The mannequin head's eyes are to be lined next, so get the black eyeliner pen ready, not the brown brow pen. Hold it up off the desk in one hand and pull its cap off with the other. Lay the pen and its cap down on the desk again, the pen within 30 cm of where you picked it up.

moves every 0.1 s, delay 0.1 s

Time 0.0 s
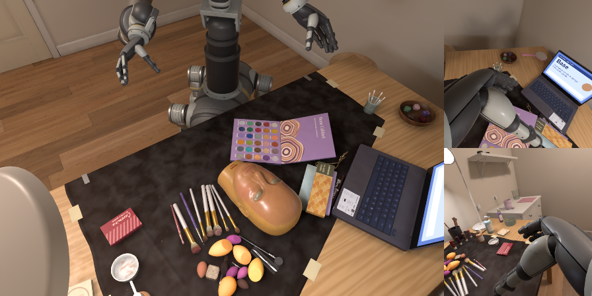C551 R443627420545558432423486437081t513490603i518589604m503590605r489590602l476588586e407653519 L563605420518565427417470453081t513510603i518411604m503411605r489410602l476412586e598536467

hold
Lm500501500
Li498500500m500516499r500509501l500502501
Li496500500m500537488r500536496l502520506
Li496500500m501546468r502553473l505545497
R500500500 Lm502534464r502542457l506551473
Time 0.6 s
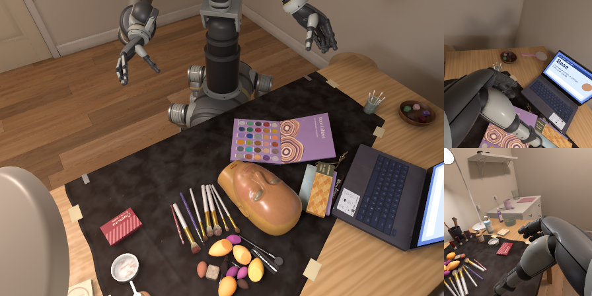C551 R443627420545558432423486437081t513490603i518589604m503590605r489590602l476588586e407653519 L563605420518565427417470453072t513510603i515411604m503440598r489436601l478426591e598536467

Lm501514474r502519464l503530461
Lr501503483l501509472
Lm500501495l501500489
Lm500500496r500500496l501500495
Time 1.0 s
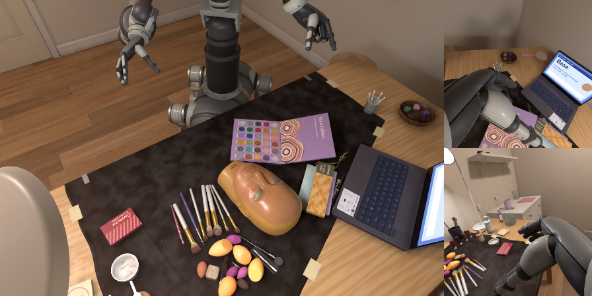C551 R443627420545558432423486437081t513490603i518589604m503590605r489590602l476588586e407653519 L563605420518565427417470453060t513511603i513412604m505463566r492467560l482468554e598536467

Lr500499496
L502499499499498501500
L505498498498496503500
L509497497497493505500e508502508
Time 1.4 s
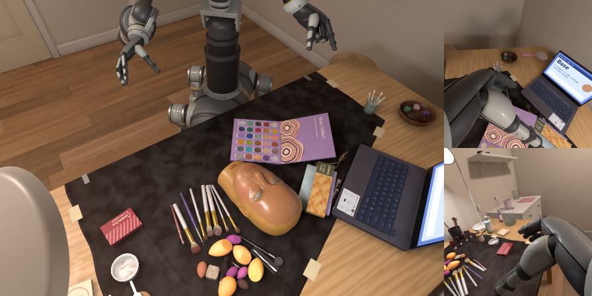C551 R443627420545558432423486437081t513490603i518589604m503590605r489590602l476588586e407653519 L564605420518565426418469452061t513511603i513412604m505463562r492466556l482467550e598536468

L512497496495490507500e509503510
L515496494494487509500e512506512
L518496493493484511500e515509514
L521496493492482514500e517510518
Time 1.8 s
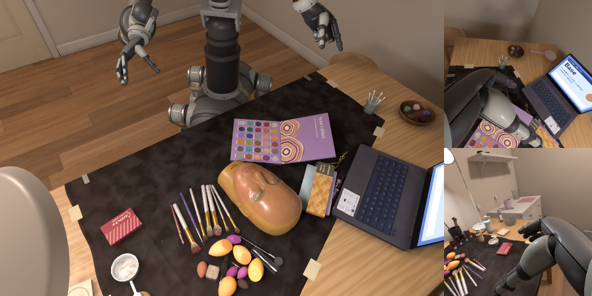C551 R443627420545558432423486437081t513490603i518589604m503590605r489590602l476588586e407653519 L570603418523562425431456442061t513511603i513412604m505463562r492466556l482467550e602538472

L522497494491480516500e518513519
L523498493490478517500e520518519
L524500491490477519500e520522519
L524503491490475522500e519524519
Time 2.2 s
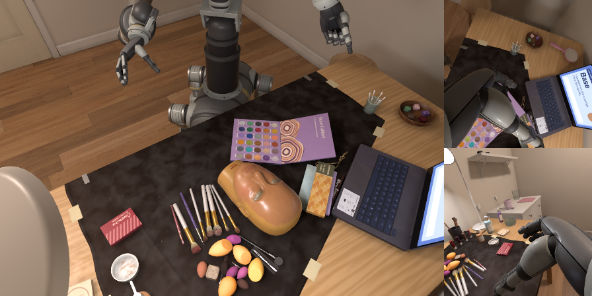C551 R443627420545558432423486437081t513490603i518589604m503590605r489590602l476588586e407653519 L580602414532558425465434434061t513511603i513412604m505463562r492466556l482467550e610544480

L522505491490474524500e518529517
L520508489491473525500e516533513
L516511487492473527500e513538508
L510514484492474528500e511540506
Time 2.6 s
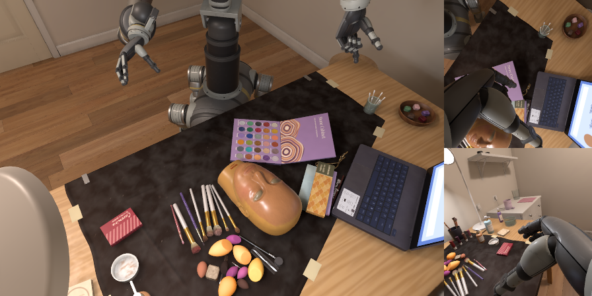C551 R443627420545558432423486437081t513490603i518589604m503590605r489590602l476588586e407653519 L589605410539561431518421441061t513511603i513412604m505463562r492466556l482467550e618557487

L504515481494474529500e507542500
L498516478496475531500e503542493
L490516474497476531500e498542490
L483514471498478531500e494540483
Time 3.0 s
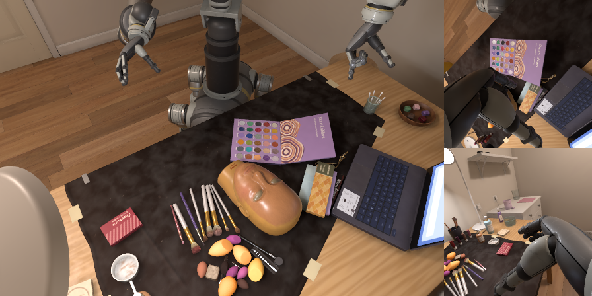C551 R443627420545558432423486437081t513490603i518589604m503590605r489590602l476588586e407653519 L590612402534573440570438464061t513511603i513412604m505463562r492466556l482467550e621575487

L475512467501480530500e489536476
L470506465503481529500e485530472
L467506466507481527500e482525468
L466504465510481524500e480518467
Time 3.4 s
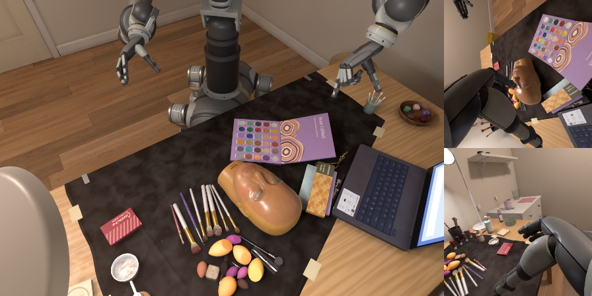C551 R443627421545558432423486437081t513490603i518589604m503590605r489590602l476588586e407653520 L578617388515586451597477490061t513511603i513412604m505463562r492466556l482467550e617591477

L466501467512481521500e478511467
L468498471514480518500e477504468
L470496473516480515500e477497469
L472495474517481512500e477493470
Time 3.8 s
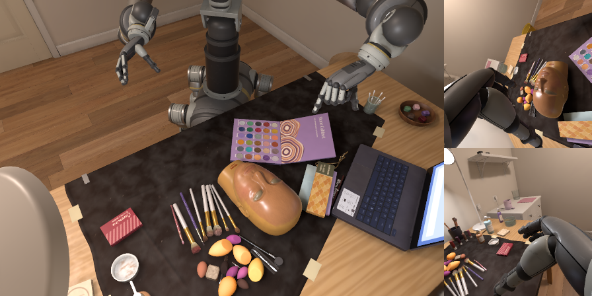C551 R443627421545558432423486437081t513490603i518589604m503590605r489590602l476588586e407653519 L564617375499596471598507518061t513511603i513412604m505463562r492466556l482467550e607596463

L475493475517481510500e478489472
L478489477517481508500e478485475
L480486479515481506500e479483478
L482484481513482504500e481481481
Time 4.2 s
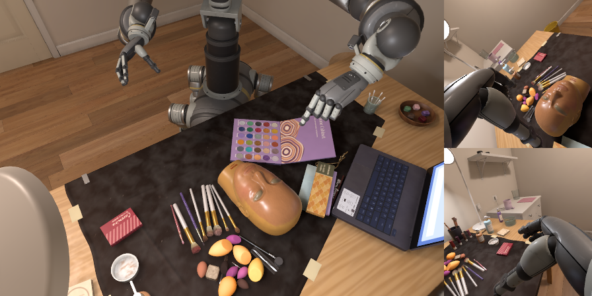C551 R443627420545558432423486437081t513490603i518589604m503590605r489590602l476588586e407653519 L553613365489599495587512547061t513511603i513412604m505463562r492466556l482467550e597592450

L485483482512483504500e482481484
L487481484510484503500e483480486
L489481486508485502500e485481489
L492481488507486502500e486482491
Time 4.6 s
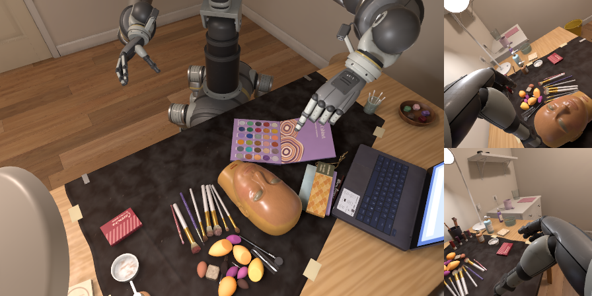C551 R443627420545558432423486437081t513490603i518589604m503590605r489590602l476588586e407653519 L546606358484598509572506569061t513511603i513412604m505463562r492466556l482467550e589583442

L494483489506488501500e488484493
L495484491504490501500e490486494
L496487493503492501500e493489496
L499489495502494500500e494491498
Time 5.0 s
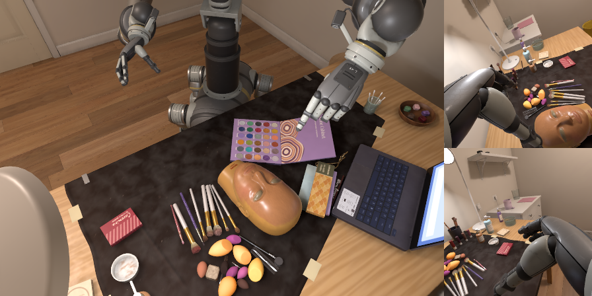C551 R443627420545558432423486437081t513490603i518589604m503590605r489590602l476588586e407653519 L543599354479597514559501581061t513511603i513412604m505463562r492466556l482467550e584576439

L499494497501496500500e496494498
L499496498
hold
hold
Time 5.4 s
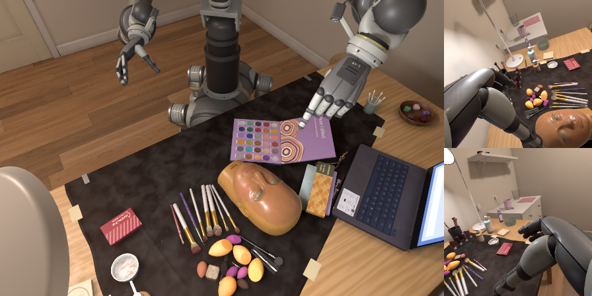C551 R443627420545558432423486437081t513490603i518589604m503590605r489590602l476588586e407653519 L543596352478597514555500583061t513511603i513412604m505463562r492466556l482467550e582573438

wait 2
Ri499500500m500490501r500495501l500499500
Ri497500500m500463490r500472498l501485506
Ri496500500m501451469r501448478l504459500
Ri496500500m502464462r502455460l506448478
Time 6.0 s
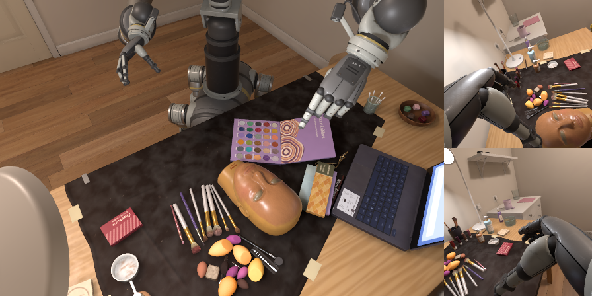C551 R443627420545558432423486437079t513490603i516589604m503573605r489579603l477583588e407653519 L543596352478597514555500583061t513511603i513412604m505463562r492466556l482467550e582573438

Rm501485472r500477459l504465462
Rr501495476l502488468
Rm500498494l500500485
Rm500500496r501499497l500500495
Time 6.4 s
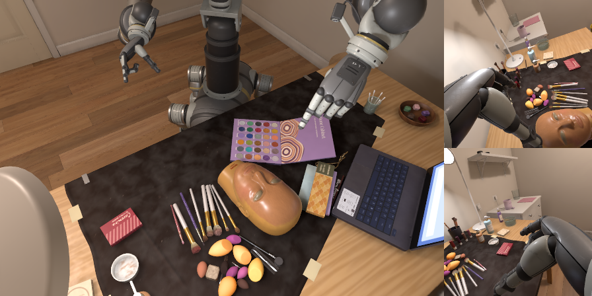C551 R443627420545558432423486437061t513489603i513589604m505537566r491534559l482532556e407653519 L543596352478597514555500583061t513511603i513412604m505463562r492466556l482467550e582573438

R501494495500499502500t500503501i500493502l500500497 Lt500497501i499503501
R502481485501497505500t500506501i500489497r500500499 Lt500494501i499507500
R503470473503494508500t500508500i500487493 Lt500492500i500510496
R505461460504490511500t500510495i500490488 Lt500490495i500510491
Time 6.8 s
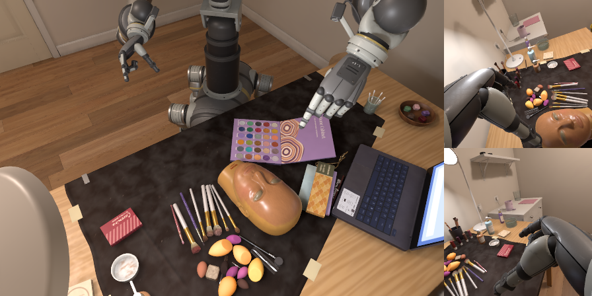C551 R443623418544560433425484436054t513492604i513581605m505537562r492533556l482533551e407651514 L543596353478597514555500583056t513508604i513416605m505463562r492466556l482467550e582573438

R507459451504488513500t500511490i501492490 Lt500489490i500509488
R508462445505487514500t500511487i500497494e496457436 Lt500489488i500508491
R508470441505486514500t500509491i500497498e500455443 Lt500490491i501509495
R508477438505485514500t500503501i500496499e506455450 Lt500490495i501509498
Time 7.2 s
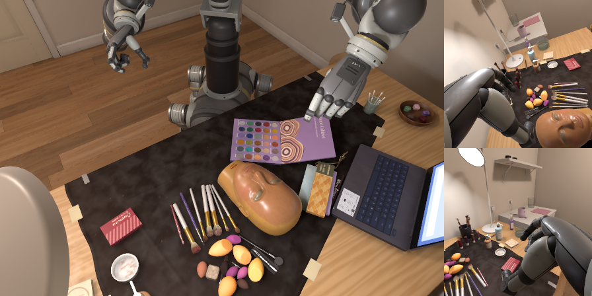C551 R446607398542572445441476423033t513507595i513569592m505537562r492534556l482533550e405636486 L543596352478597514555500583034t513493595i513431593m505463562r492466556l482467550e582573438

R509485436506484513500t500498501i500500499e512456456 L500500500t501491498i501510499
R509493436506482513500t500502498i500499500 Lt501491499i500505500
R508501439506482513500t500507497i501493499m500500499r500500499l500500499 Lt501492500i501505500
R507508446505483511500t499499498i500499500m501500500r500501500 Lt500499500i500501500
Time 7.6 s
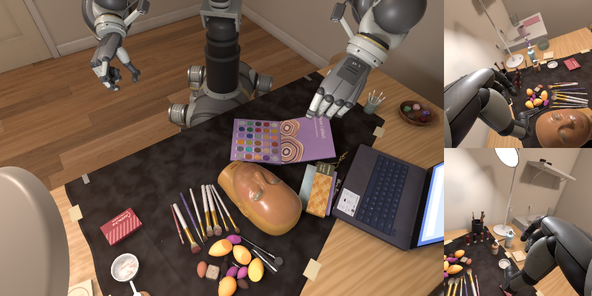C551 R450600371537585462467474409030t513510593i513567591m505537562r492534556l482533550e410616466 L543596352478597514555500583017t514482591i514441591m505463562r492466556l482467550e582573438

R506512456505485509500t500500499r500501500 Lt500500499i501507498m500500499r500500498l500500499
R505514468504487507500r500500501l501500500 Lt500503500i500502500m501500500r499500500l500499500
R503511479503491505500 Lt500499500m500500501l500500501
R501508490501496503500 Lt500498500i500501500m500500501r500500501l500500501
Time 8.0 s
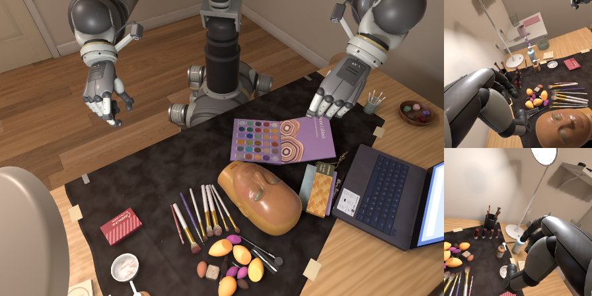C551 R452604352532592477492478403027t513512591i513566591m506537562r492534555l482533550e421601455 L543596352478597514555500583012t514479590i515446591m505463561r492466555l482467550e582574438

Lt501491497i502508497m500500499r500500498l500500499
Lt500499500i500500501m500500501r501500500l500500499
Lt500500501i499498501m500500501
R500502500 L500502500r500500501
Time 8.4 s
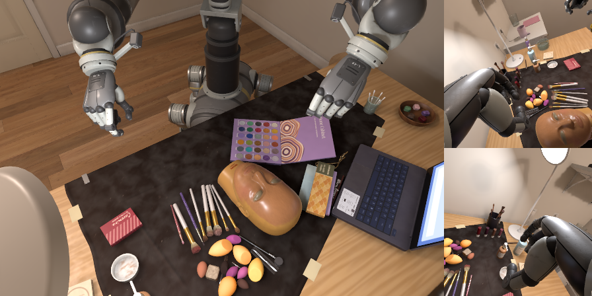C551 R453606350530593479496479402026t513513591i513566591m506537562r492534556l483533550e423598453 L543596352478597514555500583005t515474589i516450590m505463562r492466555l482467550e582574438

R500508499501500500500e499508498 L499507499501500500500l500500501e500511497
R499515499e498520495 L499515498i500499500e502523494
R500522497501500499500e496532492 L499522497e506532492
R500526497501500499500e494538490 L500524497501500500500e509536491
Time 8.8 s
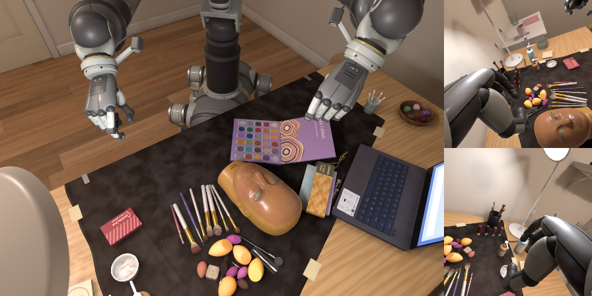C551 R452610350530593480496480402026t513513591i513566591m506537562r492534556l483533550e423602453 L543599352478596515555499583009t514476591i515446591m505463563r492466556l482467550e582578437

R500528499501500500500e493541490 L500527498501500500500e509539491
R499529499e493542491 L500529499501500500500e509539491
R499526499e493539490 L500526499e509536492
R500522500501500500500e493536490 L500521499e509533492
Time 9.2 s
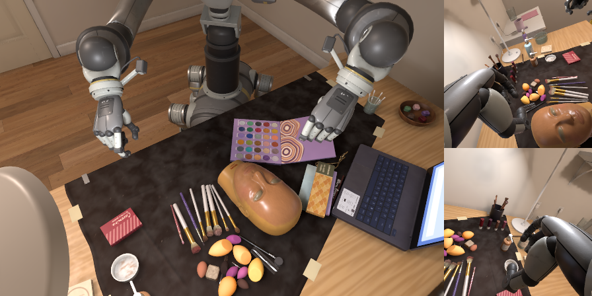C551 R452623349530593481496481402026t513513591i513566591m506537562r492534556l483533550e420620449 L543612351479596517555498583009t514476591i515445592m505463563r492466556l482467550e586595433

R500520500e494535489 L500520500e508531492
R500521500e494535489 L500521500501500500500e508531492
R500522500e494536489 L500522500e507531492
R500520500e494534489 L500520500e507531493
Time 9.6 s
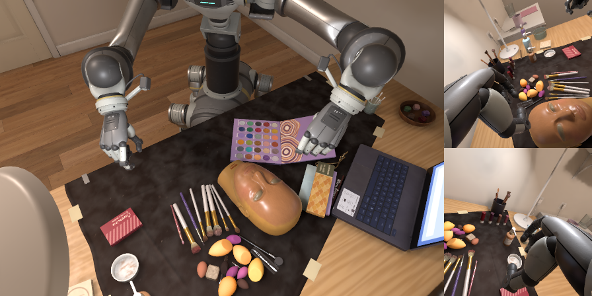C551 R452633349530594482496482402026t513513591i513566591m506537562r492534556l483533550e417636444 L543622351479596517555497583009t514476591i515445592m505463563r492466556l482467550e590609430

R500519500e495533489 L501519501e507530493
R500519500e496533489 L500518501e506529493
R500520500e497533489 L500519500500500500500e505529493
R500518500e497531489 L500519500e505529494
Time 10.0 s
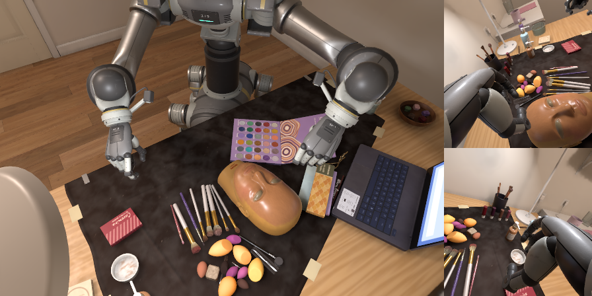C551 R452642349530594482496482402026t513513591i513566591m506537562r492534556l483533550e415651439 L543631351479596517555497583009t514476591i515445592m505463563r492466556l482467550e593623427

R501517501e498531490 L500519501e505529494
R501517502499500500500e498530490 L500518502499500500500e504528495
R500517501e498529491 L500517501e504527495
R500515501e499527490 L501516501e503526495
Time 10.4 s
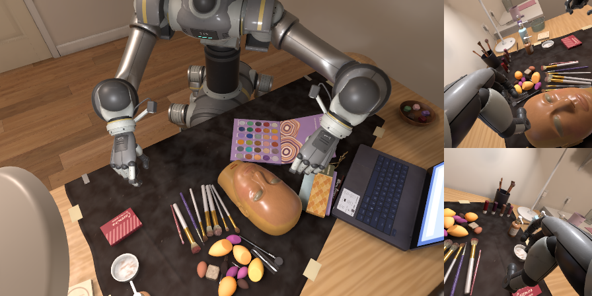C551 R453650349530593481496481402026t513513591i513566591m506537562r492534556l483533550e414665435 L543639351479596516555498584009t514476591i515445592m505463563r492466556l482467550e595635424

R501514501499500500500e501526490 L500515502e502526494
R501513501e501525490 L500513502499500501500e501525494
R500508501499500500500e501521489 L500508501e500523493
R500502501e502512492 L501503501499500500500e499515495
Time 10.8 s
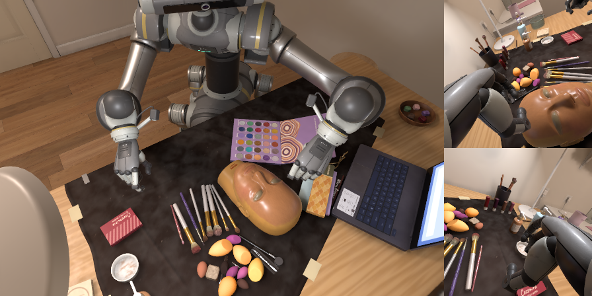C551 R453656350530593480496480402026t513513591i513566591m506537562r492534556l483533550e414676431 L543646352479596515555499584009t514476591i515445592m505463563r492466556l482467550e596646422

R500498501e503504497 L500499501e498506498
Le499501500
R500502501500500500500 L500501501
hold
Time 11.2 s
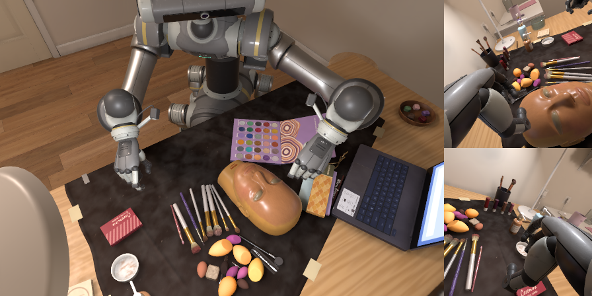C551 R453655350530593479496479402026t513513591i513566591m506537562r492534556l483533550e415679428 L543645353478597514555500584009t514476591i515445592m505463563r492466556l482467550e596650420

R500502499
L499501495
L495502482
L491505468
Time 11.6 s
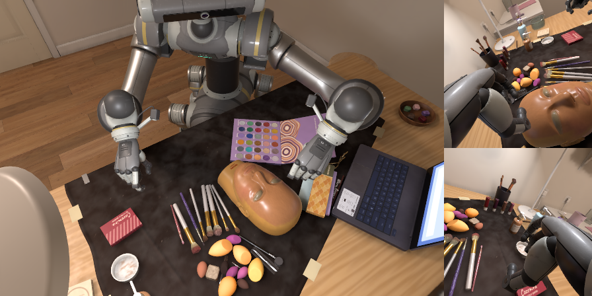C551 R453656350530593479496479402026t513513591i513566591m506537562r492534556l483533550e415679428 L543646352478597514555500584009t514476591i515445592m505463563r492466556l482467550e595650420

L489508458
L488513454
L487520454499500500500
L488528458
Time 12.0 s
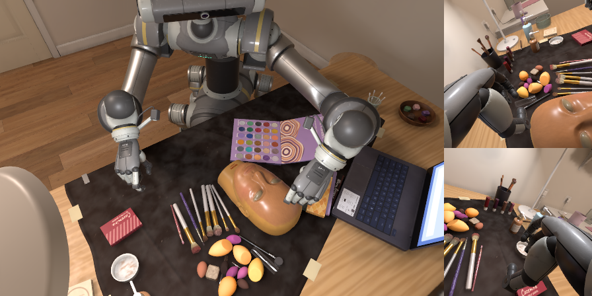C551 R453656350530593479496479402026t513513591i513566591m506537562r492534556l483533550e415679428 L539649335478596515555499584009t514476591i515445592m505463563r492466556l482467550e583650409

L490536465
L493542474
L495549484
L498549492
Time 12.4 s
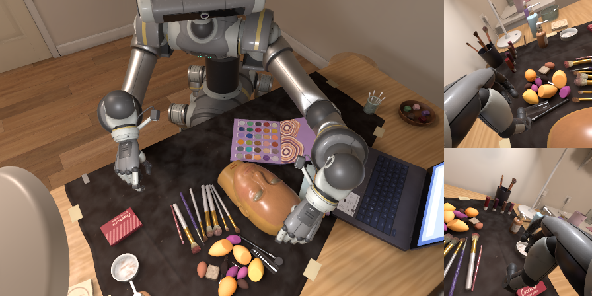C551 R453656350530593479496479402026t513513591i513566591m506537562r492534556l483533550e415679429 L534663320478596515555500583009t514476591i515445592m505463563r492466556l482467550e572652402

L499544499
L500536503
L501528504
L501521503e505508506
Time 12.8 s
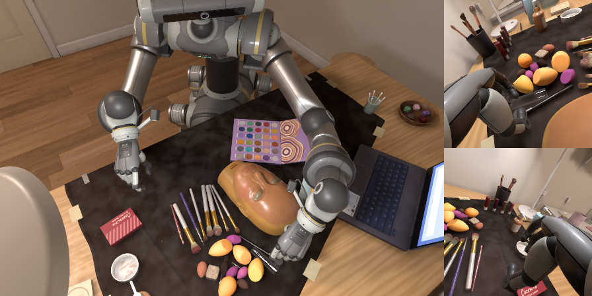C551 R453656350530593479496479402026t513513591i513566591m506537562r492534556l483533550e415679428 L534682319478597514555500584009t514476591i515445592m505463563r492466556l482467550e571661404

L501515503
L501511502
L500507501
L500504500
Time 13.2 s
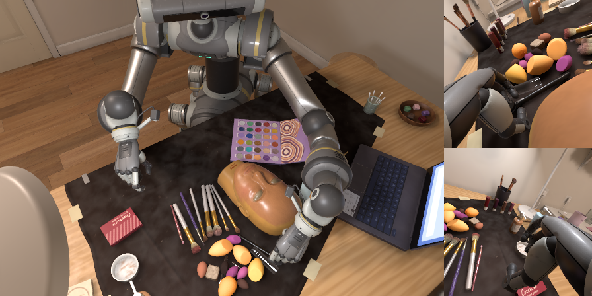C551 R453656350530593479496479402026t513513591i513566591m506537562r492534556l483533550e415679428 L534689320478597514555500584009t514476591i515445592m505463563r492466556l482467550e573663406

hold
hold
hold
L499501500
L498502499500499500500
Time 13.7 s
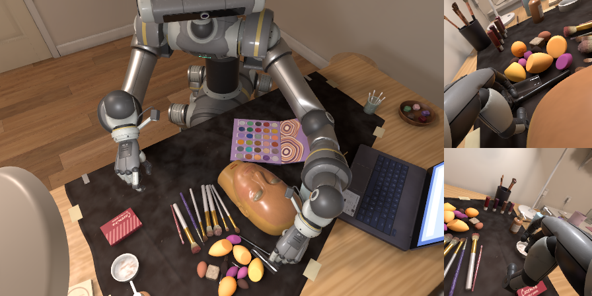C551 R453656350530593479496479402026t513513591i513566591m506537562r492534556l483533550e415679428 L534690320478597514555500584009t514476591i515445592m505463563r492466556l482467550e573664407

L498503497
L497503496
L498503496
L499504498
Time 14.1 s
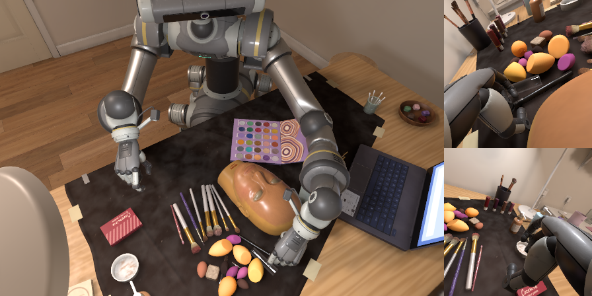C551 R453656350530593479496479402026t513513591i513566591m506537562r492534556l483533550e415679428 L533691319478597514554500584009t514476591i515445591m505463563r492466556l482467550e571664406

L500504499
L499505500
L499505500
L500504500
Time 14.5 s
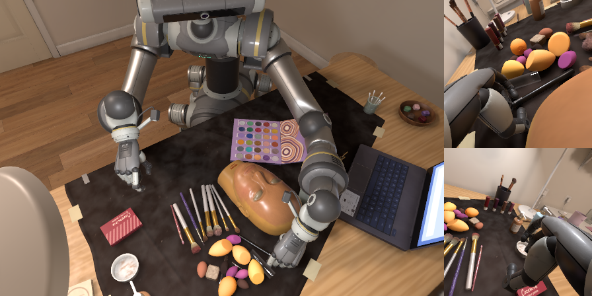C551 R453656350530593479496479402026t513513591i513566591m506537562r492534556l483533550e415679428 L533693318478597514554500584009t514476591i515445591m505463563r492466556l482467550e571664406

L500504500
L500504500
L500503500
hold
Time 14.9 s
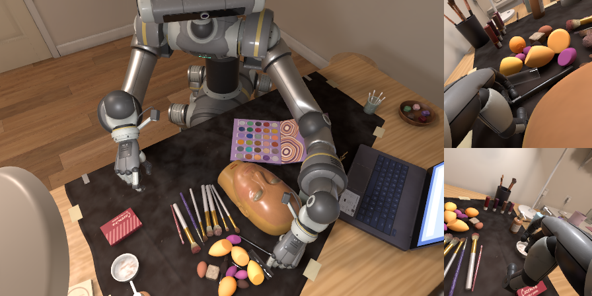C551 R453656350530593479496479402026t513513591i513566591m506537562r492534556l483533550e415679428 L533694318478597514554500584009t515476590i515445591m505463563r492466556l482467550e570665406

hold
L500500500t500499500i500501500
L500499500t500496500i500504500
Lt500495500i500505500
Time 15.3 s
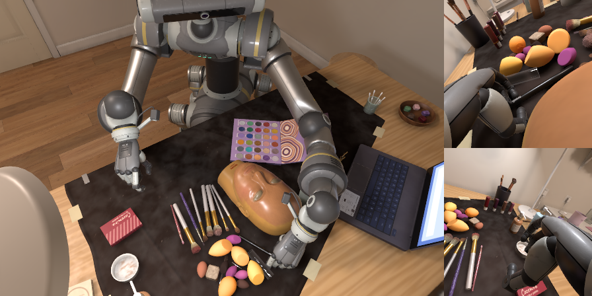C551 R453656350530593479496479402026t513513591i513566591m506537562r492534556l483533550e415679429 L533695318478597514554500584008t515475590i515446591m505463563r492466556l482467550e570665406

L500498500i501505500
Li501505500
Li501505500
Lt500498500i500505500
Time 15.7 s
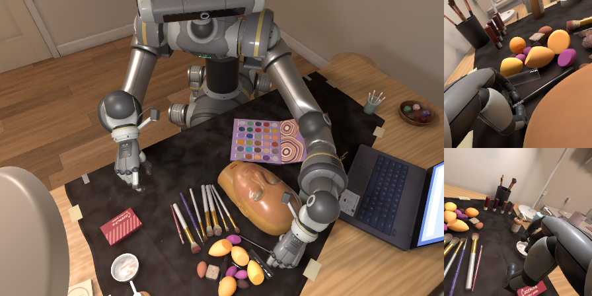C551 R453656350530593479496479402026t513513591i513566591m506537562r492534556l483533550e415679428 L533694318478597514554500584001t515471590i516452592m505463563r492466556l482467550e571665406

Lt500499499i500503499m500500499
R500501499 Lt501492495i502508494m500500497r500500498l501500498
R503503496e498499500 L500499500t502485490i503514489
R506505493e496496499 L500495500t503483490i503515489m500500497r500500497l501500498
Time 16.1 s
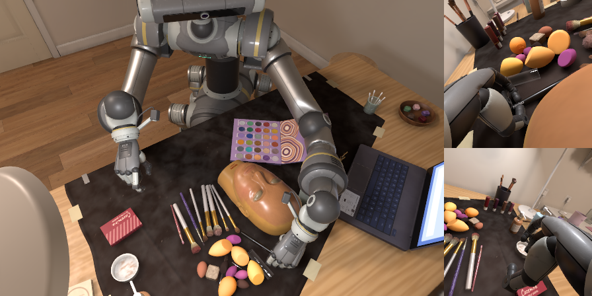C551 R453656350530593479496479402026t513513591i513566591m506537562r492534556l483533550e415679428 L533694318478597514554500584000t515471590i517454591m505463561r492466555l482467549e571665406

R508506490e495494498 L500488500t503482489i502517488m500500497l501500498
R510508488e494492497 L500481500t502486493i502513492r500500498
R511509486e494491496 L499474500500497500500t501491496i502508496m500500497r500500498l500500498
R511509486e495490496 L496468501499494500500t501492496r500500498l500500498
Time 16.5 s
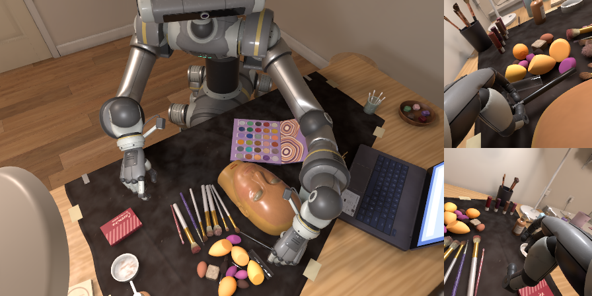C551 R457659345530593479496479402026t513513591i513566591m506537562r492534556l483533550e413677428 L533688318478597514554500584000t515470590i516454592m505463558r492466552l483467547e571663405

R511509486e496490495 L490466504498490500500i500508495m500500497r500500498l500500498
R511509486e497490495 L483466506497486500500r500500498l500500498
R511509486e498490495 L475472509497483501500t502491495i499509494m500500498r500500498
R511508486e503493495 L468478511498483502500t502489494i502510494m500499498r500499498l500499499
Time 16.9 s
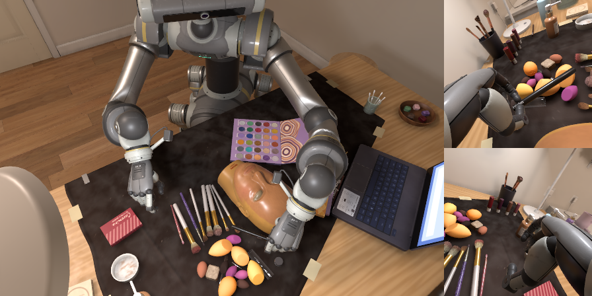C551 R461663339530593479496480402026t513513591i513566591m506537562r492534556l483533550e411672425 L527673320476597506538503592000t514470590i516454592m505463554r492467550l482467545e574660406

R511508487 L462487513498484502500t503487492i503512492l500499499
R511510487 L458493514498485502500t503485491i503513490
R510508488 L460498513498487502500t503483490i503515489r500499499l500499499
R508506490 L465500511499490502500t503482489i504516488
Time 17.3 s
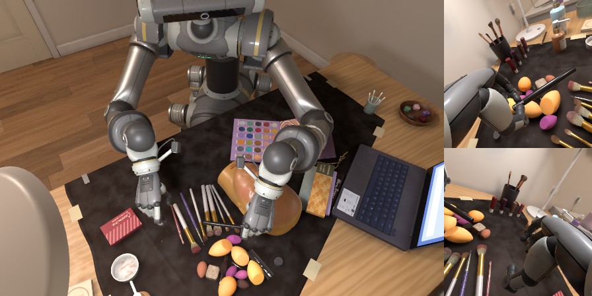C551 R466667333530593479496480402026t513513591i513566591m506537562r492534556l483533550e415670423 L510668325473596497515507599000t515470590i516454592m505462553r492466548l482466543e571663405

R506505492 L474503509499493501500
R504504494 L481504507500495501500t502486492i503513492r499499499
R503502497 L489502504500497501500t502491495i502508495
R501501498 L495501502
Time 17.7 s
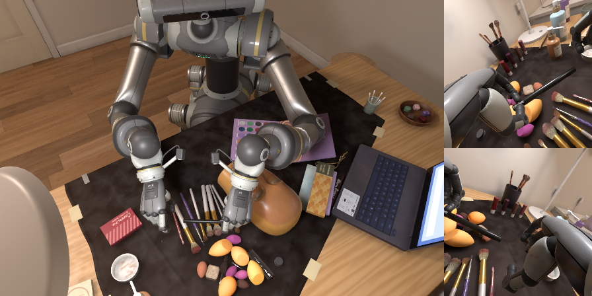C551 R469669330530593479496479402026t513513591i513566591m506537562r492534556l483533550e418669422 L500669328472596493505508600000t515470591i516454592m505462553r492465547l482465543e565666404

Lr500499500
L499500500500500500500
hold
hold
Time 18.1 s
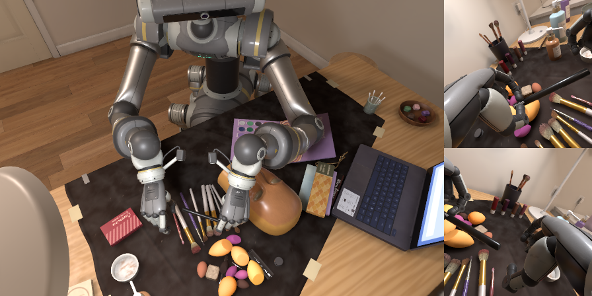C551 R469669329530593479496479402026t513513591i513566591m506537562r492534556l483533550e418669421 L499669329472596493505509600000t515471591i519454592m505462553r491464547l482465543e565666403

R501495507499504504500t500502500i500499500
R502490514498507509500t500505500i500495500
R508490514497510512500t501508500i501492501
R514494509496511513500t501507500i500497500
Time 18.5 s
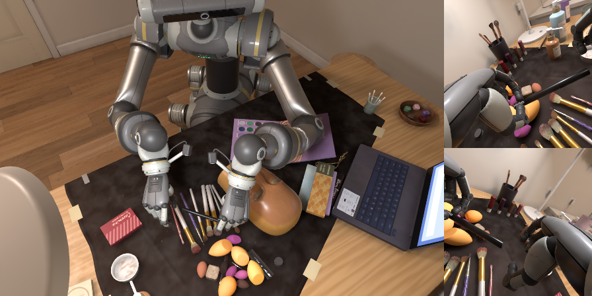C551 R469667333521595475491477403022t513516591i513563591m506537562r492534556l483533550e418669421 L499669329472596493505509600000t515471591i519454592m505462553r491464547l482465543e565666403

R521499502497510512500t500503499i500497499m499500499r500500499
R524501498497508510500t499495500i500498500m499500500
R522502496498505506500t500497500i501495500e520491493
R517503496t500502500e510490495
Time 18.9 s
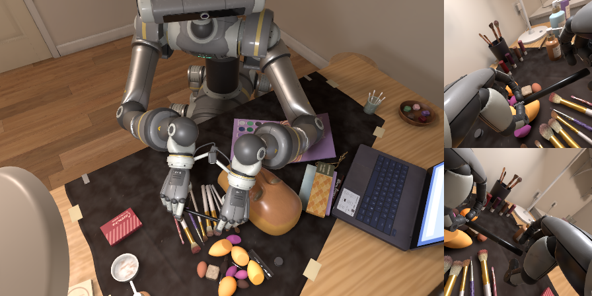C551 R478666334501595469482470406017t513518590i514559591m505537562r492534555l483533550e427666418 L499669329472596493505509600000t515471591i519454592m505462553r491464547l482465543e565666403

R510502497t501504500e503491496
R506502499t501504500i500499500e499493497
Rt500503499i500496499
Rt501509497i502490496m500500498r500500498l500500498
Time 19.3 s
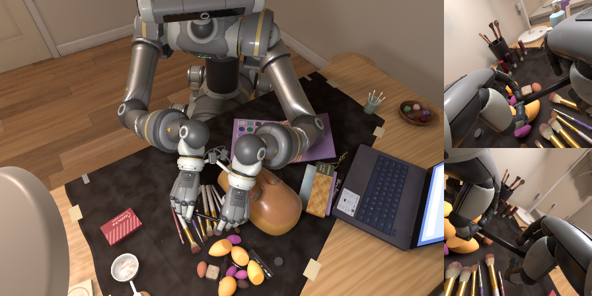C551 R482667333500595469482469407012t514521590i515555591m505537562r492534555l483533550e429663416 L499669329472596493505509600000t515471591i519454592m505462553r491464547l482465543e565666403

Rt500501500i500501500m501500500r500500501l500500501
R500500500m500500501r500500501l500500501 Lt503491495
Rt500497502i499501503
Rt500503501i500496501
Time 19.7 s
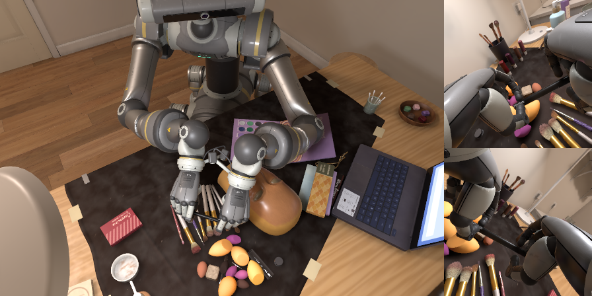C551 R482667333501595469482469407009t514524590i515554591m505537562r492534556l482533550e429662416 L499669329472596493505509600000t516471591i519454592m505462553r491464547l482465543e565666403

hold
Rt500504500i500494500
Rt500503500i500497500
Ri500500499
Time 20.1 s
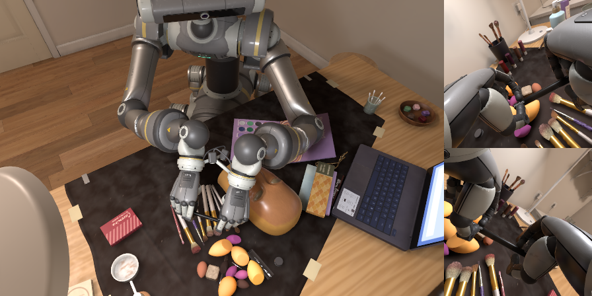C551 R482667333501595469482469407003t515528591i515549592m505537562r492534556l482533550e429662416 L499669329472596493505509600000t516471591i519454592m505462553r491464547l482465543e565666403

Rt500503499i500502499
Rt500504500
Rt500504500
Rt500499500
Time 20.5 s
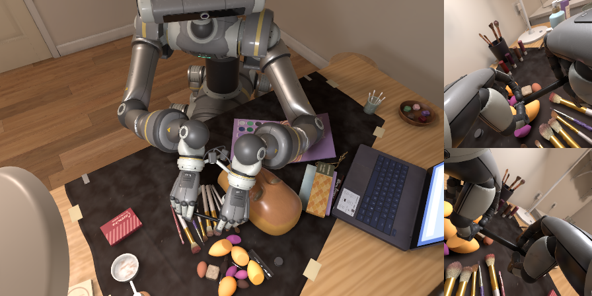C551 R482667333501595469482469407000t514531591i515551592m505537562r492534556l482533550e429662416 L499669329472596493505509600000t516471591i519454592m505462553r491464547l482465543e565666403

Rt501502498i501496498m500500499r500500499
Rt501505496i501492496m500500497r500500497l500500498
Rt501509495i501491495
Rt501508496i501493497m500500497l501500498
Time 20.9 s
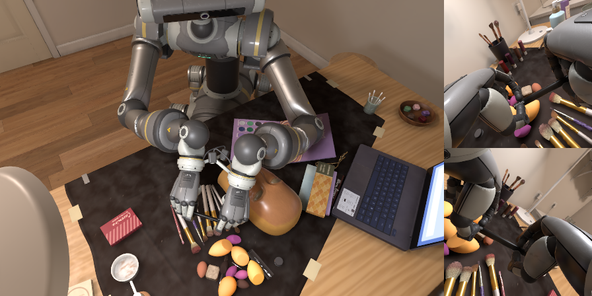C551 R482667333501595469482469407000t515532590i515549590m505537560r492534554l482533549e429662416 L499669329472596493505509600000t516471591i519454592m505462553r491464547l482465543e565666403

Rt501508496i501493497m500500497r500500498l501500498
Rr500500498
Rt501508496m500500497r500500498l500500498
Ri501493496r500500498l500500498
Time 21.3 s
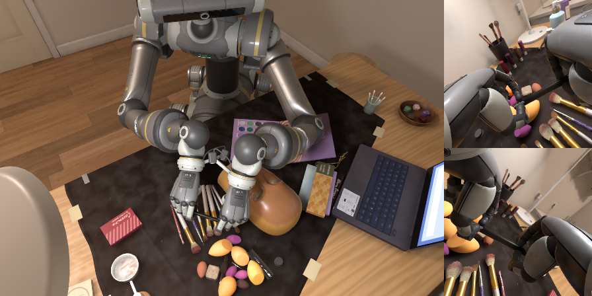C551 R482667333500595469482469407000t515533589i515548591m505537557r492534551l483533547e429662416 L499669329472596493505509600000t516471591i519454592m505462553r491464547l482465543e565666403

Rt501507497i501494497m500500498r500500498
Rt501505498i501495498m500500498r500500498l500500498
Rr500501498l500501498
R500500500500499499500t501506497i501494497m500501499l500501499
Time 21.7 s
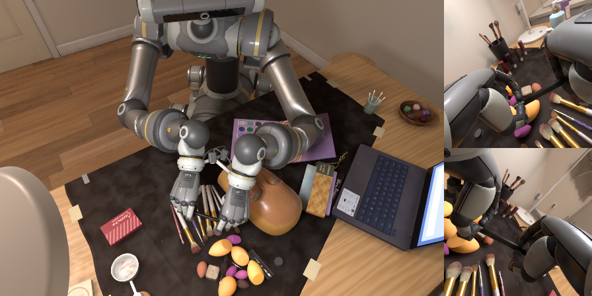C551 R482667333500595469482469407000t515533590i515548591m505537554r492534549l482533544e429662416 L499669329472596493505509600000t516471591i519454592m505462553r491464547l482465543e565666403

R499500500499498494500t501511494i502490494
R499500500498497489500t500507497i501493497r499501499l500501499
R498500500498496487500t501508496i502492496
R498498501498496488500t501510495i502491495
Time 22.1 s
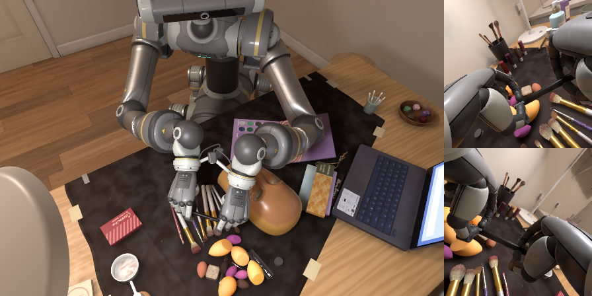C551 R482667333512594467482470406000t514533590i515548592m505538553r492535547l482534543e427665418 L499669329472596493505509600000t516471591i519454592m505462553r491464547l482465543e565666403

R498498501498498492500t502512493i502489492r500501500
R499499500499499497500t502513492i502488491m500500499 Lt503490495i499510494
Rt501512493i501489492 Lt503491495i498509494
Rt501513492i502488492 Lt503489494i500510493
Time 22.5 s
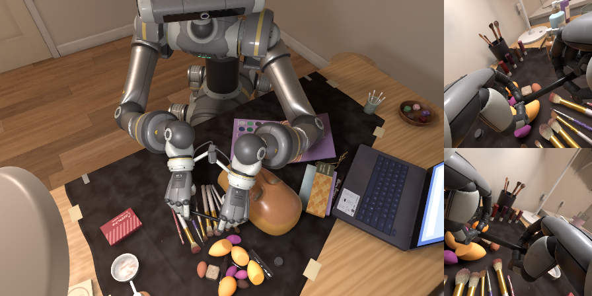C551 R482667333521592467482470406000t515533590i515547591m505538553r491536547l482535543e424668420 L499669329472596493505509600000t516471590i516454592m505462553r491464547l482465543e565666403

Rt501512492i502489493 Lt503486493i501512492
R499499501499499496500 Lt502487493
R498499501499498493500 Lt502490495i500509494
R497499501498497492500t502514491i501487491 Lt503488494i501510494
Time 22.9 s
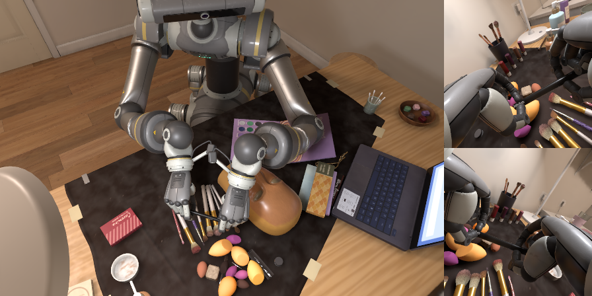C551 R481667333525591466482470406000t515533590i517547592m505538552r491537547l482535543e424669420 L499669329472596493505509599000t516471590i516454592m505462553r491464547l482465543e565666403

R497499501498498493500t502516489i501485489 Lt503486493i502511493
R497499501499499495500t502517488 Lt502484491i502513491
Rt503518488i503484488 Lt502483490i502514490
Lt502481489i503515489
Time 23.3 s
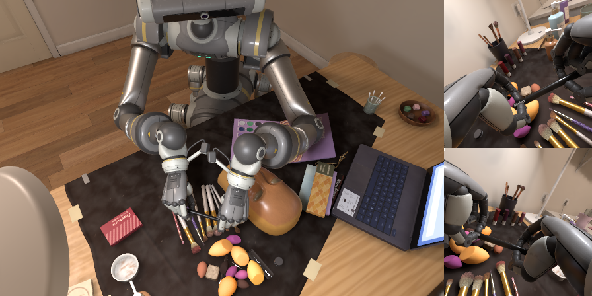C551 R481667333532588465482470406000t515533590i516547591m505538552r491537547l482535543e422672422 L499669329472596493505509599000t517471590i516455592m505462553r491464547l482465543e564666403

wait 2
R497498501500499498500
R496498501500499497500
R494498501499499496500
R494497501499499496500
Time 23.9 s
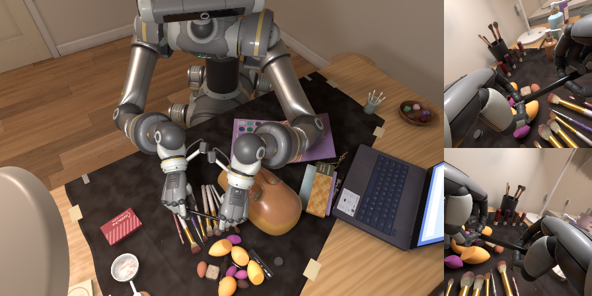C551 R481667333534588466483470406000t515533591i516547592m505538551r491536547l482535543e422672422 L498669329472596493505509599000t517471590i516455592m505462553r491464547l482465543e564666403

hold
hold
hold
R495498501498504498500
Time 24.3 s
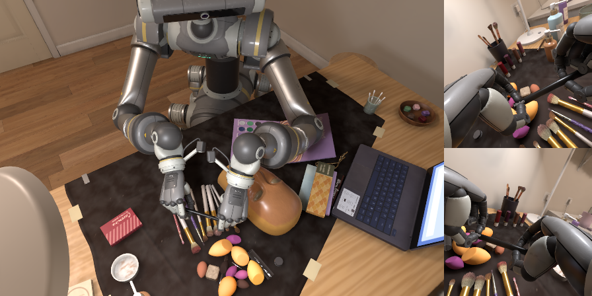C551 R481667333537586466483470406000t515533591i515547592m505539551r491536547l482535543e421673423 L498669329472596493506509599000t517471590i516455591m505462553r491464547l482465543e564666403

R494498501497508497500
R494498501497509497500e499505503
R494497501497509497500
R493497501498506498500
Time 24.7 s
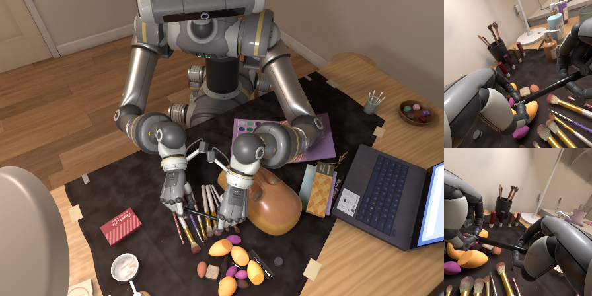C551 R480667333536584460473468409000t515533591i516546592m505539551r491536547l482535543e421674423 L498669329472596493506509599000t517471590i516455591m505462553r491464547l482465543e564666403

hold
R494497500t503519486i504485489
hold
R495497500499501498500
R495498500499500495500 Lt501482489
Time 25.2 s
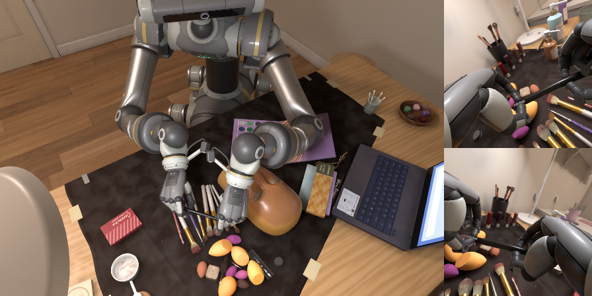C551 R480666333535584458470467410000t515532592i516546592m505539552r491536547l482535543e422675424 L498669329472596493506509599000t517471590i516455591m505462553r491464547l482465543e564666403

R495498500498499492500
R495498500498498491500
R496498500498498491500
hold
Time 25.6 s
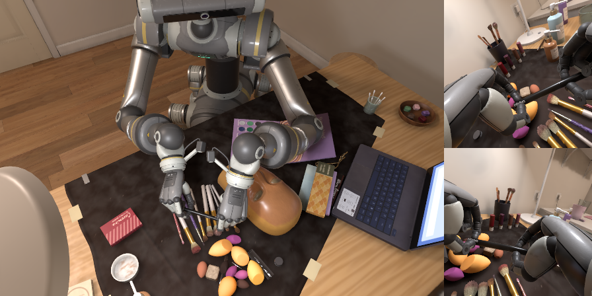C551 R480667333544579458470469410000t514532592i515546592m505539552r491536547l482535543e421677425 L498669329472596493506509599000t517471590i516455591m505462553r491464547l482465543e564666403

R496497500499500497500
hold
R495498500
hold
R494497501
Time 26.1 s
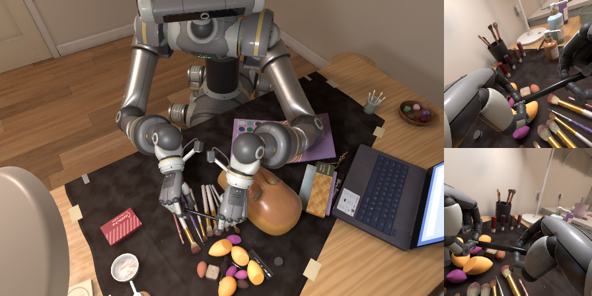C551 R480667333547577458470469410000t514532592i515546593m505539551r491536547l482535543e421678426 L498669329472596493506509599000t517471590i516455591m505462552r491464547l482465543e564666403

R492496501
R491496501
R491496501
Rt505520484
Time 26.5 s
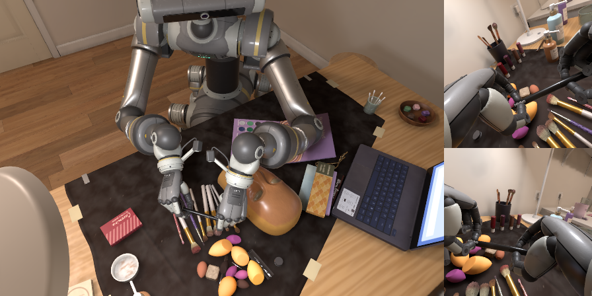C551 R480666333547577458470469410000t514532592i515546593m505539551r491536547l482535543e421679426 L498668329471596493506509599000t517471590i516455591m505462552r491464547l482465543e564666403

R492497501
R493497501
Lt499482489
hold
R492496500499500497500
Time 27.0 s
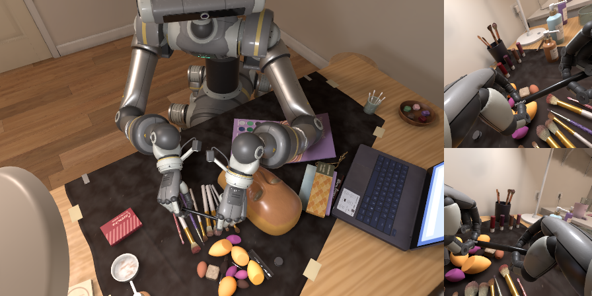C551 R479667334547577458470469410000t514532592i515546593m505539551r491536547l482535543e420679426 L497669329471596493506509599000t517471590i516455591m505462552r491464547l482465543e564666403

R491496501499500496500
R490496501499500495500
R490495501499500495500t503520485i504484487
hold
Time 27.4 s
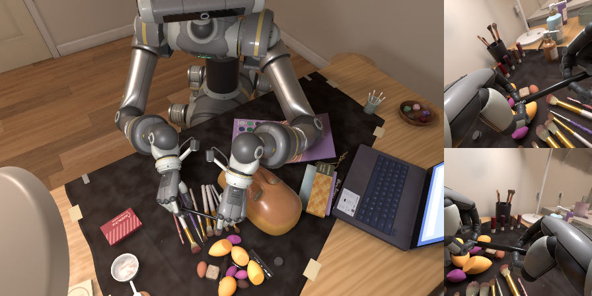C551 R479666334550576458470470410000t515532593i515546593m505539551r491536547l482535543e419680427 L497668329471596493506509599000t517471590i516455591m505462552r491464547l482465543e564666403

hold
R492497500
hold
R493497500
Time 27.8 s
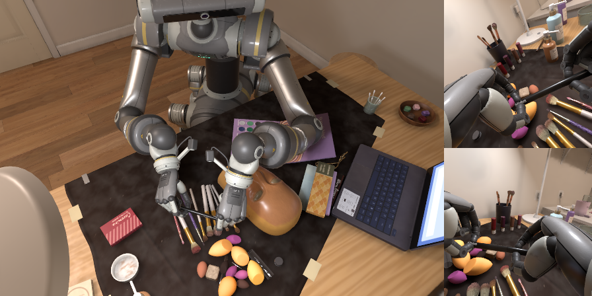C551 R479666334551575458469470410000t513532593i515546593m505539551r491536547l482535543e419680428 L497669329471596493506509599000t517471590i516455591m505462552r491464547l482465543e564666403

R497498499500501503500
R501498498501501507500
R503498498502501511500
R504498498503501514500e504482488
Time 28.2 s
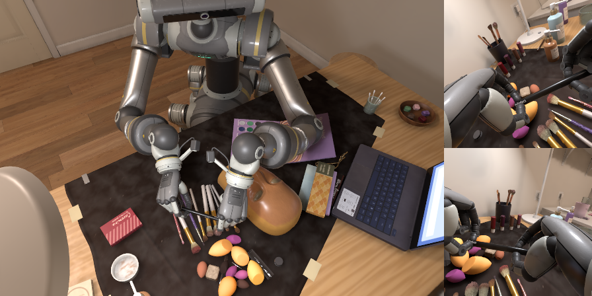C551 R479666333547578458471469410000t513532592i515546593m505539551r491536547l482535543e420678426 L498669329472596493505509599000t516470590i516455591m505462552r491464547l482465543e564666403

R504498499504500516500 Lt502483489i504516488
R503498499504500517500 L502501499500499500500
R502498500503500517500
R501498500502501514500t504517488
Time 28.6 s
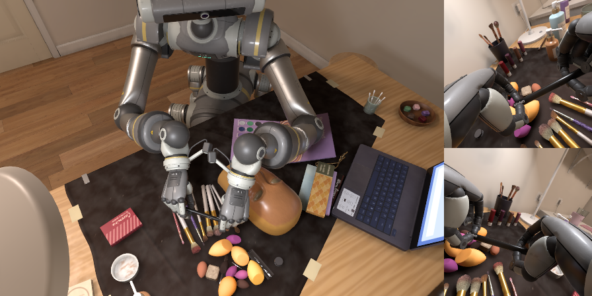C551 R481666333527588462478467408000t514533591i516545592m505538551r491536547l482535543e423671421 L499669329472596493504509600000t515470590i516455591m505462552r491464547l482465543e564666403

R501499500501501508500
Rt503515491i503488491
R500500501t502513492i502489492r500500499 L500501500
Rt502511493i502491493
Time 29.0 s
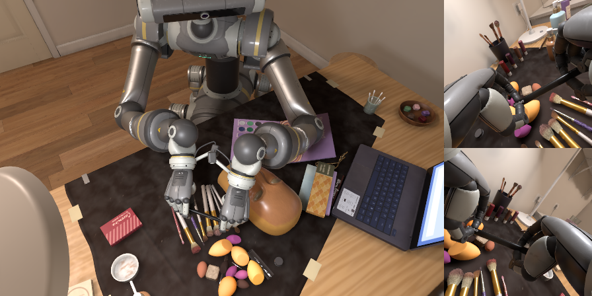C551 R480666333514592463481466408000t515534590i516545591m505538551r491536547l482535543e425667419 L499669329472596493504509600000t515470590i516455592m505462552r491464547l482465543e564666403

R500499500500500501500i502490493
R501500500501501504500t502512493i502489492
R502500500501503507500t502511493i502490493
R504500499501502507500
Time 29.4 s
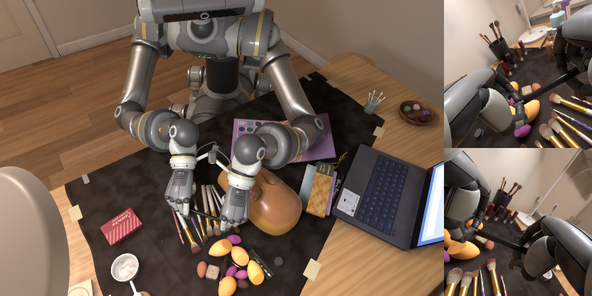C551 R480666333511593464482466408000t515534590i516545591m505538552r492536547l482535542e425667419 L499669329472596493504509600000t515470590i516455592m505462552r491464547l482465543e565666403

R505501499501501504500t502511494 L500500500
R506501499t502512493i502488492 Lt503483491
R506501499t503514492i503487491
Rt503515490i503486489
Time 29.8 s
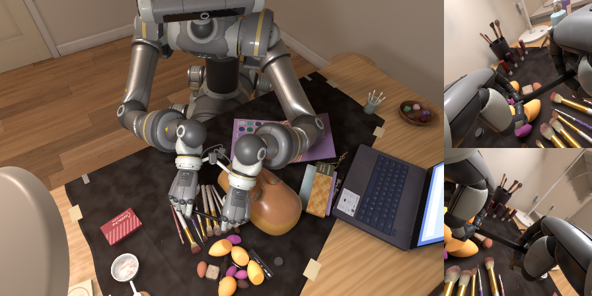C551 R481666332504594465481466408000t514535590i516545591m505538552r492536546l482535542e428665417 L500670329472596493504509600000t514470590i516454592m505462552r491464547l482465543e565666404

hold
Rt504516490i503485489
Ri503486490
R503500501500500500500t503512493i502489493
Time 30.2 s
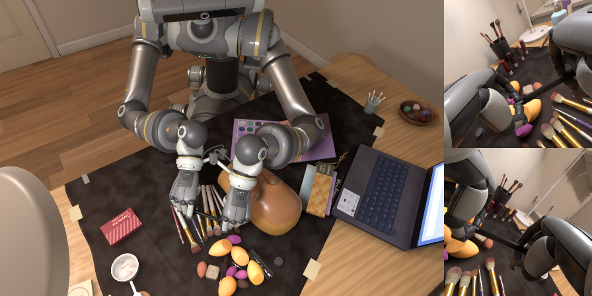C551 R482666332504594465481466408000t514535590i516544590m505538551r492536546l482535542e428665417 L500669328472596493504509600000t514470590i516454592m505462552r491464547l482465543e565666404

R501500501500500502500t501504498i501496498
R499499502501501504500t500499500i500500499
R499499502501502506500i500501499
R499499501501503508500t500499499i500501499
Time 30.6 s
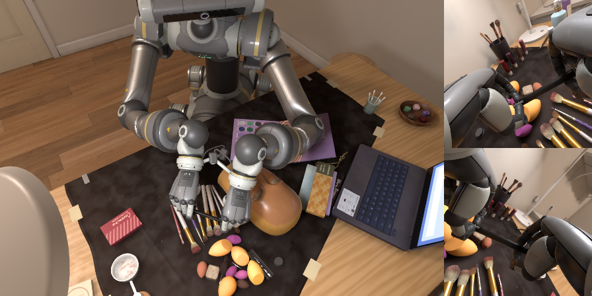C551 R481666333500594465481466408000t514534591i516545591m505538552r492536546l482535542e429664417 L500669329472596493504509600000t514470590i516454592m505462552r491464547l482465543e565666404

R500499500501502507500t500499499 Lt505483491
R501500500501501504500t500497499i499503499
Rt501493501i499506500m500499503r500499501l500499502e500496498
Rt501494500i499507500m500498506r500498505 Le502497499
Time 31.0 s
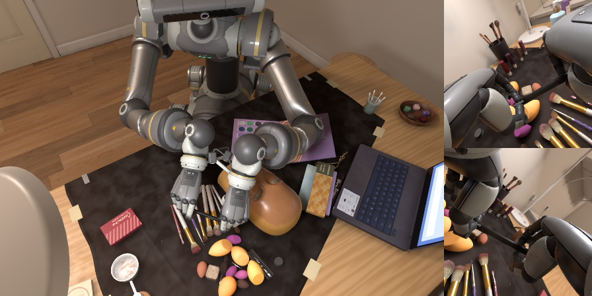C551 R481666333491594467482465408000t513532590i516547591m505538552r492536546l482535542e431662416 L499669329472596493504509600000t515470590i516455592m505462552r491464547l482465543e565666403

Ri499506500m500499507r500499504l500499505
Rm500500505r500500504
Ri499501500m500500502r500499504
Rm500500503r500499504
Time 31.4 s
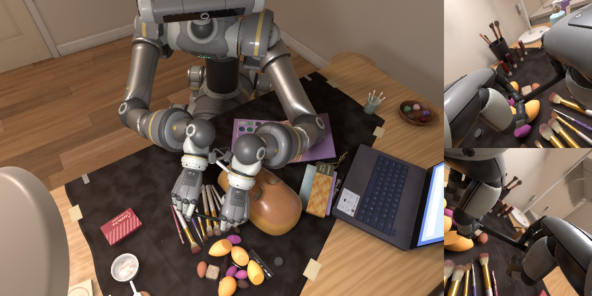C551 R481666333491594467482465408007t514526590i514556591m505536559r492535551l482533547e430661416 L499669329472596493504509600000t516470590i516455592m505462552r491464547l482465543e565665403

Rt500502500i499501500m500500503r500499503l501499503
Rt500504501i500501500
hold
Rt500502500
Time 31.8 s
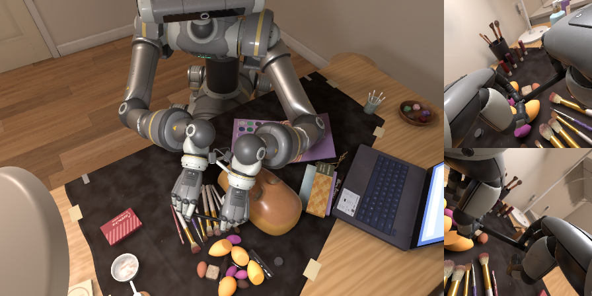C551 R481666333491594467482466408007t514528590i514557592m505536562r492534555l482532550e430661416 L499669329472596493504509600000t517470590i516455592m505462552r491464547l482465543e565665403

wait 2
Rt500496500i500499500
Rt501500498i501495498m500500499r500500499l500501499
Rt501506496i501490496m500500497r500500498l500500498
Rt502513493i503486493r500500497
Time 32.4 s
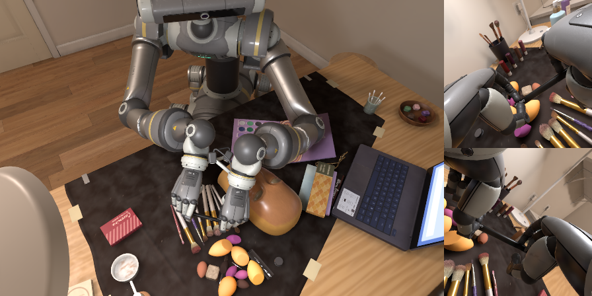C551 R481666333491594467482466408004t515529589i515555591m505536562r492534555l482533550e430661416 L499669329472596493504509600000t516470590i516455592m505462552r491464547l482465543e565665403

Rt502513493i503486492m500500497l501500498
Rt501511495i502488494m500500497r500500498l501501498
Rt501511495i501488494r500500498 L500500500501502503500
Rt501512494i500487493m500500498r500500498l500500498 L500500499501506507500
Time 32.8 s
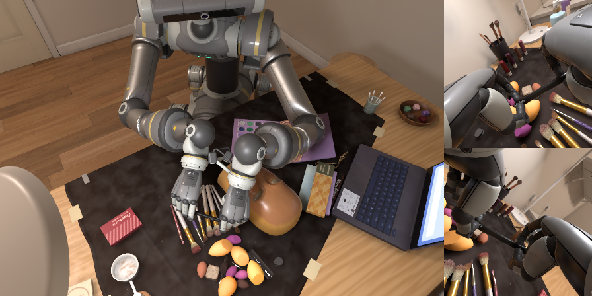C551 R481666333490594467482466408000t515534587i519549590m505537557r492534552l483533547e430661416 L499669329471596493505509600000t516470590i516455592m505462552r491464547l482465543e565665403

Rt502514492i499487492m500500498r500500498l500500498 L500501499501509510500
Ri500486492m500500498r500500498 L500501499502510511500
L500501500502509510500
Rt503515491m500500498r500501498l500501498 L500501500501506508500
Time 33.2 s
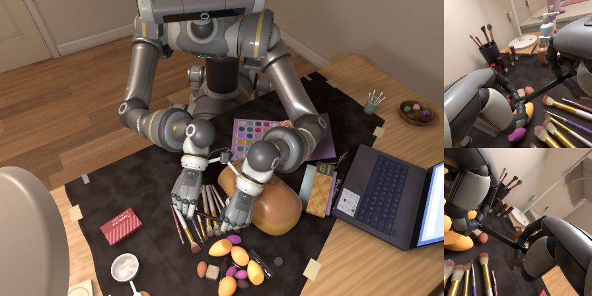C551 R481666333491594467482466408000t515534588i517547590m505537555r492534550l482533545e430661416 L499669329457590500516508598000t516470591i516455591m505462552r491464547l482465543e567667405

L499500500500503505500
hold
Rm500501499r500501499l500501499
hold
hold
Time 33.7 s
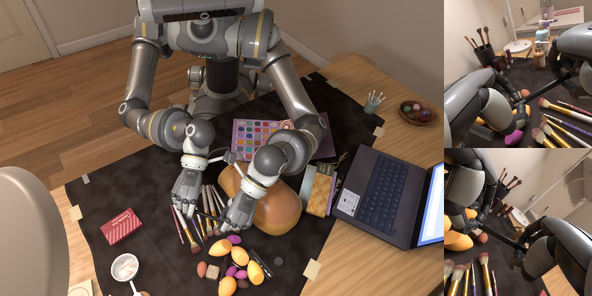C551 R481666333491594467482466408000t515535588i517546590m505538553r492535548l482535543e430661416 L499669329452588502520509598000t517470591i516455591m505462552r491464547l482465543e568669406

R500499499499499496500 L500501500
R499499500498497491500
R498500500498496488500
R498500500498495487500
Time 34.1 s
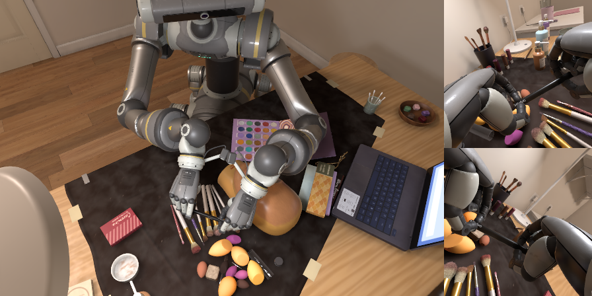C551 R481666333499594465482465408000t515535589i517547590m505538553r492536547l482535543e429663417 L499669329452588502520509598000t517470591i516455591m505462552r491464547l482465543e568669406

R498499500497496488500 L500502500
R498499500498497489500t503514491i502489493r499501499
R499499499499498493500t503516489i502487491
R499500499499499497500
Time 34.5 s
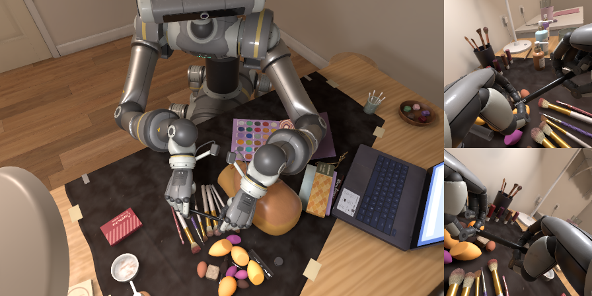C551 R481666333517591463481466408000t515534590i515547591m505539552r491537547l482535543e424668419 L498669329452588502520509598000t517470591i516455591m505462552r491464547l482465543e568669406

hold
Rt503516488
hold
R499499500500499496500
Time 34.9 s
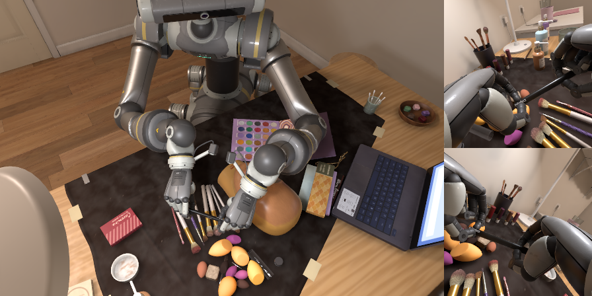C551 R481666333518591462482466408000t515534589i516547591m505539552r491537546l482535543e424669420 L498669329452588502520509598000t517470591i516455591m505462552r491464547l482465543e568669406

R498499500499497492500
R497500500498496490500
R497500500498497490500e490507507
R497499500498498493500
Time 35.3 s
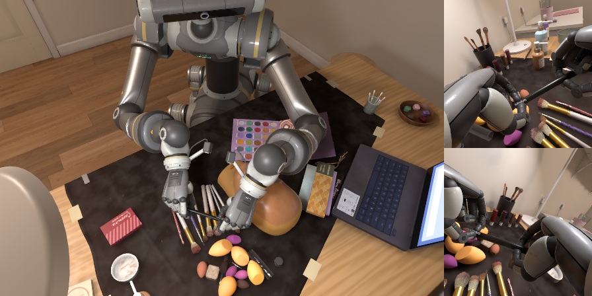C551 R481666333528588462482466408000t515534590i515547591m505539552r491537546l482535543e422671421 L498669329452588502520509597000t518470591i516455591m505462552r491464547l482465543e568669406

hold
hold
hold
R499499500499498492500
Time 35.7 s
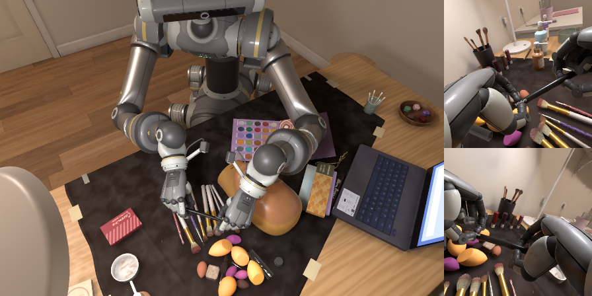C551 R480666333532587461482466408000t515534590i515547592m505539551r491537547l482535543e420672423 L498669329452588502521509597000t518470591i516455591m505462552r491464547l482465543e568668406

R500499499498495486500
R500500499497494484500
R500499500497495485500
R500498500498497490500
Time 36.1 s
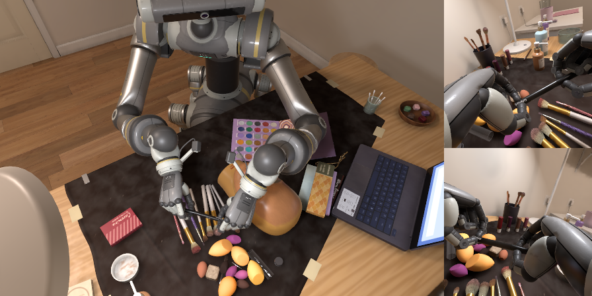C551 R481666333549579462482467407000t514534590i515548592m505539551r491537546l482535543e419676425 L498669329452588502520509597000t518470591i516455591m505462552r491464547l482465543e568668406

hold
R501498500499499498500
hold
Rt505518486
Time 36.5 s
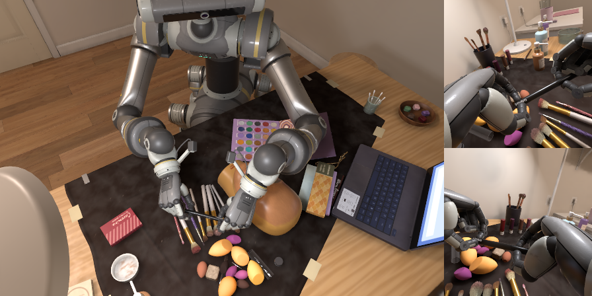C551 R481666333553576462482466408000t514534590i515548593m505539551r491537546l482535542e418677426 L498668329452588502520509597000t518470591i516455591m505462552r491464547l482465543e568668406

R500497501
R499497501499499495500
R497498501498498493500
R496498501498497492500
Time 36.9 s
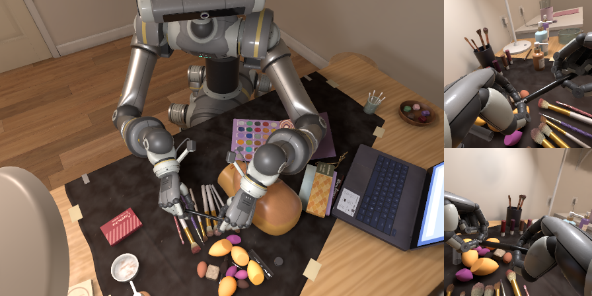C551 R481666333556574462482466408000t514534590i515548593m505539551r491537546l482535542e418678427 L498668329452588502520509597000t518470591i516455591m505462552r491464547l482465543e568668406

R495498501499498492500
R495498501499499495500
hold
hold
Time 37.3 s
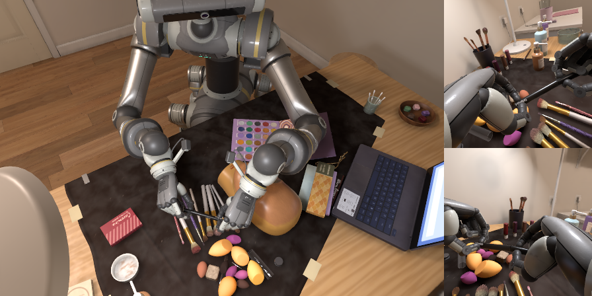C551 R481665333562569462482466408000t515533591i515549593m505539552r491537546l482535542e417680429 L498669329452588502521509597000t518470591i516455591m505462552r491464547l482465543e568668406

R497500500
hold
R497500500501501502500
R496499500502502506500 Lt500483490
R496499500502503508500
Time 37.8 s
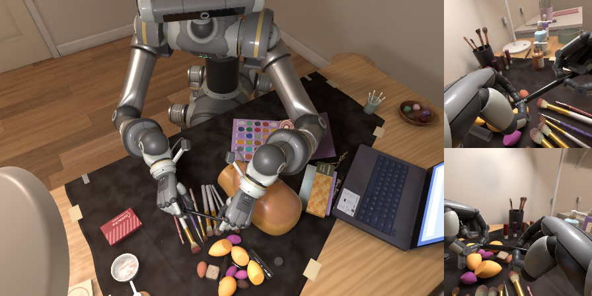C551 R481665333561570462482466408000t515533591i515549593m505539552r491537546l482535543e417680428 L498669329452588502521509597000t518470591i516455591m505462552r491464547l482465543e568668406

R495499500502504508500
R494500501501503505500
R493500501
hold
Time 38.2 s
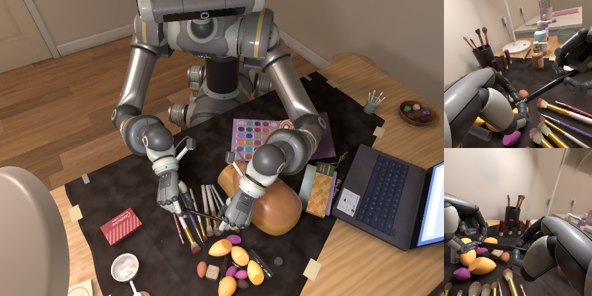C551 R480665334552576462482466408000t516533591i515549592m505538552r491537546l482535542e417677427 L498669329452588502521509597000t518470591i516455591m505462552r491464547l482465543e568668406

hold
hold
R496500499501502505500 Lt499483489
R497499499502504509500
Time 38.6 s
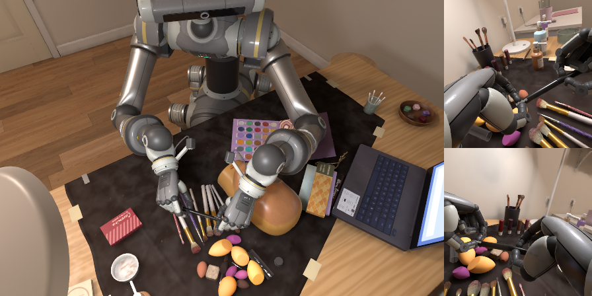C551 R480665334552576462482466408000t517533591i515549593m505538552r491537546l482535543e417678427 L497669329452588502521509597000t519470591i516455591m505462552r491464547l482465543e568669406

R498499499503505511500e501488492
R498500499502505510500
R498501499501503507500
hold
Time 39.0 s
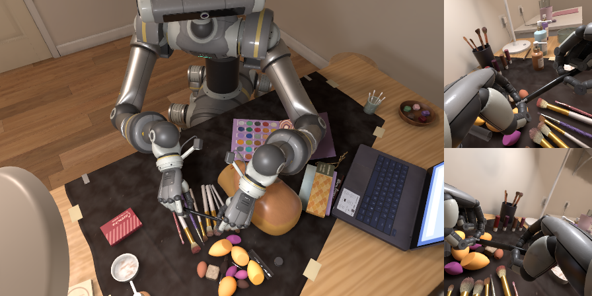C551 R480665334539584461482465408000t517533591i515549592m505538552r491537546l482535543e418673424 L498669329452588502521509597000t519470591i516455592m505462552r491464547l482465543e568669406

hold
R499501499502502504500t501516487
R501501499502504507500t501515489i503487491
R501501499502504509500t501514490i503488492
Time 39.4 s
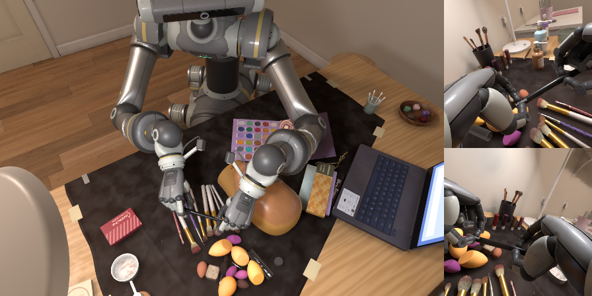C551 R480665333535586462482466408000t517533590i515549592m505538552r491537546l482535542e419672423 L498669329452588502521509597000t518470591i516455591m505462552r491464547l482465543e568669406

R500502499502504510500t501513490i503489492
R500501499502503507500t501513491
Rt501512492i503489493
Ri502490494
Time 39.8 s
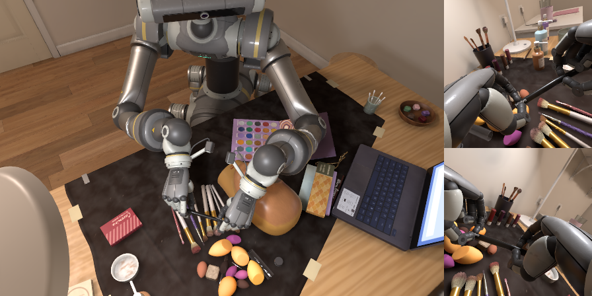C551 R480665333522590462482465408000t517534590i515549592m505538552r491537546l482535542e422669421 L498669329452588502520509597000t518470591i516455591m505462552r491464547l482465543e568669406

hold
hold
Le508490499
Rt500511493 Le515482499
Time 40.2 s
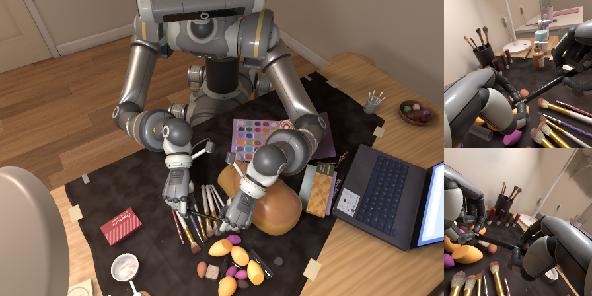C551 R480665333522590462482466408000t516534590i515549592m505538552r491537546l482535542e422669420 L498669329452588502520509597000t518470591i516455592m505462552r491464547l482465543e568669406

L502499499500500500500e516478499
Le514478499
Le513479499
Le512480499
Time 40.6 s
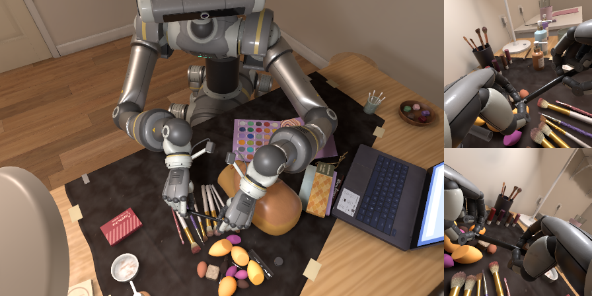C551 R480665333522590462482466408000t516534590i515549592m505538552r491537546l482535542e422669420 L498669329452588502521509597000t518470591i516455592m505462552r491464547l482465543e574660406

hold
hold
L502501500
hold
Lt499483489i504517487
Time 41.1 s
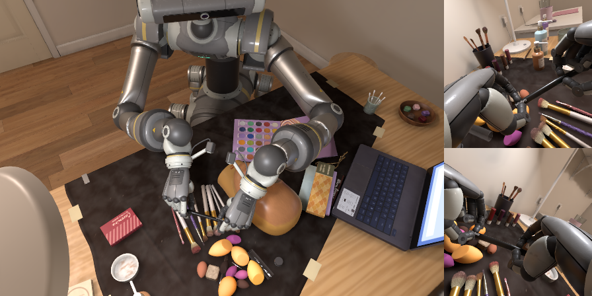C551 R480665333522590462482466408000t516534590i515549592m505538552r491537546l482535542e422669420 L498669329452588502521509597000t518470591i516455592m505462552r491464547l482465543e577655406

hold
R498501500500501503500
R497501500501502505500
R497500500501502505500
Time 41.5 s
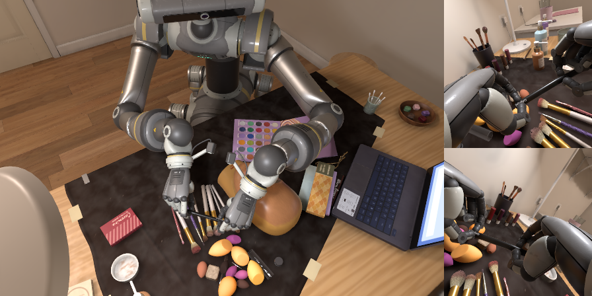C551 R480665333519591462482465408000t516534590i515549592m505538552r491537546l482535543e423669420 L498669329452588502521509597000t518470591i516455592m505462552r491464547l482465543e577655406

R496499501501502505500
R495500501501502504500
R494500501
hold
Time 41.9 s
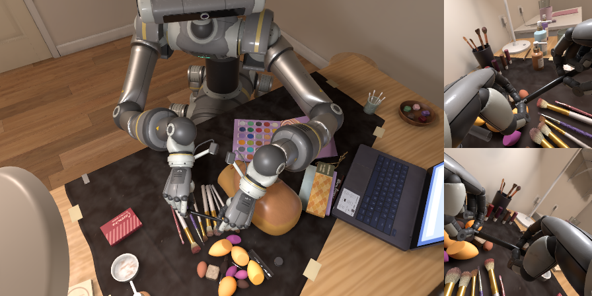C551 R479665334513592463482465408000t517534590i515549592m505538552r491537546l482535543e423667419 L498669329452588502521509597000t518470591i516455592m505462552r491464547l482465543e577655406

hold
R496500500
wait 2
R497500500501502505500
R498500500502505511500
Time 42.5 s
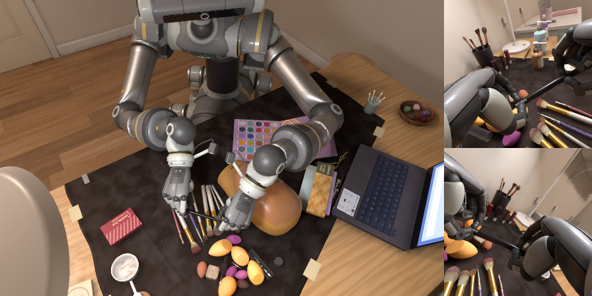C551 R479665334513592463482466408000t517534590i515549592m505538552r491537546l482535543e423667419 L498669329452588502521509597000t518470591i516455592m505462552r491464547l482465543e577655406

R498499500503506515500e509483492
R498499500503506515500
R497499500503506512500
R497500500502504509500
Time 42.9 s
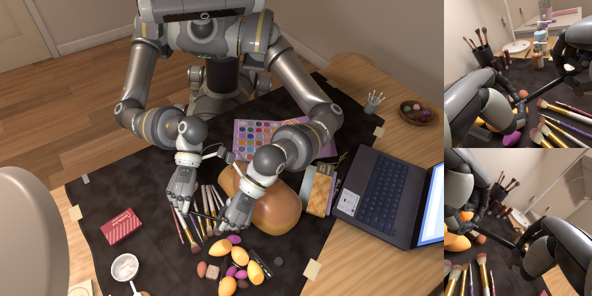C551 R479664334493594466482465408000t517534590i515549592m505538552r491537546l482535543e427661416 L498669329452588502521509597000t518470591i516455592m505462552r491464547l482465543e577655406

R496500500501502506500
Rt498511493
hold
hold
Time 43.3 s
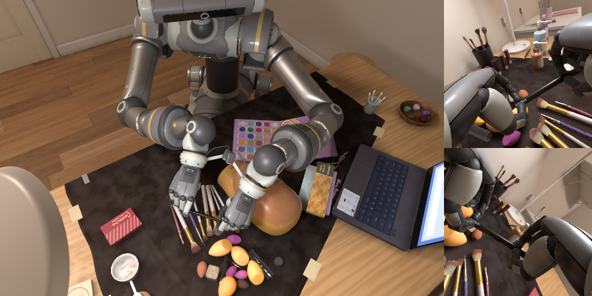C551 R478664334484593468483465408000t517534590i515549592m505538552r491537546l482535543e430659415 L498669329452588502521509597000t517470591i516455592m505462552r491464547l482465543e577655406

Rt499512491i502488492r500499500
Rt500515489i503485490
R495500500t500516488i502484489
R493500501
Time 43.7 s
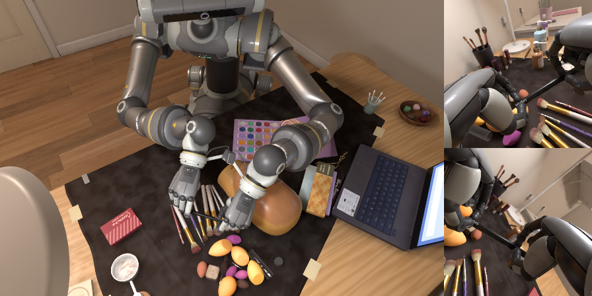C551 R478664334484593468482465408000t516534589i517549592m505538552r491536547l482535543e429659415 L498669329452588502521509597000t518470591i516455592m505462552r491464547l482465543e577655406

R491500501
R490499501
hold
R492500500 Lt498483488i504517486
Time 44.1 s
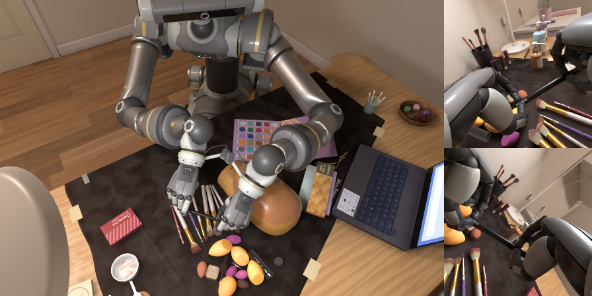C551 R477664335484593468483465408000t516534590i516549592m505538552r491536547l482535543e428660415 L497669329452587502521509597000t518470591i516455592m505462552r491464547l482465543e576655405

hold
hold
R497501499500501497500
R501502497499500495500
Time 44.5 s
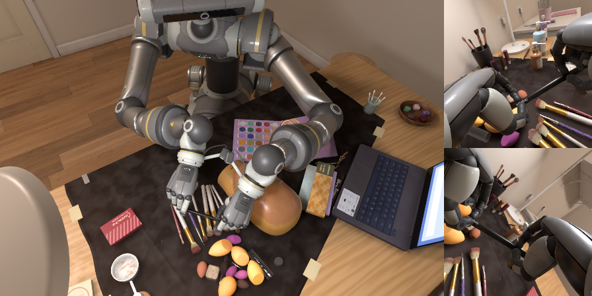C551 R477664335485593468483465408000t517534590i516549592m505538552r491536547l482535543e428660416 L497669329452588502521509597000t518470591i516455592m505462552r491464547l482465543e576655405

R503503497499498494500
R503503498499498494500
R501502499
hold
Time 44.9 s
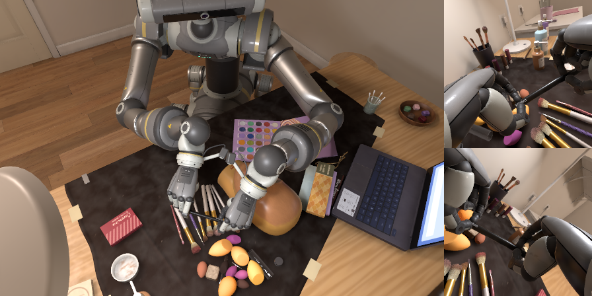C551 R479665334494594466482466408000t515534590i515549592m505538552r491536547l482535543e428662416 L498669329452588502521509597000t516470591i516455592m505462552r491464547l482465543e577655406

R500501500
hold
Rt501514491i503486491
Rt501511495i502489497m500499501
Rt500500508i499503511m500499503r500500501
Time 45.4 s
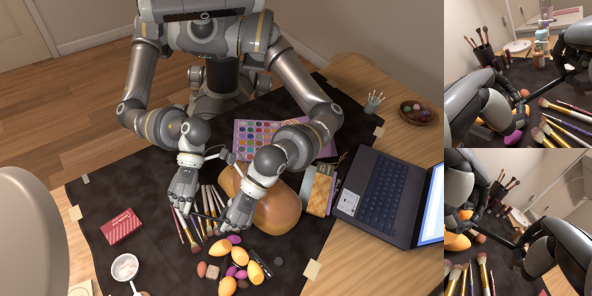C551 R479665334494594466482465408000t515534590i515549592m505538552r491536547l482535543e428662416 L498669329452588502521509597000t516470591i516455592m505462552r491464547l482465543e577655406

Rt498477515i497527514m500498506r500499503l500500502
Rt496461511i497539508m500499507r500499506l500499502
Rt496464505m500499506r500499504l501498506
Rt499476499m500500504l500499503
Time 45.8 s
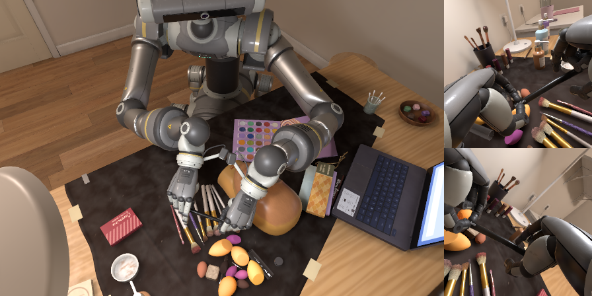C551 R479665334494594466481466408029t514514605i513574606m505536558r491535550l481535544e428662416 L499669329452588502520509598000t516470590i516455592m505462552r491464547l482465543e577655406

Ri500505499r500500502
Rt501495499l500500501
hold
Rr500500502
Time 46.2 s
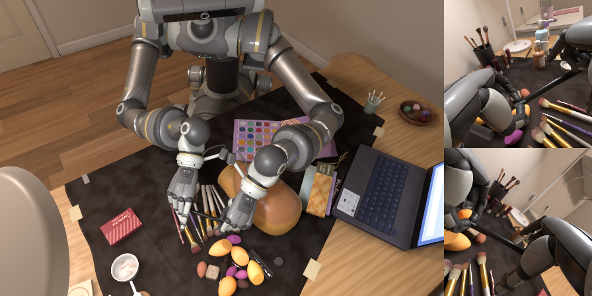C551 R479665334494594466482466408060t513490603i513589604m505536562r491535554l482533548e428662416 L499669329452588502520509598000t516470590i516455592m505462552r491464547l482465543e577655406

R500499500500500499500t500503501i500498501r500499502l501499502
R500498500500499497500t500505501i500495501
R500498500499498495500
R500497500499498495500t500505501i500495501 Lt499486492i503514489
R500497501499498495500t500505500i500498500 Lt499491495i502510492
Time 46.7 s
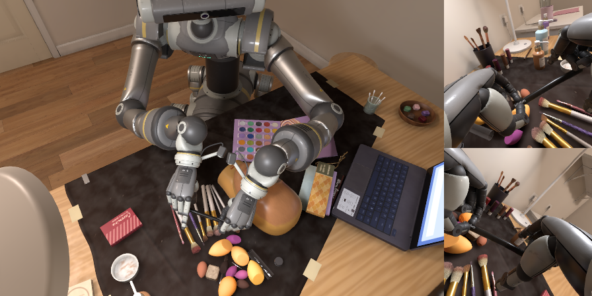C551 R479664334499594465481466408052t513495604i513582606m505536562r491534555l482532550e427663417 L499669329452588502520509597000t516470590i516455592m505462552r491464547l482465543e577655406

R500497501499498495500t500505500i500500499 Lt499493496i502509494
R500497501500499495500i500502499
R500497500500499495500t500504500i500503499 Li501508494
R501497500499498496500t500504500i500503498
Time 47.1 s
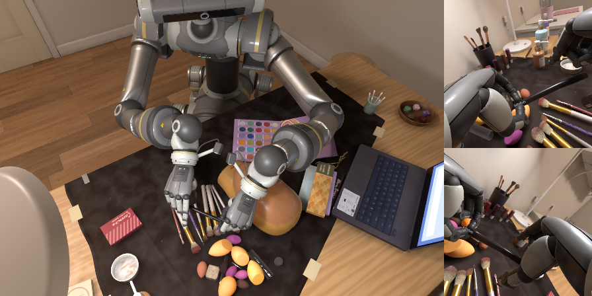C551 R480663334507593465481467408044t513500605i513577607m505536562r491534555l482532550e426664418 L499669329452588502520509597000t515471590i516455591m505462552r491464547l482465543e577655406

Rt500504500i500507498
Rt500501500 Lt501491496i497506496
Rt500509500i500496500m500500499r500500499l500501499 Lt502489495i496508495
Rt500521499i500482501m500500497r500500497l500500498 Lt503487494i497510494
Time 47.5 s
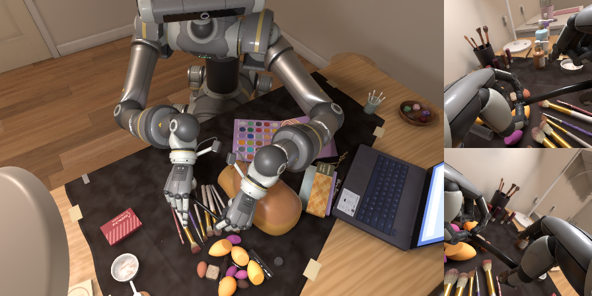C551 R480662334510593464482466408042t513503605i513579607m505536562r491534555l482532550e425665418 L499669329452588502520509598000t514471590i520455591m505462552r491464547l482465543e577655406

Rt502533494i502469498l501500498 Li499511493
Rt502528493i502474494m500500497r500500497l501500498 Lt503493497i501508495
Rt499491501i499501499m500500503r500500502l500500502
Rt498490503i500490497
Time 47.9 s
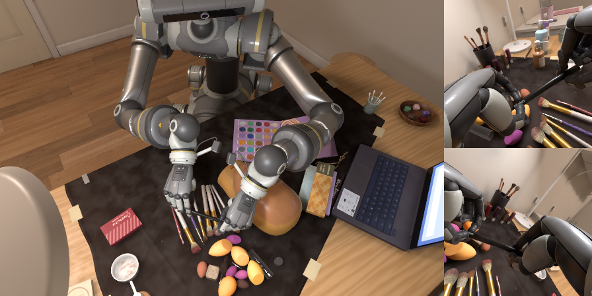C551 R480662334510593464482466408000t514533601i515548606m505536559r492534552l483533547e425665418 L499669329452588502520509597000t516470590i517454592m505462552r491464547l482465543e577655406

Rt500503500i503478493m500500501r500501501l500500501
Rt502523492i506466484m500500497r500500498l501500498
Rt500498501i500503501m500500499r500500499l501500499
Rt500503500i500502501m500500501r500500501l500500501
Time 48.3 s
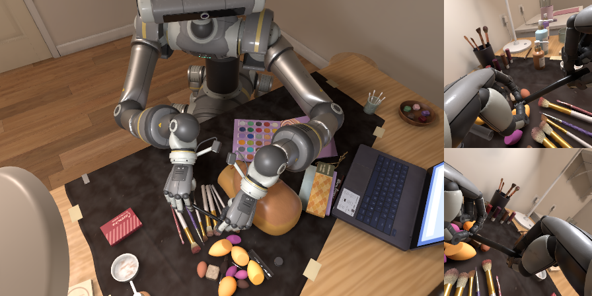C551 R480662334510593464482466408000t513527603i516533602m505536560r492534553l482532548e425665418 L499669329452588502521509597000t515471591i518455592m505462552r491464547l482465543e577655406

Rt501511497i501495497m500500499r500501499l500501499
Rt501515495i502487494m500500497r500500498l500500498
Rt500499501i499504502m500500502r500500502l500500501
Rt501505499i500498499m500500502r500500502 Lt502492496
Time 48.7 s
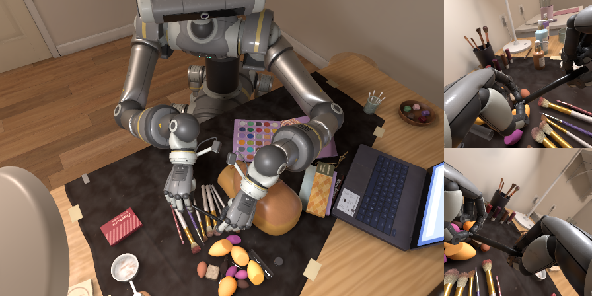C551 R480662334510593464482466408000t512529603i515537603m505536559r492534553l482533547e425665418 L499669329452588502520509597000t515471591i518455592m505462552r491464547l482465543e577655406

Rt502513496i502489495m500501499r500501499l500501499
Rt503519493i503484491m500500497r500500498
Rr500500498
Rt503522492i503484490m500500497r500500498l501501498
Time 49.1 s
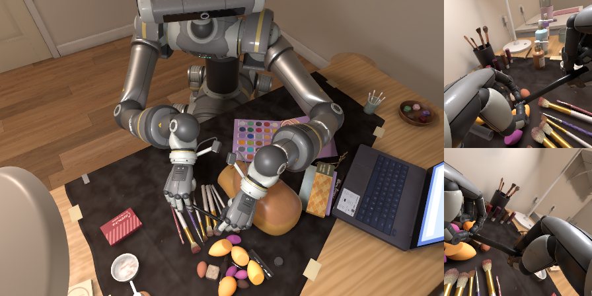C551 R480662334510593464481466408000t512529603i515536603m505536559r492534553l482534547e425665418 L499669329452588502520509597000t515471591i518455592m505462552r491464547l482465543e577655406

Ri504483490r500500498
Rm500500497r500500498l500500498
Rt505521491i504481488r500500498l500500498
Rt506522491i505478487m500500498r500500498 Lt503492496i500509494
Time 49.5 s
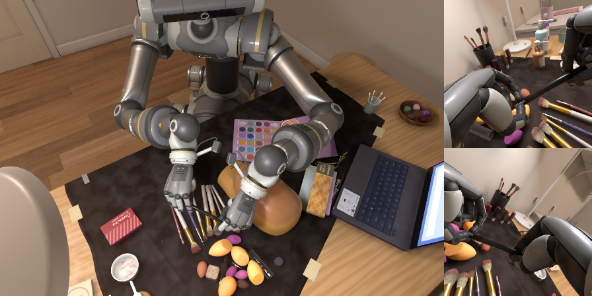C551 R480662334510593464481466408000t510531603i515537603m505536555r492534550l482534545e425665418 L499669329452588502520509597000t516471591i518455592m505462552r491464547l482465543e577655406

Rt506525488i505476484m500501498r500501498l500501498
Rt507528486i506474481 Lt503491496i501508495
R500501500500499498500t508529485i506474481m500501499r500501499e496499500 Lt503487494i502510493
R498503499500497494500t509529485r500501499 Lt503486493i502512492
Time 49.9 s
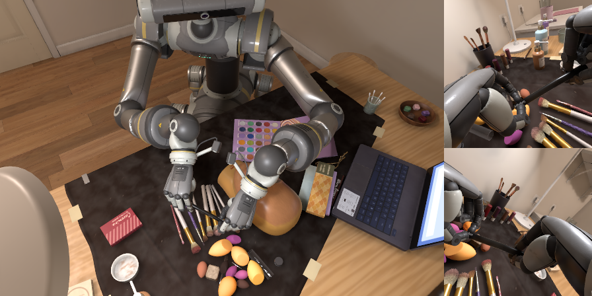C551 R480662334510593464481466408000t509532603i516534602m505537553r492535548l482535543e425665418 L499669329452588502521509597000t517471591i517455592m505462552r491464547l482465543e577655406

R497506497499495491500i505477483 Lt502489495i500510493
R497508496499494490500t510528486 Lt503490495i501509494
R497508496499494490500
R497507497499494490500 Li502508495
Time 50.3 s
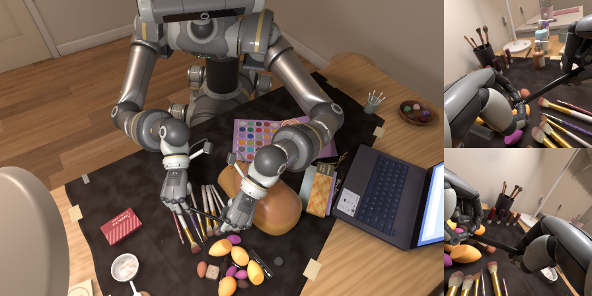C551 R479665332524590464484468407000t508533603i516534602m505538552r492536547l482535543e422668420 L499669329452588502521509597000t517471591i516455591m505462552r491464547l482465543e577655406

R497506497498494491500t511529485 Lt502488494i502510494
Lt502486493i503511493
Lt502485492i503512491
R500500500
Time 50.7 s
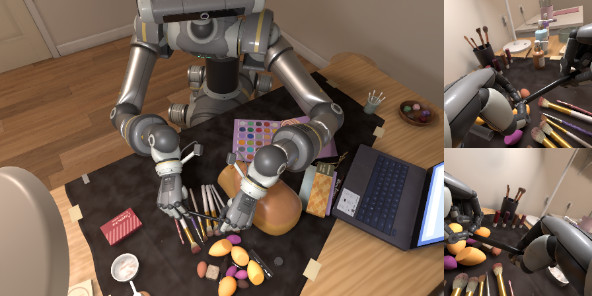C551 R479667331535587465486468406000t509533603i516534602m505538552r492536547l482535543e419672422 L499669329452588502521509597000t517471591i516455591m505462552r491464547l482465543e577655406

Lt502484490i503514490
Lt502484491i503513491
Lt501488493i502510493
Rt512529485i505477483 L499500500t501490495i501508495
L498500500t501492496i501507496
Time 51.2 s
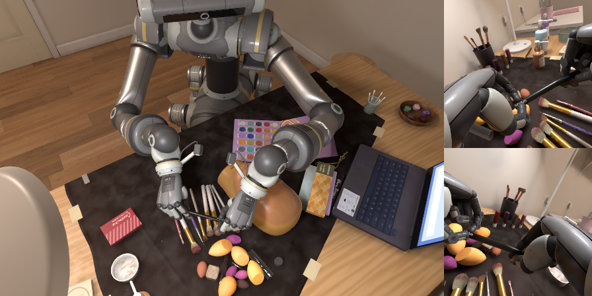C551 R479667331535587465486468406000t509533603i516534602m505538552r492536547l482535543e419672423 L499669329452588502521509597000t517471591i516455591m505462552r491464547l482465543e577655406

L495499501t500494497i499507495
L494499502i497507495
L494499502t500495498i500505497
Rt513529484 Lt501495498i500504498
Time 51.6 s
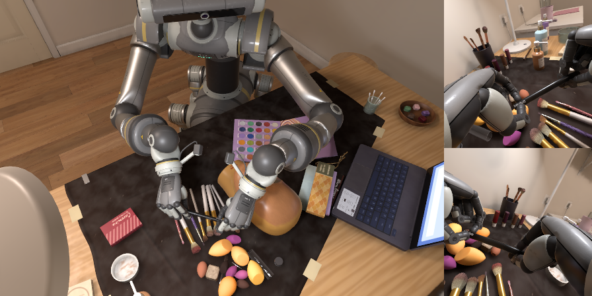C551 R478667331535587465486468406000t509533603i516534602m505538552r492536547l482535543e419672423 L498669329452588502520509598000t516471590i516455591m505462552r491464547l482465543e576655405

Li501503498m500500501
Lt501496498r500500501l500500501
Lr500501501
Lt502493497i501506497m500500502r500501502
Rt514529484i505477484 L499500500t503487494i502511493l501501501
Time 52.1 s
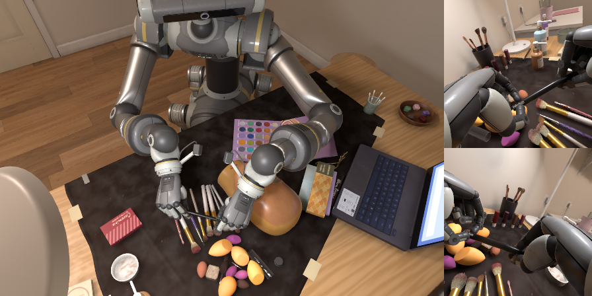C551 R478667331535587465486468406000t509534603i516534602m505538552r492536547l482535543e419672423 L497669329452588502520509598000t515471590i516454591m505462553r492464548l481465544e576655405

Lt503482490i503516489m500500501l501500500
Lm500500499r500499499
L500500500t504482489r500499498
Li504516488m500500498l500500499
hold
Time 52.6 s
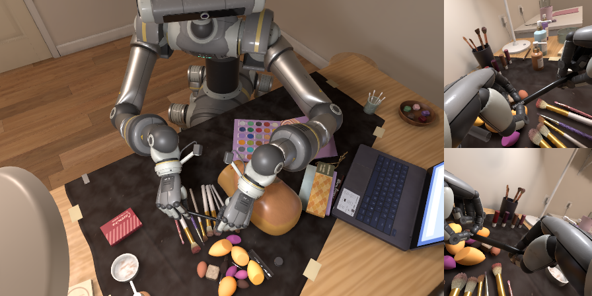C551 R478667331535587465486468406000t509534603i515535603m505538552r492536547l482535543e419672423 L497669329452588502520509598000t515471590i516455592m505462554r492464548l482465544e576655405

Rt515529483
hold
R502500501500501500500t511520491i503484490
R501500501498505502500t503505499i501496498
R501500500495509505500t500499500i500501500
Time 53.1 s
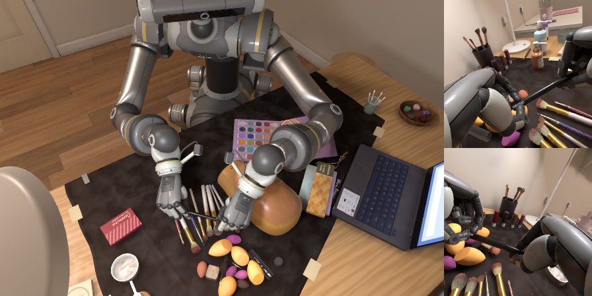C551 R478667331534587464484467407000t509533603i516536603m505538552r492536547l482535543e419672423 L497669329452588502520509597000t515471590i516455592m505462553r492464547l482465543e576655405

R502500500494511506500
R503500500494512505500i499499500 Lt504482490
R503499500495512505500t501500500i499500500 Lt503487493i503512492r500500499
R504499500496510505500t501497500i499502501 Lt503491496i502508495l500499499
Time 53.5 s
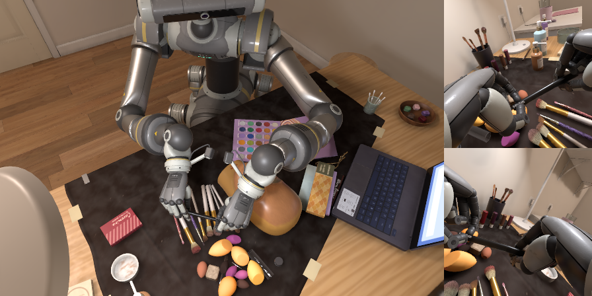C551 R478667331520585452472458414000t508531603i515538604m505538553r492536547l482535543e423673423 L497669329452588502521509597000t516471590i516455592m505462553r492464547l482465543e576655405

R506499500497506503500t503493500i499511501m500499503r500500501l500499503
R507500500t504492501i498515501m500499506r500498505e504497498 Lt502491496
R505501499t503495501i498512500m500499506l500499505 Li500509494
R503500499t502498501i499506501r500499502
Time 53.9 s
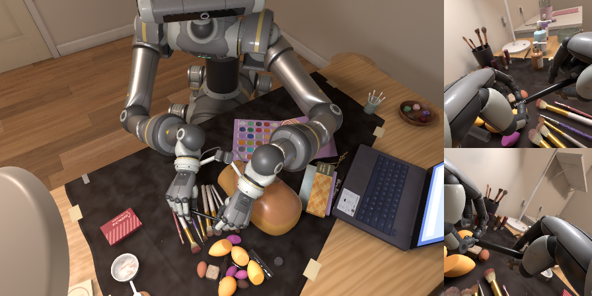C551 R481667331514584448468454417006t511524603i514549605m505537557r492534550l482534545e427673422 L497669329452588502521509597000t517471591i518454592m505462553r492464546l482464542e576655405

Rt501501501m500500502r500500502
Rm500500502r500499502l500500501 Li502508495l500500501
Rt501502500l500500501
Rm500500502r500500502l501499502
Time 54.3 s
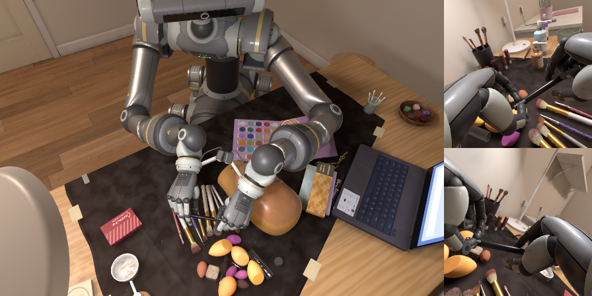C551 R481667331514584448468454417008t512524605i513552606m505536561r492533553l482534548e428673421 L497669329452588502520509597000t517471590i517454592m505462553r492464546l481464542e576655405

Rt500503500i500497500r500501502 Lt501492496i500510493
Rt500505500i501494500
Ri501494500
Rt500505500i501494500 Li502508495
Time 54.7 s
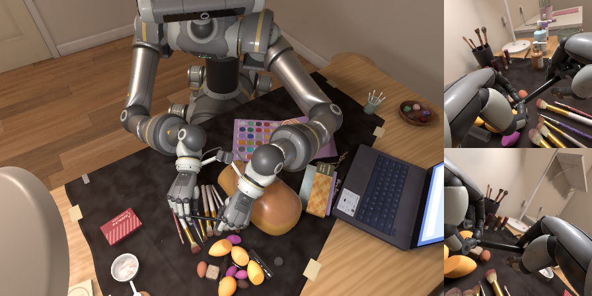C551 R481667331514584448468454417002t513528604i514549606m505536562r492534555l482533550e428673421 L497669329452588502520509597000t517471590i516455592m505462553r492464546l481464543e576655405

Rt500504500i500494499
Rt500504500
Rt500505500
Rt501508497i502492497l500500499 Li500510493
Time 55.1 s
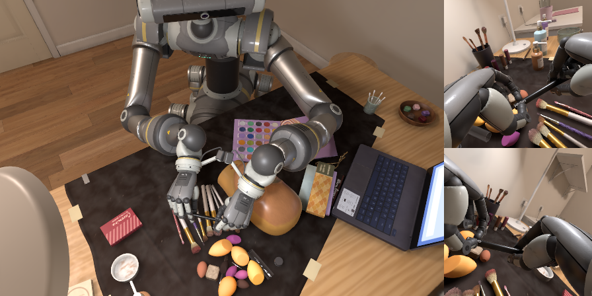C551 R481667331514584448468454417000t512532605i514543605m505536562r492534555l482533550e428673421 L497669329452588502520509598000t518471590i518454592m505462553r492464546l481464543e576655405

Rt503519491i504480490m500500498r500500498l500500498
Rt504529484i506471482m500500497
Rt505529484i506472482r500500498l501500498 Li502508495
Rm500500497r499500498l501500498
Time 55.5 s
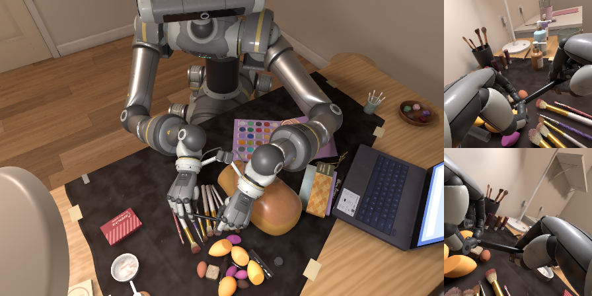C551 R481667330514584448468454417000t510535603i515539604m505537560r492534554l482533548e428673421 L497669329452588502521509597000t517471590i516455591m505462553r492464546l481464543e576655405

Rr499500498
Rm500500497r500500498l500500498
Rr500500498l500500498 Lt501490496
R500499500500499499500m500500497r500500498
R499499500500498497500t510528484i506475484r500500498l500500498
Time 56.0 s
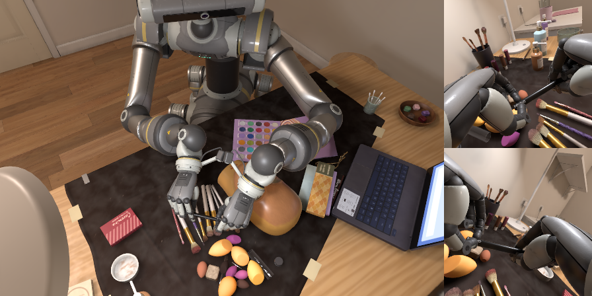C551 R481667330514584448468454417000t508536603i515538604m505537556r492534551l482533546e428673421 L497669329452588502521509597000t517471591i516455591m505462553r492464546l481464543e576655405

R499500500499497494500m500500498r500501498
R498500500499495491500m500501498r500501498l500501499 Lt501490495i502509494
R497499501499493489500r500501498l500501499 L500501500t501488494i502511493
R496498501498493489500 Lt501486493i503512492
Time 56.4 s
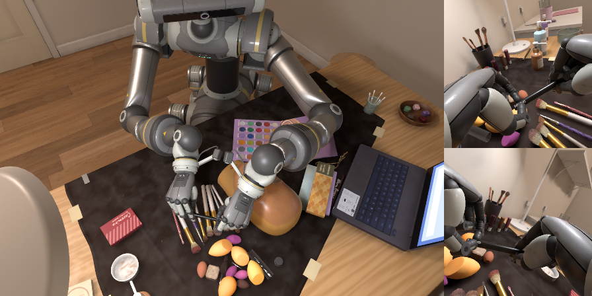C551 R482667330523583448468456416000t509535603i515538604m505537553r492535549l482533544e426674423 L497669329452588502521509597000t517471591i516455591m505462553r492464546l481464543e576655405

R495498501498494490500r500501499l500501499 Lt501484491i503514490
R495497501499495491500t511529484i505476485 Lt501483490i503515489
R495497501499496493500l500501500 Lt501482489i504516488
hold
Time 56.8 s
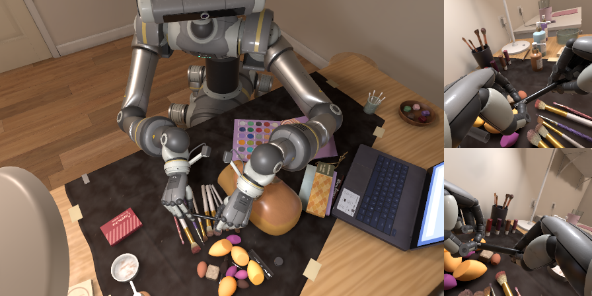C551 R481667331538578450470459414000t508535603i515538604m505538553r492537547l482535543e422678425 L496668329452588502521509597000t518471591i516455591m505462553r492464546l481464543e576655405

R497497501t511530483
hold
hold
R496497500500498495500
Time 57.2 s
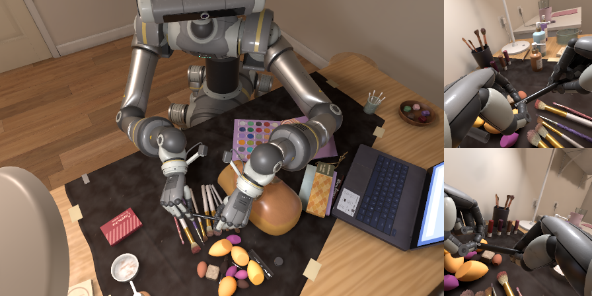C551 R481667331541576450470460413000t509534603i515538604m505538553r492537546l482535543e421678426 L496668329452588502521509597000t518471591i516455591m505462553r492464546l481464543e576655405

R495497500499496492500
R495497501499495492500t512530483i505476485
R495496501499496493500
R495495501499498494500
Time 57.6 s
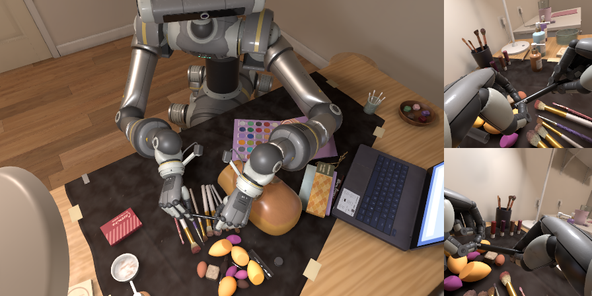C551 R480667331548573452472462412000t509534603i515538604m505538553r492537546l482535543e420679427 L496668329452588502521509597000t519471591i516455591m505462553r492464546l481464543e576655405

Rt512531482
hold
hold
R495495501498497494500
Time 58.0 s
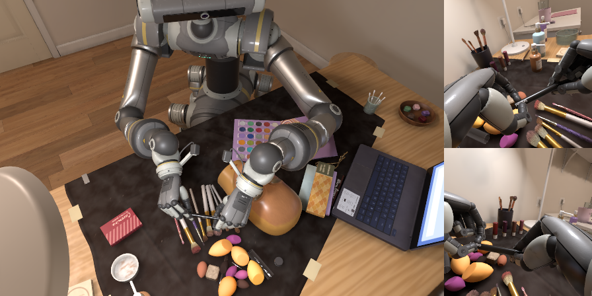C551 R480667331552572453472463412000t509534604i515538604m505538553r492537546l482535543e419680428 L496668329452588502521509597000t519471591i516455591m505462553r492464546l481464543e576655405

R494495501498495491500e488502505
R494495501499496492500
hold
R496494501i505477486
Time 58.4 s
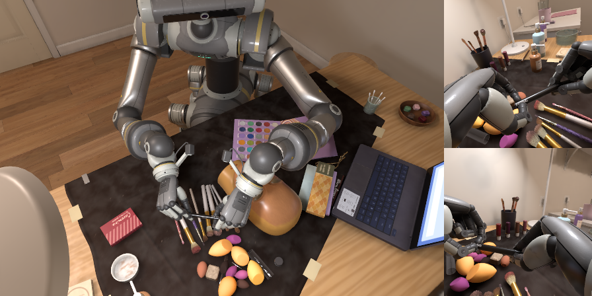C551 R480667331558568455473464411000t510533604i515539604m505538553r492537546l482535543e417681429 L496668329452588502521509597000t519471591i516455591m505462553r492464546l481464543e576655405

hold
R496495500499500499500
R497494501500504504500
R497493501500507510500
R498494501500508512500 Lt498482489
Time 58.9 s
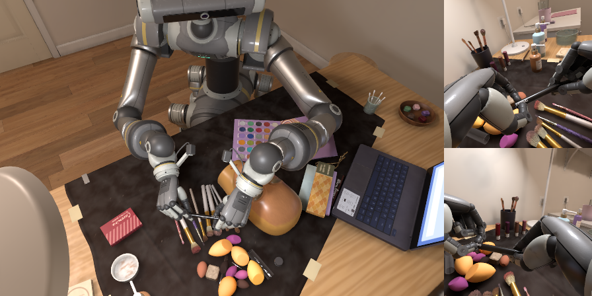C551 R480667331555570454472463411000t510533604i515539604m505538553r492537546l482535543e418680428 L496668329452588502521509597000t519471591i516455591m505462553r492464546l481464543e576655405

R498495501501508512500t512532481
R498495501501507510500i505478487
R498496500500506508500t512533480
R497497500500504504500
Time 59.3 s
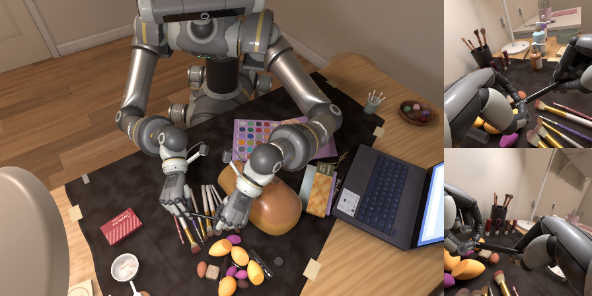C551 R480667331535579450470459414000t510533604i515538604m505538553r492537547l482535543e421677425 L496668329452588502521509597000t518471591i516455591m505462553r492464546l481464543e576655405

R497498500
hold
hold
R498490500503501500500 L503493500503500499500
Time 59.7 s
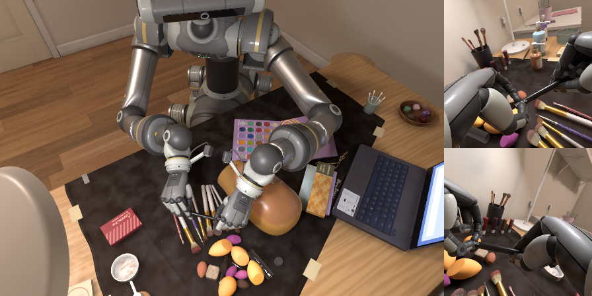C551 R480666331531580449469458415000t511534604i515538604m505538553r492537547l482535543e423676424 L496669329452588502521509597000t518471591i516455591m505462553r492464546l481464543e576655405

R500481501506503501500t512533480e504482489 L502484500506501498500e496486494
R500469502509504501500i505479487 L501472501509501498500
R499462503512503500500 L499463503513501498500
R498456503514503498500e511460481 L498457504515502497500
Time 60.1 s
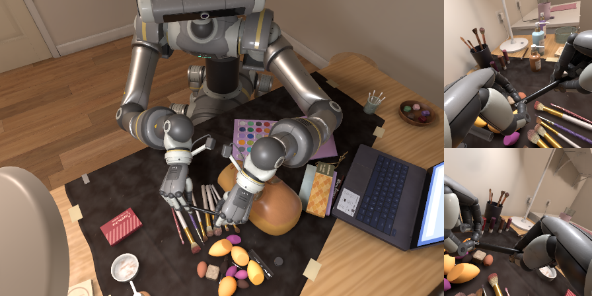C551 R480657332527586456466466412000t510534604i515538604m505538553r492537547l482535543e425670420 L496660330454588512522498598000t518470591i516455591m505462553r492464546l481464543e574650402

R497454504515503497500t513533480i504480488e505451482 L497455504515503497500
R497459505513502497500e501451485 L498459504513502497500
R497467504511501498500e498458491 L498468503510502498500
R498482501i504480488e498474495 L499483502506501499500
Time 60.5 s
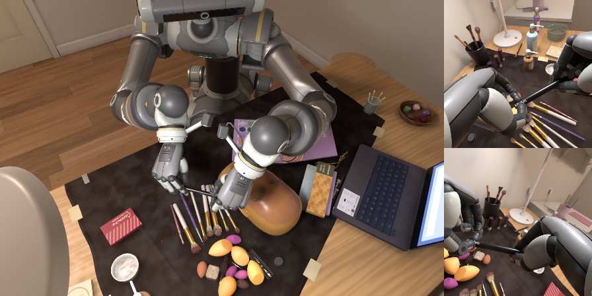C551 R479640334529592473463485408000t510534603i515538604m505538553r492537547l482535543e428651413 L495642332459586531524478594000t517470591i516455591m505462553r492464546l481464543e564638396

R499493500502501499500t514532480
L500500500
hold
R500499500500500501500
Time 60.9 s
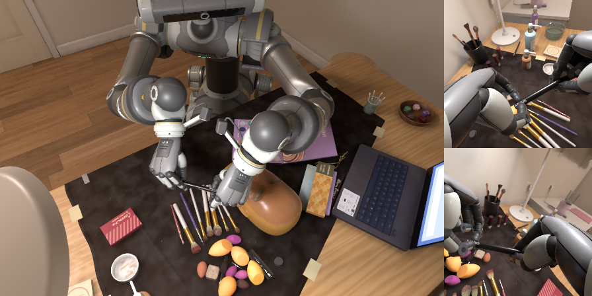C551 R479637335530593477462489408000t510534603i515538604m505538553r492537547l482535543e427645412 L495639333460585534525474593000t517470591i516455591m505462553r492464546l481464543e561634395

R501499500501501505500
R502500499501502509500e504486498
R501500499501502507500 Lt499484490i503515489
Rt515532480 Lt499487493i503512492
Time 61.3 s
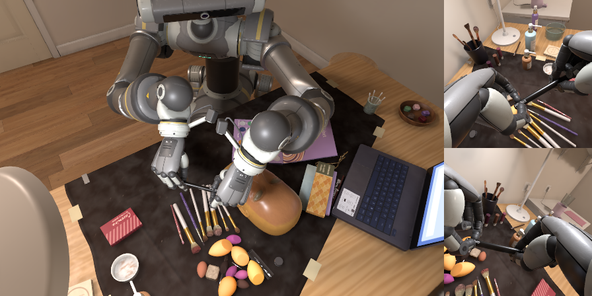C551 R479637334521595477461487409000t509535603i515538604m505538553r492537547l482535543e428641412 L495639333459585534525474593000t517470591i516455591m505462553r492464546l481464543e561634395

R500500500500500500500 Lt499486492i503513491
hold
L500500500499500500500t499488493i503511492
L500500500496499501500t498490495i502509494
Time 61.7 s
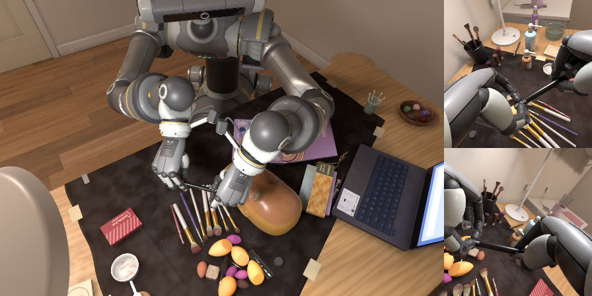C551 R479637334520595478461487409000t509535603i515538604m505538553r492537547l482535543e429640411 L495639333459585534525474593000t517470591i516455592m505462553r492464546l481464543e561634395

L500500501491498503500t498492496i502508495
L500500501487498505500t498494497i501507496
L500500501484497506500
L500500501483497506500
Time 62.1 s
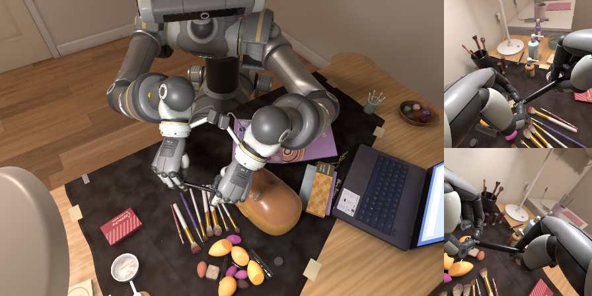C551 R479637334520595478461487409000t510536603i515538604m505538553r492537547l482535543e429640411 L495639332454587520523490597000t516471591i516455592m505462553r492464546l481464543e566637397

L500500501482497506500i502506496
L499501501482497506500t498495498
L499501501482497506500i501506497e518512512
L499500501482497505500t499496498
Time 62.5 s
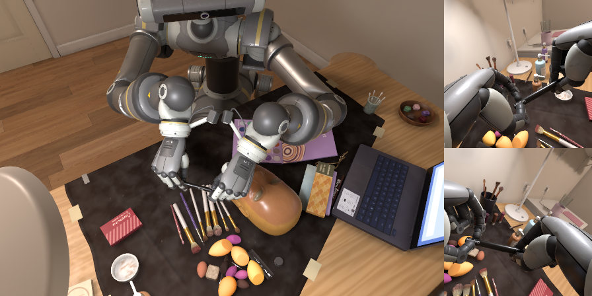C551 R479637334520595478461487409000t509536602i515538604m505538553r492537547l482535543e429640411 L495639332447584494518518597000t516470590i517454592m505462553r492464546l481464543e574644402

L500500501482498504500i500506496r500500501
L499501501482498504500l501501500
L499502501482497504500t499496499m500500501
L499501501482497504500
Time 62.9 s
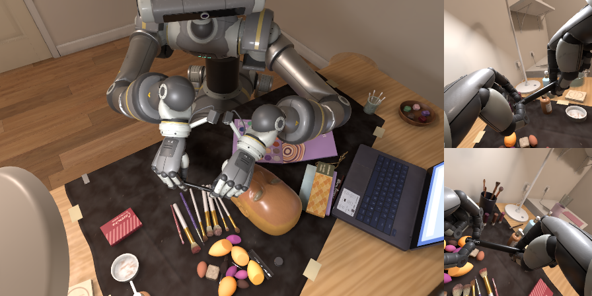C551 R479637334520595478461487409000t509536602i515538604m505538553r492537547l482535543e429640411 L494638332443576470512544589000t516471590i516454592m505462553r492464547l482465543e580649406

L499501501482497503500i501506497
L499501500483497503500l500500501
L499501500485497503500
L499501500491498502500
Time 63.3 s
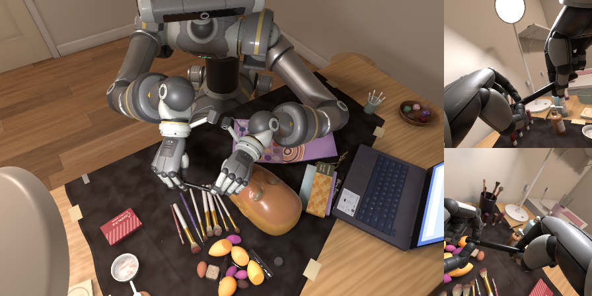C551 R479637334520595478461487409000t509537602i515538604m505538553r492537547l482535543e429640411 L494638331441563450506566575000t515470590i516454592m505462553r492464547l482465543e582657410

hold
L499501500499500500500
hold
Lt501495498i502508495m500500501r500500501
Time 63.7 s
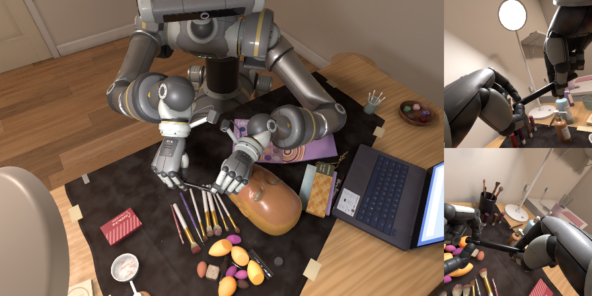C551 R479637334520595478461487409000t509537602i515538604m505538553r492537547l482535543e429640411 L494638331441560445505570571000t515470590i515454592m505462553r492464548l482465544e582660411

L499501499t502490495i503513491r500501501
Rt516530481 Lt503484491i504518486
Lt502483490i503518485r500500499
Li504518486m500500499l500500499
hold
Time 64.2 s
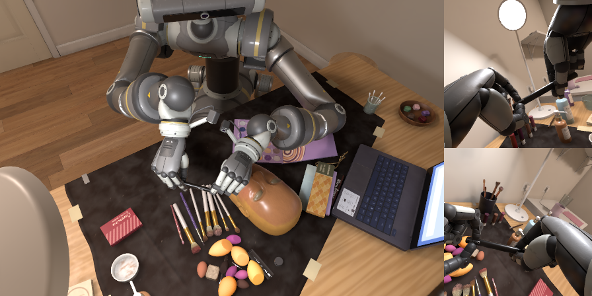C551 R479637334520595478461487409000t509537602i515538604m505538553r492537547l482535543e429640411 L494638331441560445505570571000t516470590i516454592m505462554r492464548l482465544e582660411

hold
Rt510516493i502489495
Rt500499500i500499500
Ri500500499
Ri501499500
Rt501501499i500500499 Lt502487493i503514489m500500499r499499499
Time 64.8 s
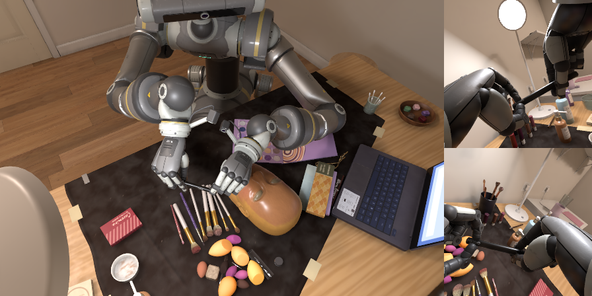C551 R479637334520595477461487409000t507533603i515540604m505538553r492537547l482535543e429640411 L494638331441560446505570571000t515470590i516454592m505462553r492464547l481465543e582661411

Ri500502500 Lt501492497i502510494l500499499
Rt502497500i499507500 Li502509494
Rt505493501i498517501m500499504r500500503l500500502
Rt506492501i498516500m500500505r500498505l501498504
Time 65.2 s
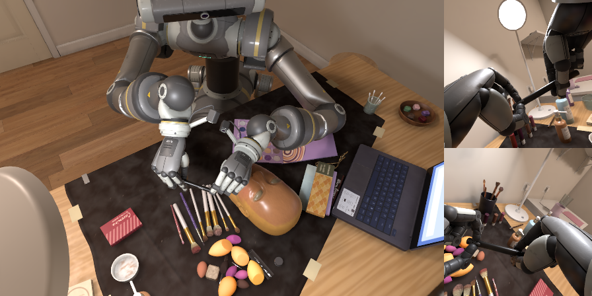C551 R479637334520595478461487409000t507532603i515540605m505538553r492537547l482535543e429640411 L494638331441560445505570571000t515471591i516455592m505462552r491464547l481464542e582661411

Rt504495501i499508500m500499506r500498506l500499503
Rt501499501i499500501m500500502r500499503l501499504
Rt500501501m500500502r500500502l500499504
Rm500500502r500500502l501499502
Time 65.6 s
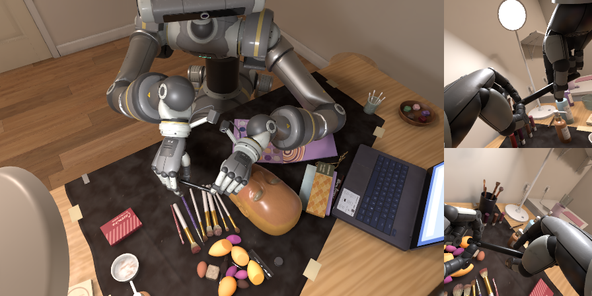C551 R479637334520595478461487409008t513525604i513554605m505536558r492535553l482534547e429640411 L494638331441560445505570571000t515471591i516455592m505462552r491463546l481464542e582661411

Rl500500501
R499500500498500501500m500500502 L500500500502501500500
R498500501495499502500m500500502r500499501 L500501500505501499500e503489498
R494500501491498502500 L500501500509502498500
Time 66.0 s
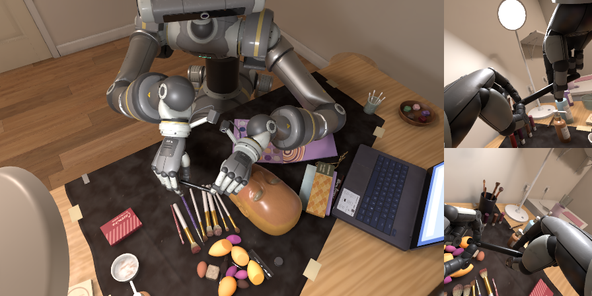C551 R479637334520595477461486409006t513526605i513552606m505536561r492535555l482533550e428641411 L494638331441560446505569572000t515471591i516455592m505462552r491463546l481464542e582660411

R490500502486497503500 L500501499514503497500
R488500502483497504500 L500502499517503497500
R489500502483497504500 L500502499518503496500t502490496i502510493l501500501
R492500502483496504500 L500502500518504496500
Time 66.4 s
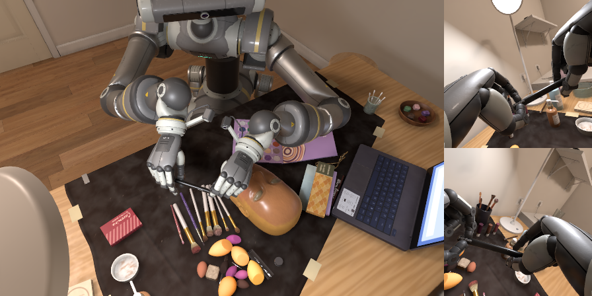C551 R475637334516590459466467412006t513526605i513552606m506536562r492534555l482533550e421646414 L494639331441571461510554583000t515471591i516455592m505462552r491463546l481464542e582653409

R496501501482496504500e480514509 L500502500518504496500
R499502501483497504500 L500503499518504496500
R500502501483497504500 L500503499517504497500
R501503500483497504500 L500502499517503497500
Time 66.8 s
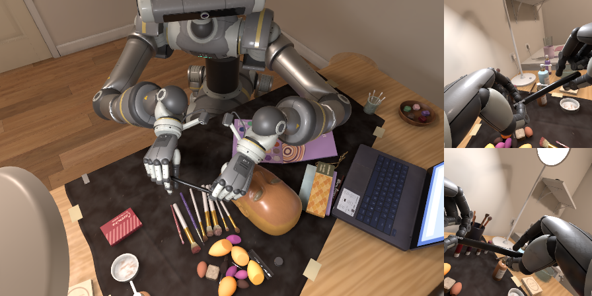C551 R473636335514577438473443422006t513526605i513552606m506536562r492534555l482533550e413653417 L494641332444582485518529594000t516471591i517455592m505462552r491463547l482464543e579646405

R504504499483498505500 L499502499518503496500
R506504499483499505500 L500502499518504496500
R507504499483498505500e498512505 L500503499517504496500
R506504499483498505500e498511504 L500503499517503496500
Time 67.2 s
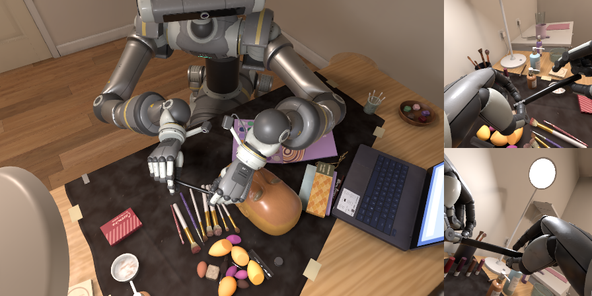C551 R474637334511560421480424439006t512526605i513552606m506536562r492534555l482533550e410660420 L494642332448585511524502597000t516471591i517455592m505462552r491463547l482464543e572642400

R506504499483499505500e500513505 L499503500517503496500e482486490
R506504499483499504500e502514505 L500503500518504497500
R506503499483498504500 L499501500518504497500t503488494i502512491
R505504499485498504500 L497502500516503497500t503486493i502514490
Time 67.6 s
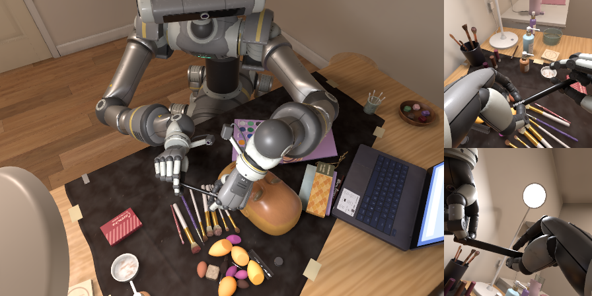C551 R477638333510539408487409460006t512526605i513552606m506536562r492534555l482533550e410665422 L495643333454582535528476593000t515471591i517454592m505462552r491463547l482464543e565637396

R505504499487499503500 L497502500513503497500t504485491i503515488
R506502500491499502500r500500501 L497501501509502498500t504483490i504516487
R505501500496499501500m499500501 Lt504482489i504517486
Lt505482489
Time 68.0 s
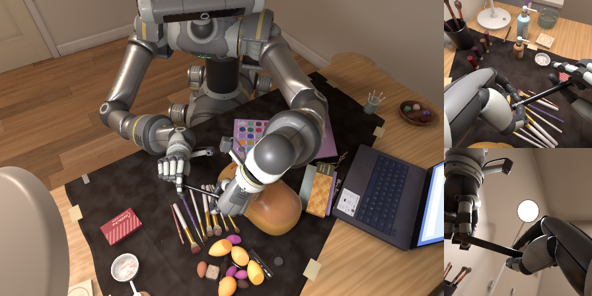C551 R478638333510522403492403478006t512526605i513552606m505537562r492534555l482533550e410669424 L495644333459574553530457585000t515471591i516455592m505462552r491463547l482464543e556633393

hold
hold
R502501500t500498500i500502500r500499501
R500500500t500495500i500506500
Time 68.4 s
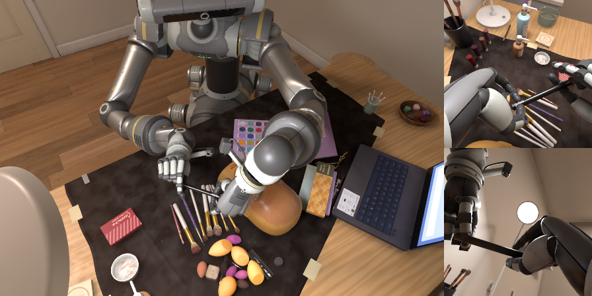C551 R478638333510521403493403479006t512526605i513552606m505537563r491534555l482533550e410669424 L495644333459574553530456584000t515471591i516454592m505462552r491463547l482464543e556633393

R498500500t500492500i500509500m501500500
R498500501t500490500i499511500
R498499501t500490500i499510500
R498498501
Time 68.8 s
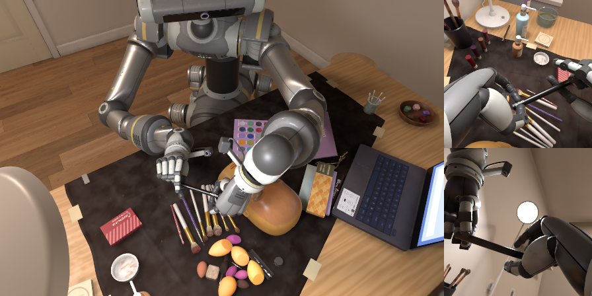C551 R477638333511521403493403478018t512518605i513561606m505537563r491533556l482533550e409670425 L495644333459574553531456584000t515471591i516455592m505462552r491463547l482464543e556633393

R499496502 L499500500
R500495504 Lt504486493i503514490
R501494505e498496499 Lt503491496i502509494l500500499
R501495505r500500499e498496499
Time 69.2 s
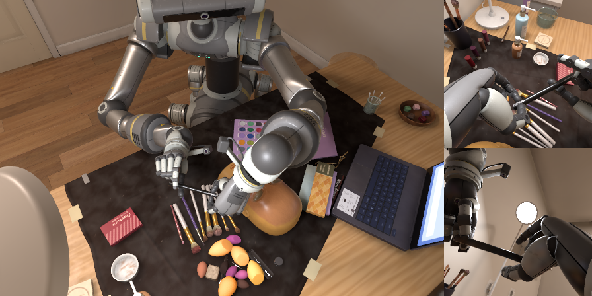C551 R476637335511521403493403478028t512512605i512567606m506537563r491533556l482533550e409669425 L494644334459574553531456585000t517471591i516455592m505462552r491463547l482464543e556633393

R501497503
hold
R500500500
hold
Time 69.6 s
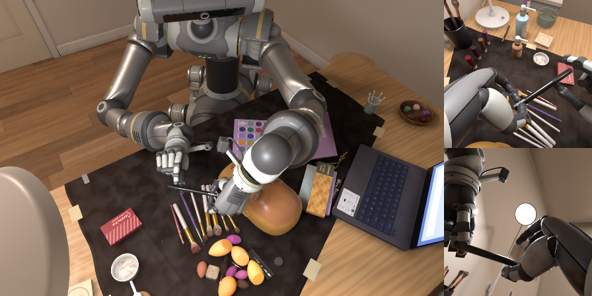C551 R477636336510521403493403478028t512511605i512567606m506537563r491533555l482533550e408668425 L494644333459574553530456585000t518471591i516455592m505462552r491463546l481464542e556633393

hold
Rt500497500i500504500
Rt500491500i500511500
Rt500484500i500517499
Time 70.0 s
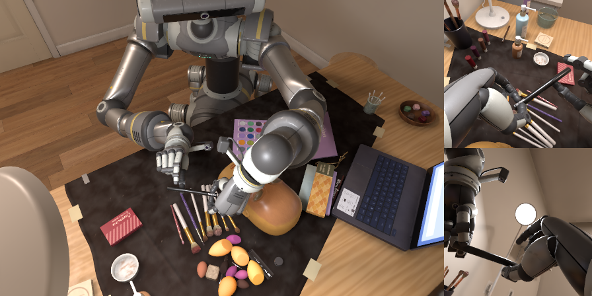C551 R477636336510521403493403478029t512511605i512568606m506537563r491533555l482533550e408668425 L494644333459574553530456585000t518471591i516455592m505462552r491463546l481464542e556633393

Rt501482499i501517498
Rt501487498 Lt500492496l500500501
hold
hold
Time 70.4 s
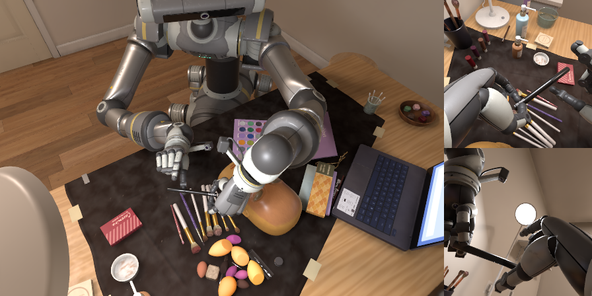C551 R477636336510521403493403478058t513492604i513588604m506537563r491533555l482533550e408668425 L494644333459574553530456585000t518471591i516455592m505462552r491463546l481464542e556633393

hold
R499500499504500500500t500502501i500498501
R499500498509499500500t500505501i500495501
R498500497513498499500t500508501i500492500
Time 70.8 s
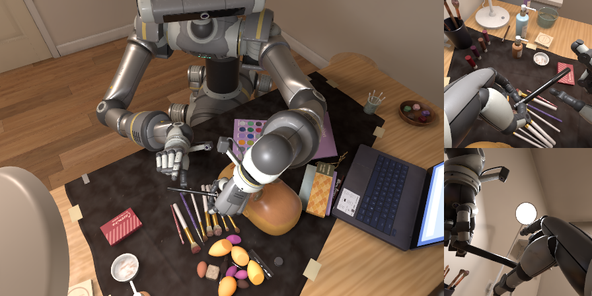C551 R476636336510523403493403476060t513490603i513588604m506537563r491533555l482533550e408668425 L494644333459574553530456585000t518471591i516455592m505462552r491463547l481464543e556633393

R498501496516498499500t500509497i500491495
R498501496517498499500t500510494i500491491e493480495
R498501497517497499500i500491488
R498501497517497500500i500491491
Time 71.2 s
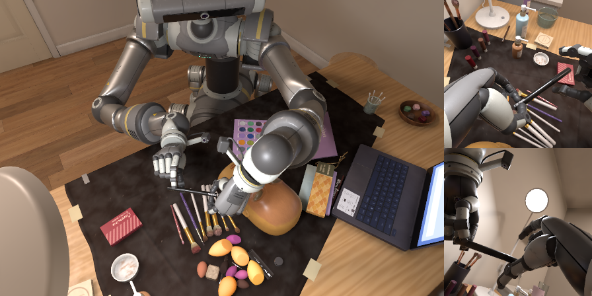C551 R476637334514544411492411455042t514501602i513575600m506537563r491533555l482533550e406662423 L494644333459574553530456585000t518471591i516455592m505462552r491463547l481464543e556633393

R498503497518498500500t502496492i501491495
R498502498517498500500i501491499
R498502499517498499500t498499490i500495500
R498502499517498499500t500504493i500496500e499479495
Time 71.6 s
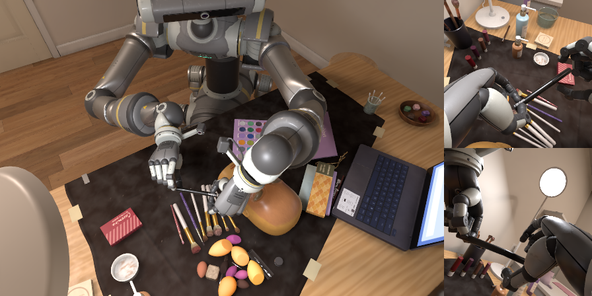C551 R475638334517565425494425434031t513507597i514563591m506537563r491533555l482533550e404654421 L494644333459574553530456585000t518471591i516455592m505462552r491463547l481464543e556633393

R499503498517498500500t500508495
R498502499517498500500t501510498i500499500
R499503500517498500500t500503500i500498500
R499502500514499500500t500505499i501492497m500500498r500501498l500500499
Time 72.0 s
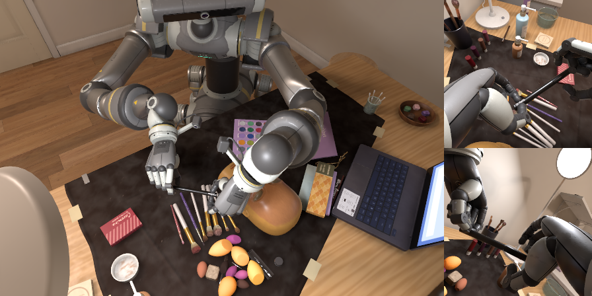C551 R474640334519581445496444417022t513514591i514560591m506537563r491533555l482533550e405646419 L494644333459574553530456585000t518471591i516455592m505462552r491463547l481464543e556633393

R499501500509499500500t500500499i500501500m499500500r500501500l500500501
R499500500505500500500t501503500i500503501
R500500500502500500500m500500501r500500501
hold
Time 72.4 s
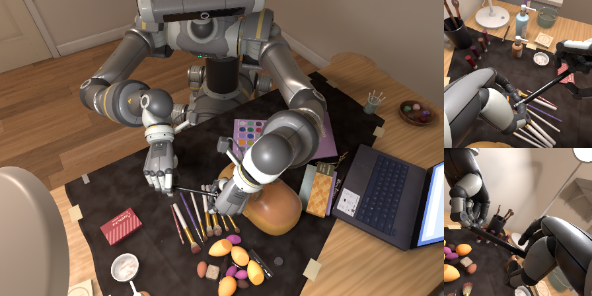C551 R474641334520588458497458410018t513517590i514559591m505537562r492534555l482533550e406643417 L494644333459574553530456585000t518471591i516455592m505462552r491463547l481464543e556633393

hold
R500500501t500502500i500498500
R501500502t500505500i500495500 Lt499491496
Ri500495500
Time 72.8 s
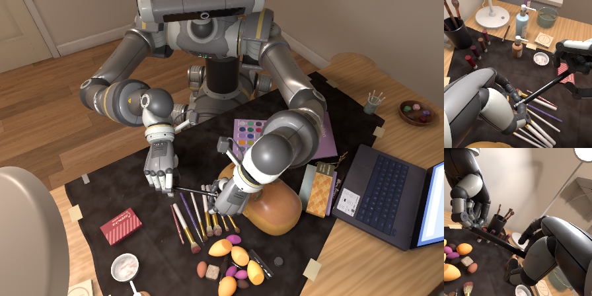C551 R474641335520589458497458409015t514520591i514559592m505537563r492534555l482533551e406643417 L494644333459574553530456585000t518471591i516455592m505462552r491463547l481464543e556633393

Ri500495500
Ri501495500
Rt501502500i501495500
Rt501502500i501495500
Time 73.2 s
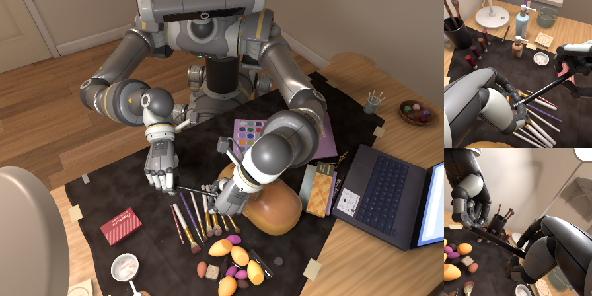C551 R474641335520589458497458409008t514524591i515552592m505537563r492534555l482533551e406643417 L494644333459574553530456585000t517471591i516455592m505462552r491463547l481464543e556633393

Rt500503500i500495500
Rt500503500i500495500
Rt500503500i501495500
Rt500504499i501495499
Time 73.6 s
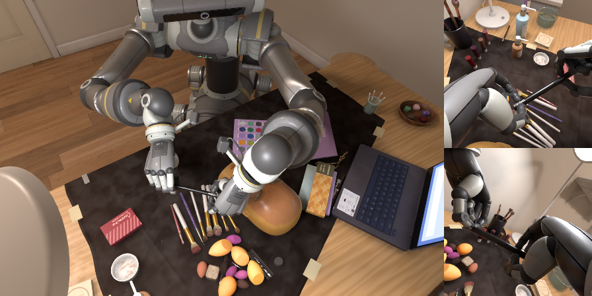C551 R474641335520589458497458409002t515527591i515546592m505537563r492534555l482533551e406643417 L494644333459574553530456585000t517471591i516455592m505462552r491463547l481464543e556633393

Rt500503498i500497498m500500499l501500499
Rt501506496i501494496m500500497r500500498l501500498
Rt501510494i502491493
Rt501509495i502492494m500500497r500500497l501500498
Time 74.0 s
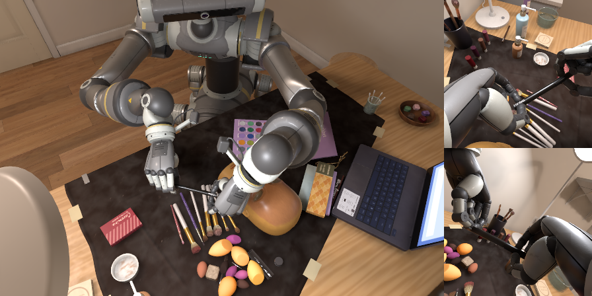C551 R474641335520589458497458409000t515528590i516544591m505537561r492534554l482533549e406643417 L494644333459574553530456585000t516471591i516455592m505462552r491463547l481464543e556633393

Rt501510495i502491495m500500497l500500498
Rr500500498
R499499501m500500497r500500498l500500498
R497499501t501510496r500500498
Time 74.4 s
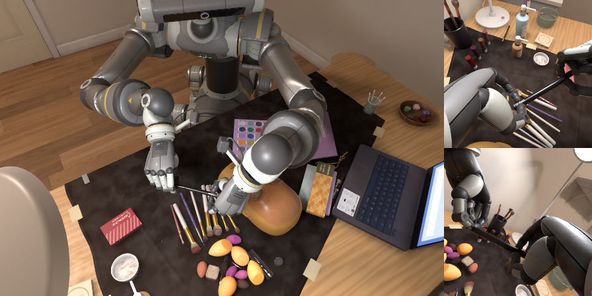C551 R474641335520589458497458409000t515529590i516544591m506537557r492534552l482533547e406643417 L494644333459574553530456585000t516471591i516455592m505462552r491463547l481464543e556633393

R495499501
R494499501m500500498r500500498l500501498
R494499501
R494499501
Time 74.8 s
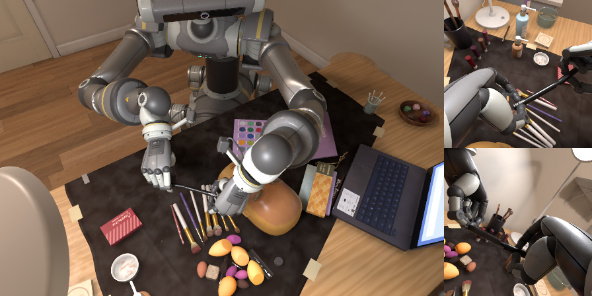C551 R472640335520589458497458409000t515529590i516544591m506537555r492534549l482534545e405643418 L494644333459574553530456585000t516471591i516455592m505462552r491463547l481464543e556633393

Rm500501498r500501499l500501499
hold
R500500500
Rr500501499l500500499
R499500500
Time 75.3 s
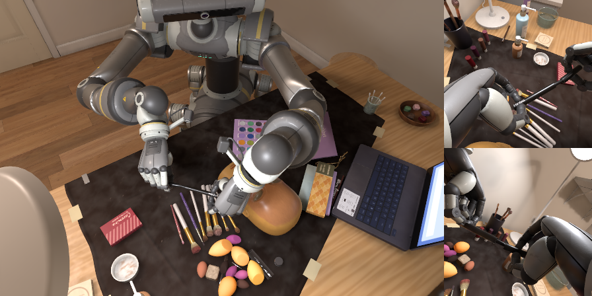C551 R471640335520589458497458409000t514529590i516544591m506538552r492535548l482535544e404643419 L494644333459574553530456585000t516471591i516455592m505462552r491463547l481464543e556633393

R494499501
R489498502
R485497502e488497505
R485497502e487496506
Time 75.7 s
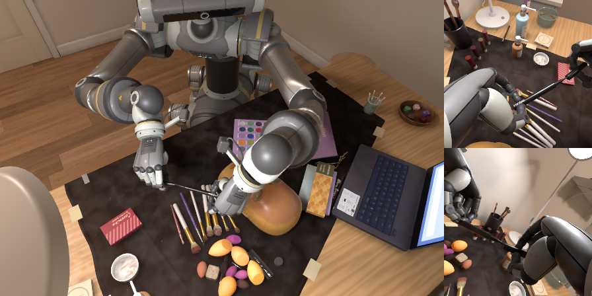C551 R468640336520589458497458409000t514529590i516544591m506538552r492535547l482535543e402643419 L494644333459574553530456585000t516471591i516455592m505462552r491463547l481464543e556633393

R487498502
R491498502
R495499501
hold
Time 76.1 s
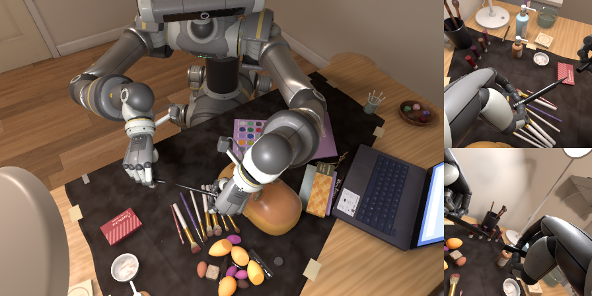C551 R463639337520589458497458410000t514529590i516544591m506538552r492535547l481535543e398642422 L494644333459574553530456585000t516471591i516455592m505462552r491463547l481464543e556633393

hold
hold
R499511494503500499500 L512505495497502500500
R499522487505499497500 L525512489493504500500
R499530483508499496500 L535518485490505501500
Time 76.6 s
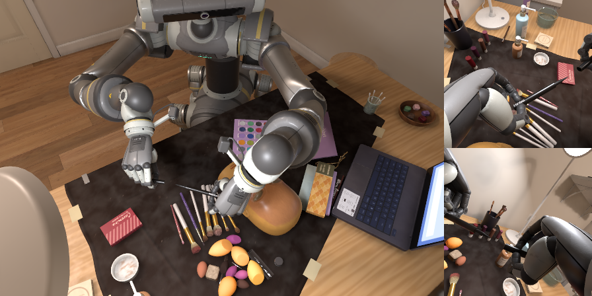C551 R462640336520589459497459409000t514529590i516544591m506538552r492535547l481535543e398643421 L496644333460575552531458585000t516471591i516455592m505462552r491463547l481464543e557633393

R497533482509499495500 L538521484488506501500
R498536483509499495500 L539524484487507501500
R498538484509499495500e509510497 L537528485487508500500
R498539486510499495500e509509497 L534532487487509500500
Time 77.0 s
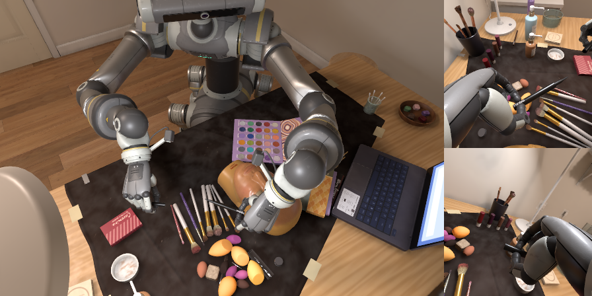C551 R462654329527592471496471404000t514529590i516544591m506538552r492535547l481535543e402648420 L512654326463583542540473588000t516471591i516455592m505462552r491463547l481464543e564639396

R498538488510499495500e511510497 L531534489486509499500t501491495i502510493e516514509
R499538490509500495500e513511498 L527536490485509499500t501490495i502511493e515515510
R499539492508500496500e513511498 L522539493486509499500t501489494i502511492
R498540494506499497500 L517543495489508499500t501487493i502513490
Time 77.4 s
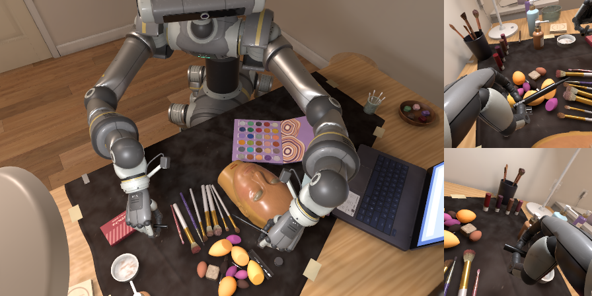C551 R462671324534593485496486401000t514529590i516544591m506538552r492535547l481535543e407652419 L526668320469591529551491585000t516471591i516455592m505462552r491463547l481464543e571645400

R499540496504499498500 L513544496493505499500t502486492i503514489
R499533498 L508539498496502499500t501488494i502512491
R500525499 L504531500t501492496i502509494
R500518500 L501521501
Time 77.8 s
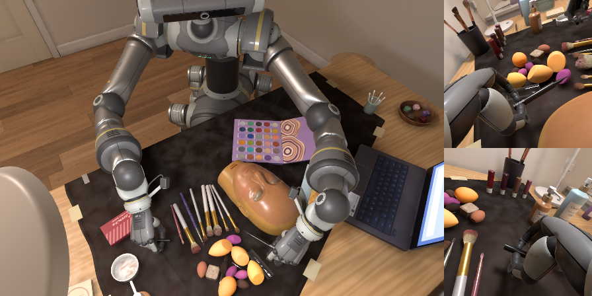C551 R461688322537592492497493400000t514529590i516544591m506538552r492535547l481535543e411659420 L532687318472594520558500581000t516471591i516455592m505462552r491463547l481464543e573654403

R500512500 L500513500
R500508500 L500508500
R500505500 L500504500
L500502500
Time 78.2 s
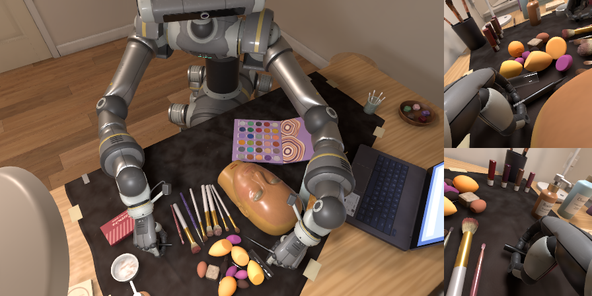C551 R461694322537592492497493400000t514529590i516544591m506538552r492535547l482535543e412661420 L532693318472594520558500581000t516471591i516455592m505462552r491463547l481464543e573657404

L499501500
hold
hold
hold
R500501500t501505498i501495497 L500501500500501500500t501496498i501505497
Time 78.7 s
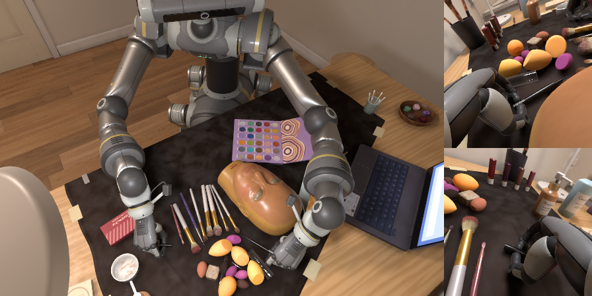C551 R461694322537592492496493400000t514529590i516544591m506538552r492535547l481535543e412662420 L532694318472594520558500582000t516471591i516455592m505462552r491463547l481464543e572657404

Rt501500500i500499500 Lt500501500i500501500
Rt500499500i500501500 Li500499500
hold
R500497500t500499499i500501499 L500497500t500501500i500499500
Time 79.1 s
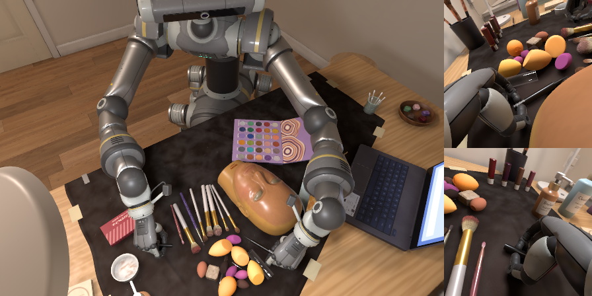C551 R461694322537592492496493400002t515528590i516546592m506538552r492535547l481535543e412662420 L532694318472594520559500581002t516472591i516454592m505462552r491463547l481464543e572657404

R500492500t500499500 L500492500i500498500
R499482500t499495501i499505499 L501483499t500505500i499494499
R498475501t500493501i499509500m500499504r500500503l501498502 L502475498t499505500i499492500m500501505r500500501l501501503
R495468503t500496500i499507500m500499505r500499503l501498505e490484498 L503467496t498503500i499494500m500501507r500502505l501502504
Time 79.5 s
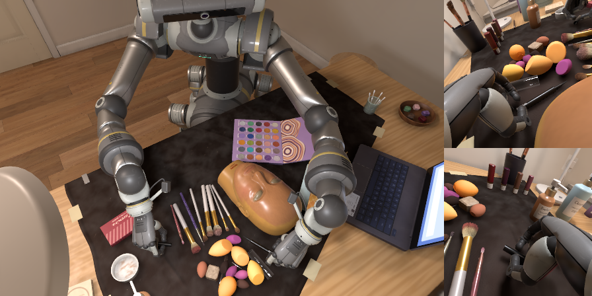C551 R461689322537592492496492400007t514524591i515549591m506538553r492535547l482535543e411660420 L532689318472594520559500581007t516475591i515449591m505463553r491463547l481464543e573656403

R493463505t500500499m500500505r500499506l500499503 L505462494t499500500m500501507r501502506l501503504
R490460507t500502500m500500505l500500502 L507460491m500500505r500501503l501501503
R488461508t500502500m500500504r500499504l500500501 L509461489t500499500r500500502l500500502
R488466508m500499504r500500502 L509466488r500500502l500500501
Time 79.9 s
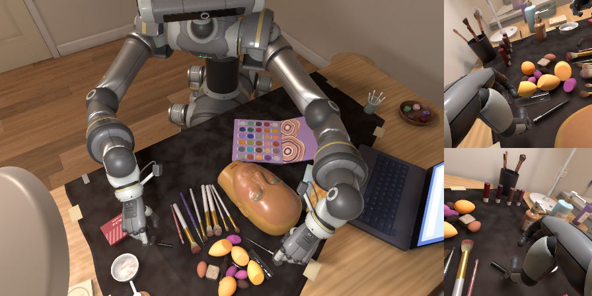C551 R458673325537592492496492400010t514523590i515555591m506537560r492534554l482533547e406654420 L535673315472594520559500581010t515476591i514445592m505464561r491465552l482467548e571648400

R489473508l500500501 L508473489m500500501l500500501
R491481507l500500501 L507481491r500500502l501500501
R493489504l500500501 L505488493
R497495502l500500501 Ll500500501
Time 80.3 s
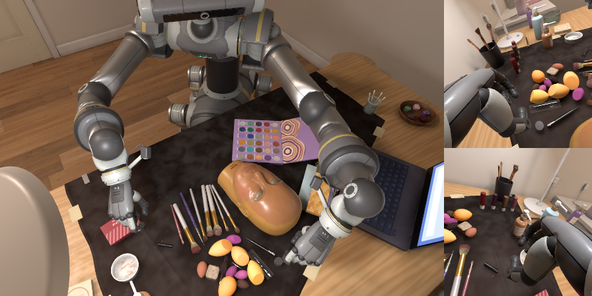C551 R453663328537592492496492400009t514524590i515555591m506536562r492534555l482533548e402649421 L538662311472594520559500581009t515476591i514445592m505464562r492465554l482467549e564638396

Rl500500502 L501499499r500501501l500500501
hold
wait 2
Lt499502503i499497505
Lt500511510i498486511
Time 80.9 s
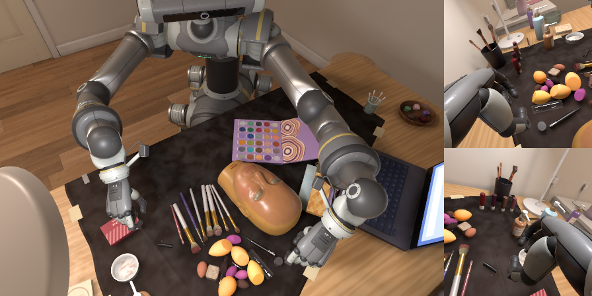C551 R453662328537592492496493400009t514524590i515555591m506536562r492534555l482533550e401649421 L538661310472594520559500581009t515476591i514445592m505464562r492466556l482467550e562635395

R500500500 Lt500521513i498474512
Lt499528509i500475507
Lt499523502i501482500
Lt498513498
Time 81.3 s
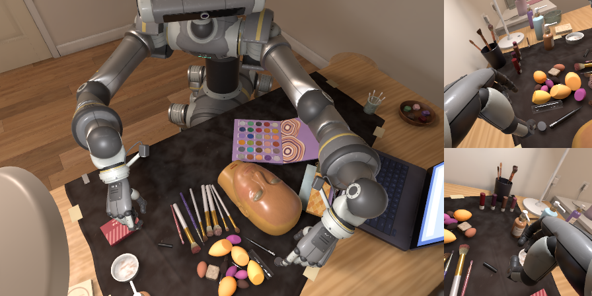C551 R453662328537592492496493400009t514524590i515555591m506536562r492534555l482533550e401649421 L538662310472594520559500581043t515497605i512419605m505464562r492466556l482467550e562636395

hold
hold
Lt500501500
L498500500500498499500t500492502i500507502
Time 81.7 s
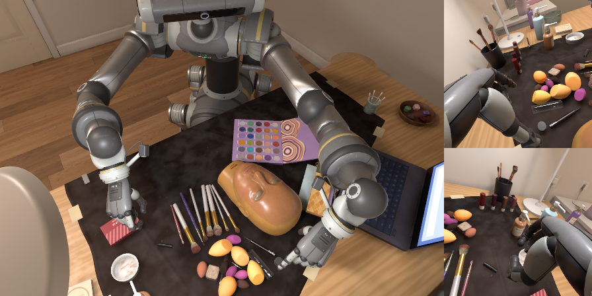C551 R453662328537592492496493400009t514524590i515555591m506536562r492534555l482533550e401649421 L538662310472594520559500581060t513510603i513411604m505464562r492466556l482467550e562636395

L492501498500494497500t500488502i500510502
L487503497499490495500t500486501i500512501e512506504
L484504497499487493500t500488500i500511500
L482505497498485492500t500490500i500510500
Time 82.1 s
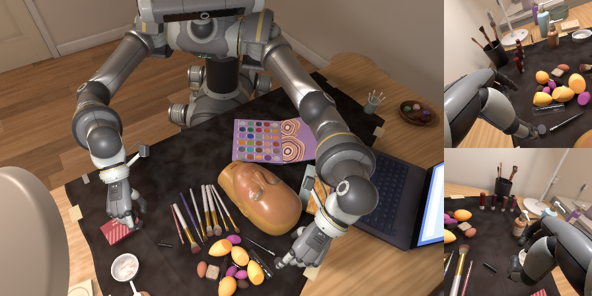C551 R453662328537592492496493400009t514524590i515555591m506536562r492534555l482533550e401649421 L535662309475595517552498586044t513499605i513422606m505464562r492466556l482467550e565637396

L482506496497484492500t500490500i500510500
L483507497497484493500t500490500i500510500
L485508498497484494500t500491500i500510500
L486509498496484494500t500491500i500510500
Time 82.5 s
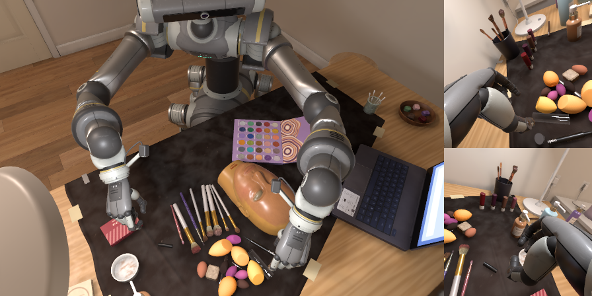C551 R453662328537592492496493400009t514524590i515555591m506536562r492534555l482533550e401649421 L528665308483598509530496595024t513486605i513435606m505464562r492466556l482467550e567640397

L488510498496484494500t500491500
L490511498496484494500t500496500i500507500
L491511498496484494500t500496500i500506500
L492512499495484495500t500497499i500504499
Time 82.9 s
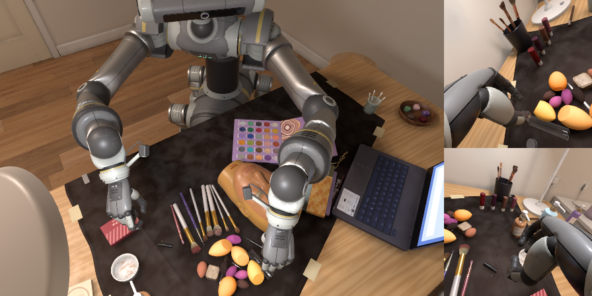C551 R453662328537592492496493400009t514524590i515555591m506536562r492534555l482533550e401649421 L523669306491600500506500600009t513476605i513445606m505464562r492466556l482467550e566642397

L493514500495484495500t500488497i501511496m500500499r500500499l500500499
L495515500495484495500t500498500i500501500m500499500r500499500l501500500
L496514500495486496500i500498501r500500501
L497511500495489497500m500500501r500500501e495503498
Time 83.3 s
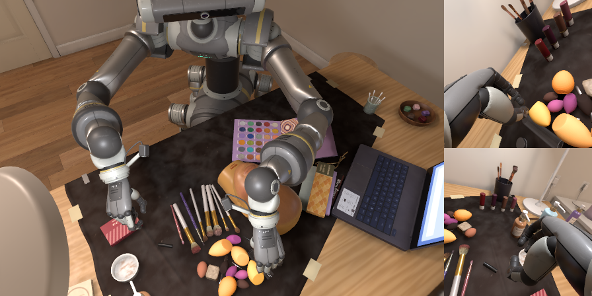C551 R453662328537592492496493400009t514524590i515555591m506536562r492534555l482533550e401648421 L521675306500600492482508598000t513469603i514454604m505464562r492466555l482467550e563644396

L499508500497492498500
L500505500498495499500
hold
L500501500500499500500
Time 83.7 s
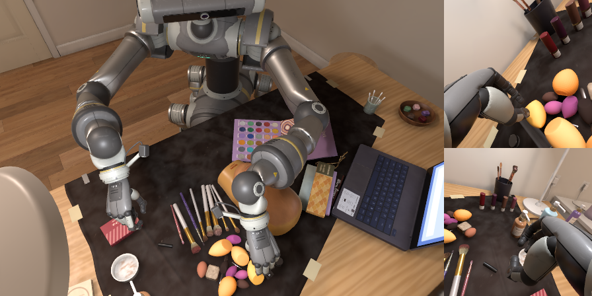C551 R453662328537592492496493400009t514524590i515555591m506536562r492534555l482533550e401649421 L520679306504599487470514595003t513472605i513450605m505463563r492466556l483467550e561646396

L500500500
hold
hold
L500502501498500499500
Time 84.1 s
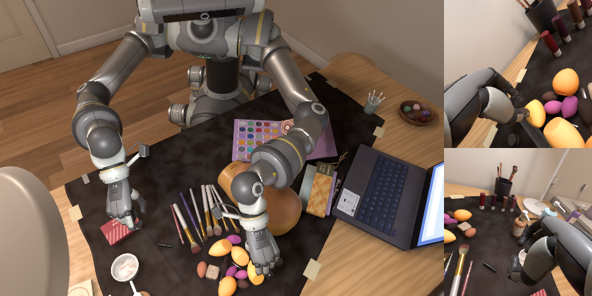C551 R453662328537592492496493400009t514524590i515555591m506536562r492534555l482533550e401649421 L520679306504599487469514594003t513472605i513450605m505463563r492466556l483467550e561646396

L499505502497500499500
L499506502
L500505501499500500500
hold
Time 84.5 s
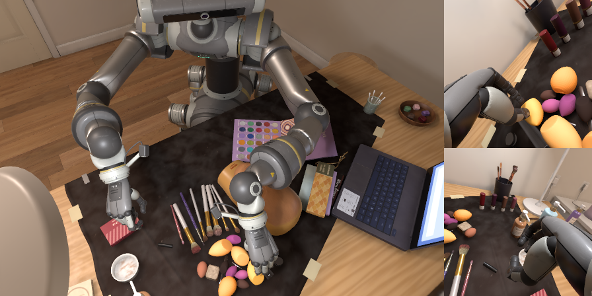C551 R453662328537592492496493400009t514524590i515555591m506536562r492534555l482533550e401649421 L520680306505599484470517594003t513472605i513450605m505463563r492466556l483467550e562647396

L500502500
hold
hold
hold
L500501500
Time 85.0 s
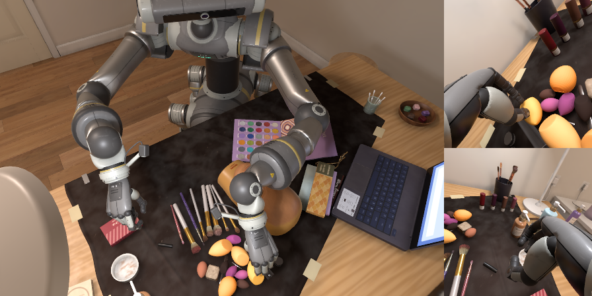C551 R453662328537592492496493400009t514524590i515555591m506536562r492534555l482533550e401649421 L520681306505599484470517594003t513472605i513450605m505463563r492466556l483467550e562647396

hold
hold
hold
L500501500
hold
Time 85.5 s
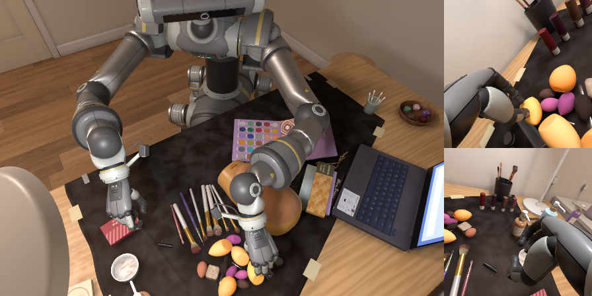C551 R453662328537592492496493400009t514524590i515555591m506536562r492534555l482533550e401649421 L520682306505599484470517594003t513472605i513450605m505463563r492466556l483467550e562648396

hold
hold
L500501500
hold
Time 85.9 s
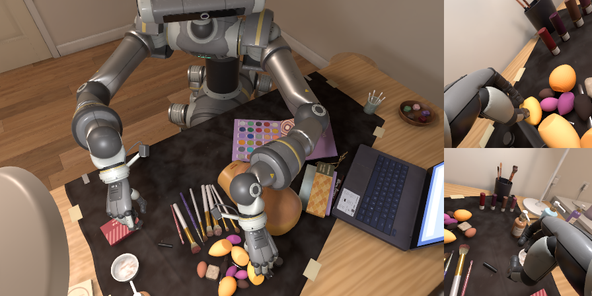C551 R453662328537592492496493400009t514524590i515555591m506536562r492534555l482533550e401649421 L520682306505599484470517594003t513472605i513450605m505463563r492466556l483467550e562648396

hold
L500501500
hold
hold
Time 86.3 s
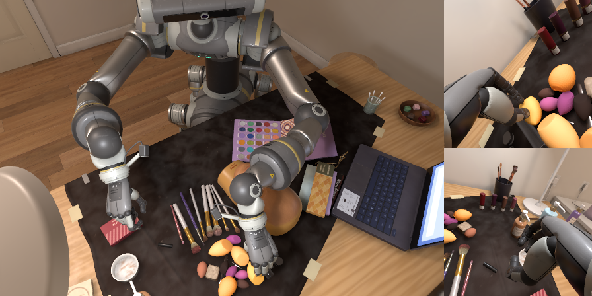C551 R453662328537592492496493400009t514524590i515555591m506536562r492534555l482533550e401649421 L520682306505599484470517594003t513472605i513450605m505463563r492466556l483467550e562648396

hold
L500501500
hold
hold
hold
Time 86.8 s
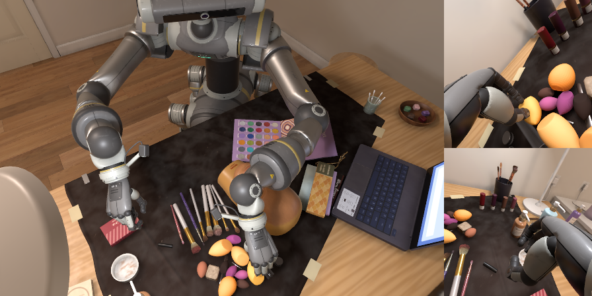C551 R453662328537592492496493400009t514524590i515555591m506536562r492534555l482533550e401649421 L520682306505599484470517594003t513472605i513450605m505463563r492466556l483467550e562648396

L500501500
Lt499500500
hold
L500501500
Lt500499499
hold
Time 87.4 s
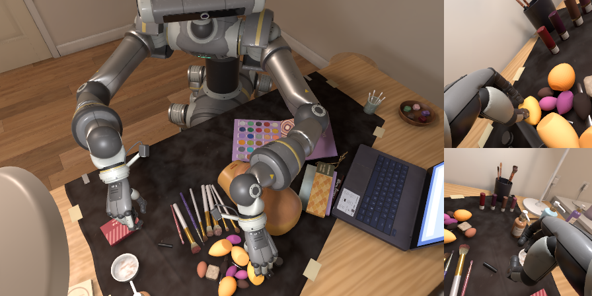C551 R453662328537592492496493400009t514524590i515555591m506536562r492534555l482533550e401649421 L520683306505599484470517594004t512473605i513450605m505463563r492466556l483467550e562648396

hold
L501501500
hold
L500501500t500500501
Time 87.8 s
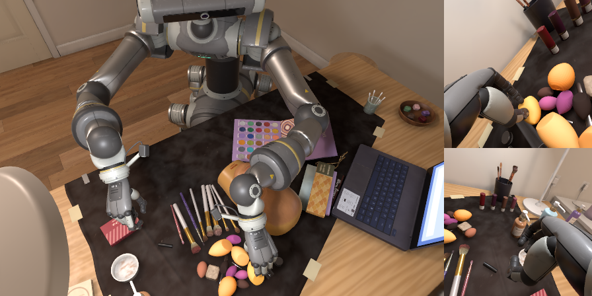C551 R453662328537592492496493400009t514524590i515555591m506536562r492534555l482533550e401649421 L520683306505599484470517594003t512472604i513450605m505463563r492466556l483467550e562648396

hold
Li499499500
hold
Lt501501500
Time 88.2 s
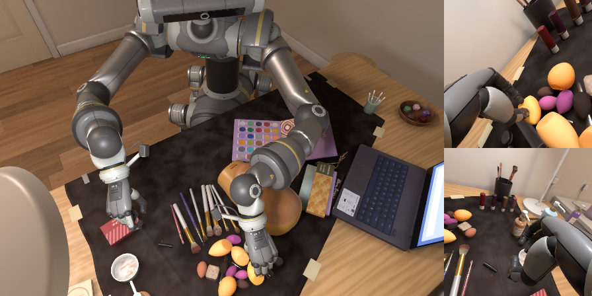C551 R453662328537592492496493400009t514524590i515555591m506536562r492534555l482533550e401649421 L520683306505599484470517594003t512472605i513450605m505463563r492466556l483467550e562648397

L500501499
L500502499
hold
hold
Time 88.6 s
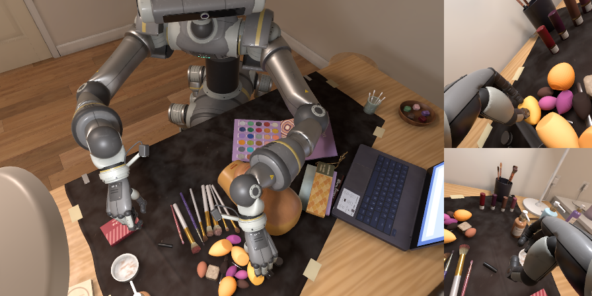C551 R453662328537592492496493400009t514524590i515555591m506536562r492534555l482533550e401649421 L520683306505599484470517594004t513473605i513449605m505463563r492466556l483467550e562648396

hold
L501501501500507500500
L502501501500514500500
L503500501500517500500
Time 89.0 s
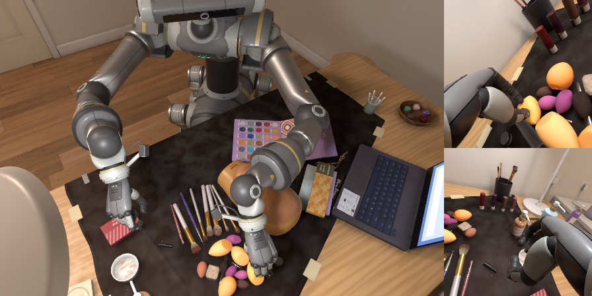C551 R453662328537592492496493400009t514524590i515555591m506536562r492534555l482533550e401649421 L520683306505599484474517595004t513473605i513449605m505463563r492466556l483467550e563649397

L503500501500518500500t499499500
L503500501500519500500e515496507
L503500500500518500500
L502500500500515500500
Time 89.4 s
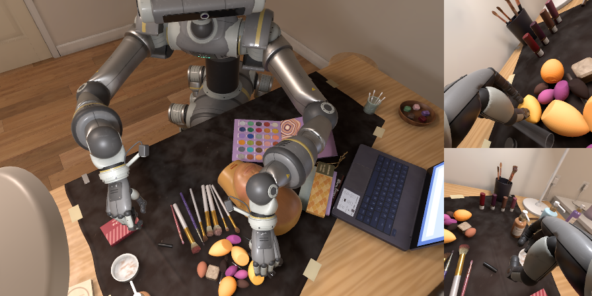C551 R453662328537592492496493400009t514524590i515555591m506536562r492534555l482533550e401649421 L521684307501599483500517599003t513472605i513449605m505463563r492466556l483467550e570648400

L501501501500512500500
L501498500500507500500
L501493500
L499490500t500501499
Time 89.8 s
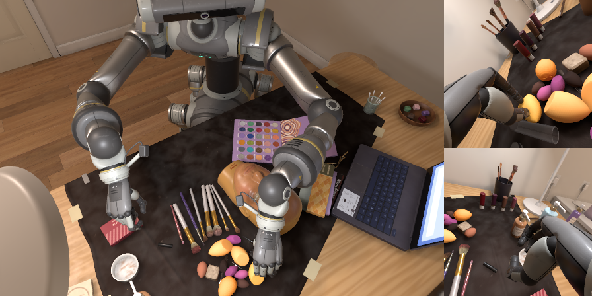C551 R453662328537593492496493400009t514524590i515555591m506536562r492534555l482533550e401649421 L522683307498599483517517597003t512472605i513449605m505463563r492466556l483467550e573648401

L498489500500499501500t500501500
L491491498502494501500
L484495496503489500500
L482500495504486500500
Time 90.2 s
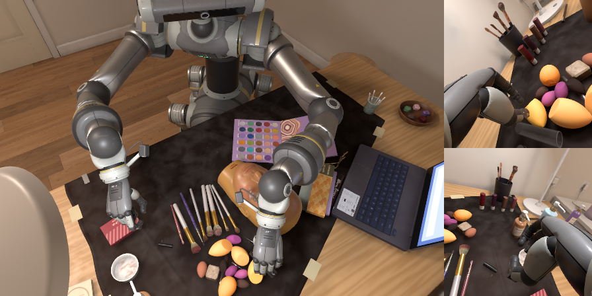C551 R453662328537593492496493400009t514524590i515555591m506536562r492534555l482533550e401648421 L520679307497599484514516598004t512473604i513449605m505463563r492466556l483467550e571646400

L485503495504485500500
L488506497504484500500
L491508498504485500500
L495509498503488499500e484498494
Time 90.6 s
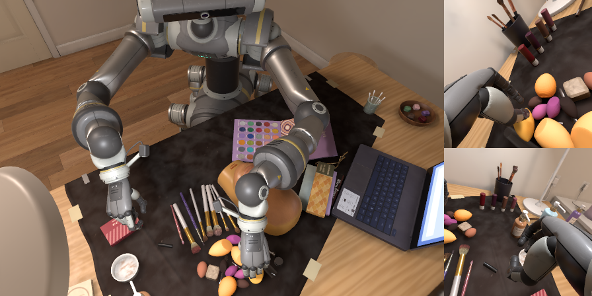C551 R453662328537592492496493400009t514524590i515555591m506536562r492534555l482533550e401648421 L513680305500599490492510599004t512473605i513449605m505463563r492466556l483467550e560646396

Re498497499 L498508499502491499500
L499504500
hold
hold
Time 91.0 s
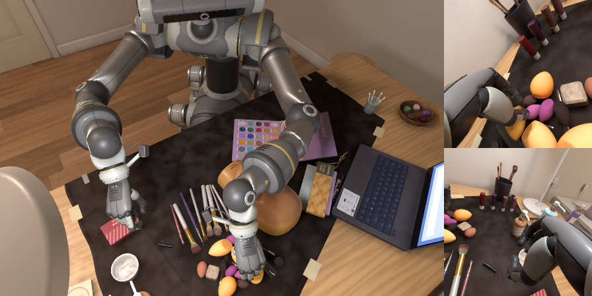C551 R453662328537592492496492400009t514524590i515555591m506536562r492534555l482533550e400648421 L512683305502600493479507597004t512473605i513449605m505463563r492466556l483467550e555645394

hold
hold
hold
L500505500
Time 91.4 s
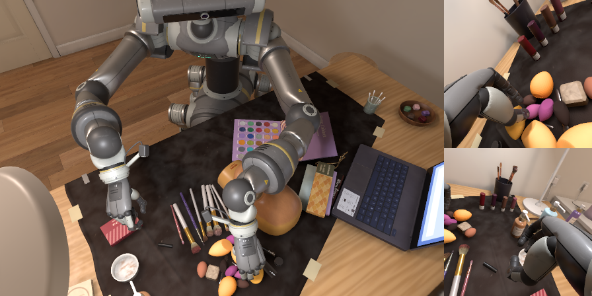C551 R453662328537592492496493400009t514524590i515555591m506536562r492534555l482533550e400648421 L512683305502600493479507598004t512473605i513449605m505463563r492466556l483467550e555645394

L500510501
L500511501
L500507500
L500504500
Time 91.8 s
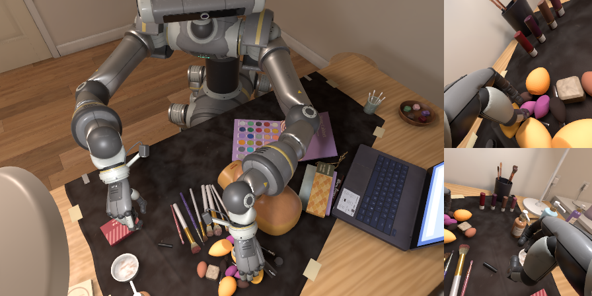C551 R453662328537592492496493400009t514524590i515555591m506536562r492534555l482533550e400648421 L512687305502600493479507598004t512473605i513449605m505463563r492466556l483467550e555647394

L500503500500499501500
L500502500500494501500
L500501500500488500500
L500500501500484499500
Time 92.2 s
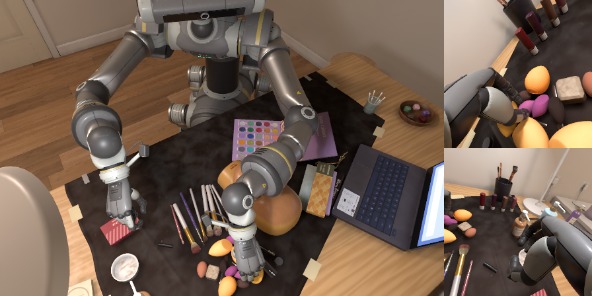C551 R453662328537592492496493400009t514524590i515555591m506536562r492534555l482533550e400648421 L512688305501600493473507596004t512473605i513449605m505463563r492466556l483467550e555648394

L500500501500483500500
L500500500500482500500
L500500500500482500500
L500500501500482500500
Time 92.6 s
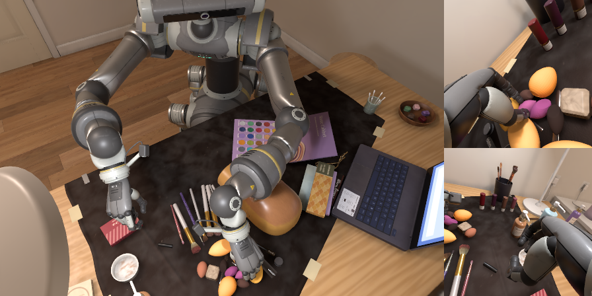C551 R453662328537592492496493400009t514524590i515555591m506536562r492534555l482533550e400648421 L512688305503600494449507586004t512473605i513449605m505463563r492466556l483467550e548648392

L501500501500482499500
L500500500500483499500
L499500500500485500500
L500500501500491500500
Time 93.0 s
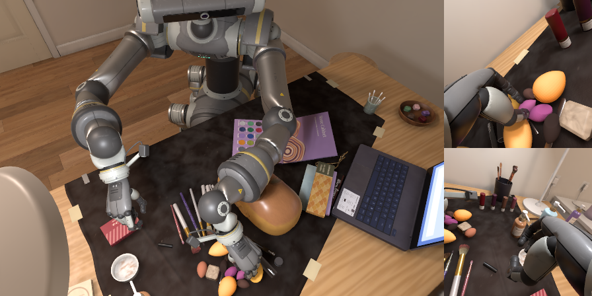C551 R453662328537592492496493400009t514524590i515555591m506536562r492534555l482533550e400648421 L512688306505600495429507570004t512473605i513449605m505463563r492466556l483467550e539647391

hold
hold
hold
L500496499
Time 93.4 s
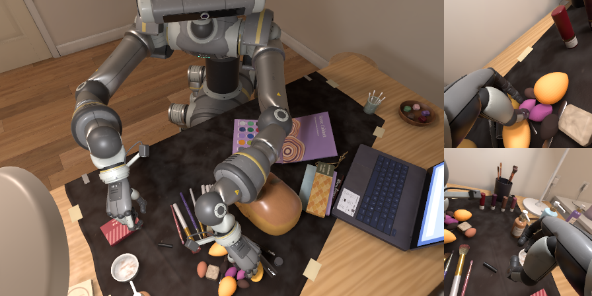C551 R453662328537592492496493400009t514524590i515555591m506536562r492534555l482533550e400648421 L512688306505600495425507566004t512473605i513449605m505463563r492466556l483467550e536646391

L500491499e501492499
L500482500e502488499
L500473500500501500500e504486499
L500469502498505501500e514488499
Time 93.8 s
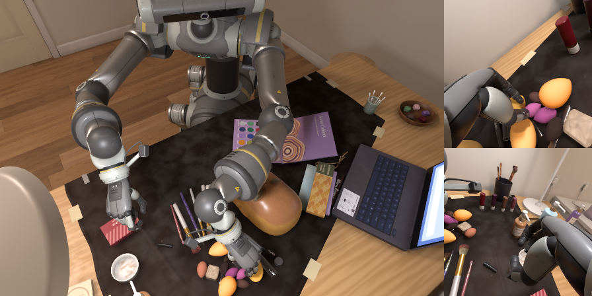C551 R453662328537592492496493400009t514524590i515555591m506536562r492534555l482533550e400648421 L512682306505600495425507566004t512473605i513449605m505463563r492466556l483467550e536644391

L500469504496509501500
L501472506495513501500
L500476509494515501500
L500480511494516502500
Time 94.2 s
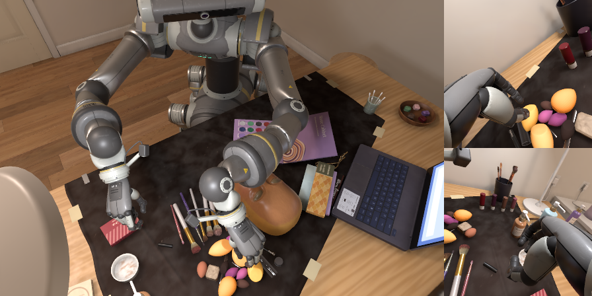C551 R453662328537592492496493400009t514524590i515555591m506536562r492534555l482533550e400648421 L512669308503599489436511576004t512473605i513449605m505463563r492466556l483467550e545640391

L500481513494516501500
L500483516493516500500
L500484518493516500500e533498511
L501486520493516500500e533498513
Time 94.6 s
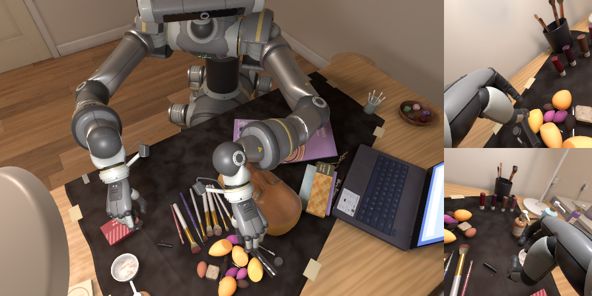C551 R453662328537592492496493400009t514524590i515555591m506536562r492534555l482533550e400648421 L512661313498598478456519588004t512473605i513449605m505463563r492466556l483467550e560640395

L500487522493516499500e531499514
L499491522494514499500
L500493519495512499500
L500495515496509499500
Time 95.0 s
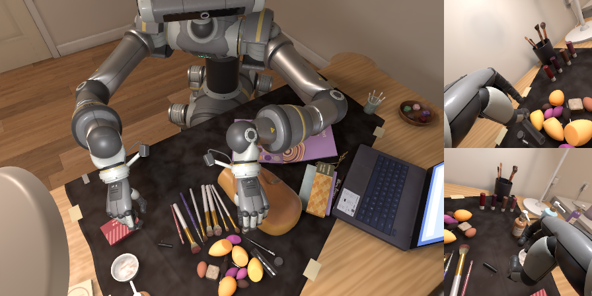C551 R453662328537592492496493400009t514524590i515555591m506536562r492534555l482533550e400648421 L512656322494595469477528593004t512473605i513449605m505463563r492466556l483467550e573639400

L500496511497506500500
L500499506498503500500
L500500502
hold
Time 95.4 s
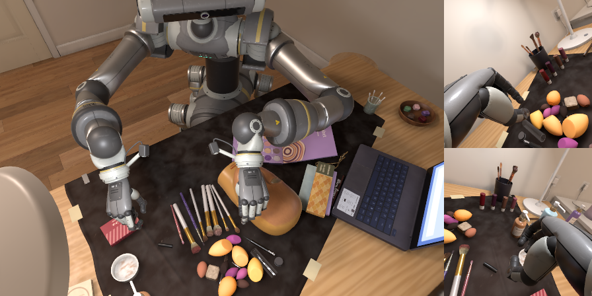C551 R453662328537592492496493400009t514524590i515555591m506536562r492534555l482533550e400648421 L512655326492594466484533593004t512473605i513449605m505463563r492466556l483467550e578640403

hold
hold
hold
hold
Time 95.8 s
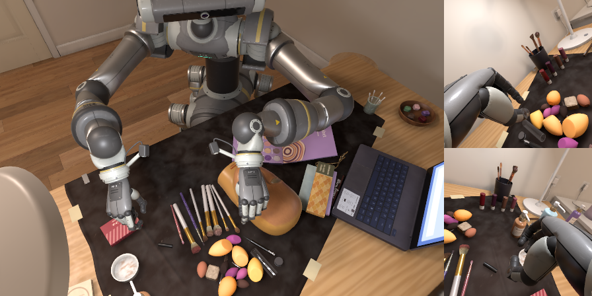C551 R453662328537592492496493400009t514524590i515555591m506536562r492534555l482533550e400648421 L512655326492594466484533593004t512473605i513449605m505463563r492466556l483467550e578640404

hold
hold
hold
hold
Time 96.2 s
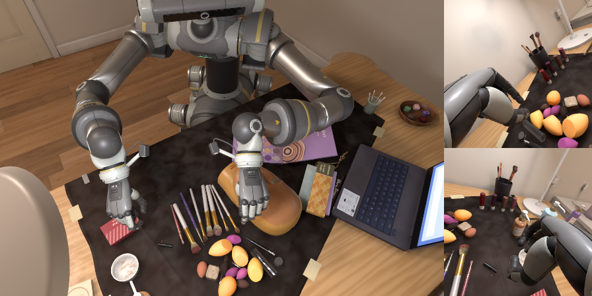C551 R453662328537592492496493400009t514524590i515555591m506536562r492534555l482533550e400648421 L512655326492594466484533593004t512473605i513449605m505463563r492466556l483467550e578640404

done
